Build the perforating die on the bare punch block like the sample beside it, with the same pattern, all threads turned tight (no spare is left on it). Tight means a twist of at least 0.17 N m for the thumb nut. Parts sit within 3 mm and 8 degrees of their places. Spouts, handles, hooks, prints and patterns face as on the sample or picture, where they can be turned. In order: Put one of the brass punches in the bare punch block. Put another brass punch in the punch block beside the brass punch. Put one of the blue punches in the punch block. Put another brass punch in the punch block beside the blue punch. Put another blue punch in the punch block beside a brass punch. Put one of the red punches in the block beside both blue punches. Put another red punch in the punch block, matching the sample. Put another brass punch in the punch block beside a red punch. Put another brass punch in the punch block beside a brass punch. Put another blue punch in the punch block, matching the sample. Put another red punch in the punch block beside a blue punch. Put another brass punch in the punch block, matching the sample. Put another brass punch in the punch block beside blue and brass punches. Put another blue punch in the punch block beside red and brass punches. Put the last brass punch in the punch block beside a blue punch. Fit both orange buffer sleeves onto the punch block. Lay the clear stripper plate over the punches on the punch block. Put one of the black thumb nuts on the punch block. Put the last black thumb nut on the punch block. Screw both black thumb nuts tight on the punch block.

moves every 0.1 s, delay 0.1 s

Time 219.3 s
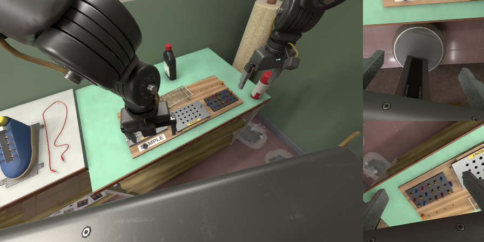C557 R566586346500600500402500478110e610493307 L476594296500600500598500522110e426484292

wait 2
R502499500
R505498501501501500500
R509497501
R514496501502502501500e509499490
R517495501502502501500e512498486
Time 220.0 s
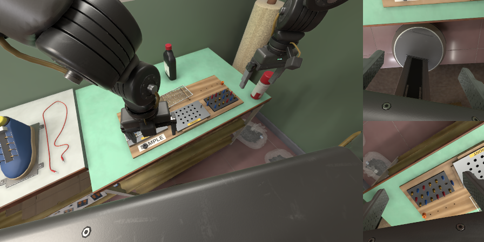C557 R568585346500600501402500479110e612493306 L476594296500600500598500522110e426484292

R520494501502503501500e514499484
R523494501503503502500e517501481
R526494500503503502500e519502479
R528495499503503502500e521504477
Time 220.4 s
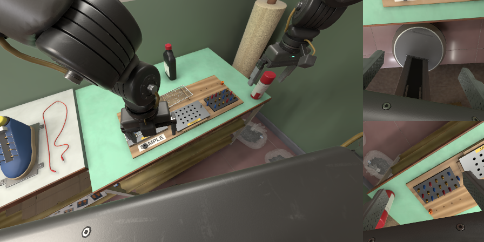C557 R576583347498600504401499483110e617493300 L476594296500600500598500522110e426485292

R530495497503503503500e522506476
R531497496503503504500e524509473
R531500494503503504500e525512472
R530503493503503505500e525516473
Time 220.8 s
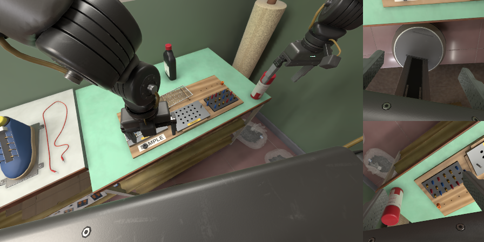C557 R588581346494599509401495487110e626495290 L476594296500600500598500522110e426485292

R528505492503502506500e526519473
R525509491503501507500e525523474
R522513491503500507500e524527475
R518517491503499508500e523531477
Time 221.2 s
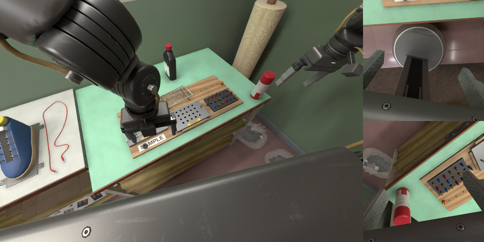C557 R599584343485598513401487489110e637503279 L476594296500600500598500522110e426485292

R513520492502497508500e522535482
R506523493502496509500
R500525494502494510500e517541490
R493527496503492510500e514542494
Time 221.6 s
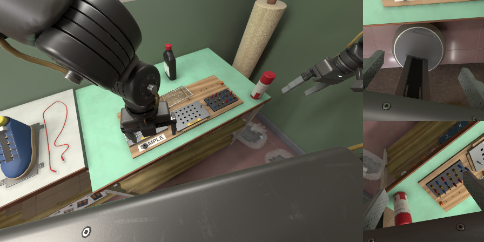C557 R605591340473595516404476485110e646517271 L476594296500600500598500522110e426485292

R486528498503490510500e511544500
R480527501503489509500e508542506
R474526504503487509500e505544513
R468523506504485508500e502541518
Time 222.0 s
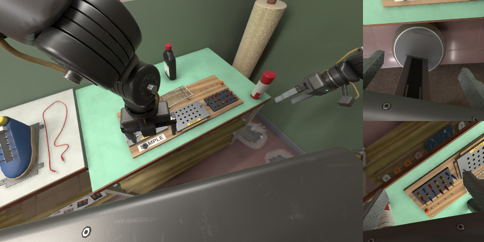C557 R600602339458590515411463472110e651534270 L476594296500600500598500522110e426484292

R463521507505483507500e497537524
R461518508505482506500e494532528
R459515508505480505500e491527531
R458512508506480504500e487521534 Le501499500
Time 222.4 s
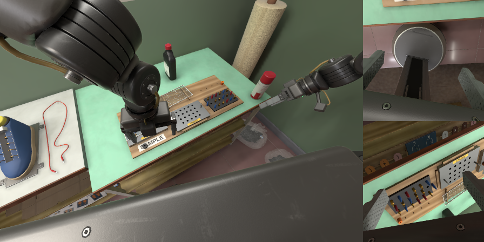C557 R586611341446584509424457450110e650549279 L476594296500600500598500522110e426484292

R457507510507478502500e484514536
R459504510508478501500e483507539
R462502509508478499500e481501539
R465501507508479498500e480498537
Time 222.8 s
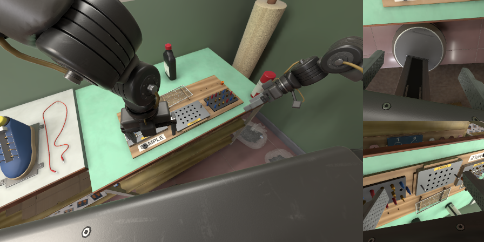C557 R570614345442581500445460427110e644555293 L476594296500600500598500522110e426484292

R470500506508479496500e479491536
R475500505508479494500e478485534
R481501505508479492500e476481532
R487500505507480490500e475478530 Le499501500
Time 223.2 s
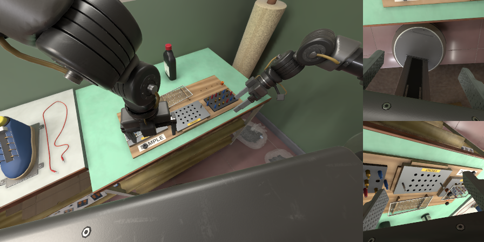C557 R557615348447585492468472410110e635552308 L476594296500600500598500522110e426484292

R491498507507481489500e474474528
R496496507507483489500e476472522
R500493508507484489500e478470518
R505493508507486488500e480470514
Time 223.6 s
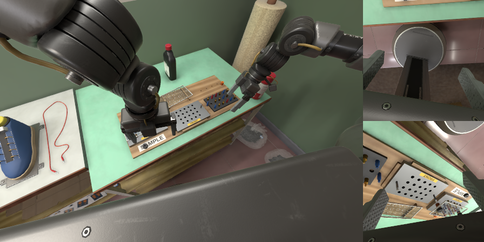C557 R553615351462592489490484402110e626543319 L476594296500600500598500522110e426485292

R508491510507487488500e479469512
R510490511506488489500e482470508
R511489510505490489500e483472506
R512489509505492490500e486474503
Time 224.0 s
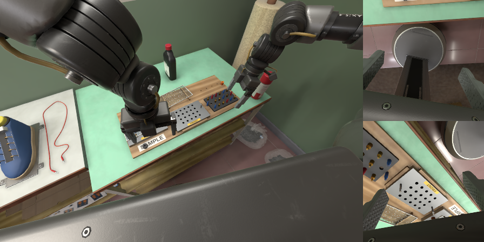C557 R556611354479598492507493400110e618531324 L476594296500600500598500522110e426485292

R512489509505493491500e487477502
R511489508504494492500e488479501
R510490507503495493500e490482500
R509492505503496494500e492485499
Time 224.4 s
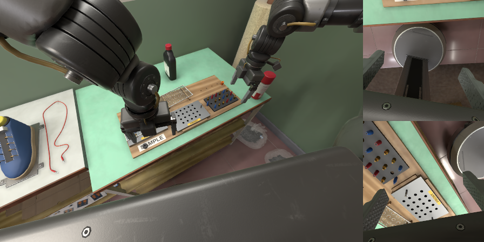C557 R561607358492600497517498401110e613521324 L476594296500600500598500522110e426485292

R507493504502497495500e495489499
R505495503501498497500e496493500
R503497502501499498500e497495500
hold
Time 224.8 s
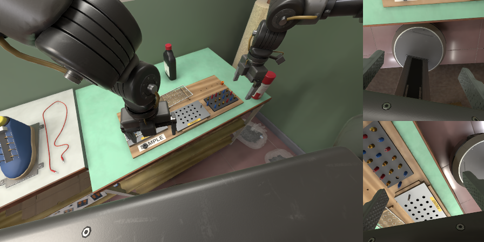C557 R564604360499600499521500402110e610516324 L476594296500600500598500522110e426484292

hold
hold
B500500498
B500500492
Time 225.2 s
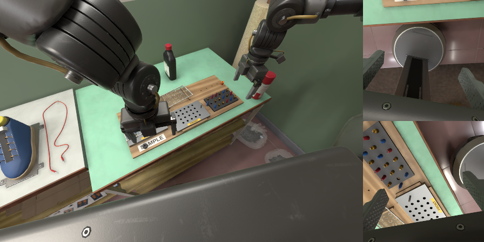C557 R564604360500600500521500402110e610516324 L476594296500600500598500522110e426484292

B500500483
B500500473
R502500499 B500500465
B500500457
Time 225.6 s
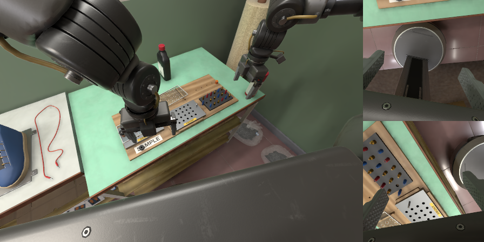C557 R564604360500600500521500402110e609516326 L476594296500600500598500522110e425484291

B500500450
B500500443
R501500499 L501500500 B500500437
B500500431
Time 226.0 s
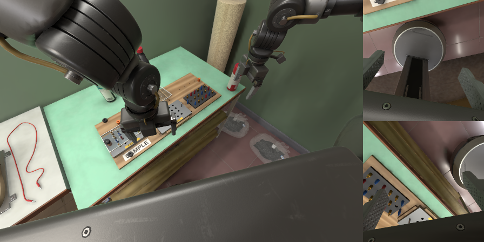C557 R564604360500600500521500402110e608516327 L476594296500600500598500522110e424484290

B500500427
B500500423
B500500420
R500499499 B500500417
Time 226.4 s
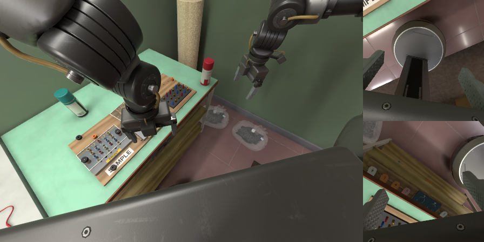C557 R564604360500600500521500402110e607516327 L476594296500600500598500522110e424485290

B500500416
B500500414
B500500416
B500500418
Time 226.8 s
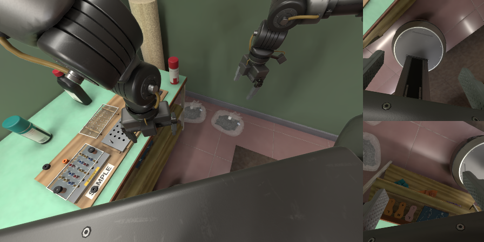C557 R565604360500600500521500402110e607516327 L476594296500600500598500522110e424485290

B500500420
B500500423
B500500427
B500500432
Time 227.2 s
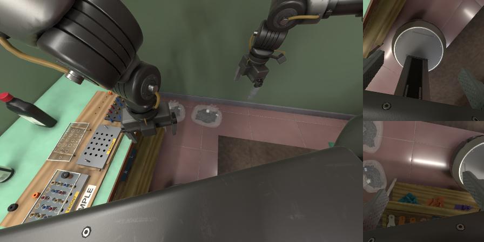C557 R565604360500600500521500402110e608516327 L476594296500600500598500522110e424485290

B500500438
R499500500 B500500444
B500500451
R498500500 B500500459
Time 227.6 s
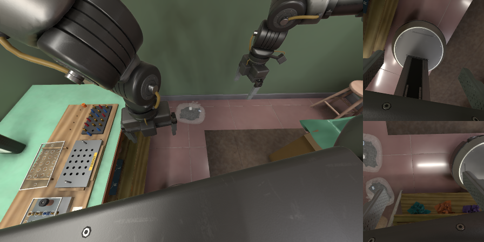C557 R565604360500600500521500402110e608516326 L476594296500600500598500522110e425485291

B500500468
B500500475
R499499500 L498500499 B500500484
R498499501 B500500492
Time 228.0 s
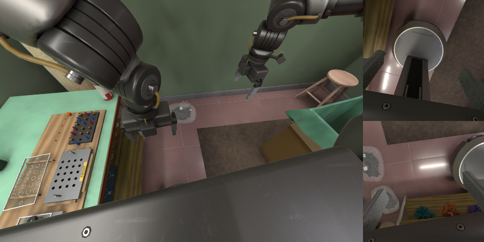C557 R564604360500600500521500402110e609516325 L476594296500600500598500522110e426485292

B506500498
B517500500
B532500501
B544500501
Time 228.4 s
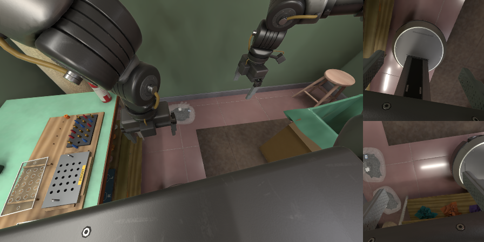C557 R564603361500600501521501402110e610516325 L475593297500600501598500522110e426485292

B554500501
B559500501
B562500501
B559500500
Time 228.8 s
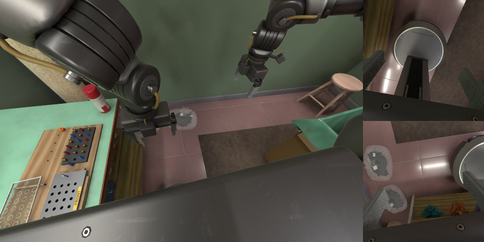C557 R564604360500600500521500402110e611516320 L476594296500600500598500522110e427484288

B554500500
B545500500
B533500500
B519500500
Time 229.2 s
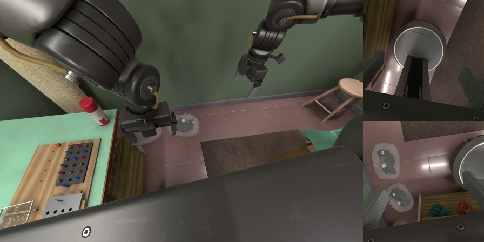C557 R564604360500600500521500402110e610516321 L476594296500600499598500522110e427484289

hold
hold
B500500500
B502500500
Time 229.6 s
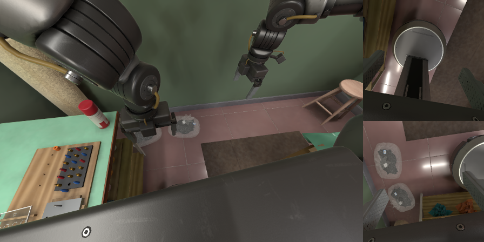C557 R564604360500600500521500402110e610516325 L476594296500600500598500522110e426485293

B504500500
B505500500
B506500500
B506500500
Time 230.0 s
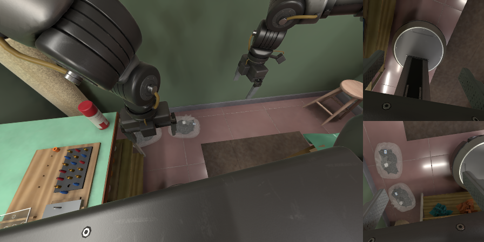C557 R564604360500600500521500402110e610516323 L476594296500600500598500522110e426484291

B507500500
B508500500
B508500500
B509500500
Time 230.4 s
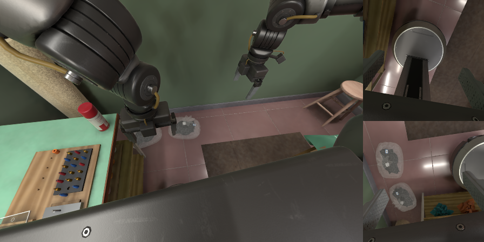C557 R564604360500600500521500402110e610516324 L476594296500600500598500522110e426485292

B510500500
B510500500
B510500500
B511500500
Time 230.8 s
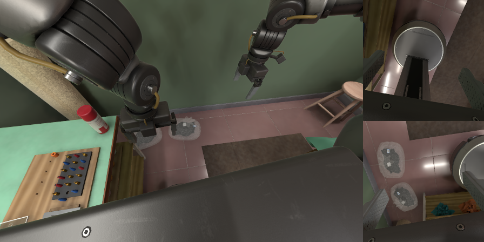C557 R564604360500600500521500402110e610516324 L476594296500600500598500522110e426485292

B511500500
B511500500
B511500500
B511500500
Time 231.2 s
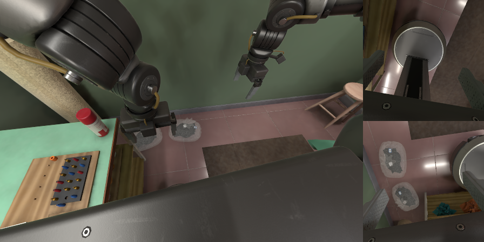C557 R564604360500600500521500402110e610516323 L476594296500600500598500522110e426485291

B511500500
B510500500
B510500500
B510500500
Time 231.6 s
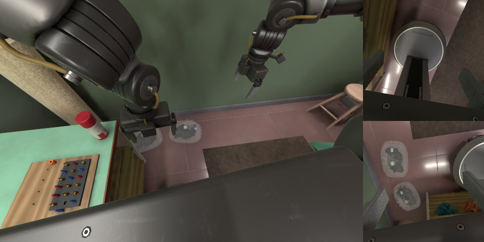C557 R564604360500600500521500402110e610516324 L476594296500600500598500522110e426485291

B510500500
B509500500
B508500500
B508500501
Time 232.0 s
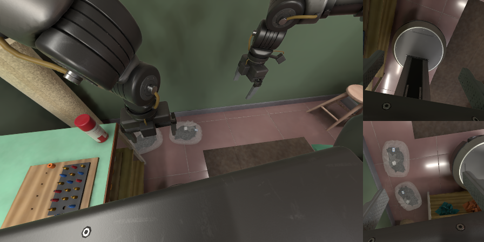C557 R564604360500600500521500402110e610516324 L476594296500600500598500522110e426485291

B507500501
B506500500
B505500500
B505500500
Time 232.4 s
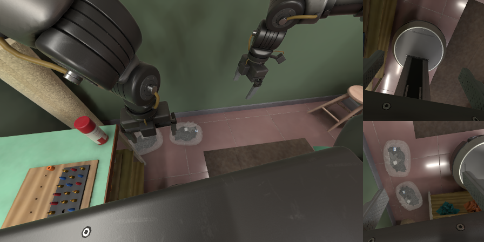C557 R564604360500600500521500402110e610516324 L476594296500600500598500522110e426485292

B504500500
B503500500
hold
hold
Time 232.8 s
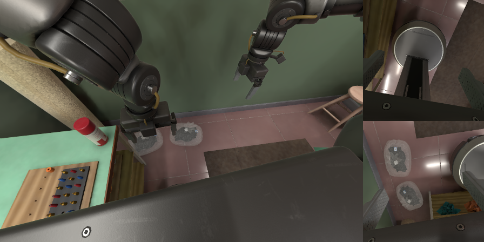C557 R564604360500600500521500402110e610516324 L476594296500600500598500522110e426485292

hold
hold
hold
hold
hold
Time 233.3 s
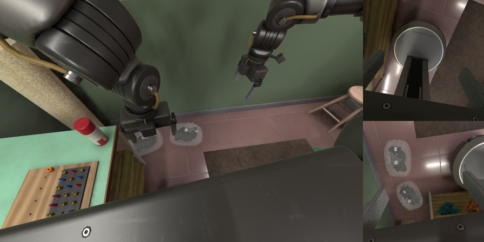C557 R564604360500600500521500402110e610516324 L476594296500600500598500522110e426485292

hold
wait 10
B500500501
B500500505
B500500512
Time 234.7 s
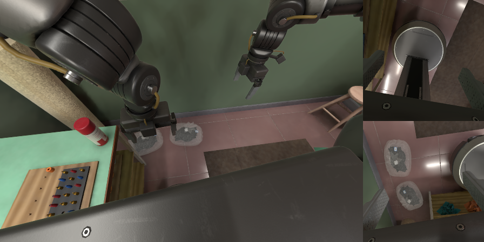C557 R564604360500600500521500402110e610516324 L476594296500600500598500522110e426485292

B500500520
B500500528
R498500500 B500500534
B500500541
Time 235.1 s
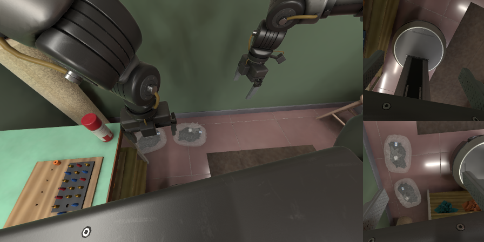C557 R564604360500600500521500402110e611516323 L475594296500600500598500522110e427485293

B500500547
R499499500 L499500499 B500500554
B500500559
B500500565
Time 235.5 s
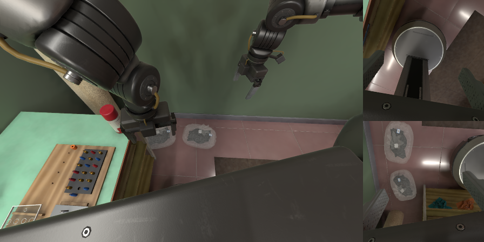C557 R564604360500600500521500402110e612516322 L475594296500600500598500522110e427485294

B500500569
R499500500 B500500574
L499500500 B500500576
R499500500 B500500580
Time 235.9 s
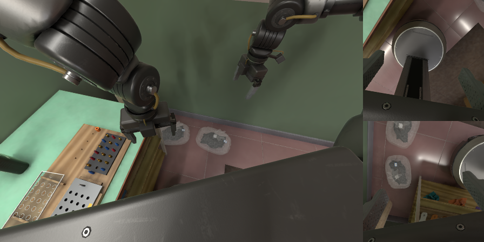C557 R564604360500600500521500402110e612516321 L475594296500600500598500522110e428484294

B500500583
B500500586
B500500585
B500500585
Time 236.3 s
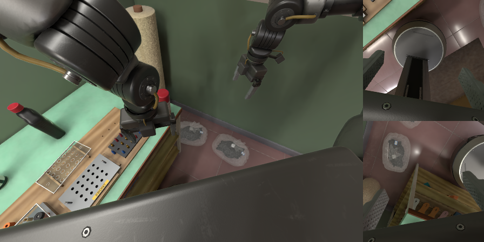C557 R563604360500600500521500402110e613516321 L475594296500600500598500522110e428485294

B500500586
B500500585
B500500585
B500500582
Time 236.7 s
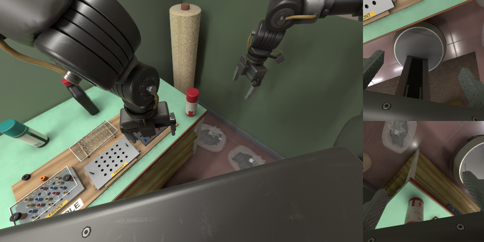C557 R563604360500600500521500402110e612516321 L475594296500600500598500522110e428485294

B500500581
B500500576
B500500574
B500500569
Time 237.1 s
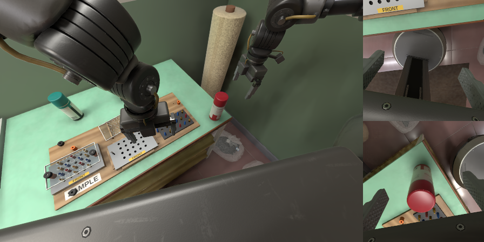C557 R563604360500600500521500402110e612516321 L475594296500600500598500522110e428485294

B500500565
B500500559
B500500554
R501499499 B500500547
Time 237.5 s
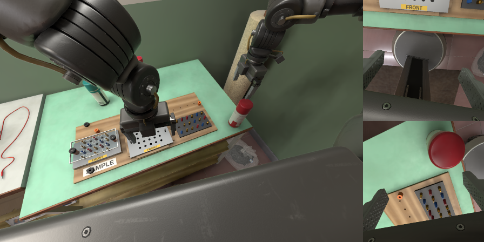C557 R563604360500600500521500402110e611516322 L475594296500600500598500522110e427485293

B500500540
B500500534
L501499500 B500500527
R501500500 B500500520
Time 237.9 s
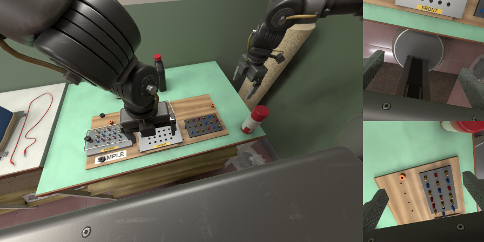C557 R564604360500600500521500402110e611516323 L475594296500600500598500522110e427485293

L501500500 B500500513
R502500499
hold
hold
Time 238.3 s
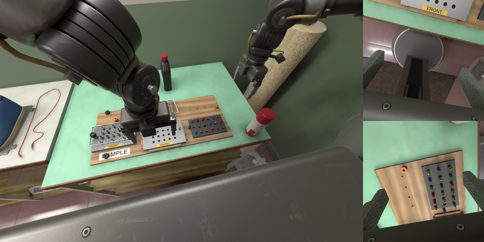C557 R564604360500600500521500402110e610516324 L476594296500600500598500522110e426485292

hold
hold
hold
R490504497500500500460 L490503507500494500460
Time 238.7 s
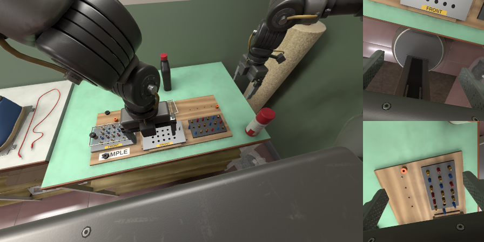C557 R564604360500600500521500402110e610516324 L475594296500600500598500522110e426485292

R479510495500500500460 L480507516500487500460
R465517493500500500460 L468511526500480500460
R455520492 L459514532500476500460
R451522490500500500460 L454516535500473500460e463516505
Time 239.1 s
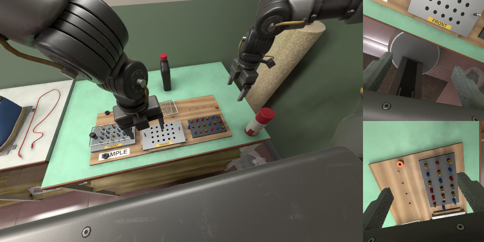C557 R554608358500600500521500402087e605517328 L467597303500600500591500541080e419487294

R451522489500500500460 L455516534500473500461e465516503
R453523488500500500460 L457515534501473500500e467517502
R452523488500500501471e457510519 L457514535501472500500e467520503
R452522489 L456514535501472500500e464527504
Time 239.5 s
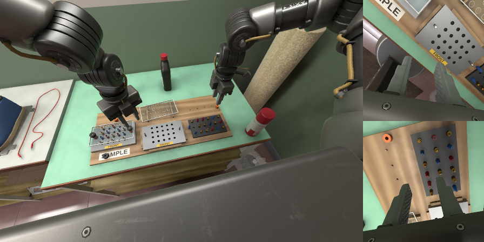C557 R535617354501600500521500402030e590521337 L449603317500600500570500571034e405494296

R452523489 L455515535500473500500e466530504
R454528490 L455516535500473500500e467534504
R461532491 L456515535500473501500e474530503
R475539494 L458515534500473501500e479527503
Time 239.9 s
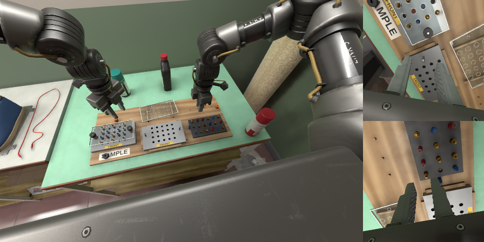C557 R517628350500600500521500402022e572527343 L431609331501600499538500593034e392506297

R489544497 L458515535501473501500e482529503
R498540499 L457515535501472501500e485529504
R500530500 L458517534501473500500
R500515500 L463521530501477500500
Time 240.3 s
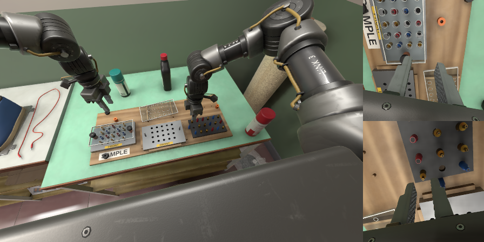C557 R512644348500600500521500402022e563539346 L414615345500600499501501600034e383518298

L471528524501482500500e497532509
R500500500500500500500 L485538514500490501500e499537510
L495547505500496501500
L501554501
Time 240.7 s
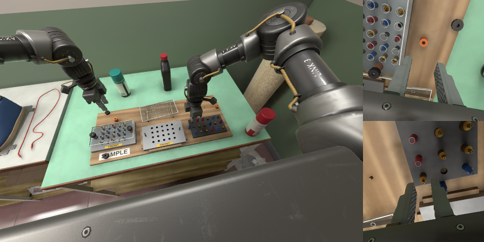C557 R512646349500600500521500402022e562542346 L404628353500600499479501598034e382530302

L502554501
L501546500
L500532500
L501516500
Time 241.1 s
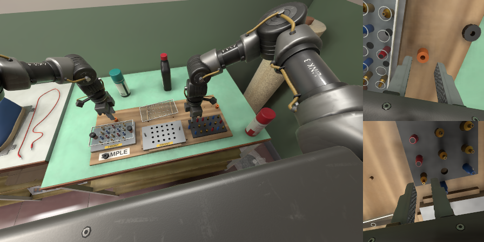C557 R512646349500600500521500402022e562542346 L404648353500600499479501598034e384544305

L501506500
L501500500
hold
hold
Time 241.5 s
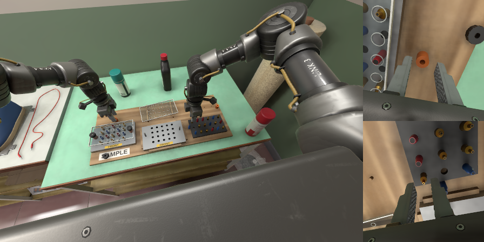C557 R512646349500600500521500402022e562542346 L404651353500600500479500598034e384548306

R501507499
R501513499
R501518499
R500517501
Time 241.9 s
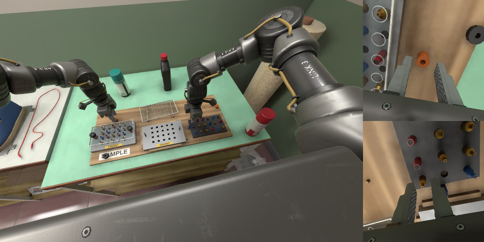C557 R512649348500600500521500402022e562544346 L404651353500600500479500598034e384548306

R500514500
R500508500
R500504500
hold
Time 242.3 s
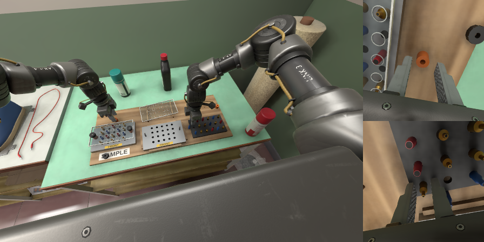C557 R512654348500600500521500402022e561548347 L404651353500600500479500598034e384547305

hold
R500499499500500500478
hold
hold
R500500500
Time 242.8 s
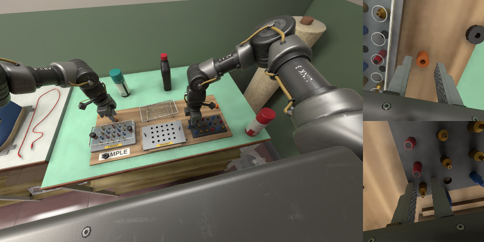C557 R512654348500600500521500402016e561549347 L404651353500600500479500598034e384547305

hold
hold
R500498500
R500487500
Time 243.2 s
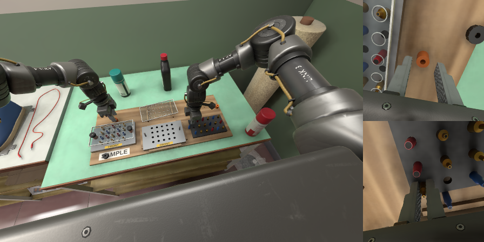C557 R512654348500600500521500402010e561549347 L404651353500600500479500598034e384547305

R499473500
R492463498e496471498
R482461496
R465472493
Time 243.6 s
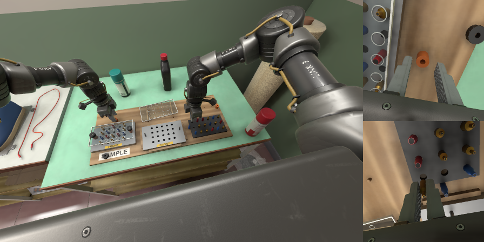C557 R511646348500600500521500402010e562542346 L404651353500600500479500598034e384547305

R450486490
R441496488
R439499488e444502492
R441500488e444502488
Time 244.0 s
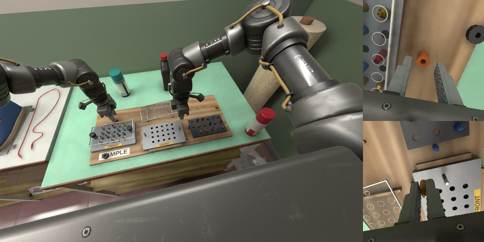C557 R493638345500600500521500402010e546538345 L404651353500600500479500598034e384547305

R441501488
R441502488
R444505489
R457511491
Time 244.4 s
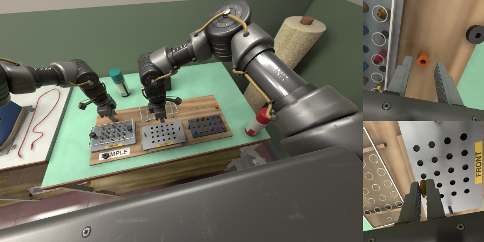C557 R470638340500600500521500402009e524540339 L404651353500600500479500598034e384547306

R475516494
R489512498
hold
hold
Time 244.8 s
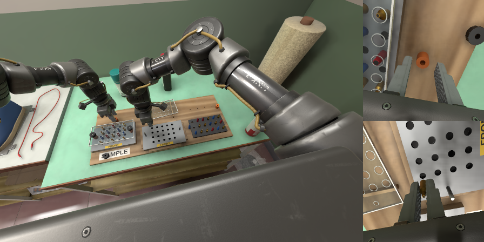C557 R457643338500600500521500402009e512546334 L404651353500600500479500598034e385547306

hold
hold
R501507500
R502513500
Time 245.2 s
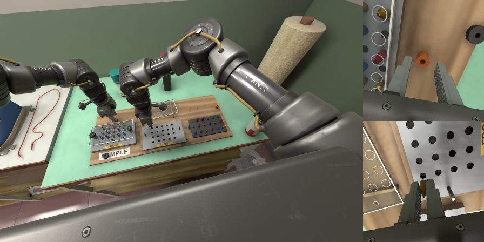C557 R457643338500600500521500402009e512546334 L404651353500600500479500598034e384547306

R501516500
R500513500
R500510500
R500508500
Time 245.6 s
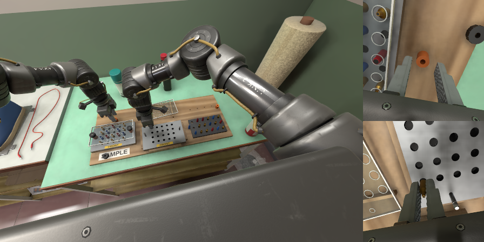C557 R457649338500600500521500402009e511550333 L404651353500600500479500598034e384547305

R500508500
R501508500500500500510
R501505500500500500507
hold
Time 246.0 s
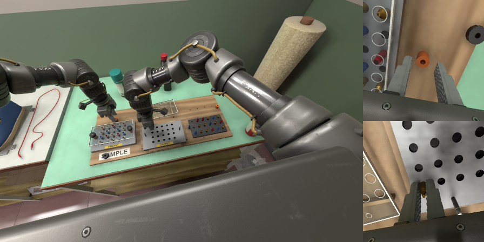C557 R457652338500600500521500402009e511552333 L404651353500600500479500598034e384547306

hold
R500498500
R500488500e500489501
R501478500e503480503
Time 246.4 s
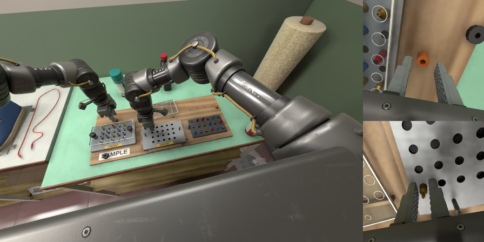C557 R458652338500600500521500402016e511553333 L404651353500600500479500598034e384547306

R510473500
R523476500500500500505
R538484502
R550493504
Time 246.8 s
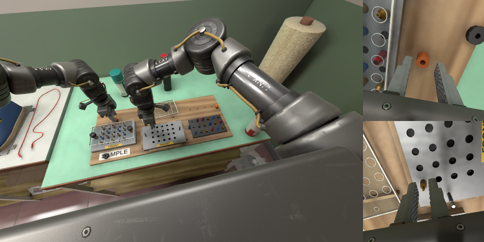C557 R462644338500600500521500402016e516545336 L404651353500600500479500598034e385548306

R555499504e549493518
R556500503e550492515
R556499503
R555500503
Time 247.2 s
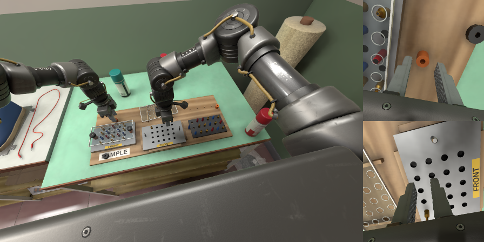C557 R482642339499600500521501402021e535541343 L404651353500600500479500598034e384548305

R556500503
R556501503e552495504
R555501503e551495501
R552504503e546498498
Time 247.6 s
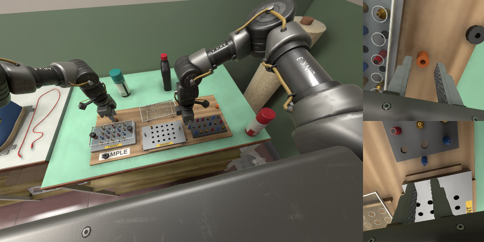C557 R504642340499600500521500402021e556540346 L404651353500600500479500598034e384548305

R539510502e535505498
R525513501
R511510500
hold
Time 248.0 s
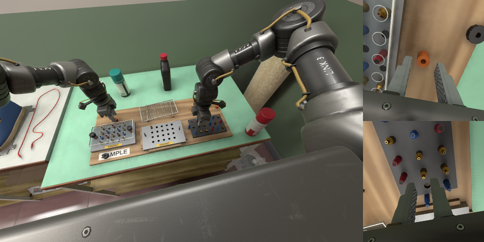C557 R521645341500600500521500402021e571541345 L404651353500600500479500598034e384547306

hold
hold
hold
R499507500
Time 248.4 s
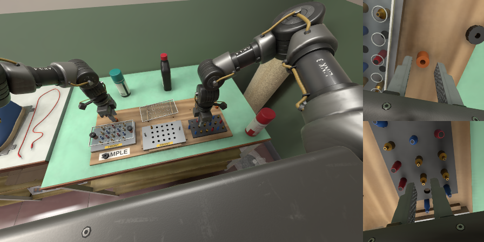C557 R522646341500600500521500402021e572542345 L404651353500600500479500598034e384547306

R499514500
R499518500
R500517500
R500514500
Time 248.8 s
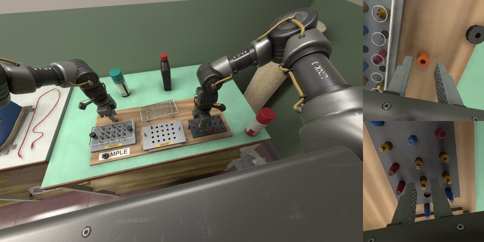C557 R521650341500600500521500402021e571545346 L404651353500600500479500598034e384547305

R500509499
hold
hold
R500500500
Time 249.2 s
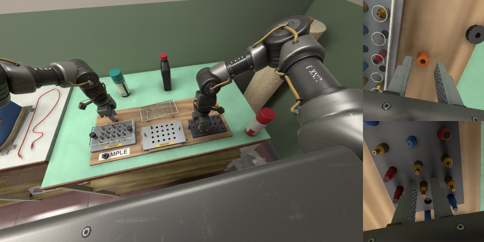C557 R521654341500600500521500402021e570548346 L404651353500600500479500598034e384547305

R500500500500500500478
hold
hold
hold
R500493500
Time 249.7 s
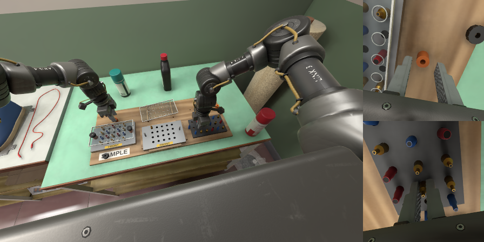C557 R521655341500600500521500402009e570548346 L404651353500600500479500598034e384547305

R500482500
R497469499
R491461498e495469498
R477465496
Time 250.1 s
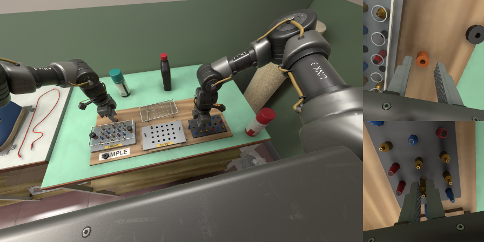C557 R521648341500600500521500402009e571544346 L404651353500600500479500598034e384547305

R461477494
R448490492
R443498491
R442500490e444502496
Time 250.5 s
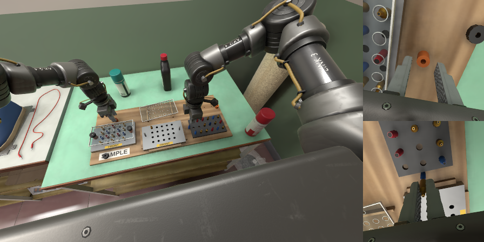C557 R507638339500600500521500402009e559537346 L404651353500600500479500598034e384548306

R443500490e443503492
R444499490e445504489
R443500490e448505487
R443501490e449505484
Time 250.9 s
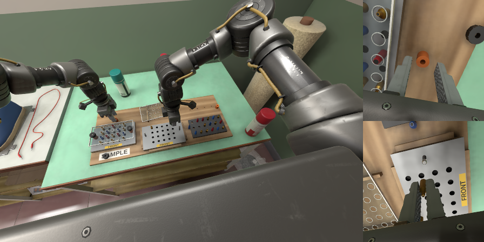C557 R485638336500600500521500402009e537538343 L404651353500600500479500598034e384548306

R445504491
R453508492
R469514495
R484514497
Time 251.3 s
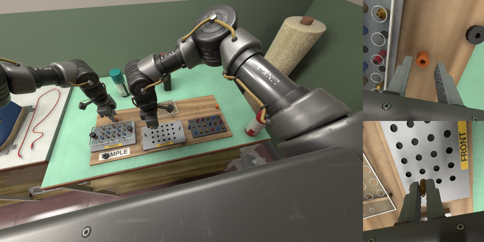C557 R463640332500600500521500402009e517541336 L404651353500600500479500598034e384547306

R495508500
hold
hold
hold
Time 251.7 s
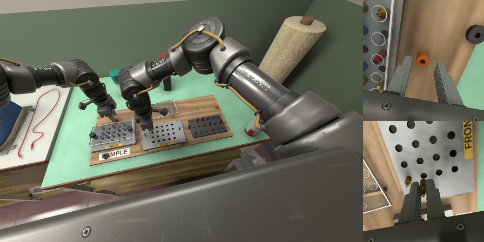C557 R459644331500600500521500402009e512545334 L404651353500600500479500598034e384547305

R499507499
R499514499
R500516499
R500512500
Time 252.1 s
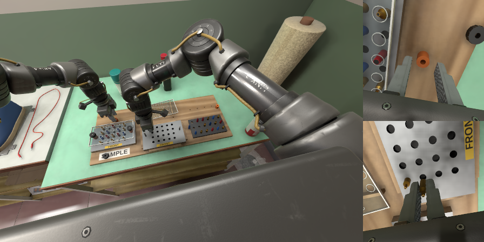C557 R459646331500600500521500402009e512547334 L404651353500600500479500598034e384548306

R501510500
R501508500
R500508500
R500508500500500500510
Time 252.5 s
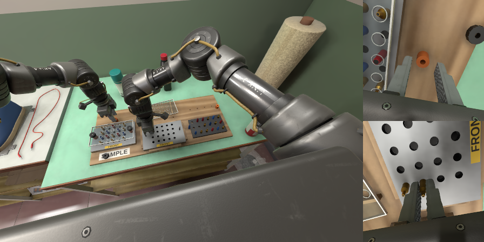C557 R459650331500600500521500402009e512550334 L404651353500600500479500598034e384548306

R500505500500500500508
hold
hold
R500498500
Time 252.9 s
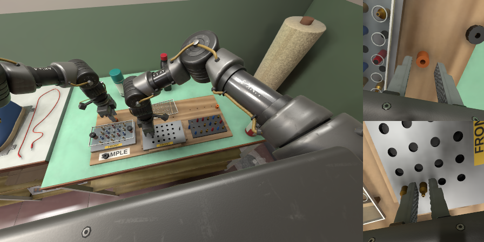C557 R458653331500600500521500402017e511552334 L404651353500600500479500598034e384547305

R500488500
R503477500e504480502 Le499500500
R513472500
R527476499499500500505
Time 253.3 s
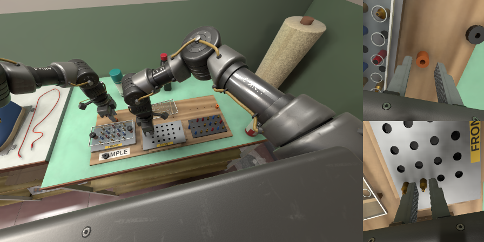C557 R459648331500600500521500402017e512548334 L404651353500600500479500598034e384548305

R543485499
R553494500
R559499501e550492517
R559500500
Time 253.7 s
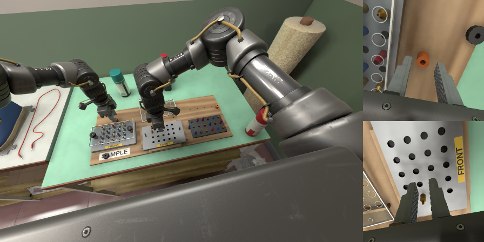C557 R474642331499600500521500402017e526542341 L404651353500600500479500598034e384548306

R559500499500500499500
R559500499
R559502500
R556504500e550500503
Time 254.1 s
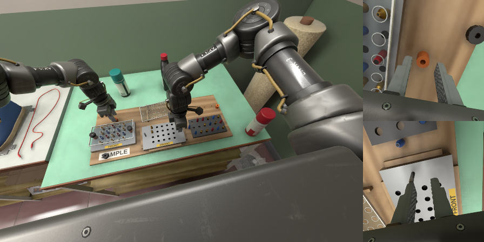C557 R497641331500600500521500402022e547540345 L404651353500600500479500598034e384548306

R543509500e537504501
R527513500e524507501
R512510499 L499500500
R503505500
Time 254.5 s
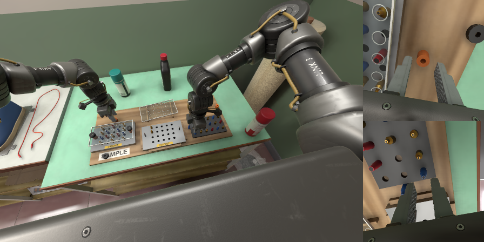C557 R514645331500600500521500402022e563542346 L404651353500600500479500598034e384548305

hold
hold
hold
R500506500
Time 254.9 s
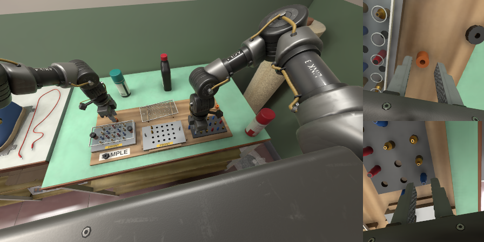C557 R516647331500600500521500402022e564543346 L404651353500600500479500598034e384548306

R500513500
R500519500
R500518500
R500514500
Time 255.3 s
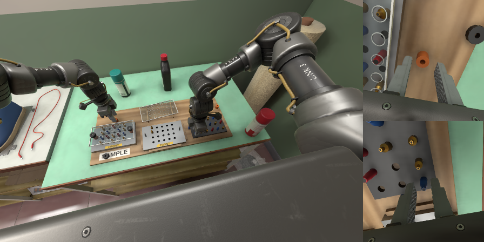C557 R516652331500600500521500402022e563547346 L404651353500600500479500598034e384548306

R500508500
R500503500
hold
hold
R500500500500500500478
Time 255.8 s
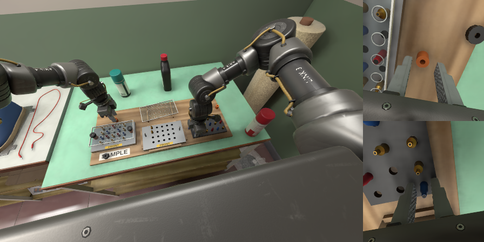C557 R516655331500600500521500402022e563550347 L404651353500600500479500598034e384548306

hold
hold
hold
hold
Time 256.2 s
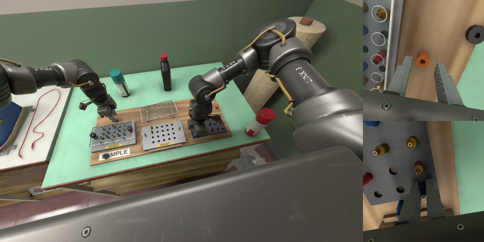C557 R516655331500600500521500402009e563550347 L404651353500600500479500598034e384548306

hold
R500493499
R500480499
R495467499
R488460499e492466498
R473465497e475470497
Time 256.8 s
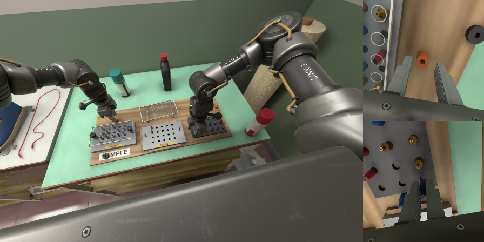C557 R515648331500600500521500402009e563545346 L404651353500600500479500598034e384548305

R457480495e459484497
R444493493e447497496
R439498493e442501493
R439500492
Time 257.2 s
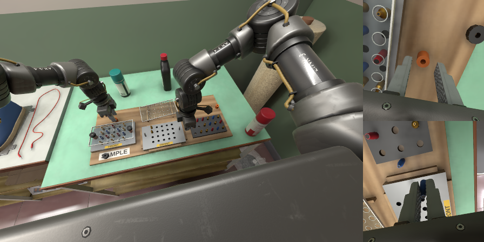C557 R500638329501600500521500402009e549537345 L404651353500600500479500598034e384548306

R440500492
R441501492
R441503493
R449508494
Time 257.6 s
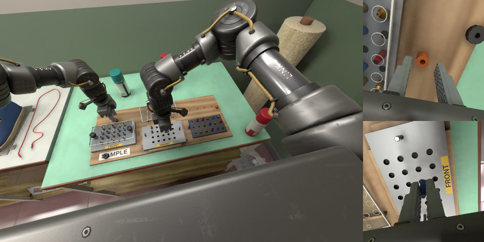C557 R476639326501600499521499402009e527539340 L404651353500600500479500598034e384548306

R465514496
R482514498e483509492
R494508499
R500502500
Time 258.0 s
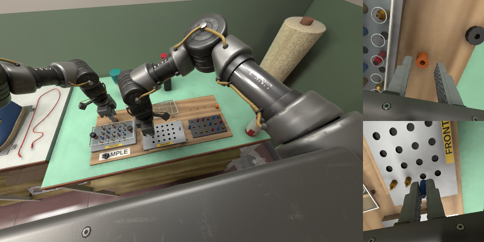C557 R461643324501600500521499402009e513544334 L404651353500600500479500598034e385548306

hold
hold
R500507500
R501514500
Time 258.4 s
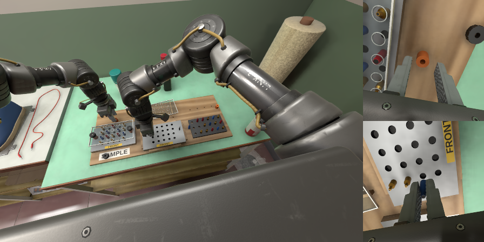C557 R460644324500600500521500402009e512544334 L404651353500600500479500598034e384548306

R501516500
R500512501
R500510500
R500509500
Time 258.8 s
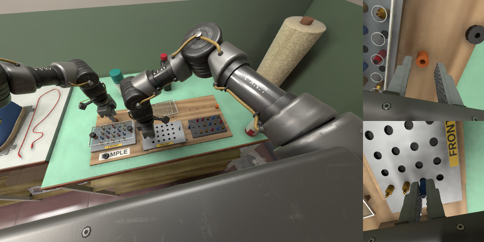C557 R460649324500600500521500402009e512548334 L404651353500600500479500598034e384548305

R501508500
R501508500500500500510
R501505500500500500508
hold
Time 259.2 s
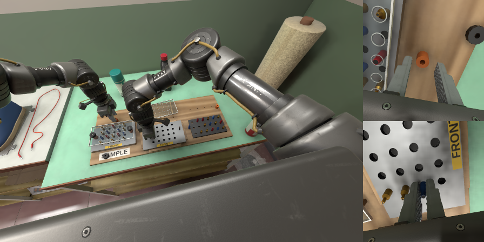C557 R460652325500600500521500402009e512551334 L404651353500600500479500598034e384548305

hold
R500498499
R500489500
R502478500
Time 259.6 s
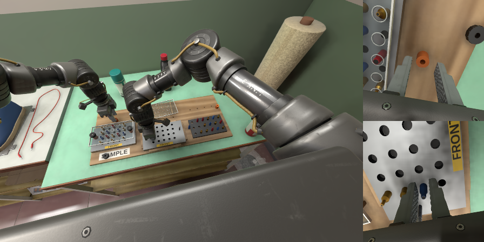C557 R460653324500600500521500402017e512551334 L404651353500600500479500598034e384548306

R510473501
R522475502500500500505e521477510
R537484505e533483515
R548493507e543489518
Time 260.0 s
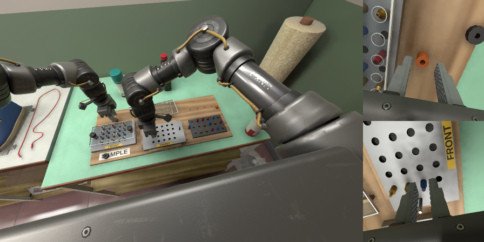C557 R464644325500600500521500402017e516544336 L404651353500600500479500598034e384548306

R555499508e549494518
R556500507e551495516
R555500506e548496512
R555500507e551495510
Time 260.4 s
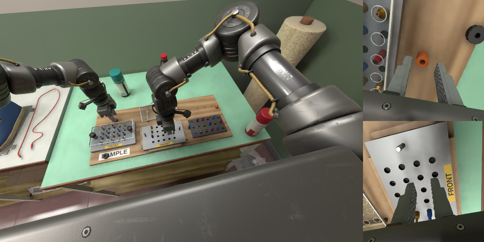C557 R484642328500600500521500402022e534540343 L404651353500600500479500598034e384548305

R555500507
R556500507
R554502507
R551505506
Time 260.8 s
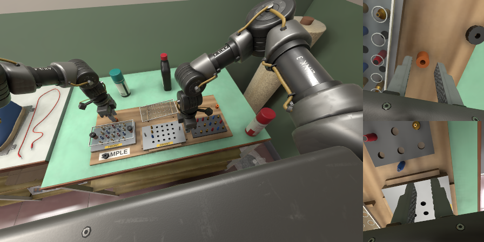C557 R507642330500600500521500402022e556539346 L404651353500600500479500598034e384548305

R538510504e535505498
R524513503
R510509502
R503504501
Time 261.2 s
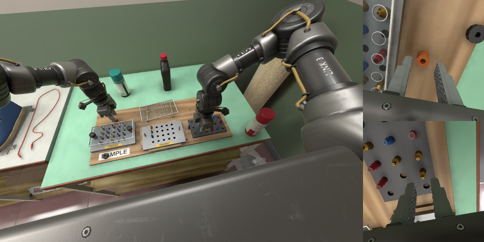C557 R522645332500600500521500402022e571541346 L404651353500600500479500598034e384548306

hold
hold
hold
R500506500
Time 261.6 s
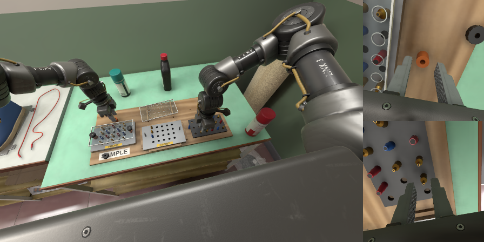C557 R523646333500600500521500402022e572542345 L404651353500600500479500598034e384548306

R499513500
R500518499
R500518499
R500514500
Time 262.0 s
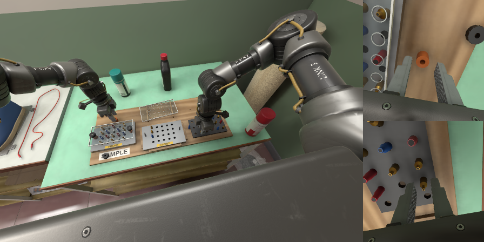C557 R523651332500600500521500402022e571545346 L404651353500600500479500598034e384547305

R500508500
R500503500
hold
hold
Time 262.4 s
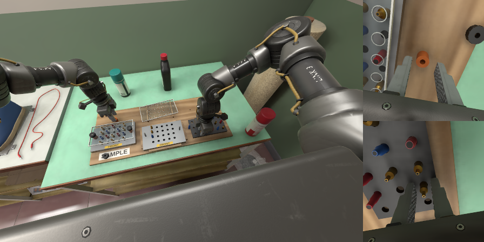C557 R523654332500600500521500402022e571549346 L404651353500600500479500598034e384548305

R500500500500500500478
hold
hold
hold
hold
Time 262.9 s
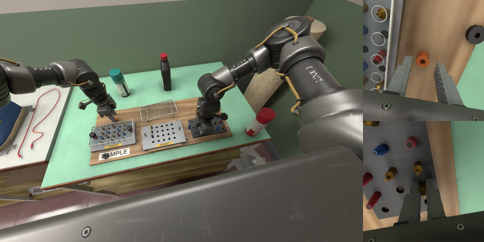C557 R523654333500600500521500402010e571549346 L404651353500600500479500598034e384548305

hold
R500493500
R500481500
R497469499e501472499
R491461497
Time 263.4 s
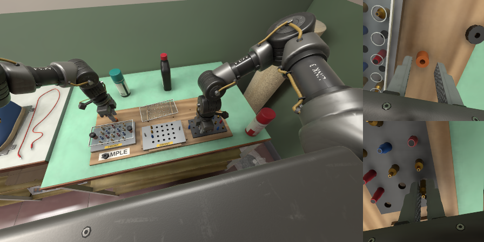C557 R523650332500600500521500402009e571547346 L404651353500600500479500598034e384548305

R478465494
R461478490
R448491488
R444498487500500500500e441499498
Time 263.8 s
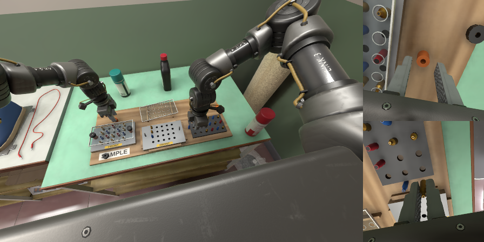C557 R512639330500600500521500402009e564537346 L404651353500600500479500598034e384548306

R444500486
R444499486
R444500486
R444500486
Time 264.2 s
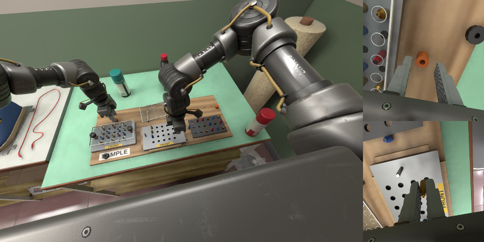C557 R490639325500600500521500402009e541537344 L404651353500600500479500598034e384548306

R444501486e448505483
R445503487e448504479
R454508489
R468514492
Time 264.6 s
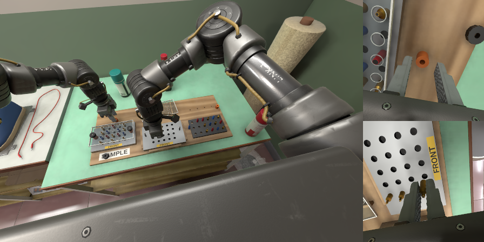C557 R468639319501600500521500402009e520539338 L404651353500600500479500598034e384548305

R484514496
R495508499
hold
hold
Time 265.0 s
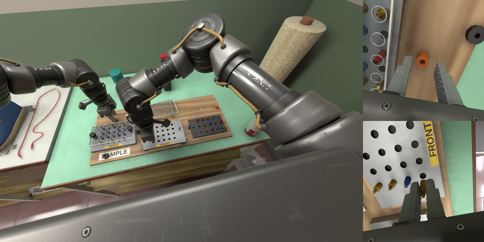C557 R462644318500600500521500402009e512543334 L404651353500600500479500598034e384548305

hold
R500507500
R500514500
R500516500
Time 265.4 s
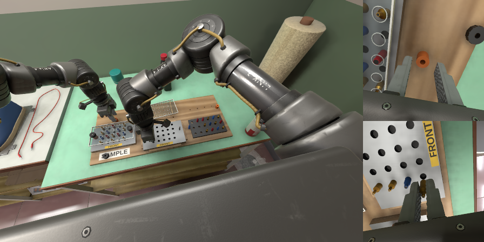C557 R462645318500600500521500402009e512544334 L404651353500600500479500598034e384548306

R500513500
R500510500
R500508500
R501508500
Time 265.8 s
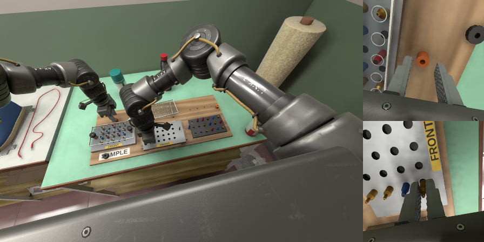C557 R462650318500600500521500402009e511548334 L404651353500600500479500598034e384548306

R501508500500500500510
R500505500500500500508
hold
hold
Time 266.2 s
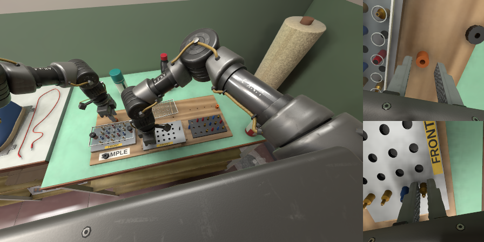C557 R462653318500600500521500402017e511551333 L404651353500600500479500598034e384548305

R500498499
R500489499
R502478501
R510473505
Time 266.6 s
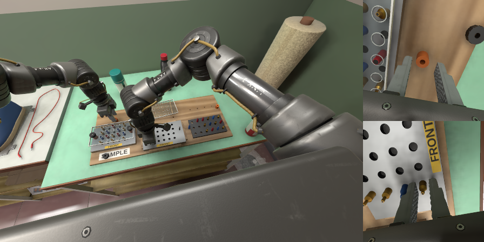C557 R461650318500600500521500402017e511550333 L404651353500600500479500598034e384548305

R519476509500500500504
R533485515e531482514
R543493521
R549498524
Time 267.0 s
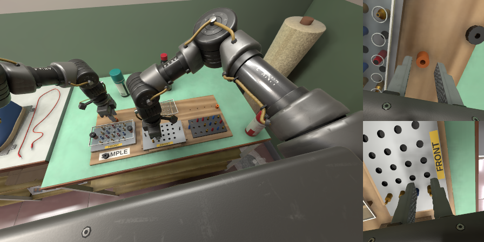C557 R471642322500600500521500402021e519542337 L404651353500600500479500598034e384548306

R551500524
R550500523
R549500523e548494510
R548501523e547494507
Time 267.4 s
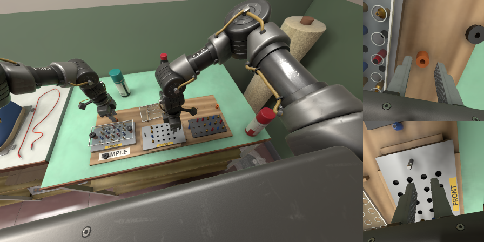C557 R491642332500600500521500402021e538540344 L404651353500600500479500598034e384548305

R545504521e542497504
R534510516e532506503
R520513510e518509502
R507510504
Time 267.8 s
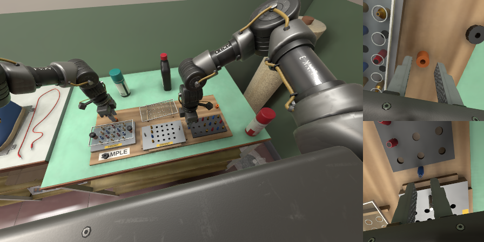C557 R506644339500600500521500402021e555539346 L404651353500600500479500598034e384548305

hold
R500500500
hold
hold
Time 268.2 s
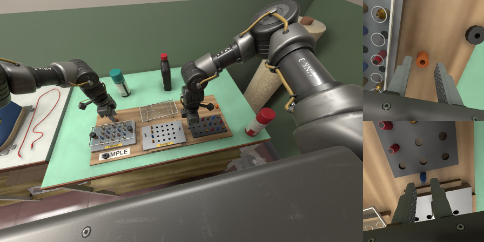C557 R508646340500600500521500402021e557541346 L404651353500600500479500598034e384548306

R500507500
R500514500
R500519500
R500518500
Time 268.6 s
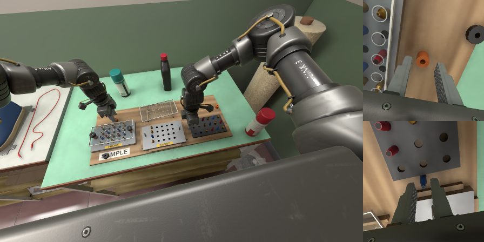C557 R508650340500600500521500402021e557543346 L404651353500600500479500598034e384548306

R499513500
R499508500
hold
R500501499
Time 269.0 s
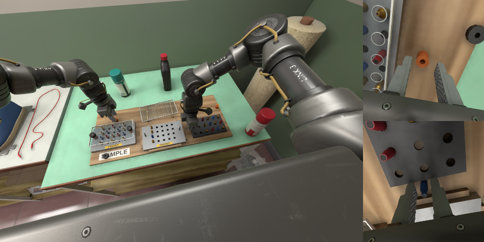C557 R507655340500600500521500402021e556548347 L404651353500600500479500598034e384548305

hold
R500500500500500500478
hold
hold
hold
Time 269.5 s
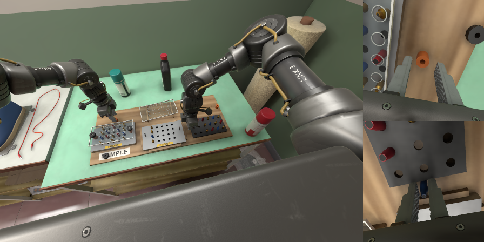C557 R507655340500600500521500402010e556548347 L404651353500600500479500598034e384548305

hold
hold
R500493499
R501480499
R498467499e501473498
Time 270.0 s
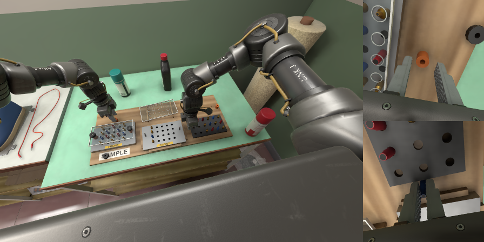C557 R507653340500600500521500402009e556548346 L404651353500600500479500598034e384548305

R492461499e496468497
R479467496
R460479493
R446492490
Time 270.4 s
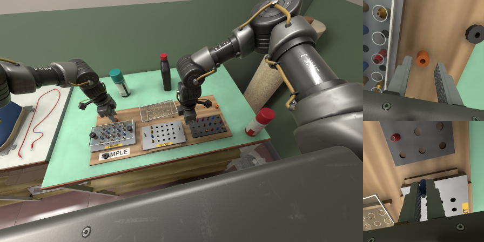C557 R502640339500600500521500402009e554537346 L404651353500600500479500598034e384548306

R439497490
R438500489e443504487
R440502489e442506483
R449508490e452509484
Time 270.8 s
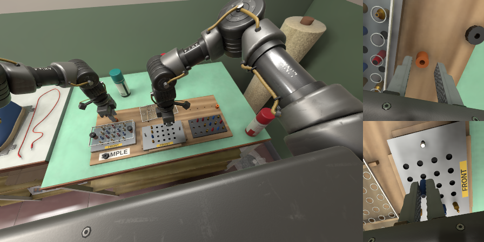C557 R478638335500600500521499402009e534538342 L404651353500600500479500598034e384548305

R465514494
R482515497
R494509500
R499503500
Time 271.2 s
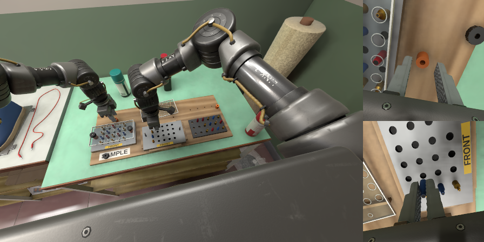C557 R466643333500600500521500402009e519542337 L404651353500600500479500598034e385548306

hold
hold
hold
hold
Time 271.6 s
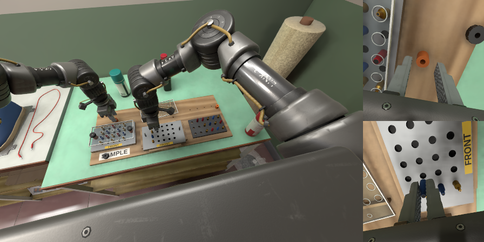C557 R465644333500600500521500402009e518543337 L404651353500600500479500598034e384548306

R500507500
R500513500
R499516499
R499513500
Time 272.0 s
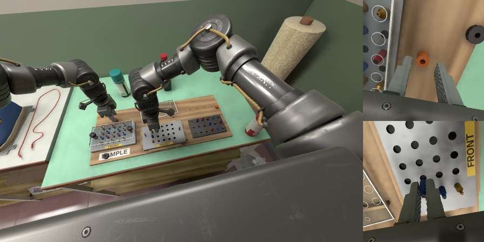C557 R465647333500600500521500402009e517545337 L404651353500600500479500598034e384548306

R500510500
R501508500
R501508500
R500508500500500500510
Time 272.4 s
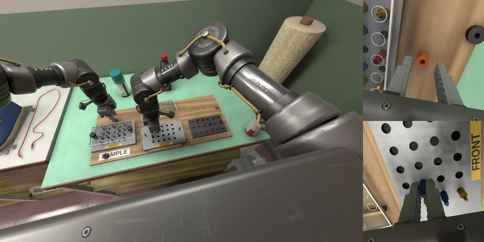C557 R465651333500600500521500402009e517548337 L404651353500600500479500598034e384548306

R500505500500500500508
hold
hold
R500498499
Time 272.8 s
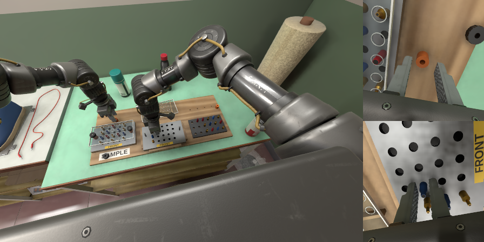C557 R465653333500600500521500402017e517550337 L404651353500600500479500598034e384548305

R500488500
R502477501
R513472504
R525476508500500500504e526476510
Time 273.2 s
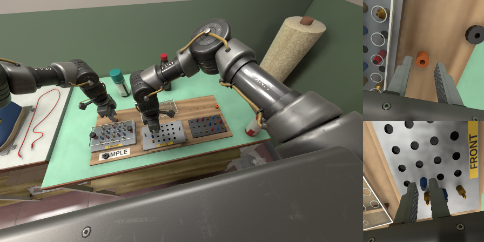C557 R466647333500600500521500402017e518547337 L404651353500600500479500598034e384548305

R541485513
R551494517
R556499519
R557500519
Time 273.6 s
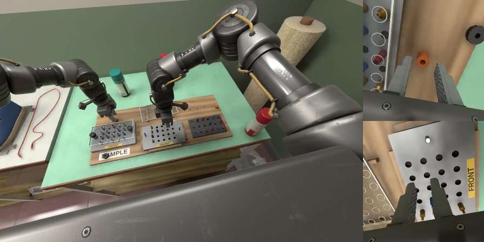C557 R482642338500600500521500402021e531540342 L404651353500600500479500598034e384548306

R556500518e551493508
R555500518e551493505
R555501518e549494502
R553504517
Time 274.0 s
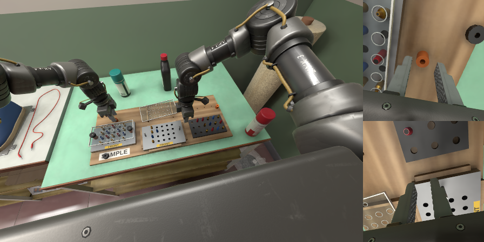C557 R505642346500600500521500402021e553538346 L404651353500600500479500598034e384548306

R541509513
R526514508
R511511504
R503504502
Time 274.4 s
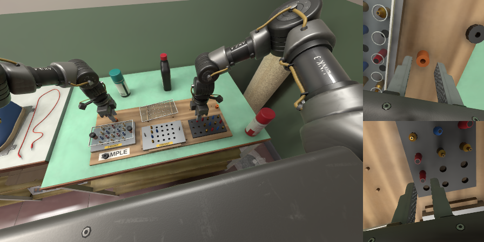C557 R519646350500600500521500402021e567539346 L404651353500600500479500598034e384548305

hold
hold
hold
R500507500e501510501
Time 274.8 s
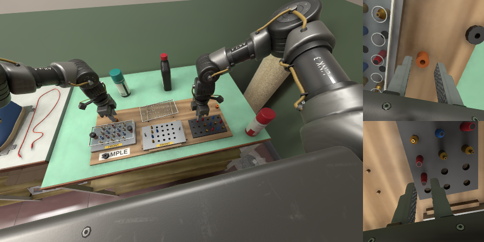C557 R520646350500600500521500402021e569540346 L404651353500600500479500598034e384548306

R499514499e502520501
R500518499e501523501
R500518500e500518501
R500512500e499508501
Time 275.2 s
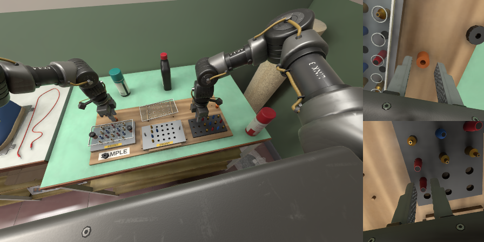C557 R519651350500600500521500402021e569546346 L404651353500600500479500598034e384548305

R501509499
R499503500
hold
hold
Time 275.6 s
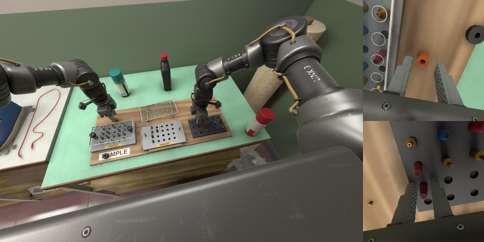C557 R519655350500600500521500402021e568549346 L404651353500600500479500598034e384548306

R500499500501500500478
hold
R500500500500500500500
hold
hold
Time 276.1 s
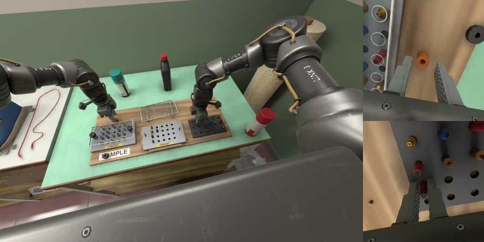C557 R519655350500600501521501402010e568549346 L404651353500600500479500598034e384548306

R500500499
R500498499
R500489500
R500477500
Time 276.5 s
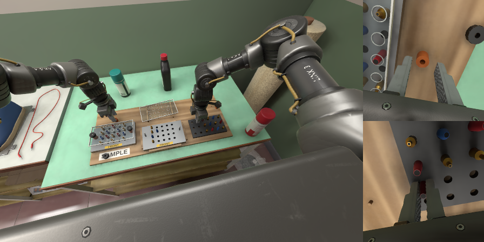C557 R519654350500600500521500402009e568549346 L404651353500600500479500598034e384548305

R496466498
R491462495
R476470488
R462483482e466489501
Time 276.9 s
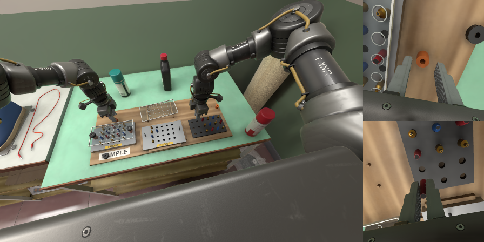C557 R517641349500600501521501402009e569541346 L404651353500600500479500598034e384548306

R452493478e455496501
R450498477e452499499
R450500476e452503497
R451500477e451504494
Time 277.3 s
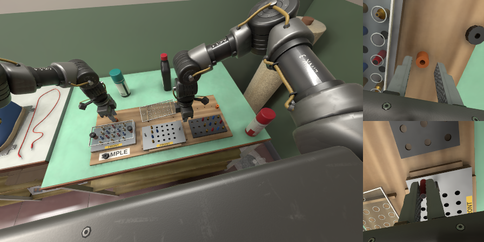C557 R499638341500600500521500402009e553538346 L404651353500600500479500598034e384548305

R451500477e450503491
R451501477
R452502477
R455506479
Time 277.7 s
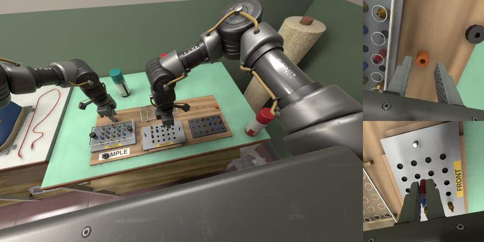C557 R479639331500600500521500402009e533539342 L404651353500600500479500598034e384548305

R467511485
R481515491
R493511497
R498505499
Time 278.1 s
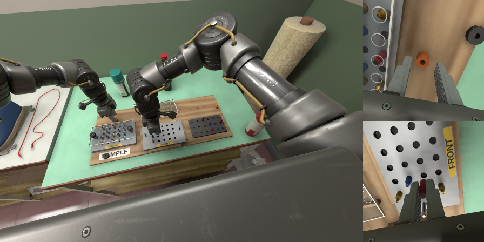C557 R467643326500600500521500402009e520544338 L404651353500600500479500598034e385548306

hold
hold
hold
R500507500
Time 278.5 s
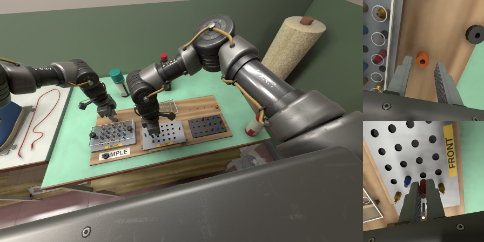C557 R467644326500600500521500402009e519545338 L404651353500600500479500598034e384548306

R501513500
R501515500
R500513500
R500510500
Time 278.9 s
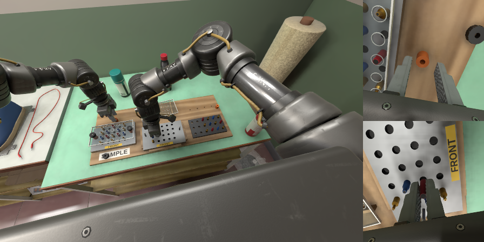C557 R467648326500600500521500402009e518548337 L404651353500600500479500598034e384548305

R500509500
R500508500
R500508500500500500510
R500504500500500500508
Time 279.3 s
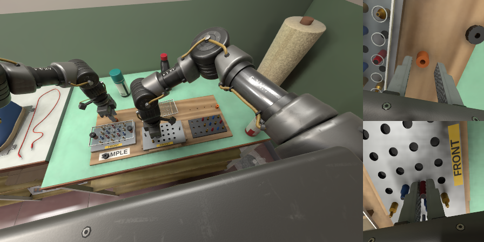C557 R467652326500600500521500402009e518552337 L404651353500600500479500598034e384548306

hold
R500500499
R500498499
R500488500
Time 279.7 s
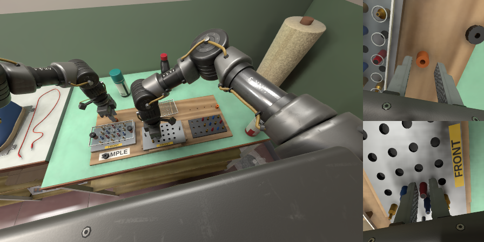C557 R467653326500600500521500402017e518552337 L404651353500600500479500598034e384548306

R502478501e504481502
R511473505e512476505
R522476509500500500505e523478509
R536484516e537486514
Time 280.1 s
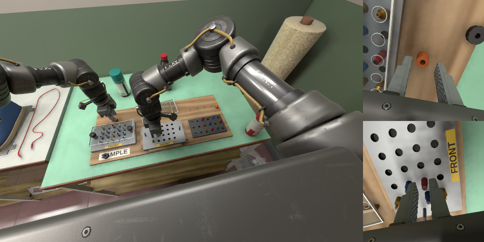C557 R469645327500600500521500402017e520547338 L404651353500600500479500598034e384548306

R547494520e545490515
R552499523
R552500523
R552500522
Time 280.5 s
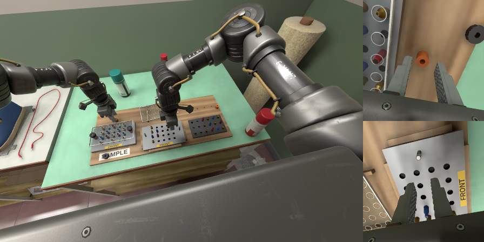C557 R487642335500600500521500402022e536542343 L404651353500600500479500598034e384548305

R552500522
R553500522
R552500522e550494500
R551501522e546495497
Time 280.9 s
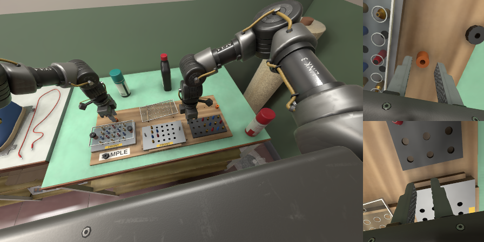C557 R508642344500600500521500402022e558541346 L404651353500600500479500598034e384548305

R548504521e544498496
R537510516e532505496
R523513510
R511511504
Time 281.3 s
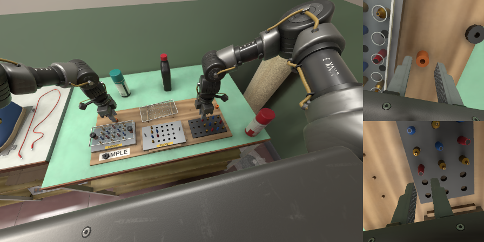C557 R525644351500600500522500402022e575540345 L404651353500600500479500598034e384547306

R503503502
hold
hold
hold
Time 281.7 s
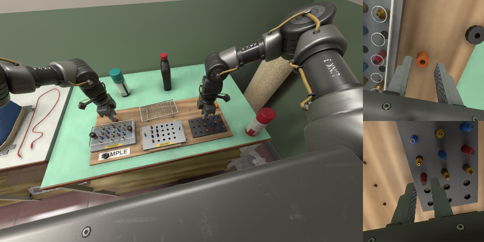C557 R527646352500600500521500402022e577541345 L404650353500600500479500598034e384547305

R499507500
R499514500
R500518499
R500518499
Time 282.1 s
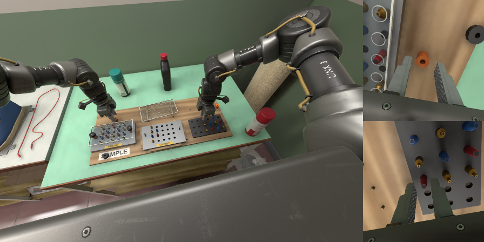C557 R527649352500600500521500402022e576543345 L404650353500600500479500598034e384547305

R500513500
R500509500
hold
hold
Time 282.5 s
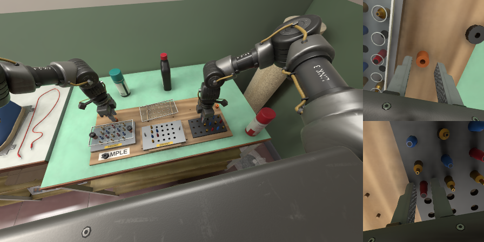C557 R527654352500600500522500402022e575548345 L404650353500600500479500598034e384547305

hold
R500500500500500500478
hold
hold
hold
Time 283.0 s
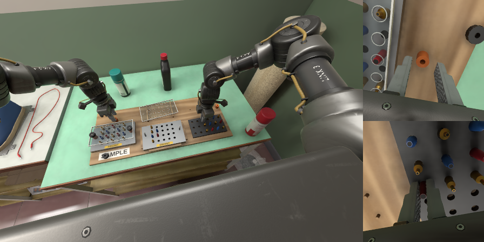C557 R527654352500600500522500402010e575548345 L404650353500600500479500598034e384547305

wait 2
R500492499
R500479499
R495467499e500473499
R487460497
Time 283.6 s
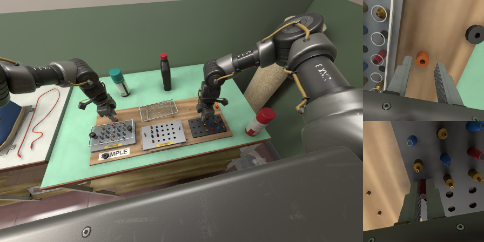C557 R527651352500600500521500402009e576546345 L404650353500600500479500598034e384547305

R471465494
R455480491
R443493489
R439499488e442502501
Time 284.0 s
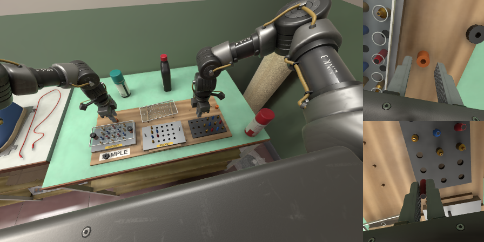C557 R517640350500600500522500402009e568538346 L404652353500600500479500598034e384549306

R439500487e443504498
R439500487e442503494
R439500487
R440503488
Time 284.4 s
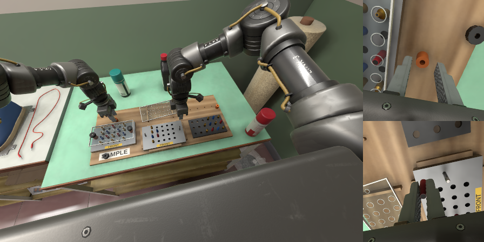C557 R493638345500600500521500402009e545538345 L404651353500600500479500598034e384548305

R449508490
R465514493
R482514496
R494508499
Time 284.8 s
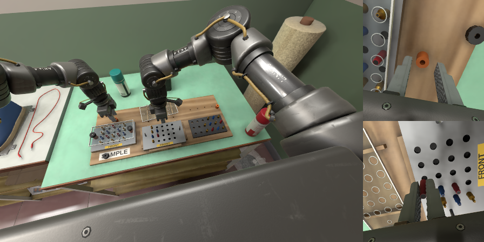C557 R472641341501600500522500402009e526543340 L404651353500600500479500598034e385548306

hold
hold
hold
R500507500
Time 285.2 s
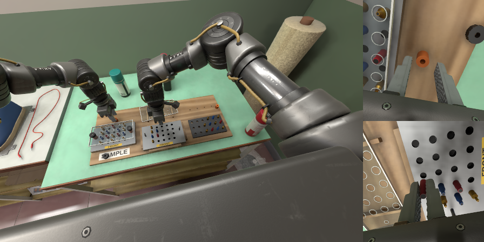C557 R470644341500600500522500402009e524545340 L404651353500600500479500598034e384548305

R500514500
R501516500
R500512500
R500510500
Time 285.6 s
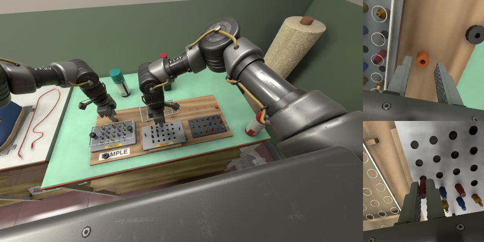C557 R470648341500600500521500402009e524548340 L404651353500600500479500598034e384548305

R500508500
R500508500
R500508499500500500510
R500505499500500500507
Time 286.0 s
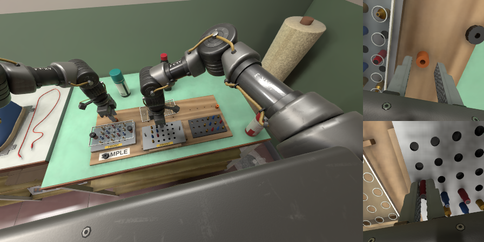C557 R470651341500600500522500402009e523551340 L404651353500600500479500598034e384548306

R500502500
hold
R501498500
R501487500e501487501
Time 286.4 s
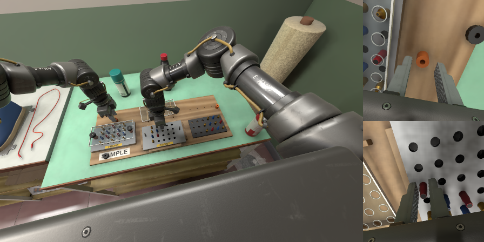C557 R470653341500600500522500402016e523552339 L404651353500600500479500598034e384548306

R503476500
R513472500
R528477501500500500505
R544486503
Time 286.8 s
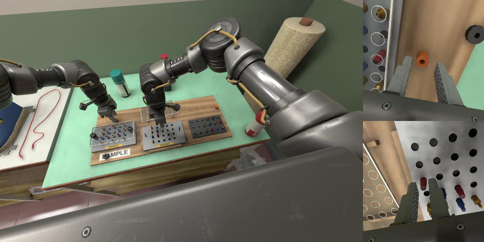C557 R472646341500600500522500402016e526547340 L404652353500600500479500598034e385548306

R554494503e550490512
R560499502e554491510
R560499502
R560499502
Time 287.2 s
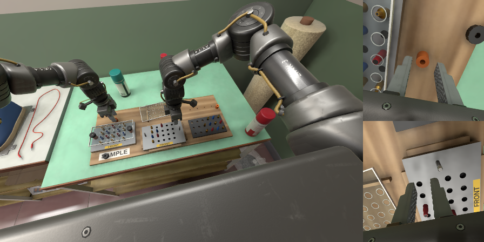C557 R492642342500600501522501402021e544541345 L404651353500600500479500598034e384548305

R560500502
R560502503
R557505503e553499495
R543510502
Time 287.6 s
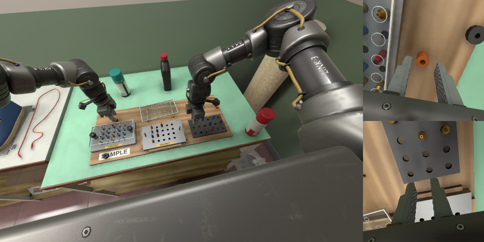C557 R516642343500600501521501402021e568540346 L404651353500600500479500598034e384548305

R528513500
R513510500
hold
hold
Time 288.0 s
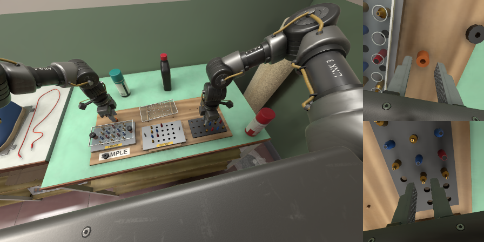C557 R529646343500600500522500402021e579542344 L404651353500600500479500598034e384548306

hold
hold
R500507500
R499514500
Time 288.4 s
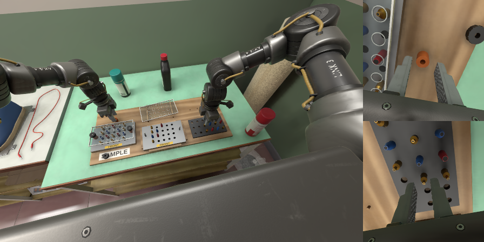C557 R529646343500600500522500402021e579542344 L404651353500600500479500598034e384548306

R499519499
R500518499
R500514499
R501508500
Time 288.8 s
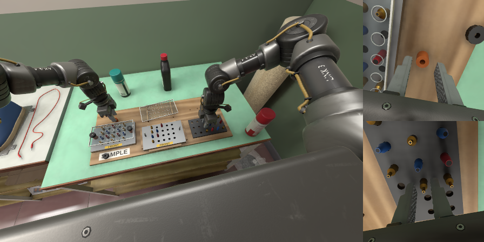C557 R529653343500600500522500402021e578547345 L404651353500600500479500598034e384548305

R500503500
hold
hold
R500500500500500500478
hold
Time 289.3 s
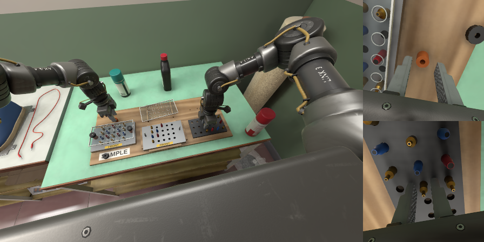C557 R529655343500600500522500402021e578549345 L404651353500600500479500598034e384548305

hold
hold
hold
hold
R500493500
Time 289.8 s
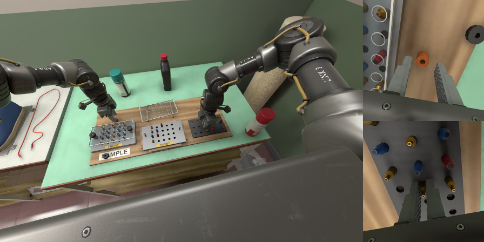C557 R529655343500600500522500402009e578549345 L404651353500600500479500598034e384548305

R500479500
R496467498e500472499
R487460496
R472466492
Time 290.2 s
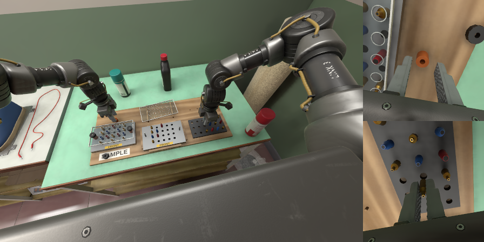C557 R528646343500600500521501402009e579544344 L404651353500600500479500598034e384548305

R455480487
R444493484
R440498483e440501502
R440500483e439501498
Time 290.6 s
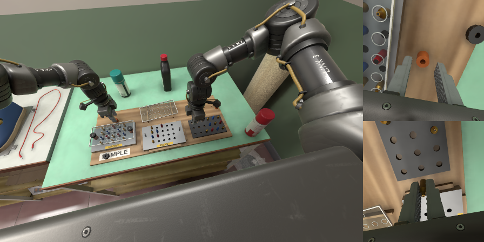C557 R510639338500600500522500402009e564538346 L404652353500600500479500598034e384548306

R441500483e442502495
R441500483e441506491
R442502483e444507488
R450508485e452511488
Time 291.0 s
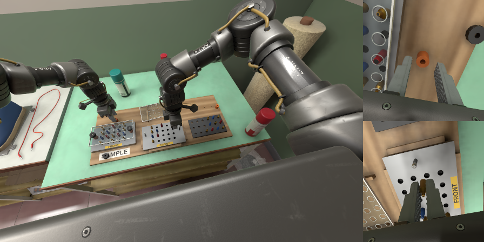C557 R486639331500600500521500402009e540539344 L404651353500600500479500598034e384548306

R464514490e465513490
R482514495
R494509498
hold
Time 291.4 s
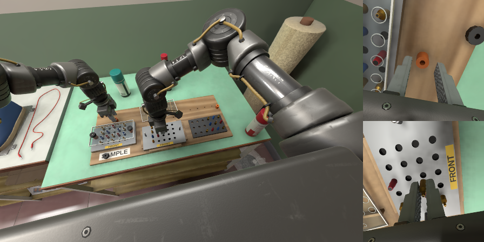C557 R474643327500600500522500402009e525543340 L404651353500600500479500598034e385548306

hold
hold
R500507500
R501514501
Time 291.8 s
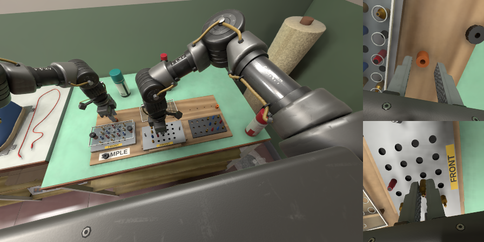C557 R473644327500600500522500402009e525544340 L404651353500600500479500598034e384548306

R501516500
R500512500
R500510500
R500509500
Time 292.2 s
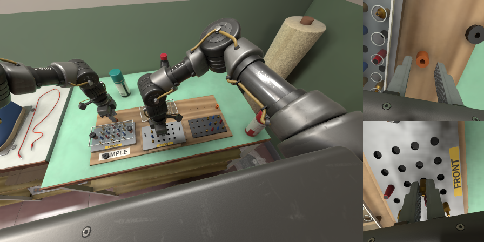C557 R473649327500600500522500402009e524548340 L404651353500600500479500598034e384548305

R500508499
R501508500500500500510
R500505500500500500508
R500502500
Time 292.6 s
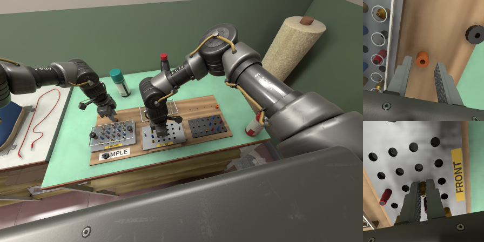C557 R473653327500600500522500402012e524551340 L404651353500600500479500598034e384548305

hold
R500498500
R500487500
R503476500
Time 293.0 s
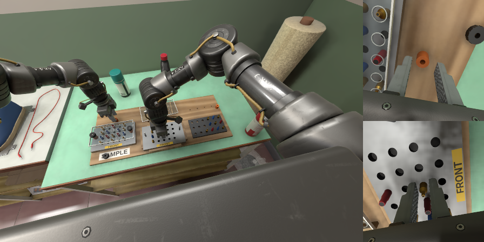C557 R473652327500600500522500402017e524551340 L404651353500600500479500598034e384548306

R514472501
R527476503499500500504e527478508
R543485506e540482511
R554494507
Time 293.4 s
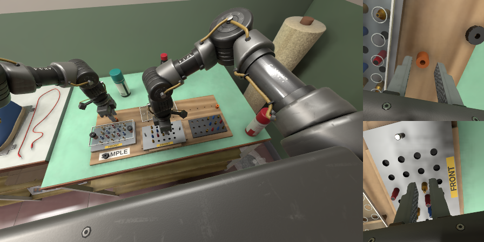C557 R480642328500600500522500402017e530543342 L404651353500600500479500598034e384547306

R559499507
R560501506
R560500507
R559500507e555495500
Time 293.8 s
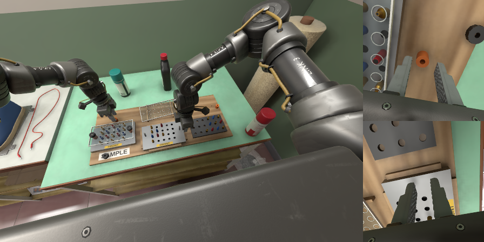C557 R503641331500600500522500402021e551540346 L404650353500600500479500598034e384547305

R558501507
R555504506
R543510504
R528514503
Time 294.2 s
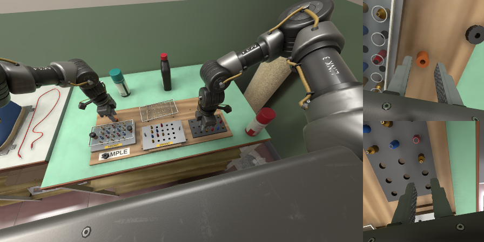C557 R526642334500600500522500402021e574540345 L404651353500600500479500598034e384547305

R513510501
R503504501
hold
hold
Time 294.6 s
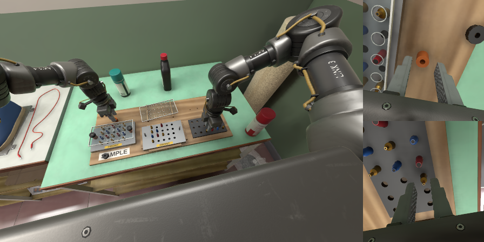C557 R531646334500600499522499402021e581543344 L404651353500600500479500598034e384547305

hold
R500507500
R499514500501501500500
R499518500
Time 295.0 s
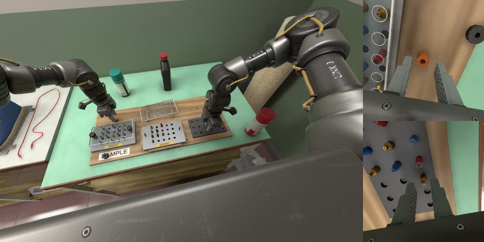C557 R531648334500600499522500402021e581543344 L404651353500600500479500598034e384547306

R499517500
R500513499e497509501
R500509500e497505501
Re498502501
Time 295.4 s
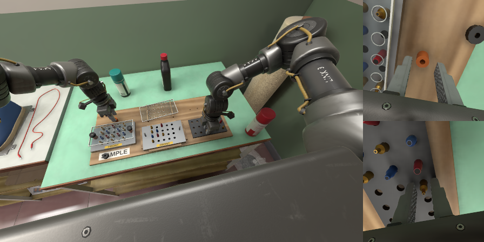C557 R531654334500600500521500402021e579549344 L404651353500600500479500598034e384548305

hold
hold
R500499500500500500478
hold
hold
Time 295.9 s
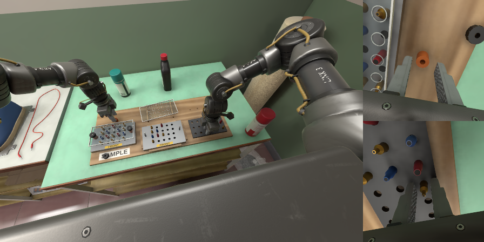C557 R531655334500600500521500402021e579549345 L404651353500600500479500598034e384548305

hold
hold
hold
R500493499
R500480499
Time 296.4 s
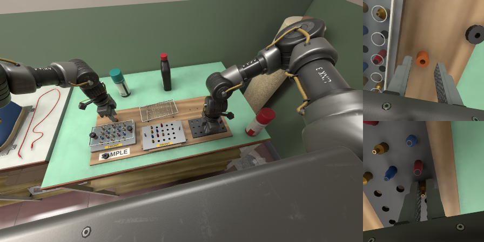C557 R531655334500600500521500402010e579549345 L404651353500600500479500598034e384548305

R496467499
R487460497
R472466493e472472502
R456480489e454483505
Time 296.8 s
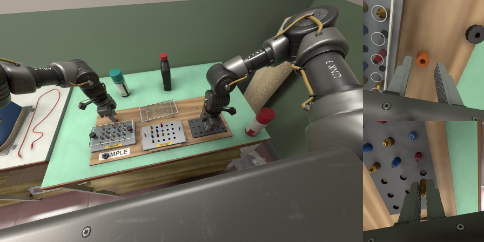C557 R528644334500600501521501402010e578541344 L404651353500600500479500598034e384548305

R444492487e441494505
R440499486e437502502
R439500485e437503498
R440500485e439503494
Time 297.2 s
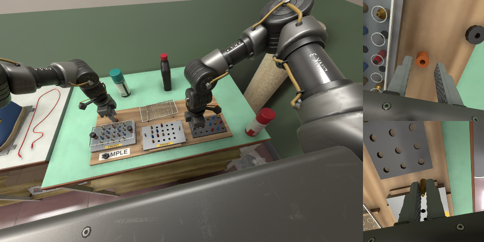C557 R509638329501600500521500402009e558537346 L404651353500600500479500598034e384548305

R441501485e442504491
R441503485e444508488
R450507488e454510488
R465514491e466514490
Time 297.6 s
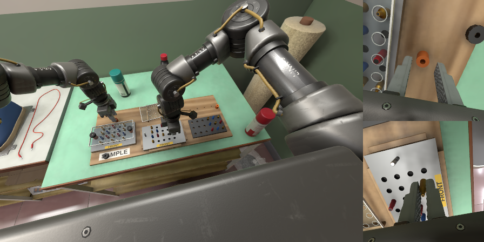C557 R485639323500600500521500402009e533539343 L404651353500600500479500598034e384548306

R481514496e481511494
R493509498
hold
hold
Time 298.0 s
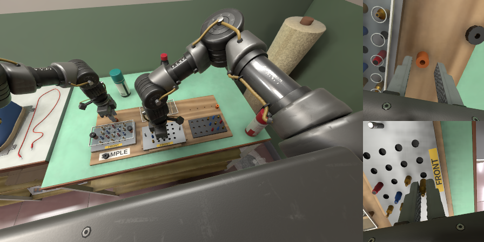C557 R475644321500600500521500402009e524543339 L404651353500600500479500598034e384548305

hold
R500507500
R500514500
R500516500
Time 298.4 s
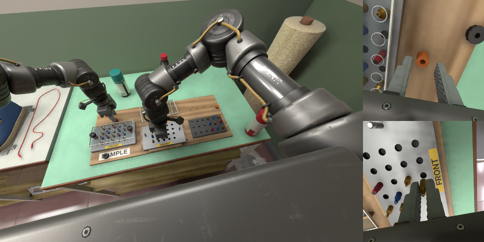C557 R475644321500600500521500402009e524544340 L404651353500600500479500598034e384548306

R500512500
R500509500
R500509499
R500508500
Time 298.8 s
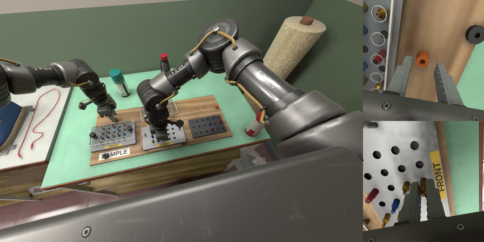C557 R475650321500600500521500402009e523548339 L404651353500600500479500598034e384548305

R501508500500500500510
R501505500500500500507
hold
hold
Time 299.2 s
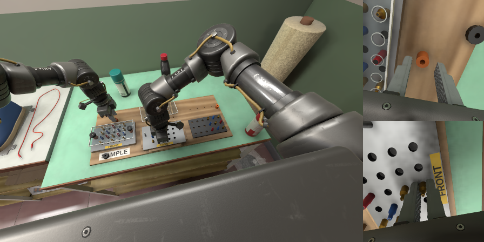C557 R475653321500600500521500402016e523551339 L404651353500600500479500598034e384548305

R500497500
R500488500
R501477501
R511473504
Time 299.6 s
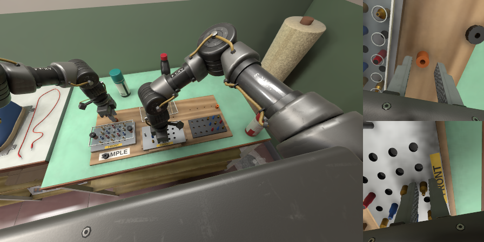C557 R475651321500600500521500402016e523549339 L404651353500600500479500598034e384548305

R522476508500500500505
R538485515e537482511
R548493519
R554499521
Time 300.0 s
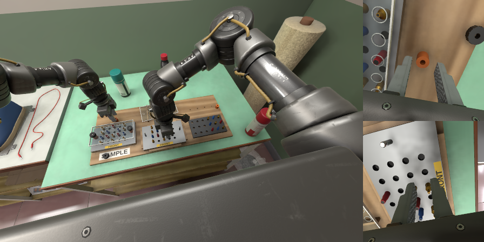C557 R483642324500600501521501402021e532542342 L404651353500600500479500598034e384548306

R554500520
R554500521
R553500521e555495502
R554500521e556494499
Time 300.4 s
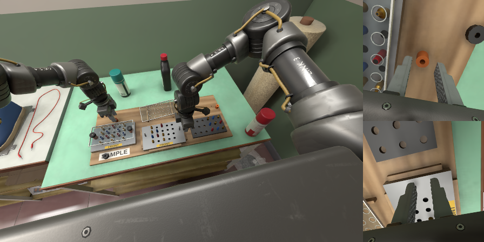C557 R504642332500600500521500402021e554540346 L404651353500600500479500598034e384548305

R554500521e556495496
R553502520e553498493
R549505519e548500491
R538509515e537506492
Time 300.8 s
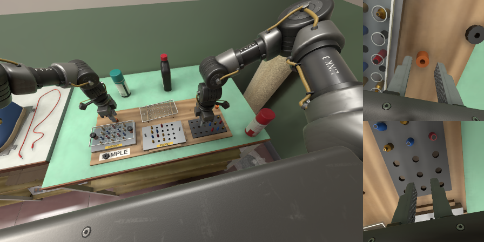C557 R525643340500600500521500402021e576539344 L404651353500600500479500598034e384548306

R524512510500499500500e524512495
R511510504e511512498
hold
hold
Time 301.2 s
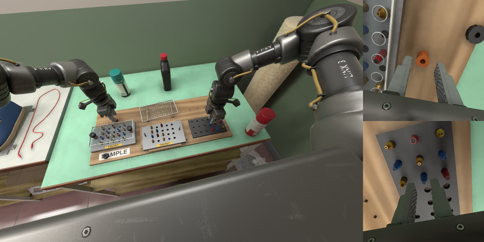C557 R537646345500600500522500402021e587542342 L404651353500600500479500598034e384548305

hold
hold
R500500500
R500501500
R500507500
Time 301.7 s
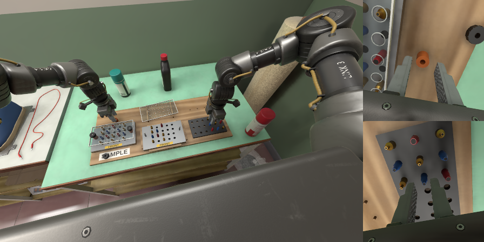C557 R537646345500600500522500402021e587542342 L404651353500600500479500598034e384548306

R499513499
R499518499
R500518499
R501514500
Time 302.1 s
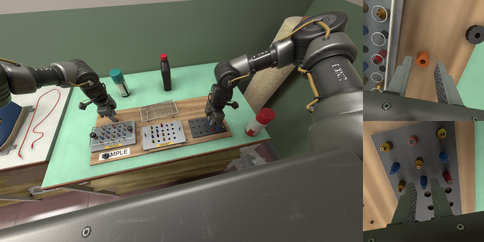C557 R536651345500600500522500402021e586546343 L404651353500600500479500598034e384548306

R500508500
R499503500
hold
hold
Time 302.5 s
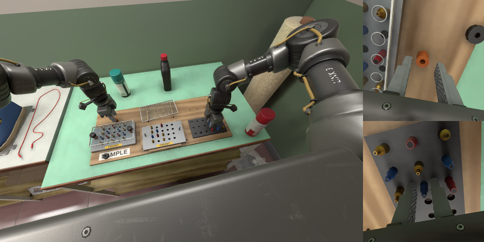C557 R536655345500600500522500402021e586549343 L404651353500600500479500598034e384548305

R500500500500500500478
hold
hold
hold
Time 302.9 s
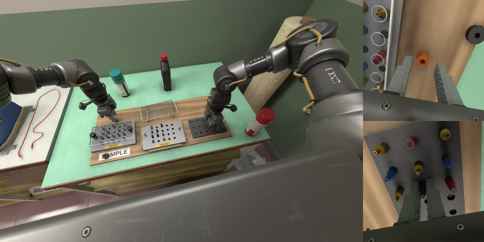C557 R536655345500600500522500402010e586549343 L404651353500600500479500598034e384548305

R500498500
R500489499
R500477499
R496466499
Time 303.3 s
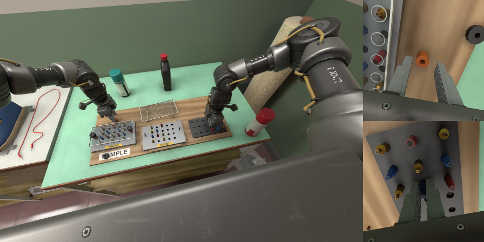C557 R536652344500600500522500402009e586548343 L404651353500600500479500598034e384548305

R489462498e494471499
R473469496e476475504
R458482494
R448493492
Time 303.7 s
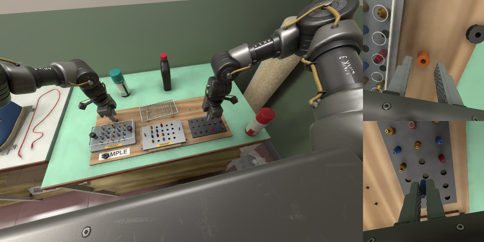C557 R529639344500600500522500402009e583538343 L404651353500600500479500598034e384548306

R446499492
R446500491
R446500491e446501501
R446500491
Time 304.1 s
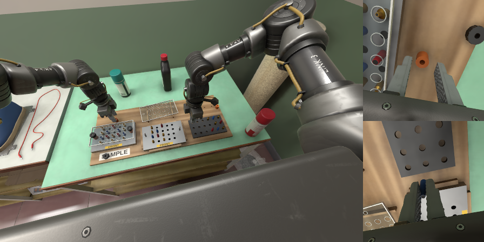C557 R508639340500600500522500402009e563538346 L404651353500600500479500598034e384548305

R447500491
R447502491
R451506492
R464511494
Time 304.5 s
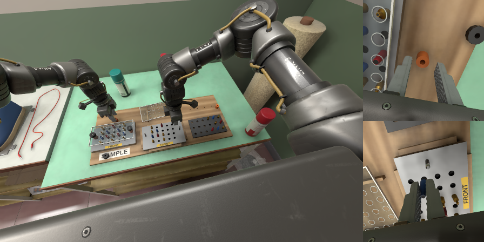C557 R487639337500600500522500402009e542539344 L404651353500600500479500598034e384548305

R479514496
R491511499
R498505500
hold
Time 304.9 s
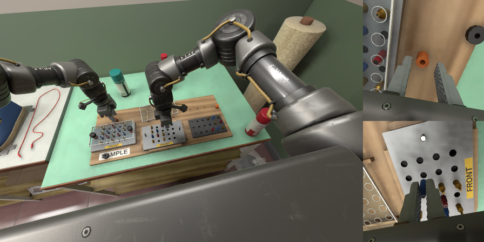C557 R479643336500600500521500402009e532544342 L404651353500600500479500598034e384548305

hold
hold
R500507500
R501514500e496506499
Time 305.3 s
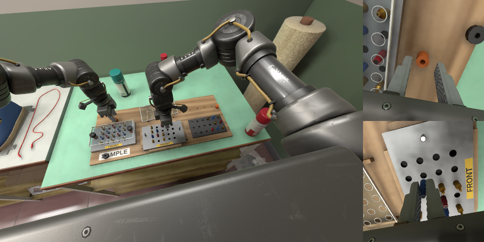C557 R479644336500600500522500402009e532545342 L404651353500600500479500598034e384548306

R501516500e496508499
R500512500
R500510499
R500508500
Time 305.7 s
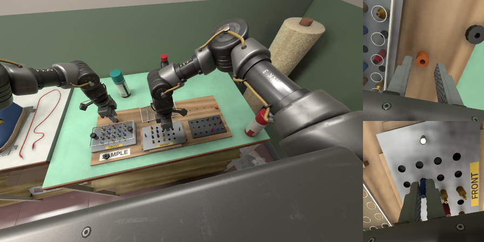C557 R479651336500600500522500402009e530549342 L404652353500600500479500598034e384549306

R500508500
R501508500500500500510
R500505500500500500508
hold
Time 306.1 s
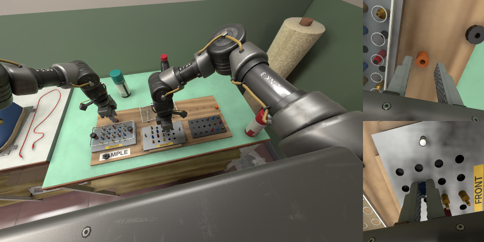C557 R479654336500600500522500402009e530552342 L404652353500600500479500598034e385549306

hold
hold
hold
R500498500
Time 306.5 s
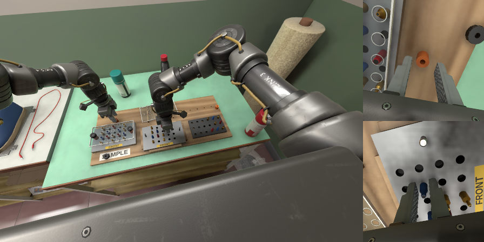C557 R479654336500600500522500402017e530552342 L404652353500600500479500598034e384549306

R500487500
R503476500
R515472500
R530476500500501500505
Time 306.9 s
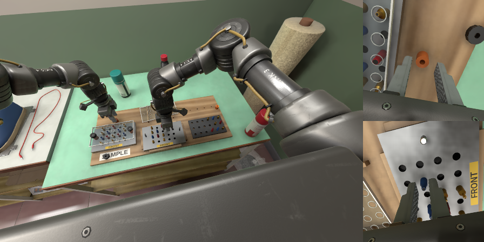C557 R480648336500600500522500402017e531549342 L404652353500600500479500598034e385549306

R545485500
R556494501e549490507
R562500500
R561500500
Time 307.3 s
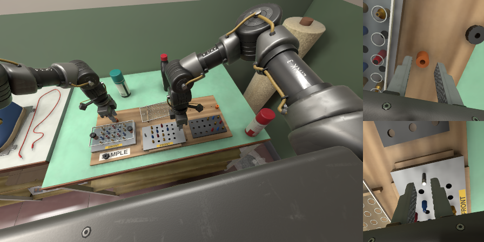C557 R498642336500600501521501402022e547541345 L404651353500600500479500598034e384547306

R561499500
R560500500e557495496
R560502500
R557504500
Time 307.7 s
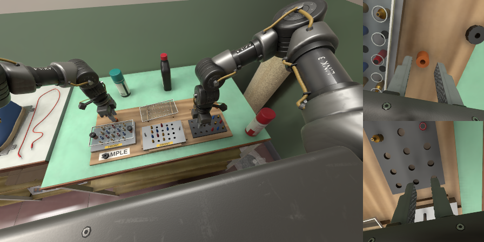C557 R522642336499600500521501402022e570540345 L404651353500600500479500598034e384548305

R544510500
R529513500
R513511500
hold
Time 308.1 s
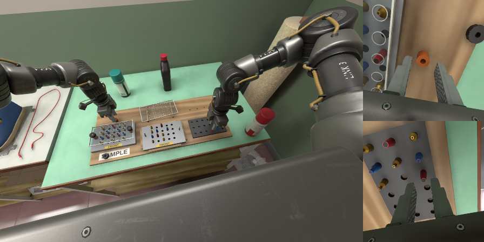C557 R538646336499600500521500402022e588542342 L404651353500600500479500598034e384548306

R500500500500500499500
hold
hold
R500507500
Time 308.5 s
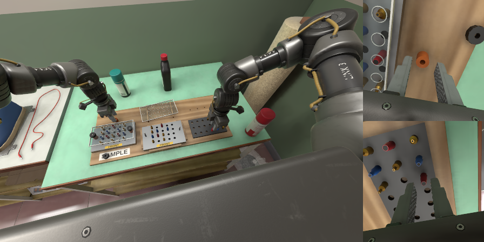C557 R539646336500600500521500402022e589543342 L404651353500600500479500598034e384548306

R499514500
R499519499
R500518500
R500513499
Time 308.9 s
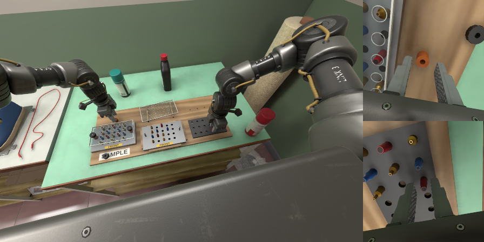C557 R538652336500600500521500402022e588547342 L404651353500600500479500598034e384548305

R500508500
hold
hold
hold
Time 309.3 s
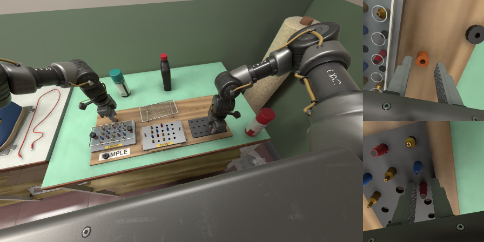C557 R538655336500600500521500402022e588550342 L404651353500600500479500598034e384548306

R500500500500500500478
hold
hold
hold
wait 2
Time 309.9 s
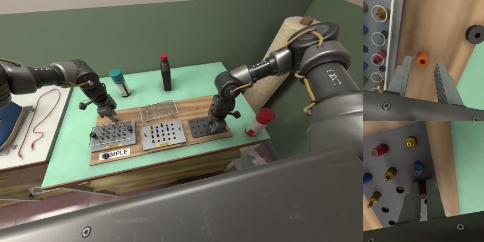C557 R538655336500600500521500402009e588550342 L404651353500600500479500598034e384548306

R500493500
R500483500e502485499
R497471499e502476499
R493463498e496470499
R481464498e483472502
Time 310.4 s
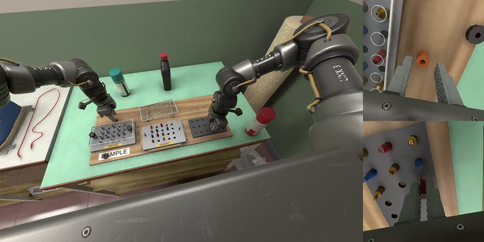C557 R538648335500600500521500402009e588545342 L404650353500600499479500598034e384547305

R465477496e465482507
R452488494e452492510
R446496494e444498509
R445500493e446501507
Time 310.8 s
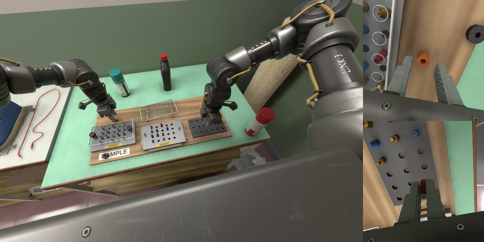C557 R526638334500600500521500402009e576537344 L404651353500600500479500598034e384548306

R445500493e445502503
R446500493e447503500
R446500493e448503497
R446501493e451504495
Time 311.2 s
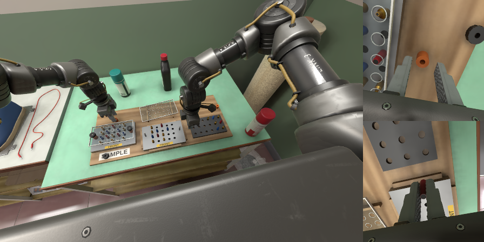C557 R504638332501600500521500402009e554538346 L404651353500600500479500598034e384548306

R446504494e450506492
R456509494
R471513496
R486513498
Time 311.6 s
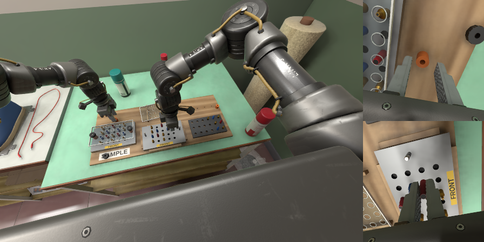C557 R484640329501600500521499402009e535540343 L404651353500600500479500598034e384548305

R496508500
hold
hold
hold
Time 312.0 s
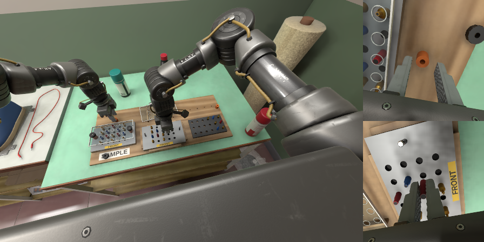C557 R480644329500600500521500402009e531543342 L404651353500600500479500598034e384548305

R500507500
R501514501
R501516500
R500513500
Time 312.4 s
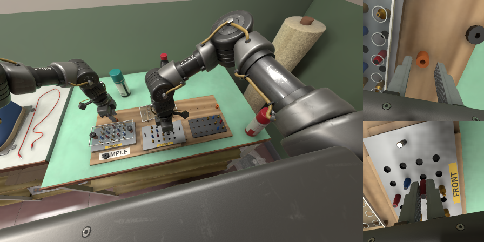C557 R480646329501600500521500402009e531545342 L404651353500600500479500598034e384548306

R499510499
R500509500
R500508500
R501507500500499500510
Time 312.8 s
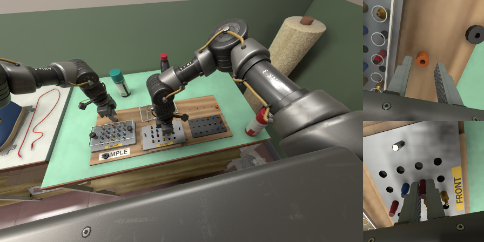C557 R480651329500600500521500402009e530549342 L404651353500600500479500598034e384548306

R500505500500499500508
hold
hold
R500497499
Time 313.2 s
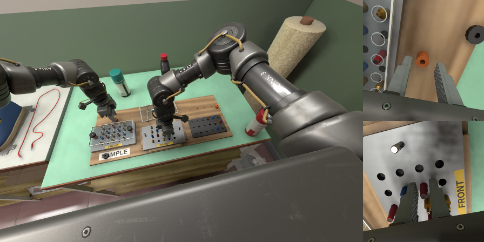C557 R480653329500600500522500402017e530551342 L404651353500600500479500598034e384548305

R500486500
R503475501
R513472506e516475504
R527477512500500500504e530477507
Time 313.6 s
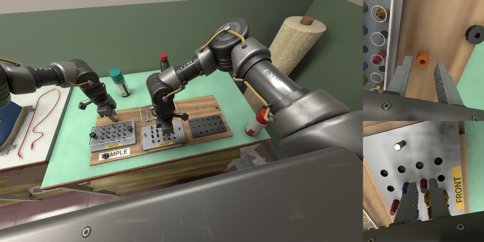C557 R480648329500600500522500402017e531547342 L404651353500600500479500598034e384548305

R541486519e543484509
R550495523e551491509
R555499525e556494507
R557500525e558496504
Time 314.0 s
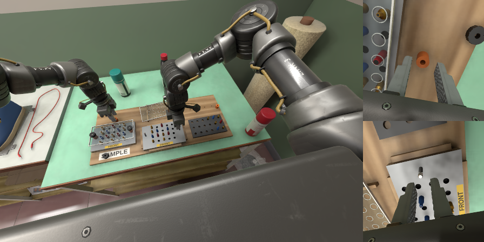C557 R495642336500600500522500402021e546540345 L404651353500600500479500598034e384548305

R555500525500500500500e555495500
R555500525
R555501525
R553503524
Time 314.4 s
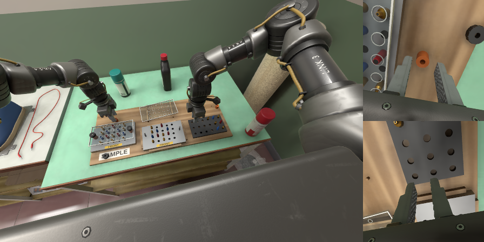C557 R517642346500600500522500402021e568539346 L404651353500600500479500598034e384548306

R540509519
R526514512
R512511505
hold
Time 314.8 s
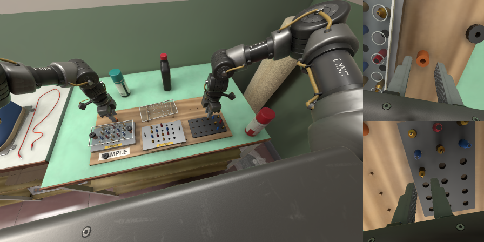C557 R533645353500600500522500402021e582541343 L404651353500600500479500598034e384548305

hold
hold
R500500500
R500504500
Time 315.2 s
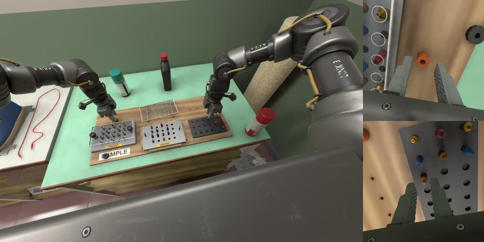C557 R535646354500600500522500402021e584542343 L404651353500600500479500598034e384548306

R499510500e500512501
R499516499e501519501
R500519499
R501516500
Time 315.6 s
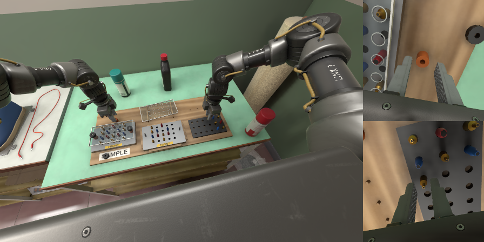C557 R534651354500600500522500402021e584546343 L404651353500600500479500598034e384548306

R500511500
hold
R499502500
hold
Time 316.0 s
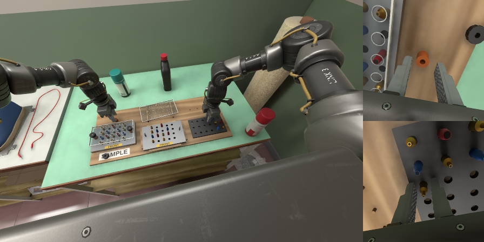C557 R534655353500600500522500402021e583550344 L404651353500600500479500598034e384548305

R500500500500500500478
hold
hold
hold
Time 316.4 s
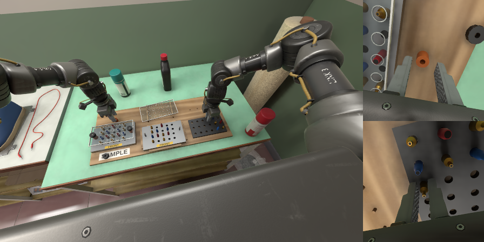C557 R534655354500600500522500402010e583550344 L404651353500600500479500598034e384548305

hold
hold
R500493500
R500482500
R497469499
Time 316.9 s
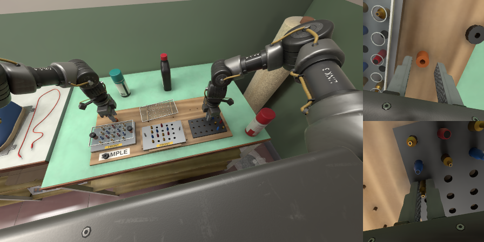C557 R534653354500600500522500402009e583549343 L404651353500600500479500598034e384548305

R491462497
R478465495
R461478492e467484506
R448490490e451492508
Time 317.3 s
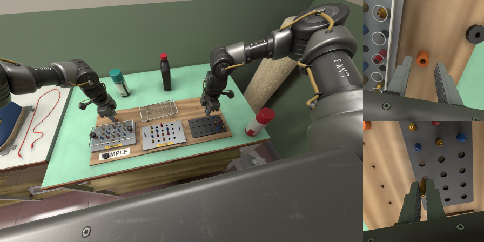C557 R529640353500600500521500402009e582541343 L404651353500600500479500598034e384548306

R442497489
R443499489
R444500488
R445501489
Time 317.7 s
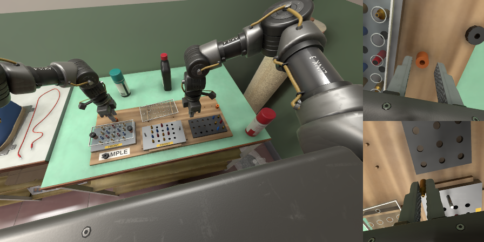C557 R507638348501600500522500402009e563540346 L404651353500600500479500598034e384548305

R445503489e448505496
R453508490e456507495
R469514493e468510495
R484515497
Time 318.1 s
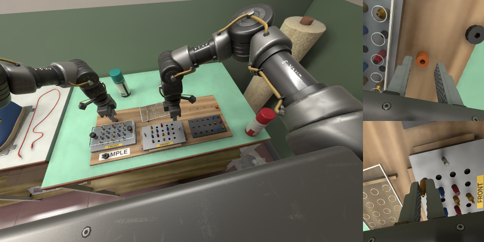C557 R487641344500600500522499402009e542543345 L404651353500600500479500598034e385548306

hold
hold
hold
hold
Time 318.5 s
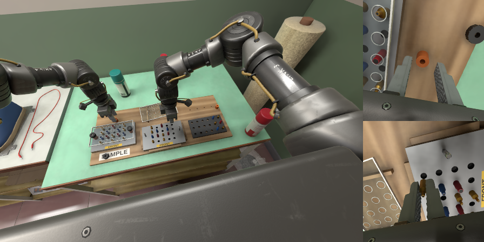C557 R484644344500600500522500402009e537546344 L404651353500600500479500598034e384548305

hold
R500500500
R500504500
R499511500
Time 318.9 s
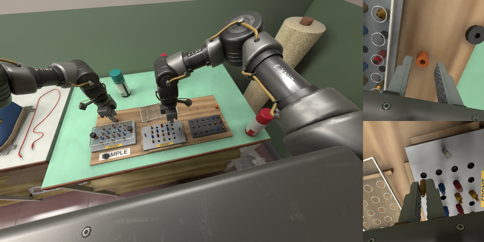C557 R484644344500600500522500402009e537546344 L404651353500600500479500598034e384548306

R499515499
R499514499
R500511500
R500509500
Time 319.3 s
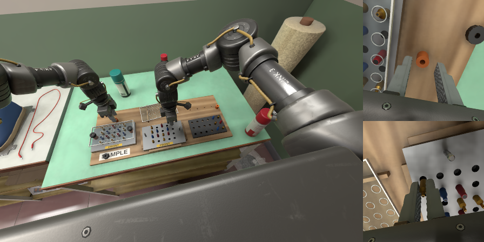C557 R483649344500600500522500402009e536549344 L404651353500600500479500598034e384548305

R501508500
R500508500
R500507500500500500510
R500504500500500500508
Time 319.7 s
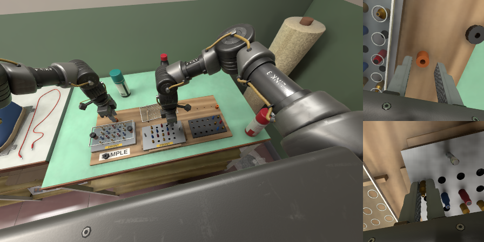C557 R483653344500600500522500402009e536552344 L404651353500600500479500598034e384548306

hold
hold
R500492499
R500480500
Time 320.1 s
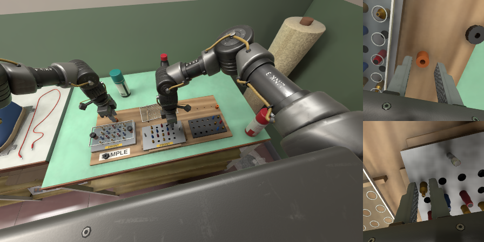C557 R484653344500600500522500402017e536553344 L404651353500600500479500598034e384548306

R508472501
R522473501
R539482501500500500505e538481506
R552491502
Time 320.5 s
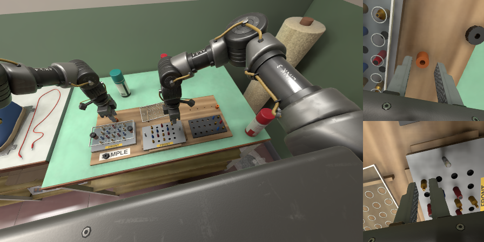C557 R489644344500600500522500402017e541546345 L404651353500600500479500598034e385548306

R560497503
R562500503
R562500503
R561500502e558496493
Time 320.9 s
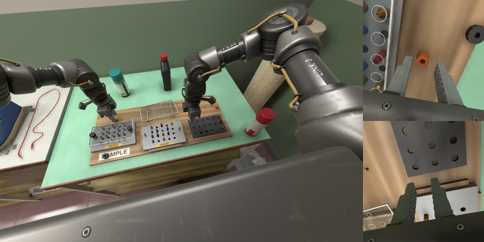C557 R512642345500600500522500402022e562542346 L404651353500600500479500598034e384548305

R561501502e556494490
R560502503
R552506503500501500500
R538513501
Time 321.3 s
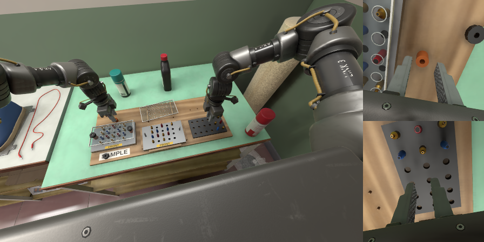C557 R536643346500600500522500402022e585541343 L404651353500600500479500598034e384548306

R521513501
R508507501
hold
hold
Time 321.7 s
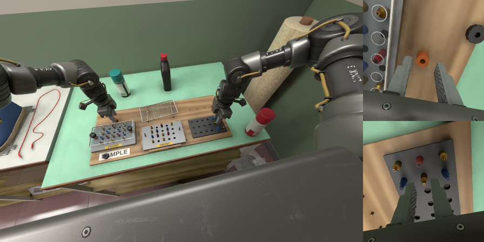C557 R544647346500600500521500402022e595544339 L404651353500600500479500598034e384548305

hold
R500507500
R499514500
R499518499
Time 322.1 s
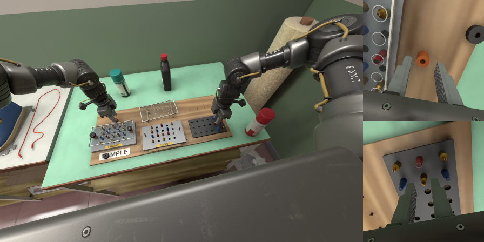C557 R544648346500600500521500402022e595545340 L404651353500600500479500598034e384548306

R499517499
R500513499
R500508500
R500504500
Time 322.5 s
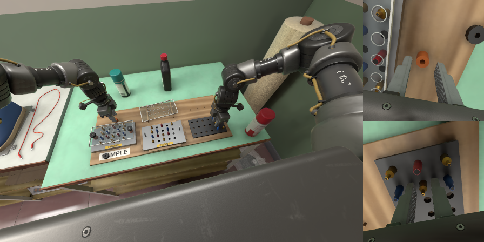C557 R544654346500600500521500402022e594550340 L404651353500600500479500598034e384548305

hold
hold
R500499500500500500478
hold
hold
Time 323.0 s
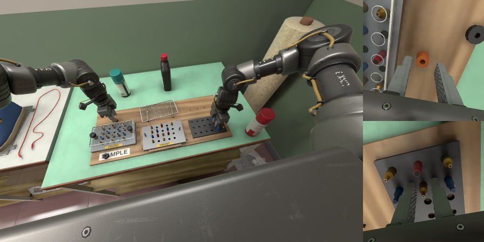C557 R544655346500600500521500402022e594551340 L404651353500600500479500598034e384548306

hold
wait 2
R500498500
R500489500
R499477500
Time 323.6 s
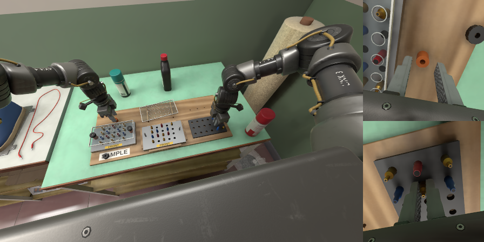C557 R544655346500600500521500402009e594550340 L404651353500600500479500598034e384548306

R495465499e499474499
R488462497e492470501
R473470495
R457483493
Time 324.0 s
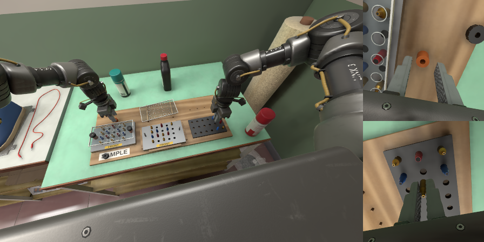C557 R542643346500600500521500402009e593542340 L404651353500600500479500598034e384548306

R448494492
R445498492
R445500491
R445500490e447501506
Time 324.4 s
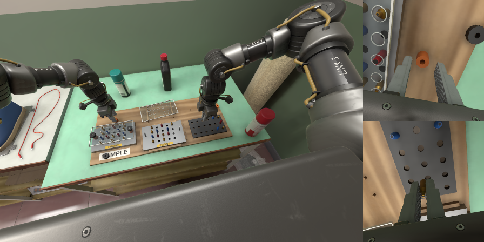C557 R523639343500600500521500402009e576540344 L404651353500600500479500598034e384548305

R446500490e447500503
R445500491e447501500
R446502491e448504497
R450506492
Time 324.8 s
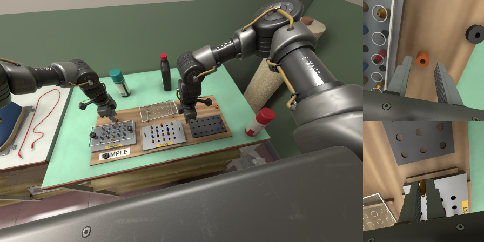C557 R501639339500600500521500402009e554540346 L404651353500600500479500598034e384548306

R464511494
R479515496
R492511499
hold
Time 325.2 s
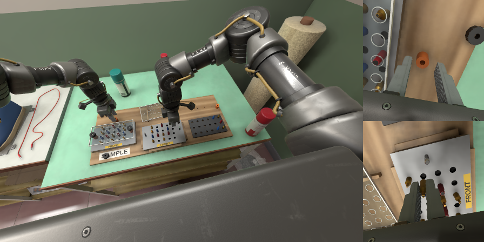C557 R486642337500600500521500402009e539544344 L404651353500600500479500598034e385548306

R500500500
hold
hold
R500507500
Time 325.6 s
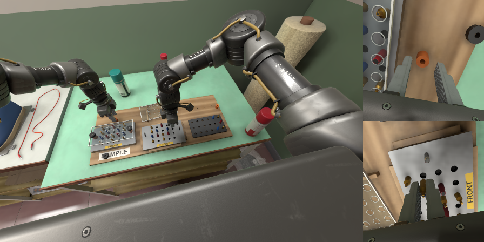C557 R485643337500600500521500402009e538545344 L404651353500600500479500598034e384548305

R501514500
R501516500
R500513500
R500510500
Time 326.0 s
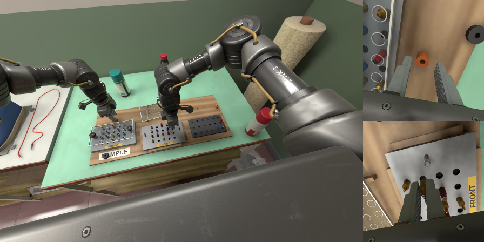C557 R485648337500600500521500402009e538548344 L404651353500600500479500598034e384548305

R500508500
R500508500
R500508500500500500510
R500505500500500500508
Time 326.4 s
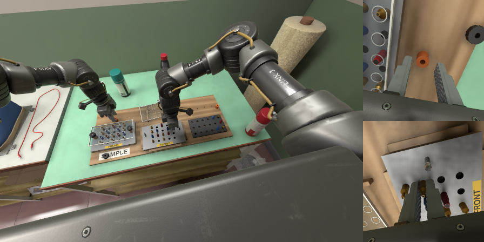C557 R485651337500600500521500402009e537551344 L404651353500600500479500598034e384548306

hold
hold
R500497499
R500487499
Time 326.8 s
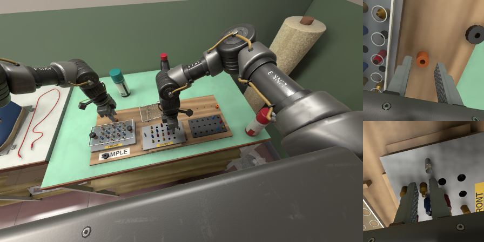C557 R485653337500600500521500402017e537552344 L404651353500600500479500598034e384548305

R503476501
R514472505e516475503
R528476509500500500505
R543486514
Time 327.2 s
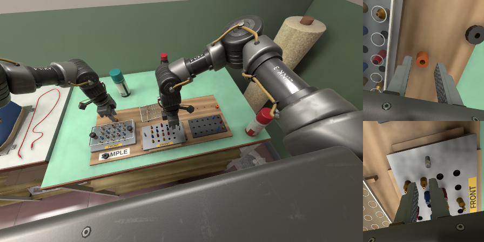C557 R487645338500600500521500402017e540546345 L404651353500600500479500598034e384548305

R553495517
R558500519
R558500519e556494499
R557500518e555493496
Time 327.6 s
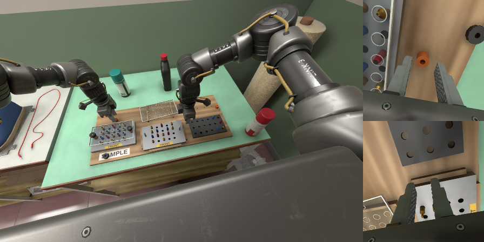C557 R506642344500600500521500402022e559543346 L404651353500600500479500598034e384548305

R558500518e553494492
R557501518
R555503518
R542508514
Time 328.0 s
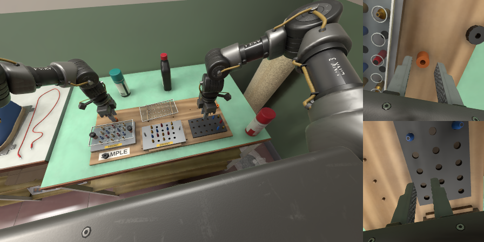C557 R529641351500600500521500402022e581540344 L404650353500600500479500598034e384547306

R528514509
R512511504
R504505502
hold
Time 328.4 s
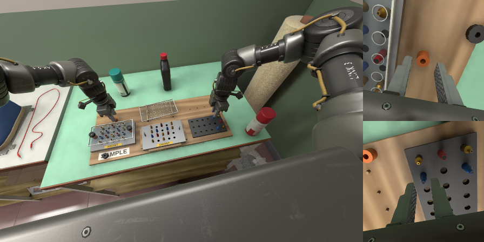C557 R542645355500600500521500402022e591542341 L404650353500600500479500598034e384547305

hold
hold
R500506499500499500500
R499513499
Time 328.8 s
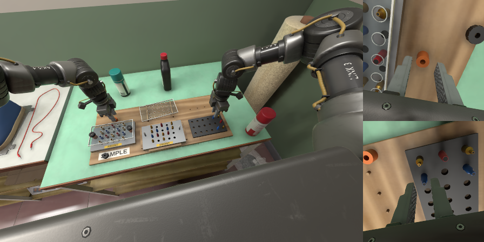C557 R542645355500600500521500402022e591543341 L404650353500600500479500598034e384547305

R499518499
R500518500
R500514500
R500509500
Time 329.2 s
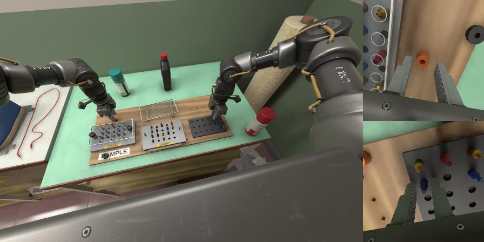C557 R542652355500600500522500402022e590547341 L404650353500600500479500598034e384547305

hold
hold
hold
R500500499500500500478
Re499496501
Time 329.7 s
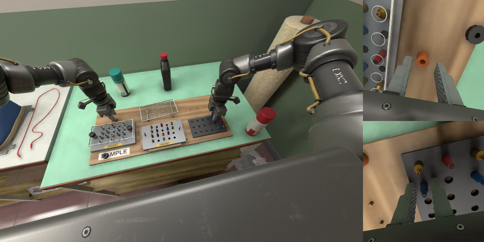C557 R542654355500600500522500402022e590549341 L404650353500600500479500598034e384547305

hold
hold
hold
hold
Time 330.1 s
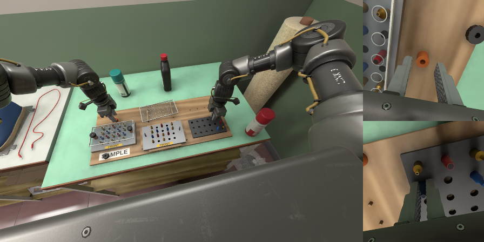C557 R542655355500600500522500402009e589549342 L404651353500600500479500598034e384548306

R500493500
R500482500
R497470499
R493462496
R481465491
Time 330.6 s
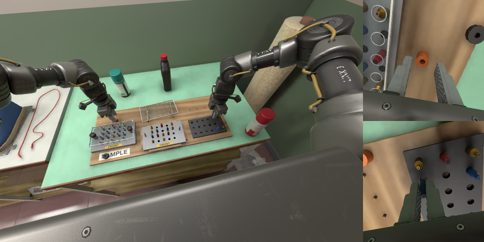C557 R542649355500600500522500402009e590545341 L404651353500600500479500598034e384548305

R466477484
R454490480e460491510
R449497477
R448499477
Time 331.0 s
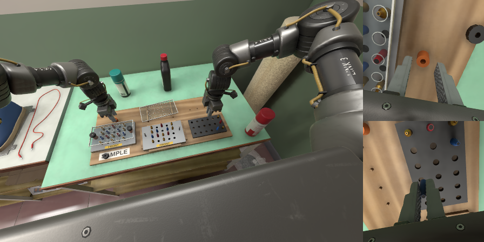C557 R530639350500600500522500402009e582538343 L404651353500600500479500598034e384548306

R449500476
R450500476
R449500476
R450501477e447503498
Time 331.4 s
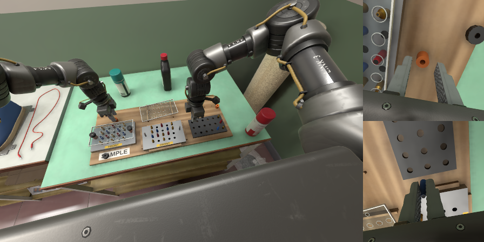C557 R510638341500600500522500402009e562539346 L404651353500600500479500598034e384547305

R451504478e449505496
R459508481e455508494
R472514487
R486514493
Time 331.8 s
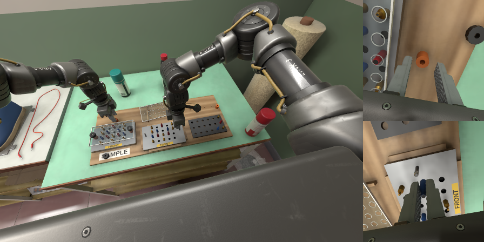C557 R491640332500600500522500402009e542542345 L404651353500600500479500598034e385548306

hold
hold
hold
hold
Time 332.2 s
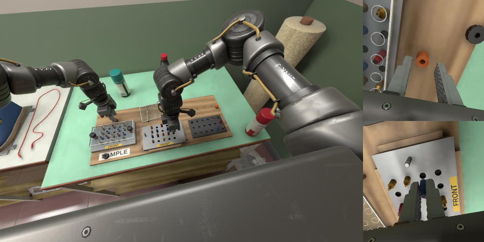C557 R487644330500600500522500402009e538545344 L404651353500600500479500598034e384548305

R500507500
R500514501
R500516501
R500513500
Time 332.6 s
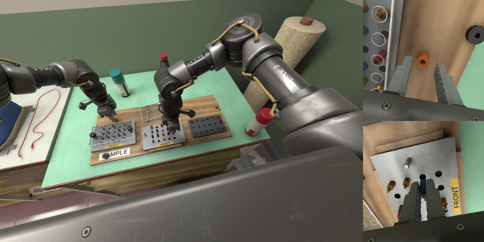C557 R487646330500600500522500402009e538547344 L404651353500600500479500598034e384548306

R500510500
R500508499
R501508499
R501508500500500500510
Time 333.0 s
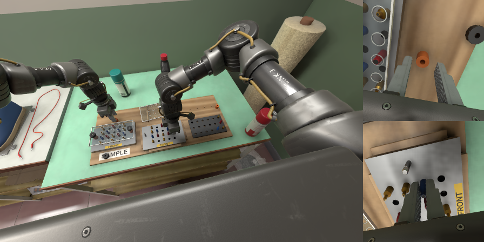C557 R487651330500600500522500402009e537550344 L404651353500600500479500598034e384548306

R500505500500500500508
hold
hold
R501498500
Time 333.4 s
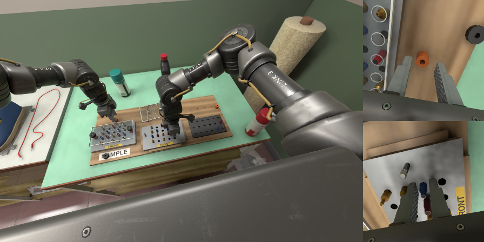C557 R487653330500600500522500402017e537552344 L404651353500600500479500598034e384548305

R500488500
R502476501
R511472505
R524476509500500500505e526477504
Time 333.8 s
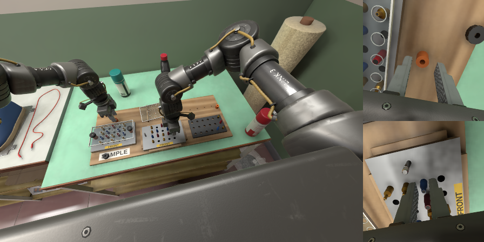C557 R487649330500600500522500402017e538549344 L404651353500600500479500598034e384548305

R539485516
R549493521
R554499523
R554500523
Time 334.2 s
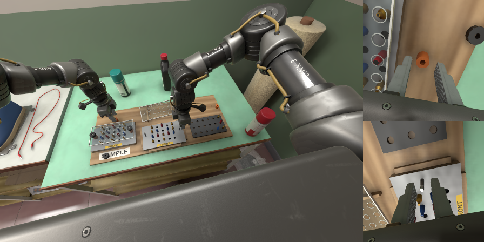C557 R501642336500600500522500402022e553542346 L404651353500600500479500598034e384548306

R554500523e552495496
R554500522e550494493
R554500522e550495491
R554500523
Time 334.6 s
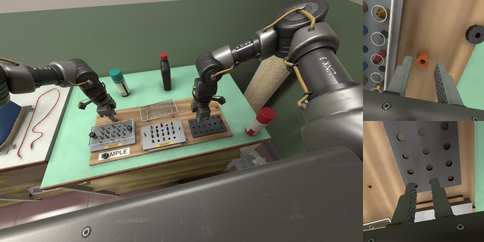C557 R522641345500600500522500402022e574540345 L404650353500600500479500598034e384547305

R554502523
R551504521
R539509517
R525513511
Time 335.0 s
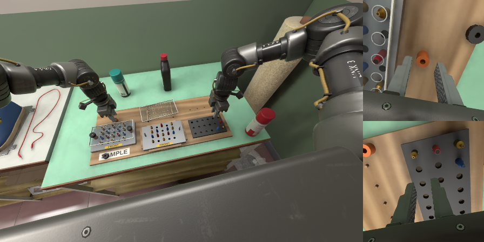C557 R543642354500600500522500402022e593541340 L404651353500600500479500598034e384548305

R511511505
hold
hold
hold
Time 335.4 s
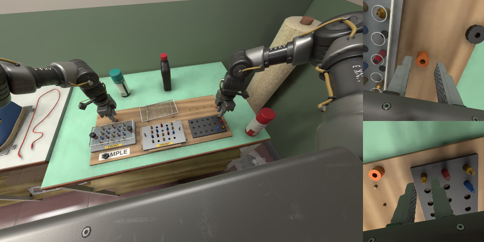C557 R550646357500600500522500402022e597543338 L404651353500600500479500598034e384548305

hold
hold
R500506500
R500513499e502515500
R500518499
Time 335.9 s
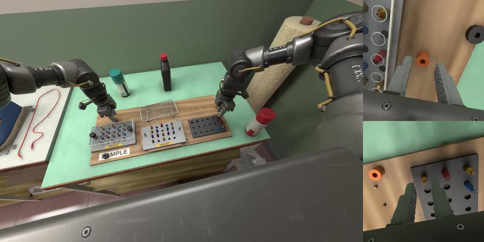C557 R550647357500600500522500402022e597544338 L404651353500600500479500598034e384548305

R500519500500501500500
R500514500
R500509499
hold
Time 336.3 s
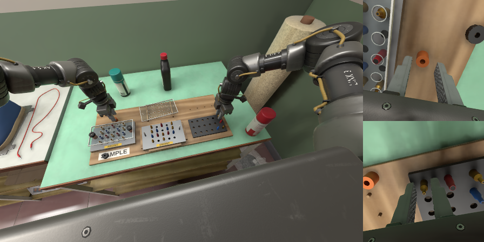C557 R550653357500600500521500402022e597549339 L404650353500600500479500598034e384547305

hold
hold
R500500500500500500478
hold
hold
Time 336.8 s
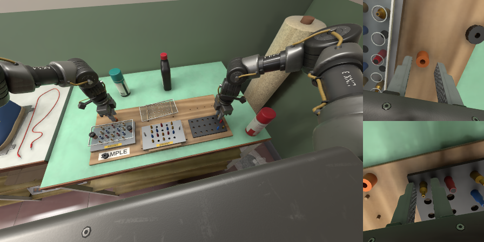C557 R550654357500600500521500402022e597550339 L404650353500600500479500598034e384547305

hold
hold
hold
R500492500
R500479500
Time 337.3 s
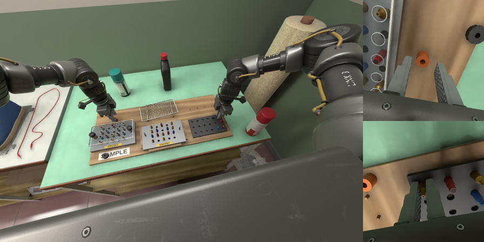C557 R550654357500600500521500402009e597550339 L404650353500600500479500598034e384547305

R496466498
R488460493
R475466486
R460480478e469486511
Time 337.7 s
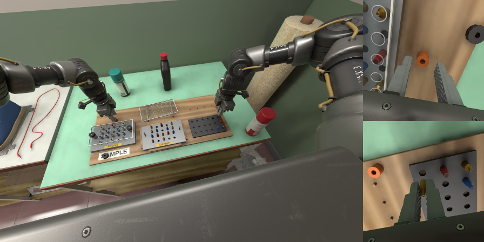C557 R548643356500600501521501402009e598543338 L404650353500600500479500598034e384547305

R449493472e457494515
R445499471e451500515
R445501470e448503513
R446500471
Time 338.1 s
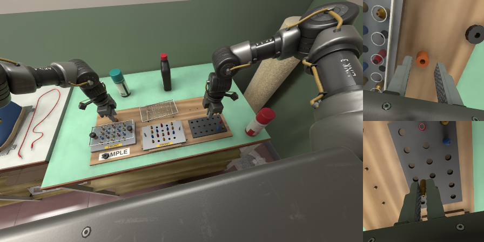C557 R530638346500600500521500402009e583540343 L404651353500600500479500598034e384548305

R445500470
R445500470
R445501470
R446502470e440505496
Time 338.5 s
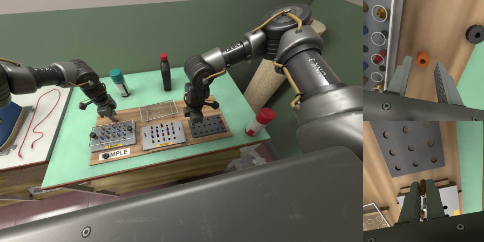C557 R508639334500600500521500402009e560542346 L404651353500600500479500598034e384548306

R455507475e448505494
R469514483e463511494
R483515491
R494509496
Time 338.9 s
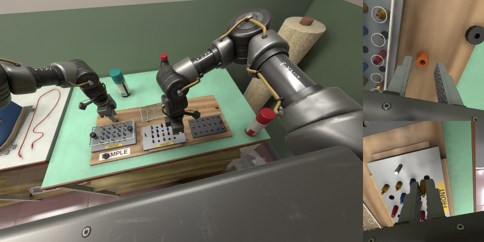C557 R490641325500600500521500402009e540545345 L404651353500600500479500598034e385548306

hold
hold
hold
R500507500
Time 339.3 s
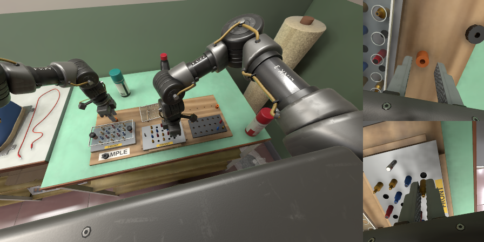C557 R488643324500600500521500402009e538547344 L404651353500600500479500598034e384548305

R501514500
R501516500
R501513500
R500510500
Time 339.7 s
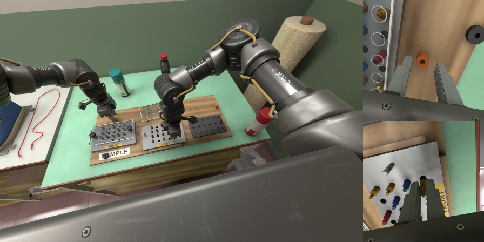C557 R488647324500600500521500402009e538550344 L404651353500600500479500598034e384548305

R500508500
R500508500
R500508500500500500510
R500505500500500500508
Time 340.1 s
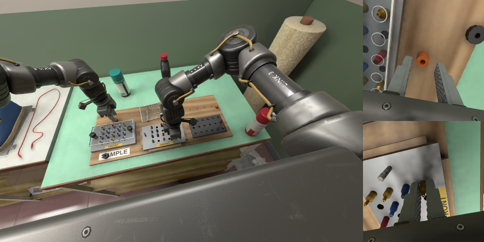C557 R488651324500600500521500402009e538553344 L404651353500600500479500598034e384548306

hold
hold
R500498499
R500487500
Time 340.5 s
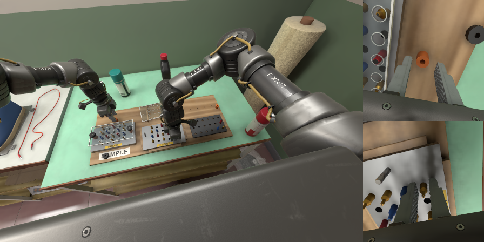C557 R488653324500600500521500402017e537554344 L404651353500600500479500598034e384548305

R502475502
R512471510
R524477519500500500516
R536487530e543484506
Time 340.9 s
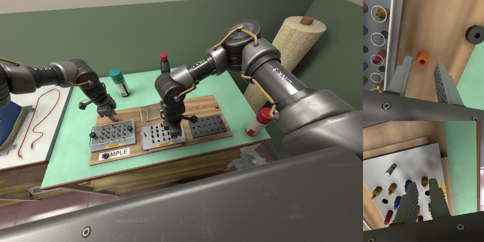C557 R490645325500600501521501402017e540549345 L404651353500600500479500598034e384548306

R544495537e548488504
R548499540
R548500540
R547500540
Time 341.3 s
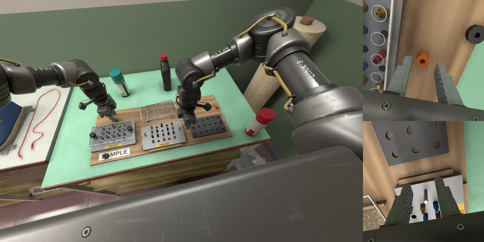C557 R506642338500600500521500402033e559544346 L404651353500600500479500598034e384548305

R547500539
R548500540
R547499541e534495493
R547500541e531495492
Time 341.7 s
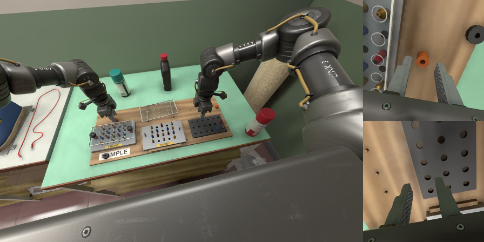C557 R525642354500600500521500402033e577543345 L404651353500600500479500598034e384548306

R546501540e524496493
R546507538e521504494
R541511535
R529521523
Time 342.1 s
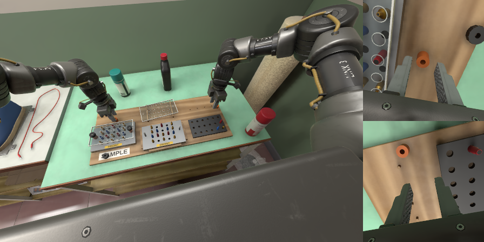C557 R543642370500600500521500402033e588542342 L404651353500600500479500598034e384548305

R515524512
R504518504
hold
hold
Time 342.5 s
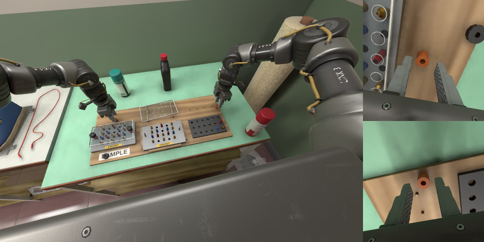C557 R552651377500600500521500402033e589548341 L404651353500600500479500598034e384548305

hold
hold
R499504500 L500504499501500499500
R499507500 L499508498
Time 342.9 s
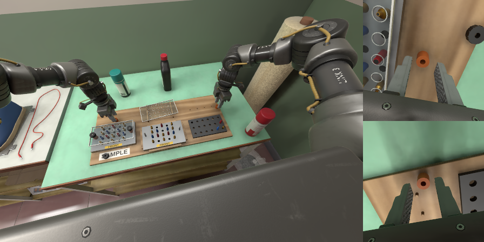C557 R551651377500600500521500402033e589548342 L404651353500600500479500598034e384548306

R499510499 L498510498
R499510500 L499509499
R500508500 L500507500
R500504500 L500504500
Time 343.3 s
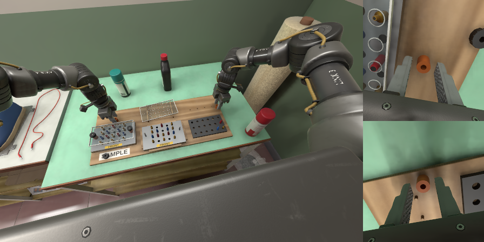C557 R551654377500600500521500402033e589551342 L404654353501600500479500598034e384550305

L500502500
hold
R500500500500500500466 L500500499500500500466
R500500500
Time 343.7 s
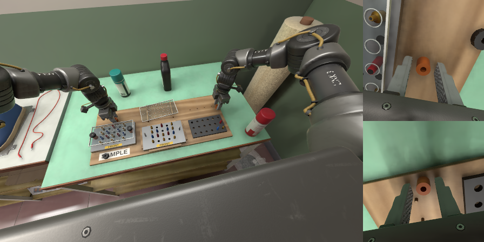C557 R551656377500600500521500402033e588551342 L404656353501600501479500598034e384551305

hold
hold
L500500500
hold
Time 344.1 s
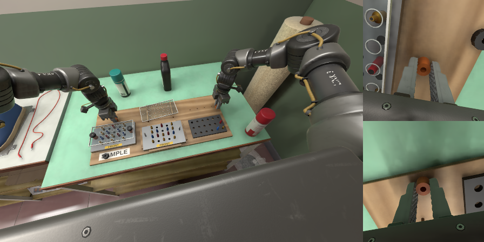C557 R551656377500600500521500402019e588551342 L404656353500600500479500598019e383551305

R500493500 L500493500
R500482500 L500482500
R499467499 L500467500
R498455497e504470497 L500455499
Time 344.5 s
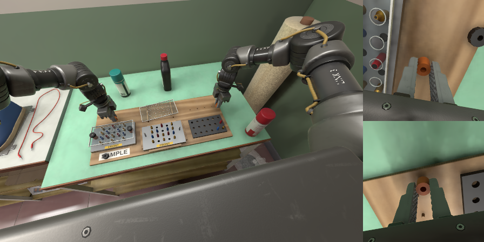C557 R551651377500600500521500402019e589550341 L404651353501600501479500598019e383549304

R491453492e501467497 L504454496
R478461483 L513462492
R467477475 L525476485
R459490471 L538488480
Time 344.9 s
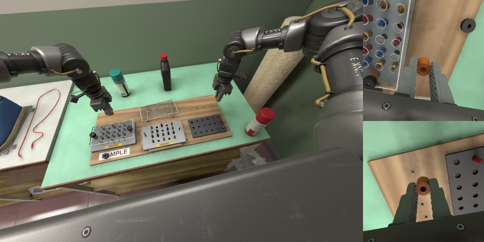C557 R545634373500600501521501402019e590538341 L407635351500600501479499598019e381537303

R457498469 L545497475e510493505
R455500467 L549499473
R455500466 L549499472
R455500466e465501507 L549500472
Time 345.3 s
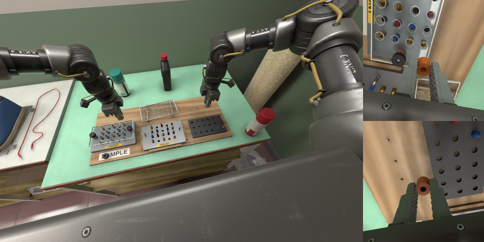C557 R528633360500600500521500402019e581537343 L425633341500600501479499598019e384534304

R454500466e461500506 L549500472
R455500467e457500504 L547500473
R456500467e458501503 L541500477
R457499468 L532500482
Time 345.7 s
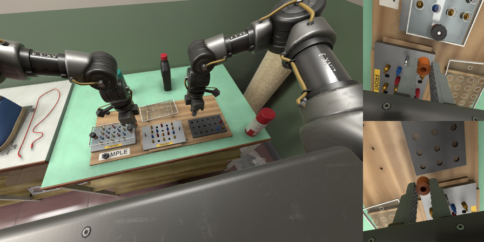C557 R510633347500600500521500402019e566537345 L444633330500600501479499598019e393534308

R461500471 L521500488
R469501478 L509501494
R480500486
R491499494
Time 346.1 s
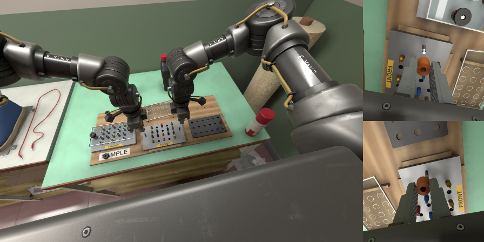C557 R496634336500600500521500402019e551539346 L451633326500600501479499598019e399535311

hold
hold
R501500500
R500501500 L499501500
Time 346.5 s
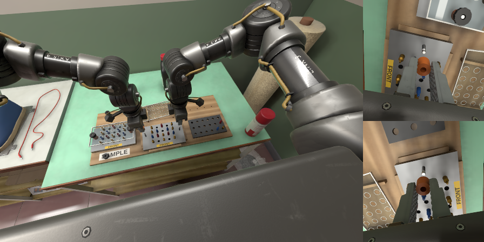C557 R494634336500600500521500402019e548539345 L451633326500600500479500598019e399535311

R500507500 L499506500
R500513500 L499513500
R500516500 L499516500
R500516500 L499516500
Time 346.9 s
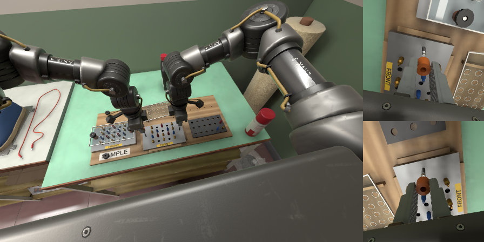C557 R494637336500600500521500402019e548541346 L451637326500600500479500598019e399537312

R500513499 L500513499
R500510499 L500510499
R500507500 L500507500
R500507500 L500507500
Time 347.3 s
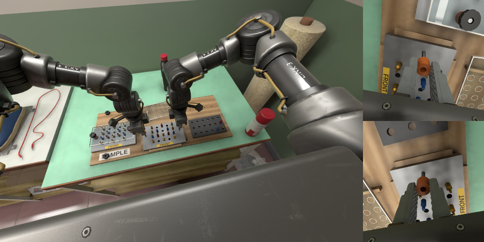C557 R494642335500600500521500402019e548545346 L451642326500600500479500598019e399541312

R500510500 L500510500
R501514500 L500513500
R501517500e496509499 L500517500
R500520500e495511500 L500519500
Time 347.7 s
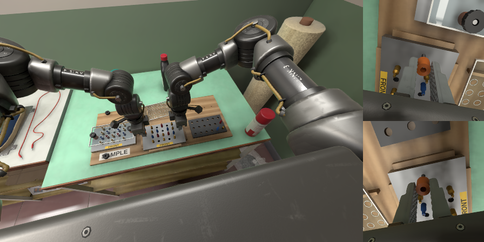C557 R494645336500600500521500402019e547548346 L450645326500600501479499598019e400544313

R500523500 L500522500
R500525500497500499511 L500524500497501500511
R501513501498500499500 L500510500
L500499499500500500500
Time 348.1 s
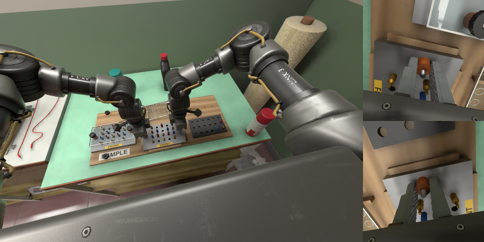C557 R495651334500600499521499402019e546551344 L451651325500600500479500598020e401548312

hold
R500498500 L500498500
R499490501 L500489502
R499479503 L499478503500500500530
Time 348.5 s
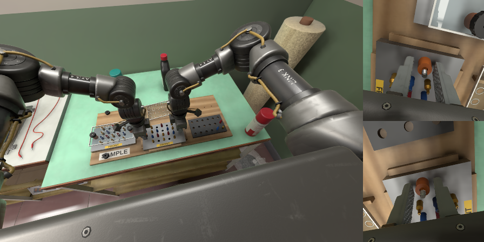C557 R495651336500600500521500402030e546551346 L451650326500600500479500598030e400549313

R499476513500499500500 L494475514500499500500
R499480526500498500530 L488481526500497500500
R497490543500497500500 L481490542500496500500
R496497554500496500500 L477498552500496500500
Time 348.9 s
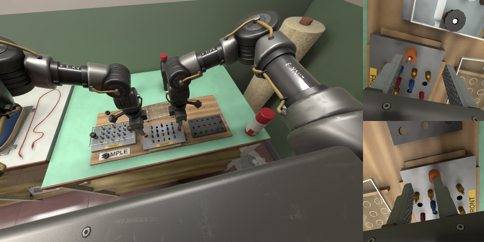C557 R494642343500600500523500403033e547546347 L447642333500600501477500597060e398543313

R495500559500496500500e489497498 L475501557500496500500e511500504
R495500558500496500500e482500497 L476502553500496500500
R496503556501496500500e477505496 L482504542500496500500
R497508551501497500500e474510496 L487508528
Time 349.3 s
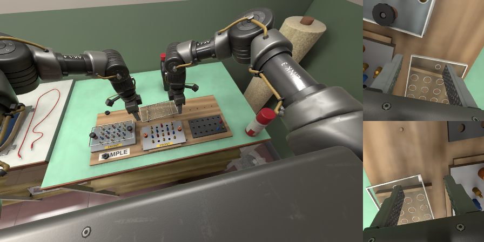C557 R492642365500600499528499404060e544544345 L438642354501600500471500596060e402542313

R497515536501498500500 L493507515
R498520520
R499516506
hold
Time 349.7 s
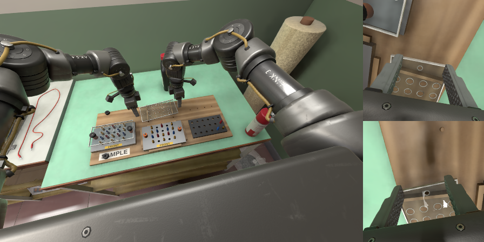C557 R492648378501600499531499405060e535550343 L436644360501600499470501595060e406545314

L501499500501499500500
hold
hold
hold
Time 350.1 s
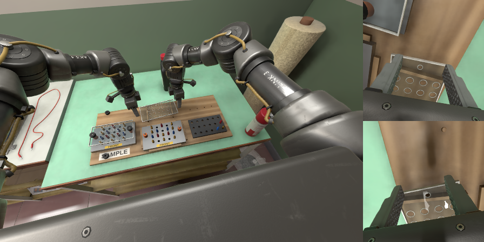C557 R491649378500600500531500405060e534551343 L436644360500600500469500595060e405545315

R500505499 L499504499
R500511499 L499509499500501500500
R500516499 L499516500
R500515500 L499520501
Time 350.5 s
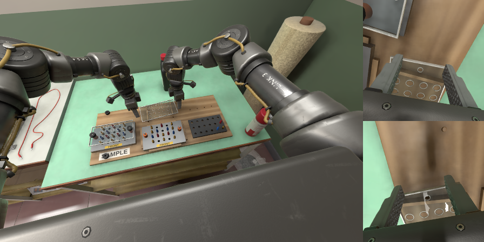C557 R491651378500600500531500405060e534553343 L435646360501600500470500595060e405546315

R501512500 L500521500
R501507500 L501517500
L501512500
L500508500
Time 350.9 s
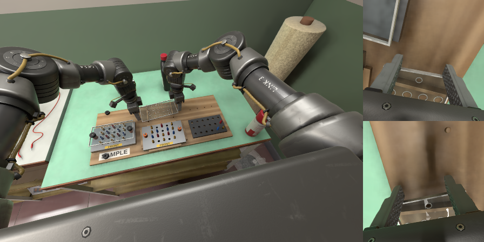C557 R492656378500600500530500405060e533556343 L435654360501600500470500595060e407552315

hold
hold
hold
R499499499 L500500500
R497499498 L502500500
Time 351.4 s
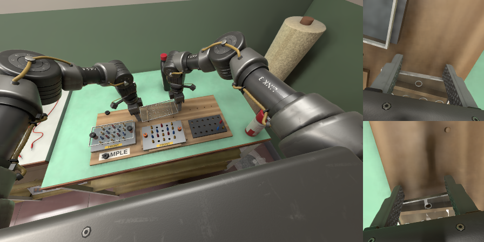C557 R491656378500600500531500405060e533556343 L435656360500600500470500595060e407553315

R495500498 L505500501
R494500498 L507500502
R493500498 L508500502
R492500497
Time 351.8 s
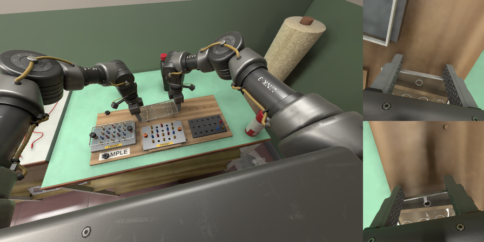C557 R491655378501600500530500405060e532556343 L436656361500600500469500595060e408554315

R492498497 L508498502500501499500
R493488497 L508488501
R493476497 L508476500
R495469492 L509468496
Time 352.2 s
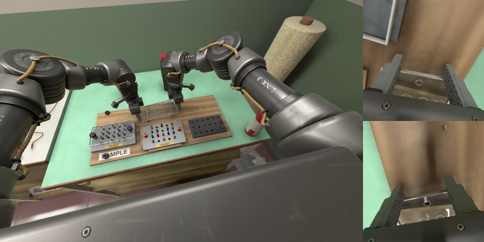C557 R491654377502600500530500405060e531555342 L436654360498600499470500595060e409553315

R497470484 L510469488
R501481468499502503500 L513478476500503498500
R505490454499503502500 L516489464500504498500
R507496447499503502500 L518496457500504498500
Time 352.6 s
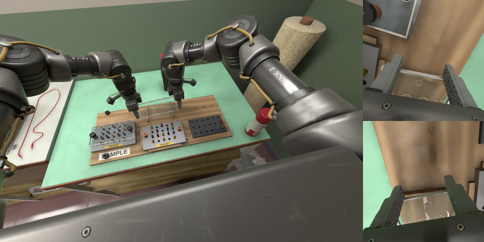C557 R492644372502600501529500404060e538547344 L437644356498600500470500595060e404544314

R508497444499503502500 L518498454501504498500
R507499444499503502500 L518498455501505498500
R507499445499503502500 L518498456500505498500
R506499453499502502500 L516498462500504498500
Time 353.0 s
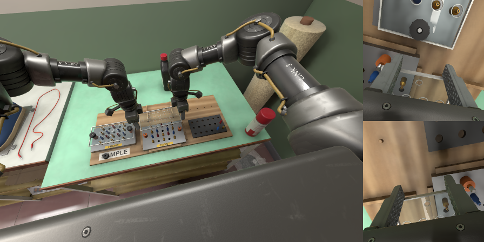C557 R497643352502600501524500403060e550547346 L441643338498600500475499597060e397543312

R503499461499502502500 L515500469500503497500
R500499476 L511500482
R496499489 L508499493
hold
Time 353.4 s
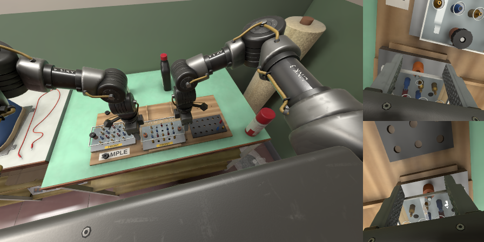C557 R501643337502600501521500402060e553548347 L444644325498600500479500598060e395543311

hold
hold
hold
R494500498 L506500501
R494502498 L506502501
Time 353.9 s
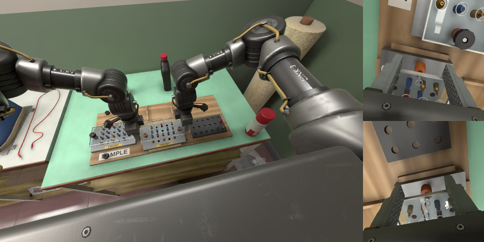C557 R501643337502600500521500402060e553548346 L445643325499600500479500598060e395543311

R494503499 L506503501
R494504499 L506504501
R494504498 L506504501
R494505498 L506505501
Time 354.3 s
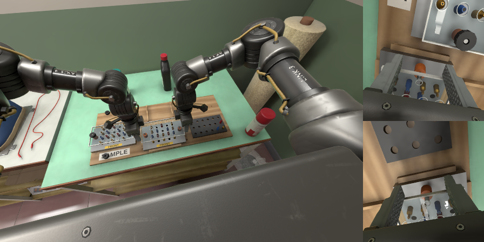C557 R501645337502600500521500402060e553549346 L445645325499600500479500598060e395544311

R494506498 L507505502
R494507498 L507507502
R494506498 L507506501
R494505498 L506505501
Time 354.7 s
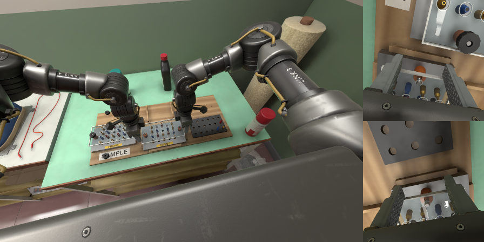C557 R501648337502600500521500402060e553552346 L445648325499600499479500598060e396546311

R494504498 L506503501
L506502501
R494501498 L507501501
hold
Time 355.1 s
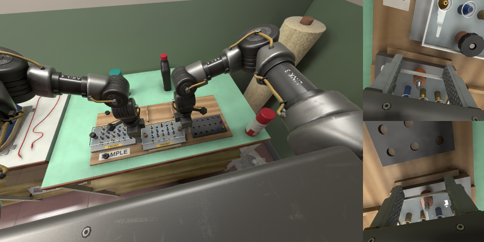C557 R501649337502600500521500402060e552553346 L445650325499600500479500598060e396548311

hold
R498501500 L502500501
R501499500 L499498500
R502491500 L497489500500500499500
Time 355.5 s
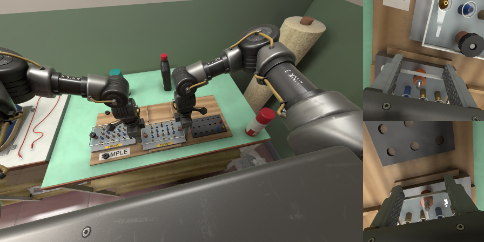C557 R501649337501600500521500402060e553553346 L444650325499600500479500598060e395548311

R504481501 L495479502500499500480
R511478505500500501500 L483479512500493500500
R521481511 L469485522500487500500
R534489518 L457493532500482500500
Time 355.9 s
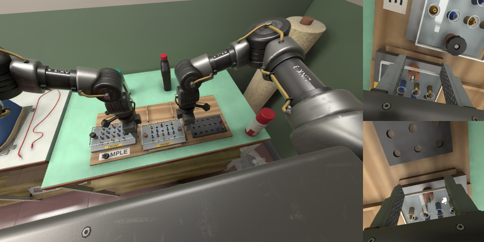C557 R504643338500600500521500402060e556549347 L440643328500600500473500596044e392544310

R543496523 L453497536500480500500
R549500525e546494494 L450499538500479500500
R549500525 L450500537500479500500e488501493
R547499524 L451500536501479500500
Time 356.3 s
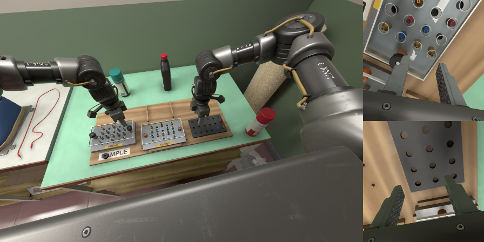C557 R521640347500600500521500402060e573545345 L421641342500600499448501585040e383542305

R545499523 L451499536501479501500
R537502519 L450501536500479501500
R527500514 L451502537500479500500
R514500508 L455511534501480500500
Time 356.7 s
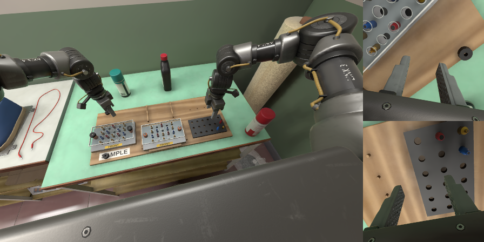C557 R537641355499600500521500402060e589545342 L401641357500600499425501567040e382545304

L460521529501483501500
L473527520500489501500
L488528510500495501500
L498519503
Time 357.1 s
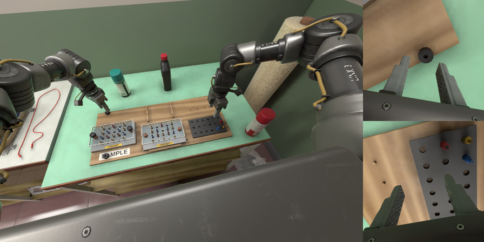C557 R540641357500600500521500402060e592545341 L388649367500600499413501550040e391554309

hold
L500500500501500500500
hold
hold
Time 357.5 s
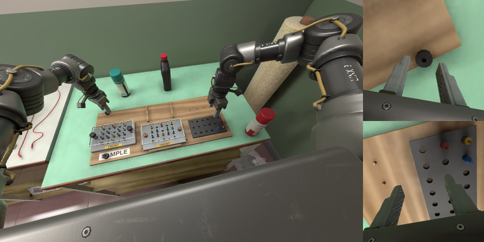C557 R539641357500600500521500402060e591545341 L387653367500600500413500549040e394558310

L500502499
L499504498
L499507497
L499508498
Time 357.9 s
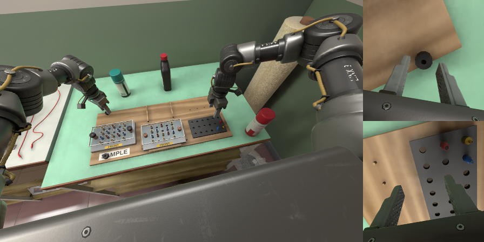C557 R539641356500600500521500402060e591545341 L387654367500600500413500549040e393559309

L500509499
L500508500
L500505500
L500503500
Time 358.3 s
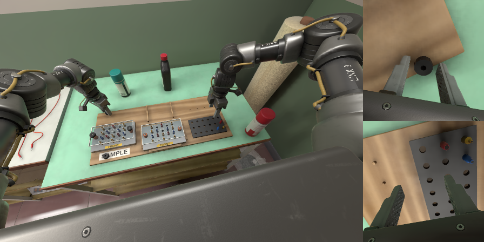C557 R539641356500600500521500402060e592545341 L387657366500600500413500549040e393561309

hold
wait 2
L500499500500500500460
hold
hold
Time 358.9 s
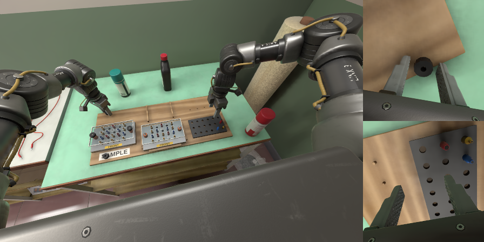C557 R539641357500600500521500402060e592545341 L387658366500600500413500549040e394562310

hold
hold
hold
L500493500
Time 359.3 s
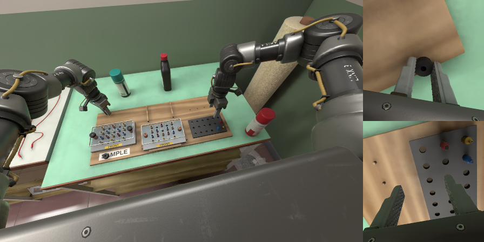C557 R539641357500600500521500402060e592545341 L387658366500600500413500549023e394562310

L500481500
L501464500
L504451498500499500500
L514450495500495500500
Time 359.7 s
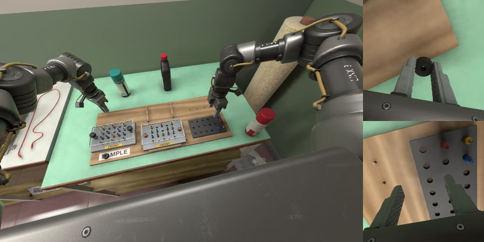C557 R540641356500600500521500402060e592545341 L387648366500600500413500549023e391556309

L529461491499489500500
L544476487499484500500
L553490485499482500500
L557498484500480499500e505495502
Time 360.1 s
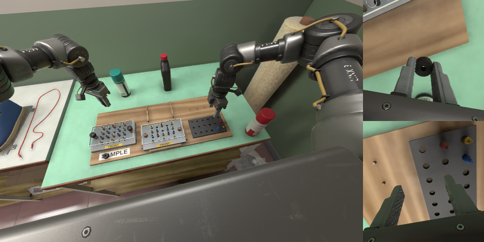C557 R539641357500600500521500402060e592545341 L400634363499600500406499535023e387545307

L557500484500480499500e510495505
L558500483500479499500e517493508
L559499483500479500500e521495510
L558500483499479500500e524499511
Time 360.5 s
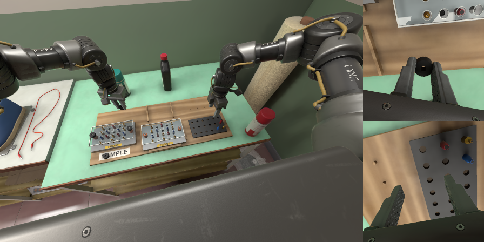C557 R540641357500600500521500402060e592544341 L423634356500600500400500507023e390543308

L557500484500479500500e527497511
L557501483500479499500e530498511
L558500483500479500500e534494511
L558499483500479499500e540496511
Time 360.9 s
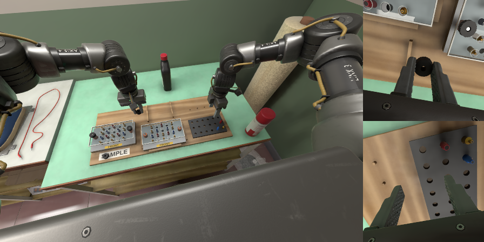C557 R540641356500600500521500402060e592545341 L446634349500600500402500479023e401541313

L557499484499480500500
L558500483499479500500e541499508
L558500483500479500500e546499507
L558500483500479500500e546501505
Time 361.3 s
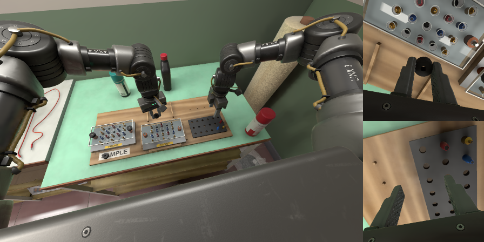C557 R539641357500600500521500402060e592544341 L469634343500600500412500452023e417540317

L557500484500480499500e545506503
L550501485500482499500
L539499489500486500500
L525499493500491500500e525497498
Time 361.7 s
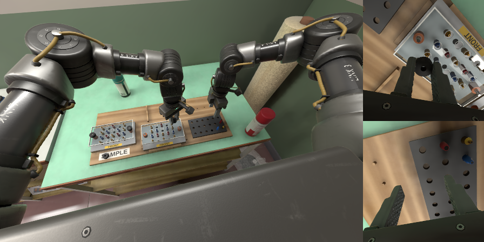C557 R539641357500600500521500402060e591545341 L490634337500600500428500431023e435542318

L511500496e511497499
Le501499500
hold
L499500501500499500500
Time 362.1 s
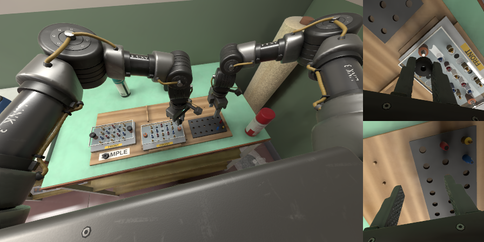C557 R539641357500600500521500402060e591545341 L495634335500600500431500427023e441542318

hold
hold
L499506500
L498513500
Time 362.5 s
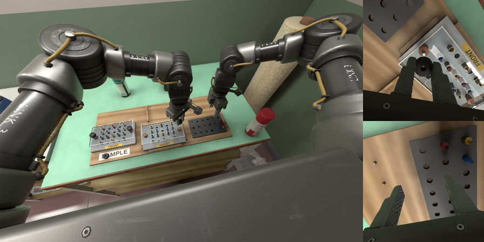C557 R539641357500600500521500402060e591545341 L495634335500600500432500427023e441542318

L498518501
L500518501
L500515500
L500511499
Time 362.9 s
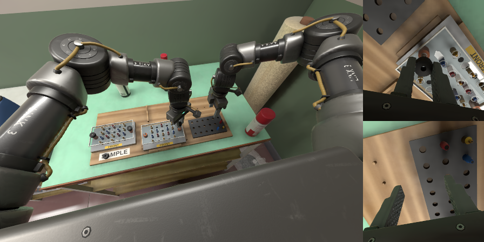C557 R539641356500600500521500402060e592545341 L494641336500600500432500427023e442546318

L500507499
L500505500
L500505500
L500505500500503500500
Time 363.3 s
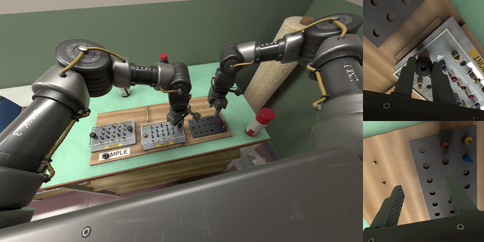C557 R539641357500600500521500402060e592545341 L494644336500600500432500427023e442549318

L500505500500515500500
L500505500500530500500
L500505500500543500500e506489499
L499500501501549500500e508483498
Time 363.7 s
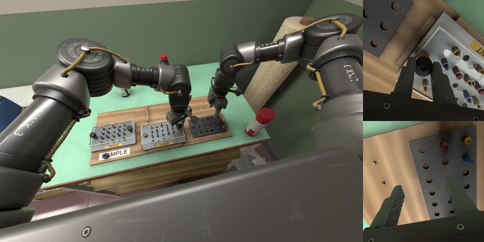C557 R539641357500600500521500402060e591545341 L494645335500600499415500447023e443549318

L500499501501552500500
L499499501501553500500e503489499
L499499501501553500500e503493499
L499499501500553500500e500500500
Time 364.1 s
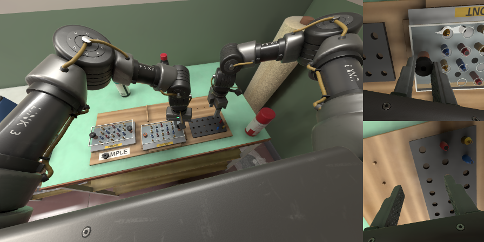C557 R539641357500600500521500402060e591544341 L494645336500600500401500516023e445543317

L499499501500553500500e500500500
L499499501500552499500e496501501
L499499501500548499500
R500500500 L499499501500540499500e498503500
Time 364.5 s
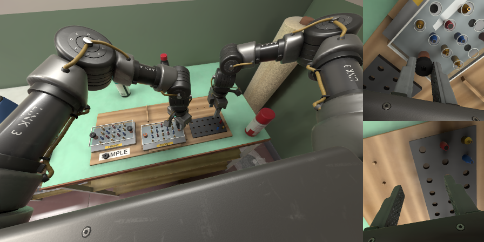C557 R539642357500600500521500402060e591545341 L494646335499600500437500577023e445544317

L499499501500524499500
L499499501500510499500
hold
hold
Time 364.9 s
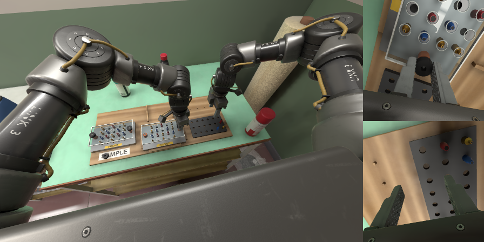C557 R539641357500600500521500402060e591544341 L494645335500600500462500593023e445543317

L500500500500500500500
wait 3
L499500500500500500513
hold
hold
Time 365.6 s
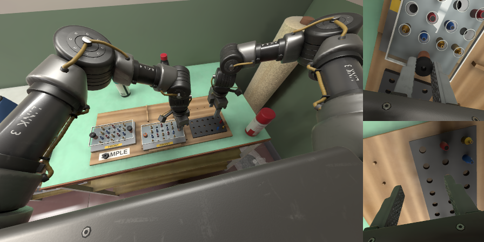C557 R540641357500600500521500402060e591544341 L494645335500600500463499593027e445543317

hold
hold
L500493500500499500500
L498486500500498500504
L488485496500495499500
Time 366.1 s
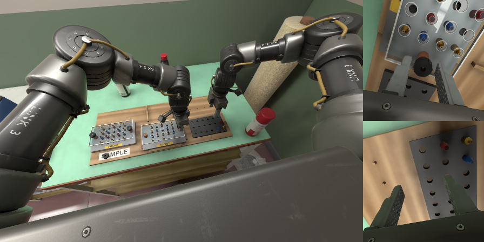C557 R540641356500600500521500402060e592544341 L494645335500600500462500593036e445543317

L474490490500491500500
L460495484500486500500
L451498481499482500500
L447500479499480500500
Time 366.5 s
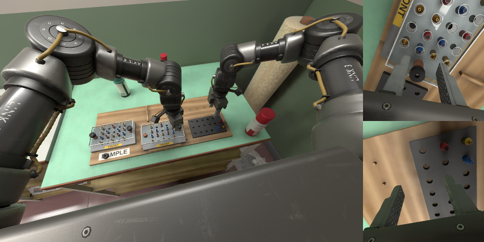C557 R539641357500600500521500402060e591544341 L485640332500600501452499588040e434539318

L445500478500480500500
L446500478500480500500
L446500478500480500500e446497487
L447500479499480500500e448497484
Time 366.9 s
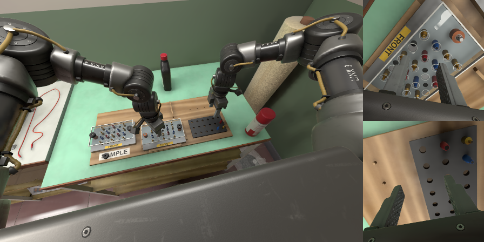C557 R540641356500600500521500402060e592544341 L464640324500600501430500571040e412539316

L446500479499481500500e449497481
L446500479499480500500
L446500478500480500500
L446501478500480501500
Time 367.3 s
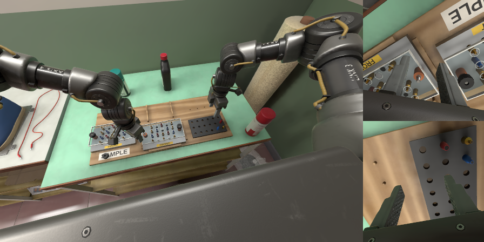C557 R540641357500600500521500402060e592544341 L442640315501600500413500549040e391538308

L446500478500480501500
L446500479500481500500
L447501479500481500500e455499459
L452509481500483500500
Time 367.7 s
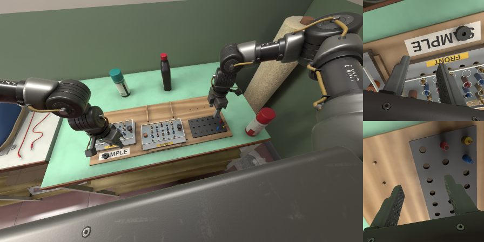C557 R540641356500600500521500402060e592544341 L421640307500600500403500524040e370539295

L462519485499486500500
L476526491499491501500e480528480
L490526497e492530493
L499519499e498521500
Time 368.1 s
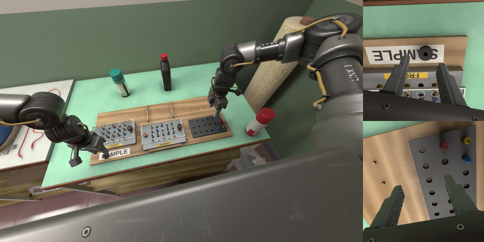C557 R540641357500600500521500402060e592545341 L405647301500600500400500504040e357545282

L501509500e500509502
hold
hold
hold
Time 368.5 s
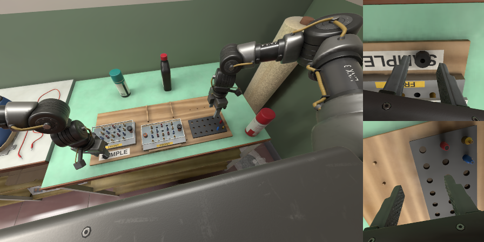C557 R540641356500600500521500402060e592545341 L405651301500600500400500503040e357550282

R496499498500495500500 L500505500
R492498497500491500476 L501510501
R488498495500486500500 L501513501
R485499493500482500500 L500513500
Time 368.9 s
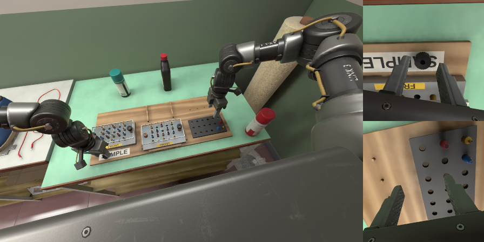C557 R538641356500600500527500404060e590544341 L405653301500600500400500504040e357551282

R484500492500480500500 L500510500
R484499492500480500500 L500506500500500499460
R484499492500480500500
R484500493500480500500 L500498500
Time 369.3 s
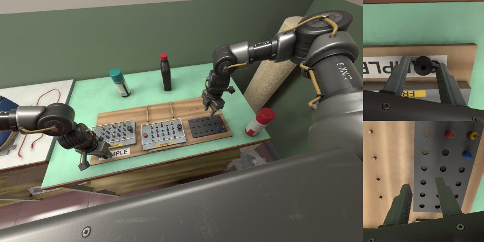C557 R532640353500600500551500414036e586544343 L405657301500600500400500504040e358554282

R484500493500480500500 L500486500
R484500492500480500500 L500472500
R484500492500480500500e483495503 L501456500e498466497
R484500492500480500500 L504449501500498500500e501459498
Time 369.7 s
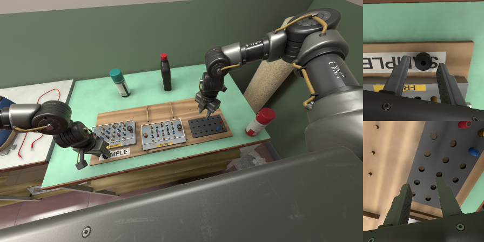C557 R526640350500600500573500431036e579543344 L405652301501600500400501504036e357551281

R484499492500480500500 L516456508500493501500e512467511
R484500492500480500500 L531470517500488500500e526477526
R484501493500480500500 L545485525499483500500
R484501494500480500500 L552494530499480500500
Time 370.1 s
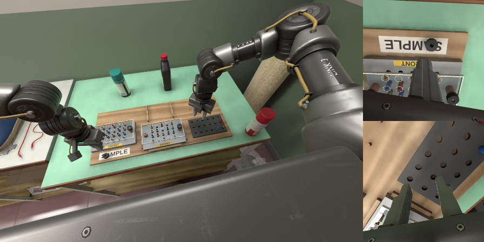C557 R519640347500600500589500454036e572541346 L411635304500600501400500495000e361538285

R484500493500480500500 L555500530500479500500
R484499492500480500500 L554500529500479500500
R484499491500481501500 L553500528500479500500
R484499492500481501500 L552500528500480500500
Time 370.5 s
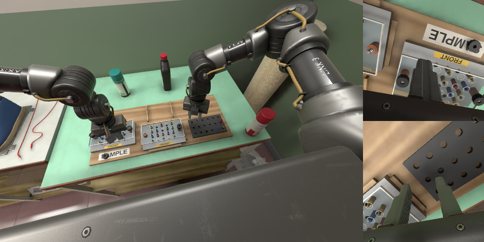C557 R513640344501600500598499480036e565541346 L432633315500600500405500468000e380537301

R484500493500480500500 L543500524501483500500e540500521
R484500493500480500500 L532500517501488499500
R483500492500480500500 L516500509501493499500
R483500491500480500500 L506500503
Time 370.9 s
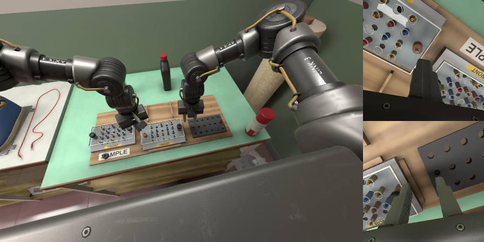C557 R506640341500600500600500508036e558541346 L449634325500600500416500446000e396538310

R483500492500480500500 L500499500500500500500
R484500492500480500500e480495498
R485500493500481500500
R485499493500481500500
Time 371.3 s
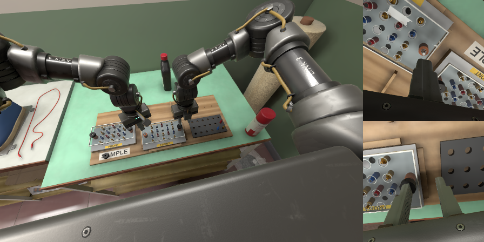C557 R500640338500600500594500535036e552540346 L451634326500600500417500444000e398538311

R487500494500485500500
R490500495500489500500
R495500498500494500500
hold
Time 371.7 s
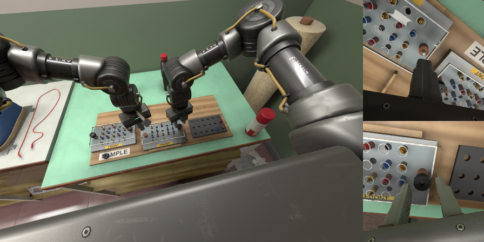C557 R495640336500600500584500555036e546539345 L451634326500600500417500444000e398538311

hold
L500500500
hold
L494500497500500500540
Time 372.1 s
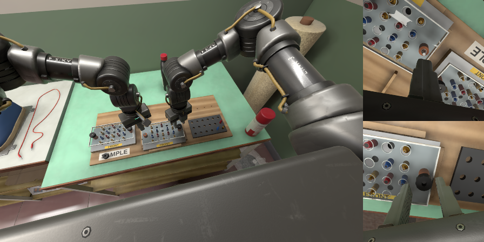C557 R494640336500600500583500556036e545539345 L451634326500600500417500445000e398538311

L484500491
L470500484
L459500477
L452500473
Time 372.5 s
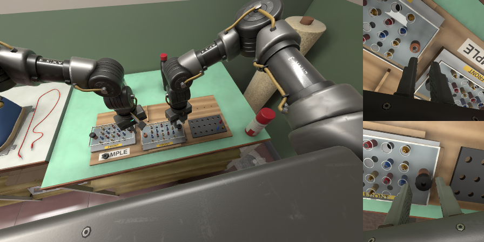C557 R494640336500600500583500556036e545539345 L445634323500600500417500445026e392538309

L449500472
L449500472e453497465
L450500472e455497462
L452502473e458501460
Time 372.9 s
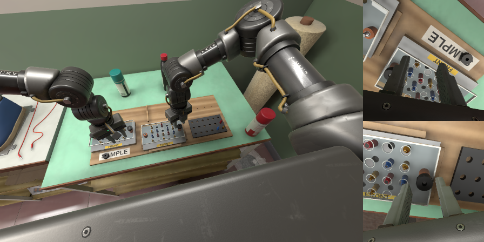C557 R494640336500600500583500556036e545539345 L425634312500600500417500445040e373538297

L453508474e461507459
L462519479
L478533488
L491539495
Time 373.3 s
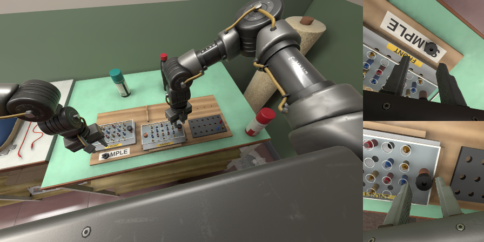C557 R494640336500600500583500556036e545539345 L407637302500600500417501445040e357540281

L498535499
R501500500 L501523500
L501511500
hold
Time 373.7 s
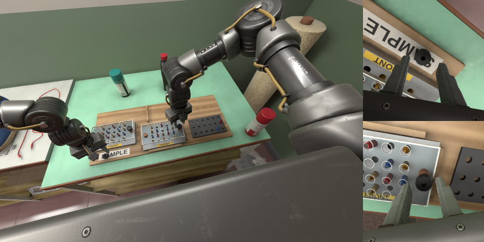C557 R494640335500600500583500556036e545539345 L405651301500600500417500445040e356550280

hold
hold
hold
hold
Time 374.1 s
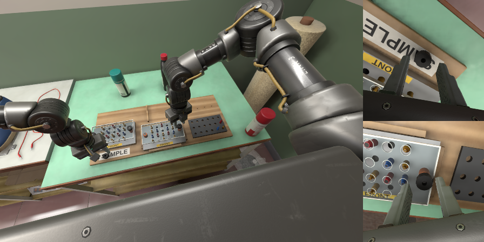C557 R494640336500600500583500556036e545539345 L405651301500600500417500445040e357551281

L500504500
L500510500
L500513500
L500513500
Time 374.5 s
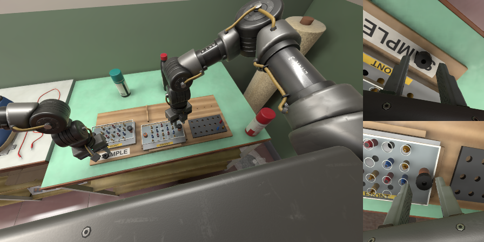C557 R494640336500600500583500556036e545539345 L405653301500600500417500445040e357552281

L501510500
L501506500
L500502500
hold
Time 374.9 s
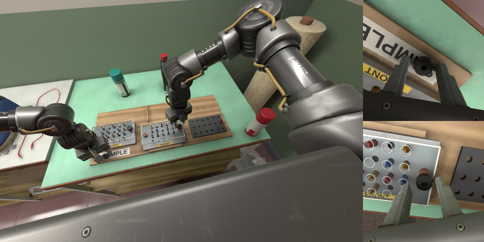C557 R494640336500600500583500556036e545539345 L405657301500600500417500445040e357555282

hold
L500500500500500500460
hold
hold
hold
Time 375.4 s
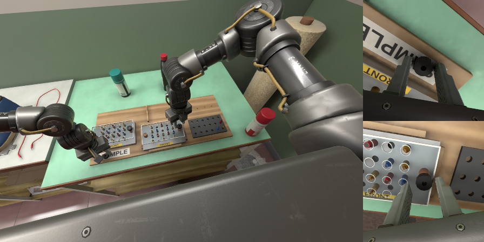C557 R494640336500600500583500556036e545539345 L405657301500600500417500445028e357556281

hold
hold
L500497500
L500486500
L500471500e498477499
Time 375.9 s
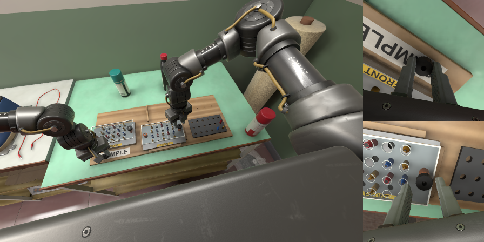C557 R494640336500600500583500556036e545539345 L405657301500600500417500445023e357555281

L501455500e498466497
L504448501e499461497
L517456509e511466511
L532470517
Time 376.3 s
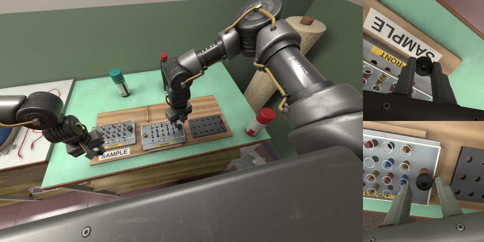C557 R494640336500600500583500556036e545539345 L405642301500600501417500445023e356544280

L545485525
L552495529
L554500530
L555500530
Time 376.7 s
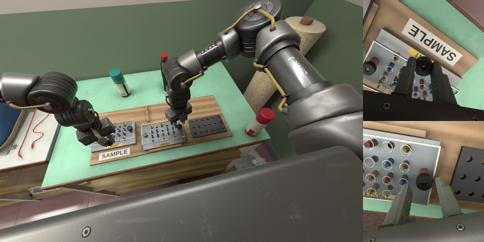C557 R494641335500600500583500556036e545539345 L421634310500600500417500445023e369538294

L554499529e553499534
L552499528e549498528
L543500523e542500521
L532500517
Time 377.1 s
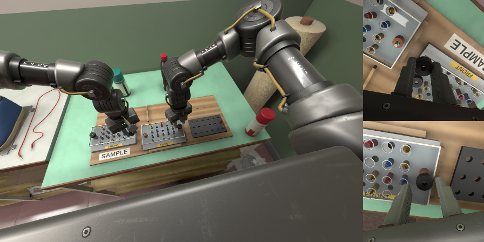C557 R494640336500600500583500556036e545539345 L442634321500600500417500445023e390538308

L517500509
L506500503
hold
hold
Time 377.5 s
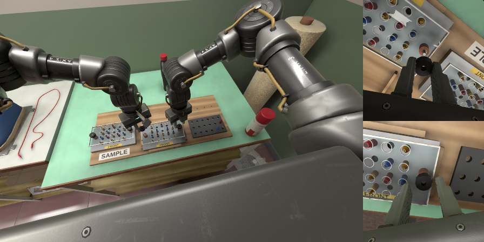C557 R494640336500600500583500556036e545539345 L451634326500600500417500444023e398538311

hold
R501504500 L499507500
R501508499 L498513501
R500511499 L498518501
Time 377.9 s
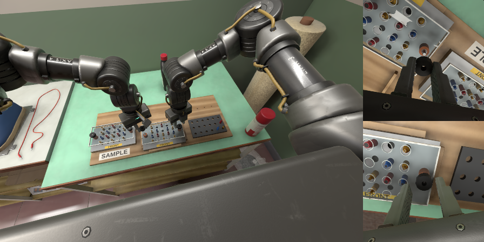C557 R494641336500600500583500556036e545539345 L451635326500600500417500445023e398539312

R500510500 L499518500
R500508500 L500515500
R500505499 L500510500
L500507499
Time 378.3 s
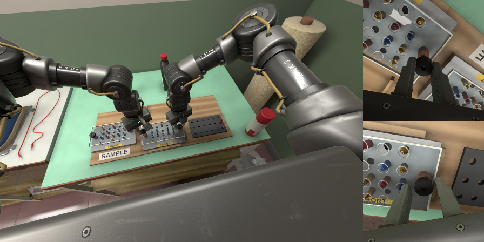C557 R494645335500600500583500556036e545543345 L451642326500600500417500445023e399544312

L500505499
L500505500
R500500500500502500464 L500505500500502500500
R500500500500515500500 L500503500500516500500
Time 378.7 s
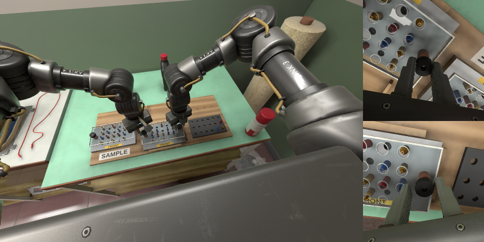C557 R494645335500600500583500556036e544543345 L451644326500600500417500445023e399546312

R500500500500530500500 L501501500500532500500
R499500499500543501500 L501500500500545500500e504491501
R499500499500549501500e505508501 L500500499501553500500
R499500499500553500500 L500499499500556500500
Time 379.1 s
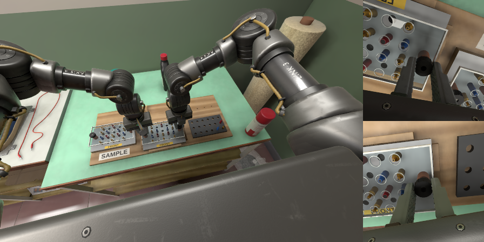C557 R494645335500600500597500524024e546545345 L451645326500600500402500479023e400545313

R499500499500554500500 L500498500500558500500
R499500499500554501500 L500498500500558500500
R499500499500553501500 L500498500500557500500e506487501
R499500499500553500500 L499498500500557500500
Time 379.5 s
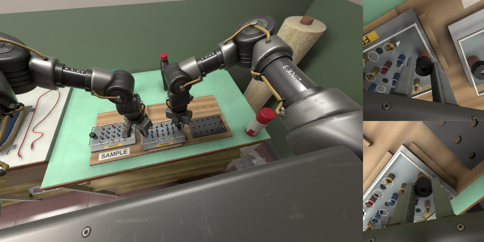C557 R494645335500600500588500453024e547549346 L451645326500600500416500555023e402541313

R499500499500554500500e501504500 L499498500500558500500
R499500499500554501500e500496501 L499498500500557500500
R499500499500554500500 L499498500500558500500
R499500499500553500500 L499498500501558500500
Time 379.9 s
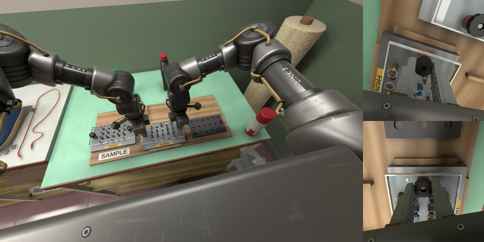C557 R494645335500600500534500406024e548550346 L451645326500600500480500598023e404537313

R499500499500553500500e501501500 L499498500501558500500e499496499
R499500499500553500500e498495500 L499498501500557500500
R499500499500553500500 L499498501500556500500
R499500499500549500500 L499498501501552500500
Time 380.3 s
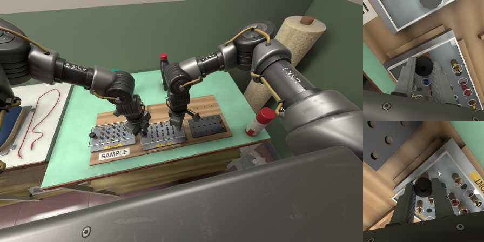C557 R494645335500600500462500408024e548550346 L451645326500600500556500583023e406535313

R499500499500541500500e501506500 L499498501501544500500
R499500499500525500500 L499498501500526500500
L499498501500511500500
hold
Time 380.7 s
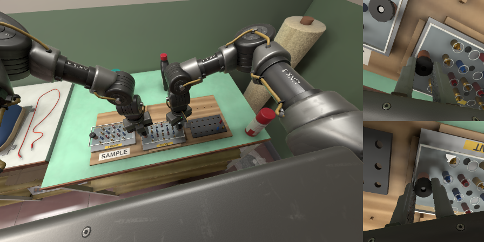C557 R494646335500600500419500441024e548553346 L451646326500600500592500538023e408533314

hold
L500500500
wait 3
R499500499500484500510 L500499501500483500510
R499500499500466500509 L500498501500466500500
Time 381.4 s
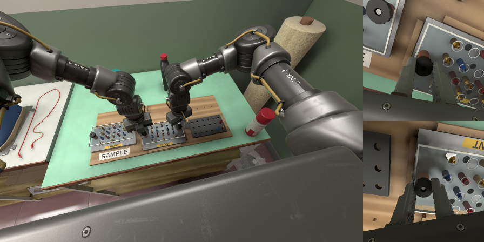C557 R494646335500600500418500443024e549553346 L451646326500600500593500536023e408533314

R500500500500452500500 L500498501501452500500
R501499500500446500500e497489500 L499498501501446500500
R501499500500444500500 L500500500500443500500
R500499500500443500500 L500500499500443500500
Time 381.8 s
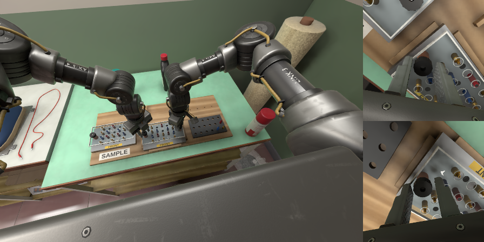C557 R494646335500600500462500408033e548550346 L451645326500600500559500581033e406536314

R500501500500443500500e496489500 L500500499500443500500e493509499
R500500500500443500500 L500500500500443500500
R500499500500443500500 L500500500500442500500
R500499500500443501500 L500500500500442500500e494509499
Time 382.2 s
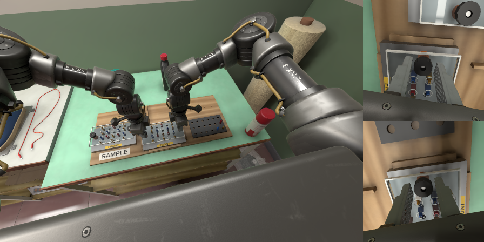C557 R494646335500600500538500408033e546546346 L451645326500600500484500599033e403540313

R500500500500443501500e494487498 L500500500500442500500
R500500500500442500500 L500500500500442500500
R500499500500443500500 L500499500500443500500
R500500499500442500500 L500500499500442500500
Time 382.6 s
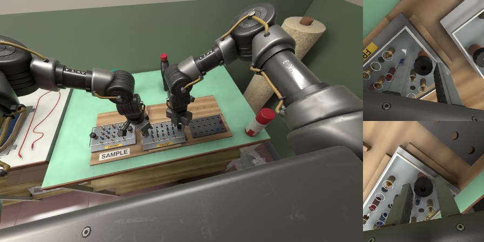C557 R494646335500600500592500462033e543541345 L451645326500600500418500557033e400544313

R500500500500442500500 L500500500500442500500e497507499
R500500500500443500500 L500500500500442500500
R500500500500444501500e494488497 L500500500500443500500
R500499500500443501500 L500500499500443500500
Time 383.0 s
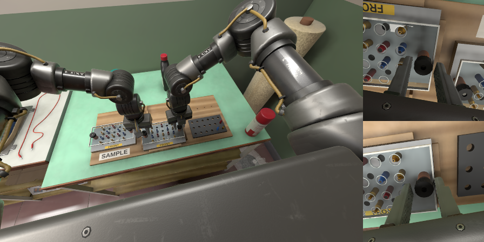C557 R494646335500600500592500539033e541538344 L451645326500600500402500481033e399547312

R500499500500442500500e498496499 L500500500500442500500
R500500500500443500500 L501500500500442500500e499507500
R501501500500443500500e500499500 L501500500500443500500e501497501
R501500500500443500500e502502501 L500500500500443500500
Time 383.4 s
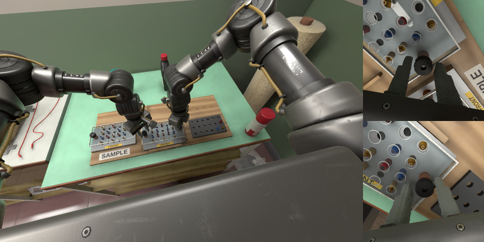C557 R494646335500600500537500593033e540535344 L451645326501600500445500417033e397551312

R500499499500442500500 L500499500500442500500
R500500500500443500500e500502500 L500500500499442500500e503498502
R500500500500443500500 L500500500499443500500
R500500500500443500500e498498499 L500500500500443500500e501500500
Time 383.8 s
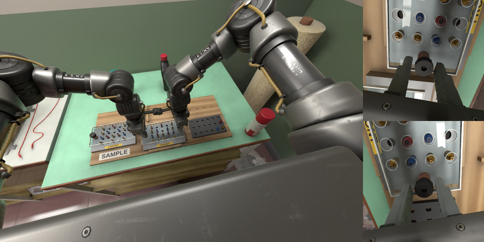C557 R494646335500600500459500591033e539535343 L451645326500600500521500402033e398551312

R500499500500443500500e502501501 L500500499500443500500e498503501
R499499500500444500500 L500500499500443500500e501496501
R500500500500449500500 L500500500500448500500
R500500500500459500467 L500499500500459500467
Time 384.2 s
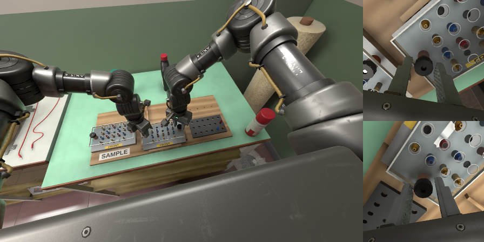C557 R494646335500600500407500537033e540535343 L451645326500600500584500445033e398551312

R500500499500489500500 L500499500500489500500
R500500500500521500500 L500500500500521500500e502494501
R499500500500544501500 L500501500500544500500
R500500500500555501500 L500500500500554500500
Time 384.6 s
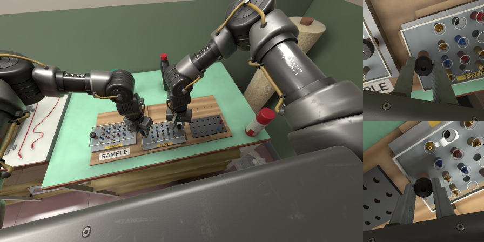C557 R494646335500600500401500516024e539534343 L451645326500600500593500464024e398550312

R500500500500558500500 L500500500500558500500
R500500500500559500500 L499501500500559500500e504489501
R500500500500557501500 L499501500500558500500
R500500499500558500500 L499501500500557500500
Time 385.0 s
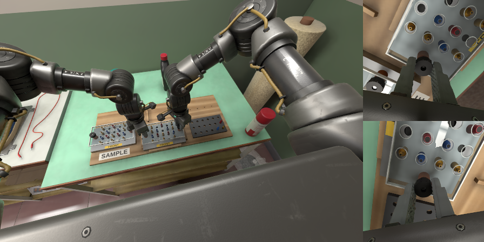C557 R494645335500600500441500581024e542538344 L451644326500600500542500409024e399546313

R500500499500558500500e505509502 L499501500500558500500e506489502
R500500499500558500500 L499501500500558500500
R500500499500558500500 L499501501501558500500
R500500499500558500500 L499501501501558500500
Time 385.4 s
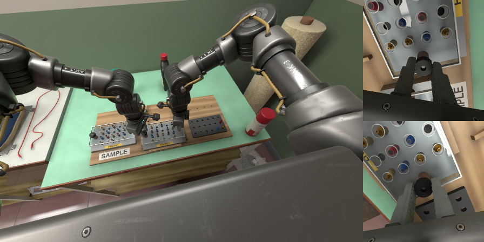C557 R494646335500600500516500599024e545543345 L451645326500600500465500407024e401542313

R500500499500558500500 L499501501501558500500e507489501
R500500499500558500500 L499501501501558500500
R500500499500558500500e503508500 L499501501501557500500
R500500499500558500500 L500501501501558500500
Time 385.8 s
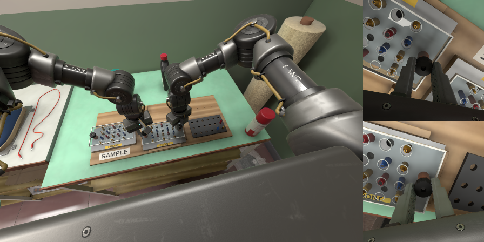C557 R494646336500600500582500557024e547548346 L451645326500600500408500460024e404538313

R499500499500558500500 L500501501501559500500
R499500499500558500500e501507500 L500501501500558500500e500500500
R499501499500558500500e498499500 L500501501500558500500
R499501499500558500500 L500501501501558499500
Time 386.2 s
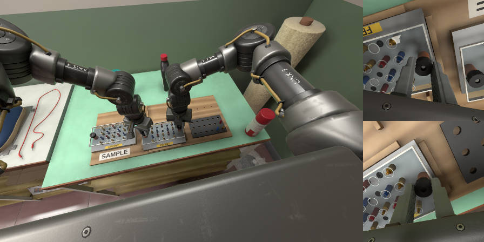C557 R494646336500600500598500481024e548552346 L450646326500600499408500538024e406536314

R499501499500558500500e501504500 L500501501501558499500e500502500
R499501499500558500500e498498500 L500501501500558500500e496504500
R499501499500558500500e497497500 L501501501500558500500
R499501499500558500500 L501501501500558500500e498501500
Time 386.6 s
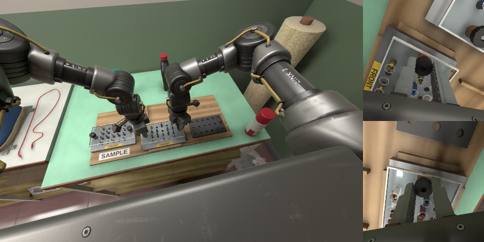C557 R494646335500600500555500417024e548551346 L450645326500600500463500593024e405536313

R499501499499558500500e500502500 L501501501500558500500
R499501499500558500500e498498499 L501501500500558500500e498501500
R499501499500558500500 L501501500500558500500e498501500
R499501499500557500500 L501501500500557500500
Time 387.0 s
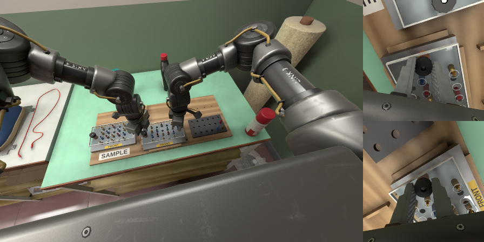C557 R494645336500600500478500402024e548551346 L450645326500600500541500591024e406535314

R499501499500552501500 L500501500500552500500
R499501500500544501500e503507500 L500501500500544500500
R499501500500527500500 L500501500500527500500
hold
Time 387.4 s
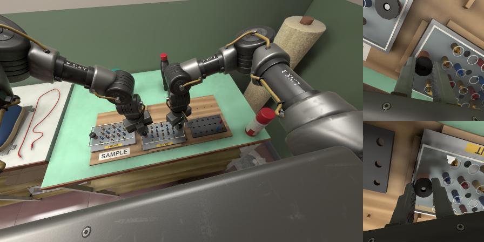C557 R494646335500600500420500440024e549554346 L450645326500600500590500543024e407534314

hold
hold
R500500500500500500500
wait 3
R499500500500483500510 L500501500500484500510
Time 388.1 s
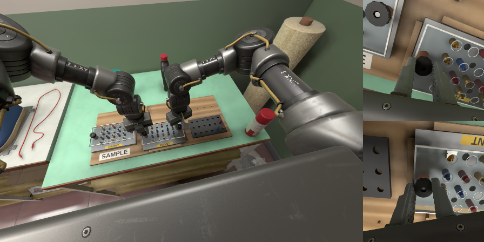C557 R494646335500600500414500449024e549554346 L451646326500600500594500533024e407534314

R499501500500466500509 L500501500500466500500
R499501500500452500500 L500501500500452500500
R500500500500446500500e497489500 L500500500500446500500
R500499500500443500500 L500500499500442500500
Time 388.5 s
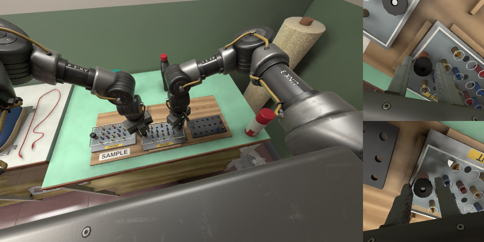C557 R494647335500600500439500421033e548553346 L451646326500600500575500566034e406536314

R501499499500443500500 L500500500500442500500
R500500499500443500500e496489500 L500500500500442500500e493508499
R500500500500442500500 L500500500500443500500
R500500501500442500500 L500500500500442500500
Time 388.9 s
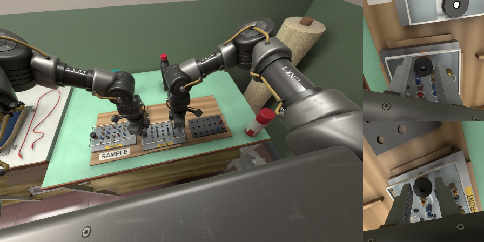C557 R494646335500600500514500401033e547549346 L451646326500600500505500600034e403541313

R500500500500442500500 L500500500500442500500
R500500500500442500500e493488498 L500500500500442500500
R500499500500442500500 L500500500500442500500
R500499500500443500500 L500500499500443500500e496507499
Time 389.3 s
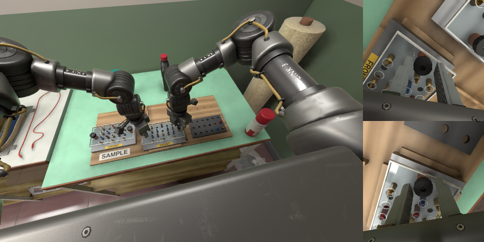C557 R494646335500600500581500441033e545545345 L451646326500600500432500573034e400545313

R500500499500442500500 L500500500500442500500
R500500500500442500500 L501500500500442500500
R501500500500442500500e492488497 L500500500500441501500
R500500500500442500500 L500499500500442501500
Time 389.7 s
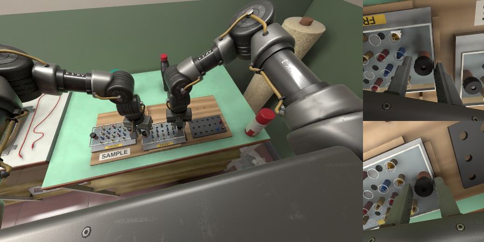C557 R494647335500600500599500516033e542541345 L451646326501600500400501503034e398549312

R500500499500442500500 L500500499500442500500
R500500499500442500500 L500500499500442500500e498502499
R500499500500442500500e500498500 L500500500500442500500e501495502
R500500500500442500500 L500500500500442500500
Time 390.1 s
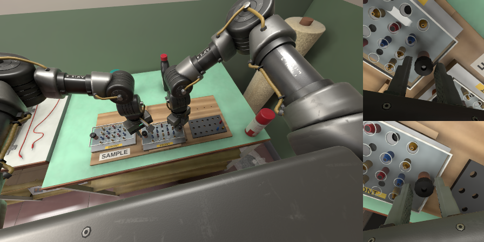C557 R494646335500600500557500582033e540536344 L451646326500600500428500430034e397552312

R501500501500442500500e502501501 L501500500500442500500
R500501500500442500500 L500501500500442500500e501500501
R500500500499442500500e501500500 L499500500500442500500e502495501
R500499500500442500500e503503501 L500499500500441500500
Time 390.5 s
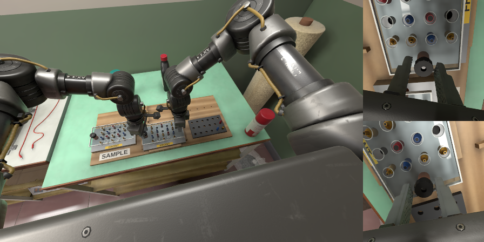C557 R494647335500600500481500598033e539536343 L451646326500600500500500400034e397552312

R500499500500442500500 L501499499500441500500e500500500
R500500500500442500500 L501500500500442500500e502497501
R500500500500443500500 L500500500500444500500
R500499500500448500500 L500499500500448499500
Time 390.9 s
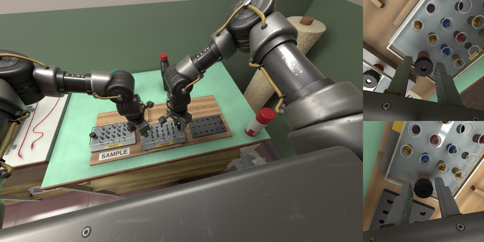C557 R494646335500600500416500555033e539535343 L451646326500600500572500431034e398550312

R500501499500459500467 L499501499500459499467
R500500500500489500500 L499500500500489500500e501500501
R500500500500522500500 L500500500500521500500
R499500500500545500500 L500499500500544500500
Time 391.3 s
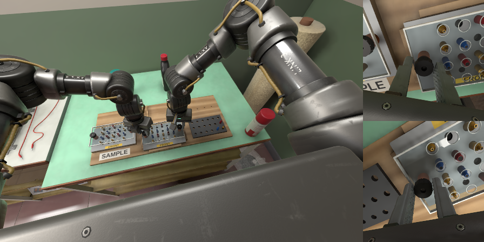C557 R495646335500600500400500506025e537533342 L451646326500600500597500475025e397553312

R500500500500554500500 L500499500500554500500
R500500500500557500500 L500499500500559501500e506488503
R500500500500558500500 L500499500500559500500
R500500500500558500500 L500499500500558500500
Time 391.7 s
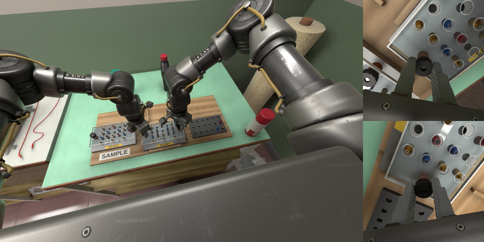C557 R494647335500600500426500568024e540537344 L451646326500600500560500420023e398550312

R500500500500558500500e507509502 L500499500501558500500e504488502
R500500500500558500500 L500499500501558500500
R500500499500558500500 L500499500500558500500
R500500499500559500500 L500500500500558500500
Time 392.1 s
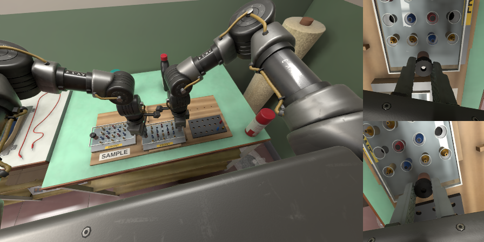C557 R494646335500600500497500600024e543541345 L451646326500600500484500401023e400545313

R500500499500558500500 L500500500501558500500e506488501
R500500499500558500500e504510501 L500500500501558500500
R500500499500558500500 L500500500500558500500
R500500499500558500500 L500500500500558500500
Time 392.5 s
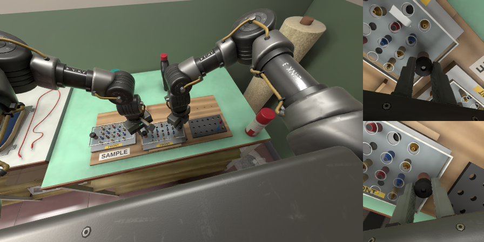C557 R494646336500600500570500572024e545545345 L451646326500600500418500442023e402541313

R500500499500558500500 L500500500501558500500
R500500499500557500500e503508501 L500500500501558500500
R499500499500558500500 L500500500500559500500e500499500
R499500499500558500500 L500500500500558500500
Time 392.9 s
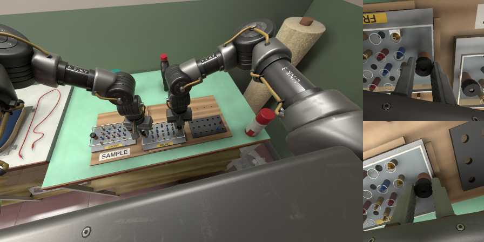C557 R494647336500600500600500500024e547550346 L451647326500600500402500519023e405538314

R499500499500558500500e502507499 L500500500500557499500e497500499
R499500499500557500500e497499499 L500500500500558499500e497501499
R499500499500558500500 L500500500500558500500
R499500499500558500500e500501500 L500500500500558500500e498502500
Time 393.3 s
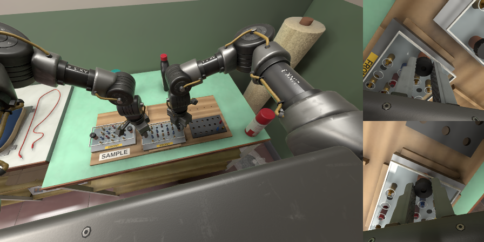C557 R494647336500600500570500428024e548552346 L450646326500600500445500584023e404538314

R499500499500558500500e497497500 L500500500500558500500
R499500499500557500500 L500500500500558499500
R499500499500558500500e500504501 L500500500500558500500e499501500
R499500499500558500500e498499500 L500500500500558500500
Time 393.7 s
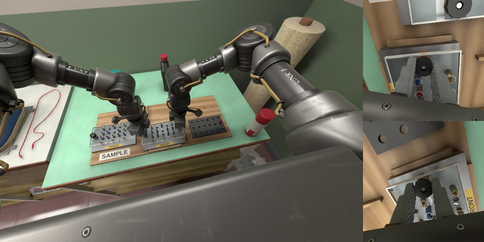C557 R495647336500600500497500400024e548552346 L451647326500600500522500598023e405538314

R499500499500557500500e497496500 L500500500500557500500
R499500500500552500500 L500500500500552500500
R499500500500544500500 L500500500500544500500
R499500500500527500500 L500500500500527500500
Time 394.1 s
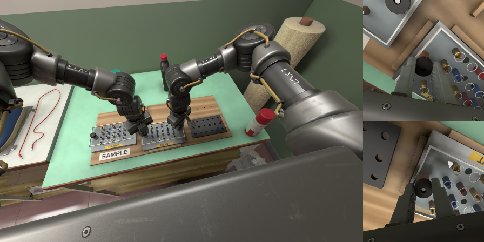C557 R494647335500600500429500430024e548552346 L451647326500600500584500555023e406536314

R499500500500511500500 L500500500500511500500
hold
hold
R499500500500483500510 L500499500500484500510
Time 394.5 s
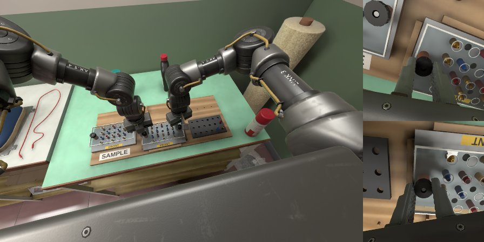C557 R494647335500600500414500449024e548554346 L451647326500600500594500533023e407535314

R499499500500466500509 L500499500500466500500
R499499500500452500500e496490500 L500499500500452500500
R500500500500446500500 L500500500500446500500
R501500500500443500500e495486499 L500500500500443500500
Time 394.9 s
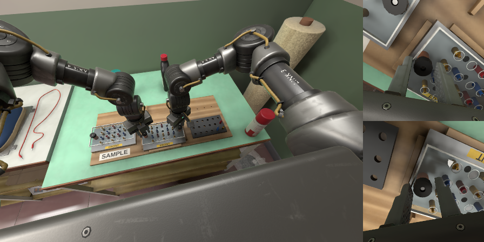C557 R494647335500600500439500421033e548552346 L451646326500600500575500566033e405537314

R501500500500443500500 L500500500500442500500
R500499500500442500500 L500500500500442500500
R499500500500442500500 L500500500500443500500
R500500500500441500500e495488499 L500500500500442500500
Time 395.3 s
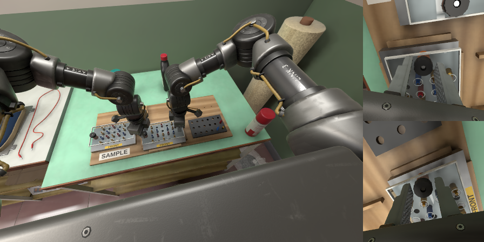C557 R494646335500600500513500401033e546547346 L451646326500600500506500600033e402541313

R500500500500442500500 L499500500500442500500
R500499500500442500500 L500500500500441500500
R500500499500442500500 L500501499500441500500e495510499
R500500500500442500500 L500500500500442500500
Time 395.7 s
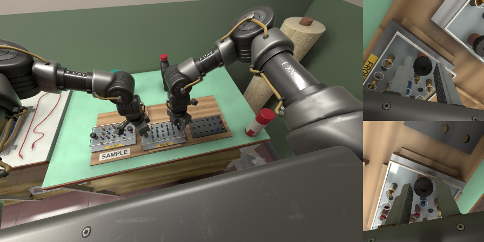C557 R494647335500600500580500441033e544543345 L451646326500600500432500573033e400546313

R500500500500442500500e494487498 L500500500500442500500
R500500500500443500500 L500500500500443500500
R500499500500443500500 L500500499500443500500
R500500499500442500500 L500500500500442500500e499507500
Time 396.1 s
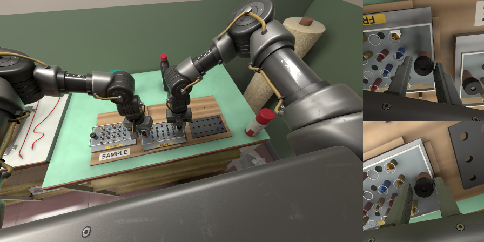C557 R494647335500600500599500516033e541539344 L451647326500600500400500503033e398550312

R500500500500442501500e499496499 L500500500500442500500e501499500
R501500500500442501500 L500500500500442500500e502496502
R501500500500442500500e503501501 L501499500500442500500
R501499500500443500500 L501499500500443500500e500503500
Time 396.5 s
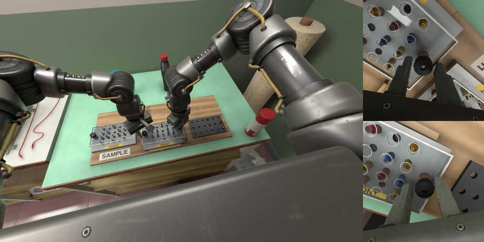C557 R494647335500600500557500582033e540536344 L451646326500600500429500430033e398551312

R500500500500442500500e499500500 L500500500500442500500e500498501
R499500500500442500500e500501500 L500500499500442500500
R500500499500442500500 L500500499500442500500e498504499
R501499500500442500500e500499500 L500500500500442500500e499498501
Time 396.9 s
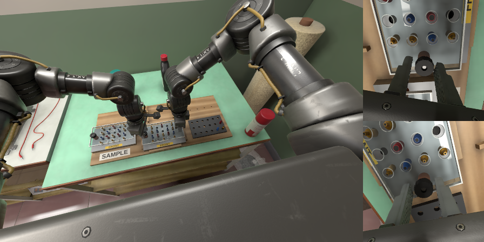C557 R494647335500600500481500598033e540536344 L451647326500600500501500400033e398552312

R500500500500442500500e502502501 L500500500500442500500e501496500
R499500500500442500500 L500500500500442500500
R501500500500443500500 L500500500500443500500
R500499500500448500500 L500500500500448499500e498508499
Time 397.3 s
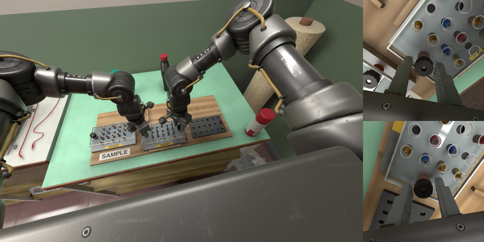C557 R494647335500600500416500555033e539536344 L451646326500600500572500431033e398552312

R499500499500460500467 L500500500500459499467
R500500500500490500500 L500500500500489500500
R501500500500521500500 L500500499500521500500
R501500500500544500500 L500500500500545500500
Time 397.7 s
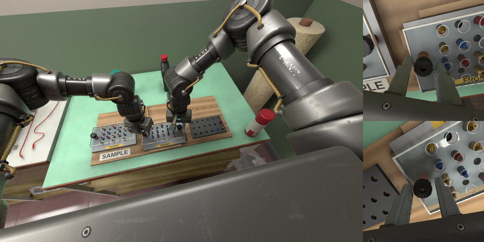C557 R494648335500600500400500506033e538534343 L451647326500600500597500476032e397555312

R499500500500554500500 L500500500500554500500e503490502
R499500500500558500500 L500500500500558500500
R500500500500558500500 L500500500500558500500
R500500500500558500500 L500500500500558500500e505488502
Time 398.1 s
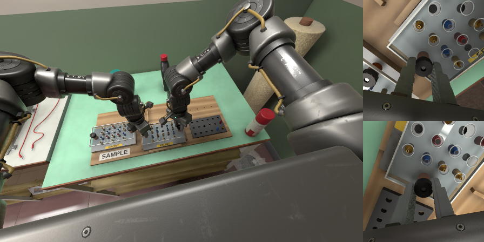C557 R494647335500600500426500567024e541538344 L451647326500600500560500420023e398551312

R500500500500558500500 L500500500500558500500
R500500499500558500500e506508502 L499500500500558500500
R500500499500558500500 L499500500500558500500
R500500499500558500500 L499500500500558500500
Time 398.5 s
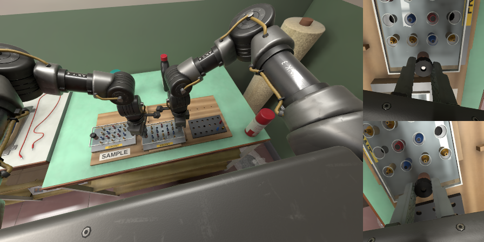C557 R494647335500600500497500600024e543543345 L451647326500600500485500401023e400547313

R500500499500558500500 L499500500500558500500e505490501
R500500499500558500500 L500500501501558500500
R500500499500557500500 L500500501501558500500
R500500499500557500500e503509501 L500500501501558500500e506488501
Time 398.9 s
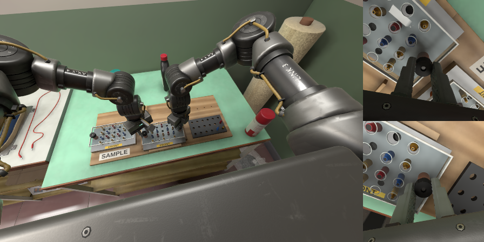C557 R494647335500600500570500572024e546547346 L451646326500600500418500442023e401543313

R500500499500558500500 L500500501501558500500
R499500499500558500500 L500500501501558500500
R499500499500558500500 L500500501501558499500
R499500499500558500500e501506500 L500500501500558499500e501498500
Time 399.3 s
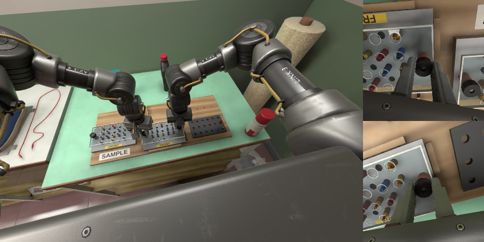C557 R494647336500600500600500501024e548551346 L451647326500600500402500518023e404539314

R499500499500558500500e497497500 L500500501500559499500
R499500499500559500500 L500500501500559499500e499502500
R499500499500558500500 L500500501500558499500e495503499
R499500499499558500500e500500500 L500500501500558499500
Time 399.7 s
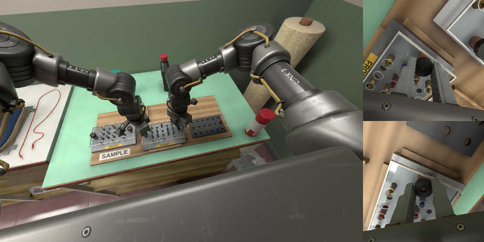C557 R494647336500600500570500428024e548552346 L450647326499600500445500584023e405538314

R499500499499557500500e498497500 L500500500500558499500e497500499
R499500499499558500500 L500500500500558499500e497501499
R499500499499558500500e500499500 L500500500500557499500
R499500499500558500500e498499500 L500500500500558500500
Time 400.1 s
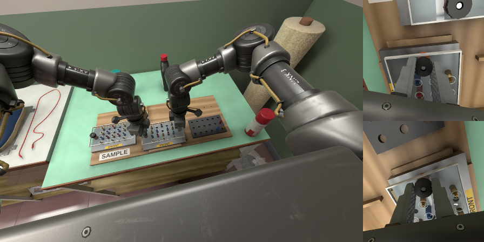C557 R494647335500600500498500400024e548552346 L450647326500600500521500598023e405538314

R499500499500557500500 L500500500500557500500
R499500500500552500500e502508500 L500500500500552500500
R499500500500544500500 L500500500500544500500
R499500500500528501500 L500500500500528500500
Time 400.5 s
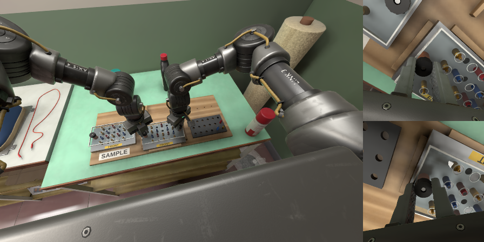C557 R494646335500600500429500430024e548553346 L450646326500600500583500555023e406535314

hold
hold
hold
R499500500500484500510 L500500500500484500510
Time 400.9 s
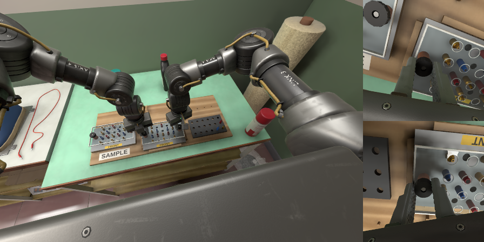C557 R494646335500600500414500449024e549554346 L451646326500600500594500533023e408534314

R499500500500466500509e497493500 L500499500500467500500
R499500500500452501500 L500500500500452500500
R499500500500446500500e496488499 L499500500500446500500
R500500500500442500500 L500500500500442500500
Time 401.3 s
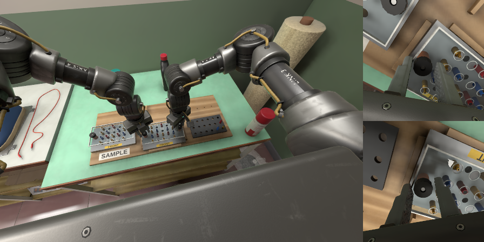C557 R494646335500600500438500421033e548552346 L451646326500600500575500566033e406535314

R501500500500442500500 L500500500500442500500
R501501499500442500500 L500501500500442500500
R500499500500442500500e495488499 L500499500500443500500
R500500500500442500500 L500500499500442500500e495508499
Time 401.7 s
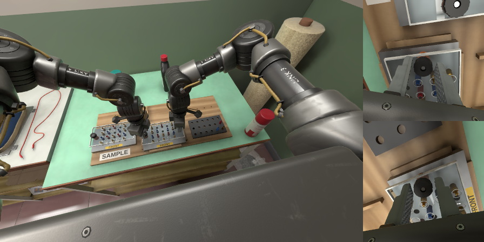C557 R494648335500600500513500401033e547550346 L451648326500600500506500600033e403541314

R500499500500442500500 L500500499500442500500
R500499500500442500500 L500499500500442500500
R501500500500443500500e493487498 L500500500500442500500
R500500500500442500500 L500500500500442500500
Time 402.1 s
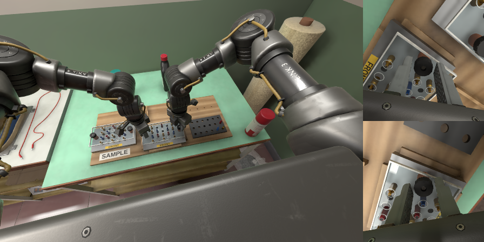C557 R494647335500600500581500441033e545545345 L451647326500600500432500574033e401545313

R500500500500442500500 L500500500500442500500
R500500499500442500500 L500500500500443500500e496510499
R501500500500442500500 L500500500500442500500
R500499500500442500500e492489497 L501500500500442500500
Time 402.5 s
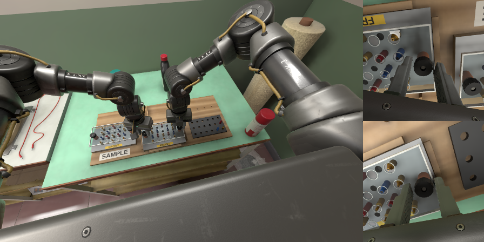C557 R494647335500600500599500516033e542540345 L451647326500600500400500503033e399549313

R500500500500442500500 L500500499500442500500
R499500500500442501500e499497499 L500500500500442500500e499506498
R500500500500442501500e504501501 L500500500500442500500e501497500
R501500500500443500500 L500500500500442500500e502496502
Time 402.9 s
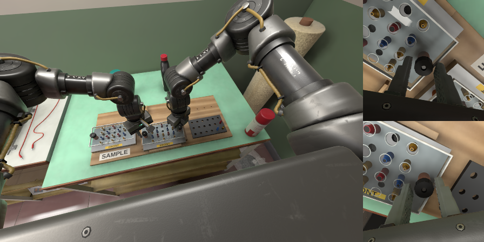C557 R494647335500600500557500582033e540537344 L451647326500600500428500430033e398553312

R501499500500443500500e500499500 L501499500500442500500
R500499499500442500500 L500500499500443500500e500500500
R499500499500442500500e502502501 L499500500500443500500e501497500
R500501500500442500500 L500501500500442500500
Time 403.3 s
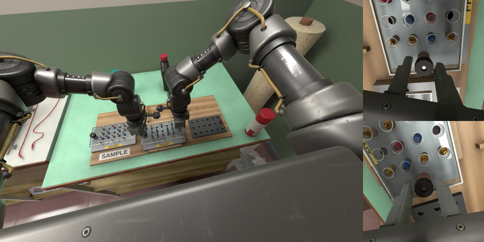C557 R494647335500600500481500598033e540536344 L451646326500600500500500400033e398552312

R500500500500442500500e499500500 L501499500500441500500
R501500500500442500500e500501500 L501500500500442500500e501499499
R500500500500443500500 L499500500500443500500e502495501
R500500500500448500500 L499500500500448500500
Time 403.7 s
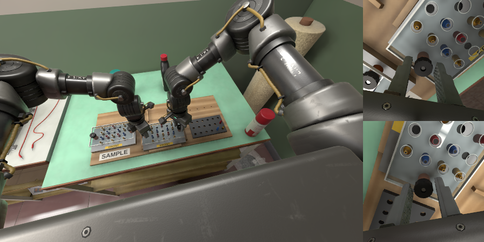C557 R494647335500600500416500555033e539537344 L451647326500600500572500430033e398553312

R500499500500459500467 L500500499500459499467
R500500499500489500500 L500500499500489499500
R500500500500521500500 L500500500500521500500
R500500500500544500500 L500500500500544501500e505489502
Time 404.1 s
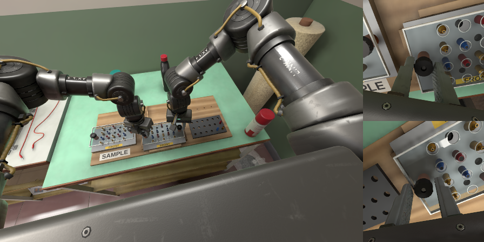C557 R494648335500600500400500506031e538535343 L451648326500600500597500475025e397554312

R500500500500554500500 L500500500500554500500
R500500500500558500500 L500500500500558500500
R500500500500559500500 L500500500500559500500
R500500500500558500500 L500500500500559500500e505488502
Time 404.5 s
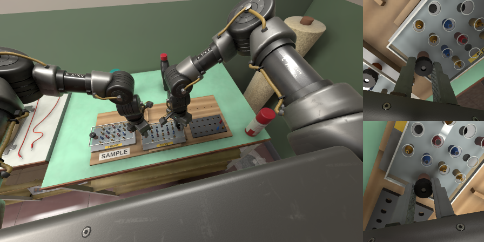C557 R494647335500600500426500567024e541538344 L451646326500600500560500420024e398549312

R500500500500558500500 L500500500501558500500
R500500500500558500500 L500500500501558500500
R500500500500558500500e504509501 L500500500501557500500
R500500499500558500500 L500500500501558500500
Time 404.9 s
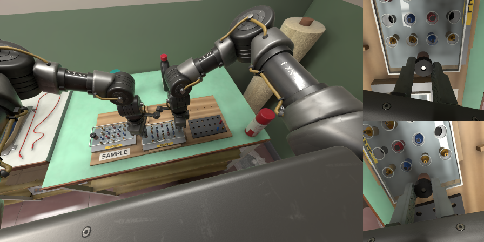C557 R494647335500600500497500600024e544544345 L451647326500600500484500401024e400546313

R500500499500558500500 L500500500501558500500e506489501
R500500499500558500500 L500500500501558500500
R500500499500557500500 L500500500501558500500
R500500499500557500500 L500500500501558500500e506489501
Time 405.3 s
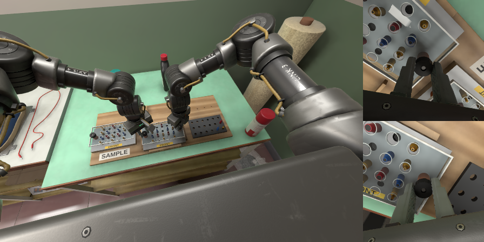C557 R494647335500600500570500571024e546547346 L451647326500600499418500443024e403541313

R500500499500557500500 L500500500501556500500
R500500500500496500500 L500500500500495500500
hold
hold
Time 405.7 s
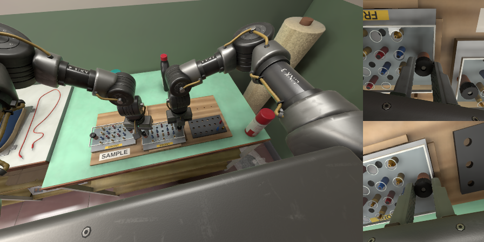C557 R494647335500600500596500526024e547551346 L450647326500600500400500493024e404539314

hold
R500500500
L500500499500501500500
L500499499500513500500
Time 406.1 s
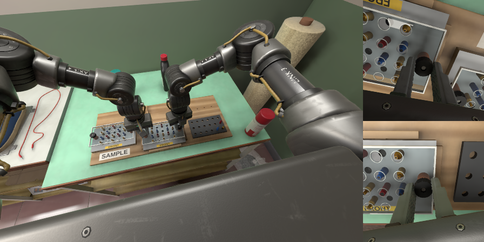C557 R494647336500600500590500543024e547550346 L451647326500600500403500475024e404540314

L500499499500530500500
L500499499500545500500e505489500
L500499499500554500500
L500499500500558500500e502494500
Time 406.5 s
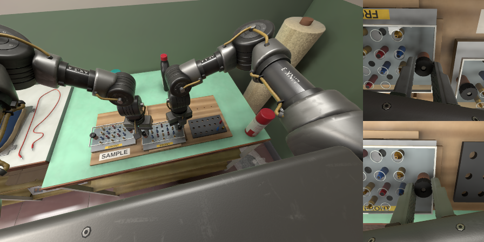C557 R494647335500600500590500544024e547550346 L451647326500600500400500509024e405538314

L500499500500559500500
L500499499499558500500e500497500
L500499499499559500500e498504500
L500499499499559500500
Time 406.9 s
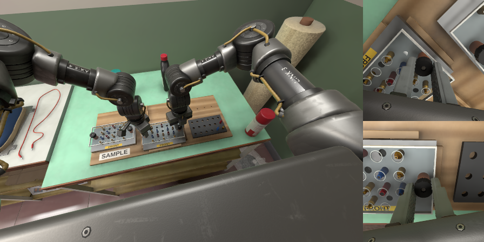C557 R494647336500600500590500544024e547550346 L451647326500600500437500578024e406536314

L500499499499559500500
L500499500499558500500e501500500
L500499500499559500500
L500500500500489500500e500498500
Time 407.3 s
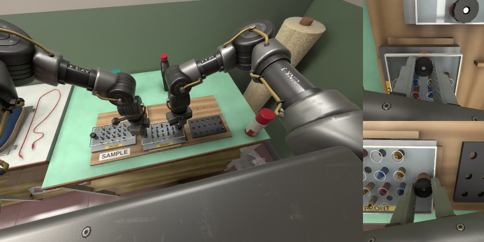C557 R494647335500600500590500544024e547550346 L451647326499600500512500599024e406537314

hold
hold
hold
hold
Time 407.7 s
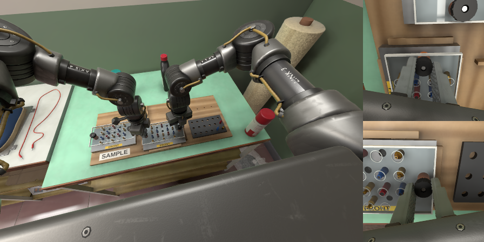C557 R494647336500600500590500544024e547550346 L451647326499600500503500600023e406537314

R500500500500508500500 L500500500501508500500e493506499
R500500500500517500500 L500500500501516500500
R500500500500522500500 L500500500501521499500
R500500500500521500500 L500500500501521499500
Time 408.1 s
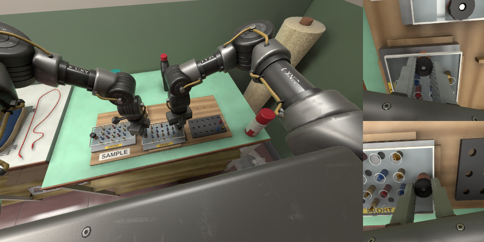C557 R494647335500600500594500535024e547551346 L451647326499600500512500599023e405538314

R500500500500515500500 L500500500501515500500
hold
R500500500
hold
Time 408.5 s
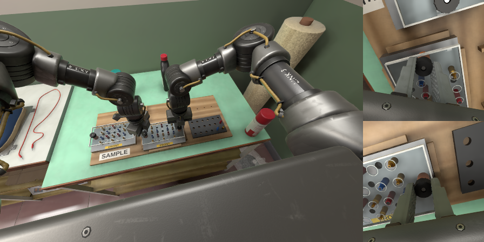C557 R494647335500600500599500516023e548552346 L451647326500600500529500596023e406537314

hold
R500499500500515500500
R499499500500531500500 L500500500500502500500
R499499500500545500500e498497500
R500500500500497500500e500499500 L500500500500500500500e500499500
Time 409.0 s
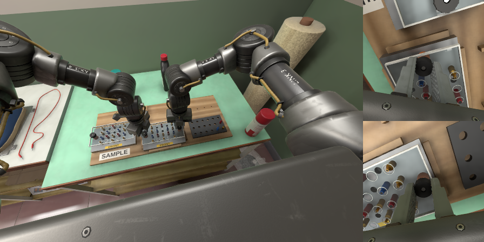C557 R494647335500600500600500497023e548553346 L451647326500600500530500596023e406537314

hold
hold
hold
hold
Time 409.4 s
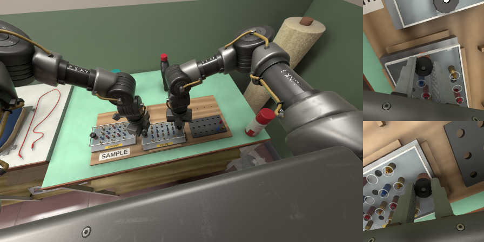C557 R494647336500600500600500498023e548553346 L451647326500600500530500596023e406537314

R500500499500502500500
R500500499500505500500
R500500499500508500500
R500500499500510500500e498496500
hold
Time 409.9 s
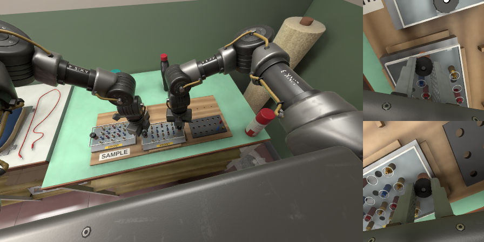C557 R494647335500600500600500495023e548553346 L451647326500600500530500596023e406537314

hold
hold
R500500500500500500500
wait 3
R500500500500500500513 L500500500500500500513
hold
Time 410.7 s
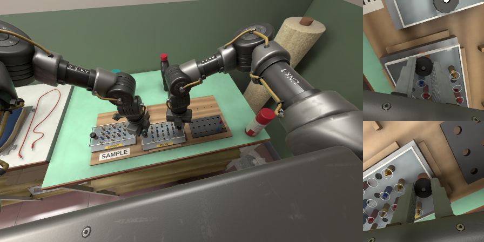C557 R494647335500600500600500491023e548552346 L451647326500600500530500596023e406537314

hold
hold
hold
hold
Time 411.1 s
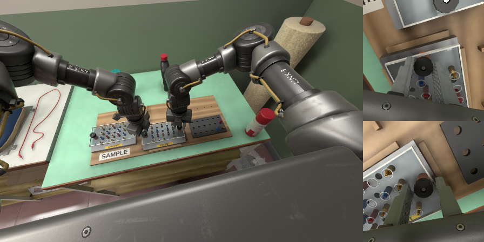C557 R494647336500600500600500491036e548552346 L451647326500600500530500596035e406537314

R500495500500501500500 L500495500
R501484499500503500500 L500484499
R504471500e504468500 L497471499
R511459502e512456499 L490459496
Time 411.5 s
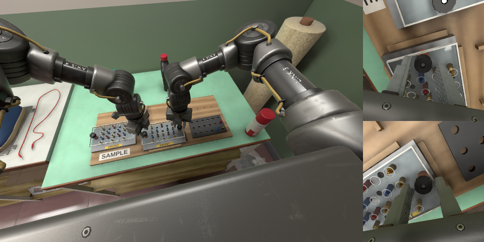C557 R495643335500600500599500488036e548550346 L451643326500600500530500595036e406535313

R516455503e519457498 L484455495
R515462503 L484462495
R511474503 L489474498
R506489502 L495489499
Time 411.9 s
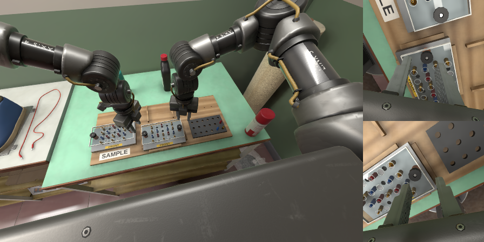C557 R500627337500600501599500488036e554535346 L445627325500600501530500596036e399522309

R502497501 L498497500
hold
hold
hold
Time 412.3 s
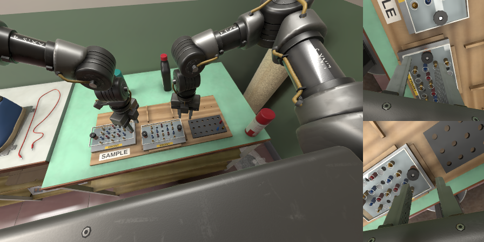C557 R501626337500600500599500488036e556533345 L444626324500600500530500596036e398520306

hold
hold
hold
hold
hold
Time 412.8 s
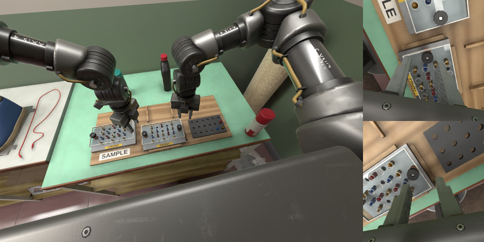C557 R501626337500600500599500488036e556533345 L444626324500600500530500596036e398520307

hold
hold
hold
hold
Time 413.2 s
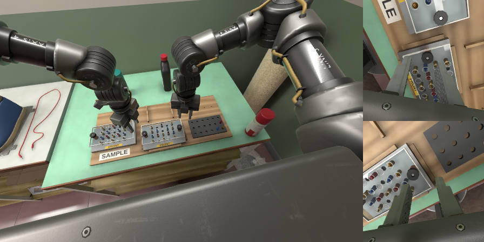C557 R501626337500600500599500488036e556533345 L444626324500600500530500596036e398520307

hold
hold
hold
hold
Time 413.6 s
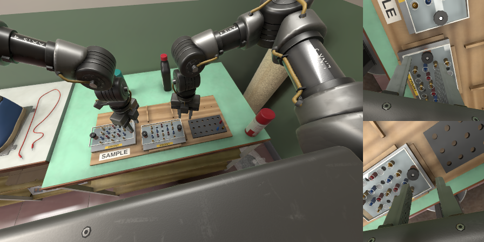C557 R501626337500600500599500488036e556533345 L444626324500600500530500596036e398520307

done
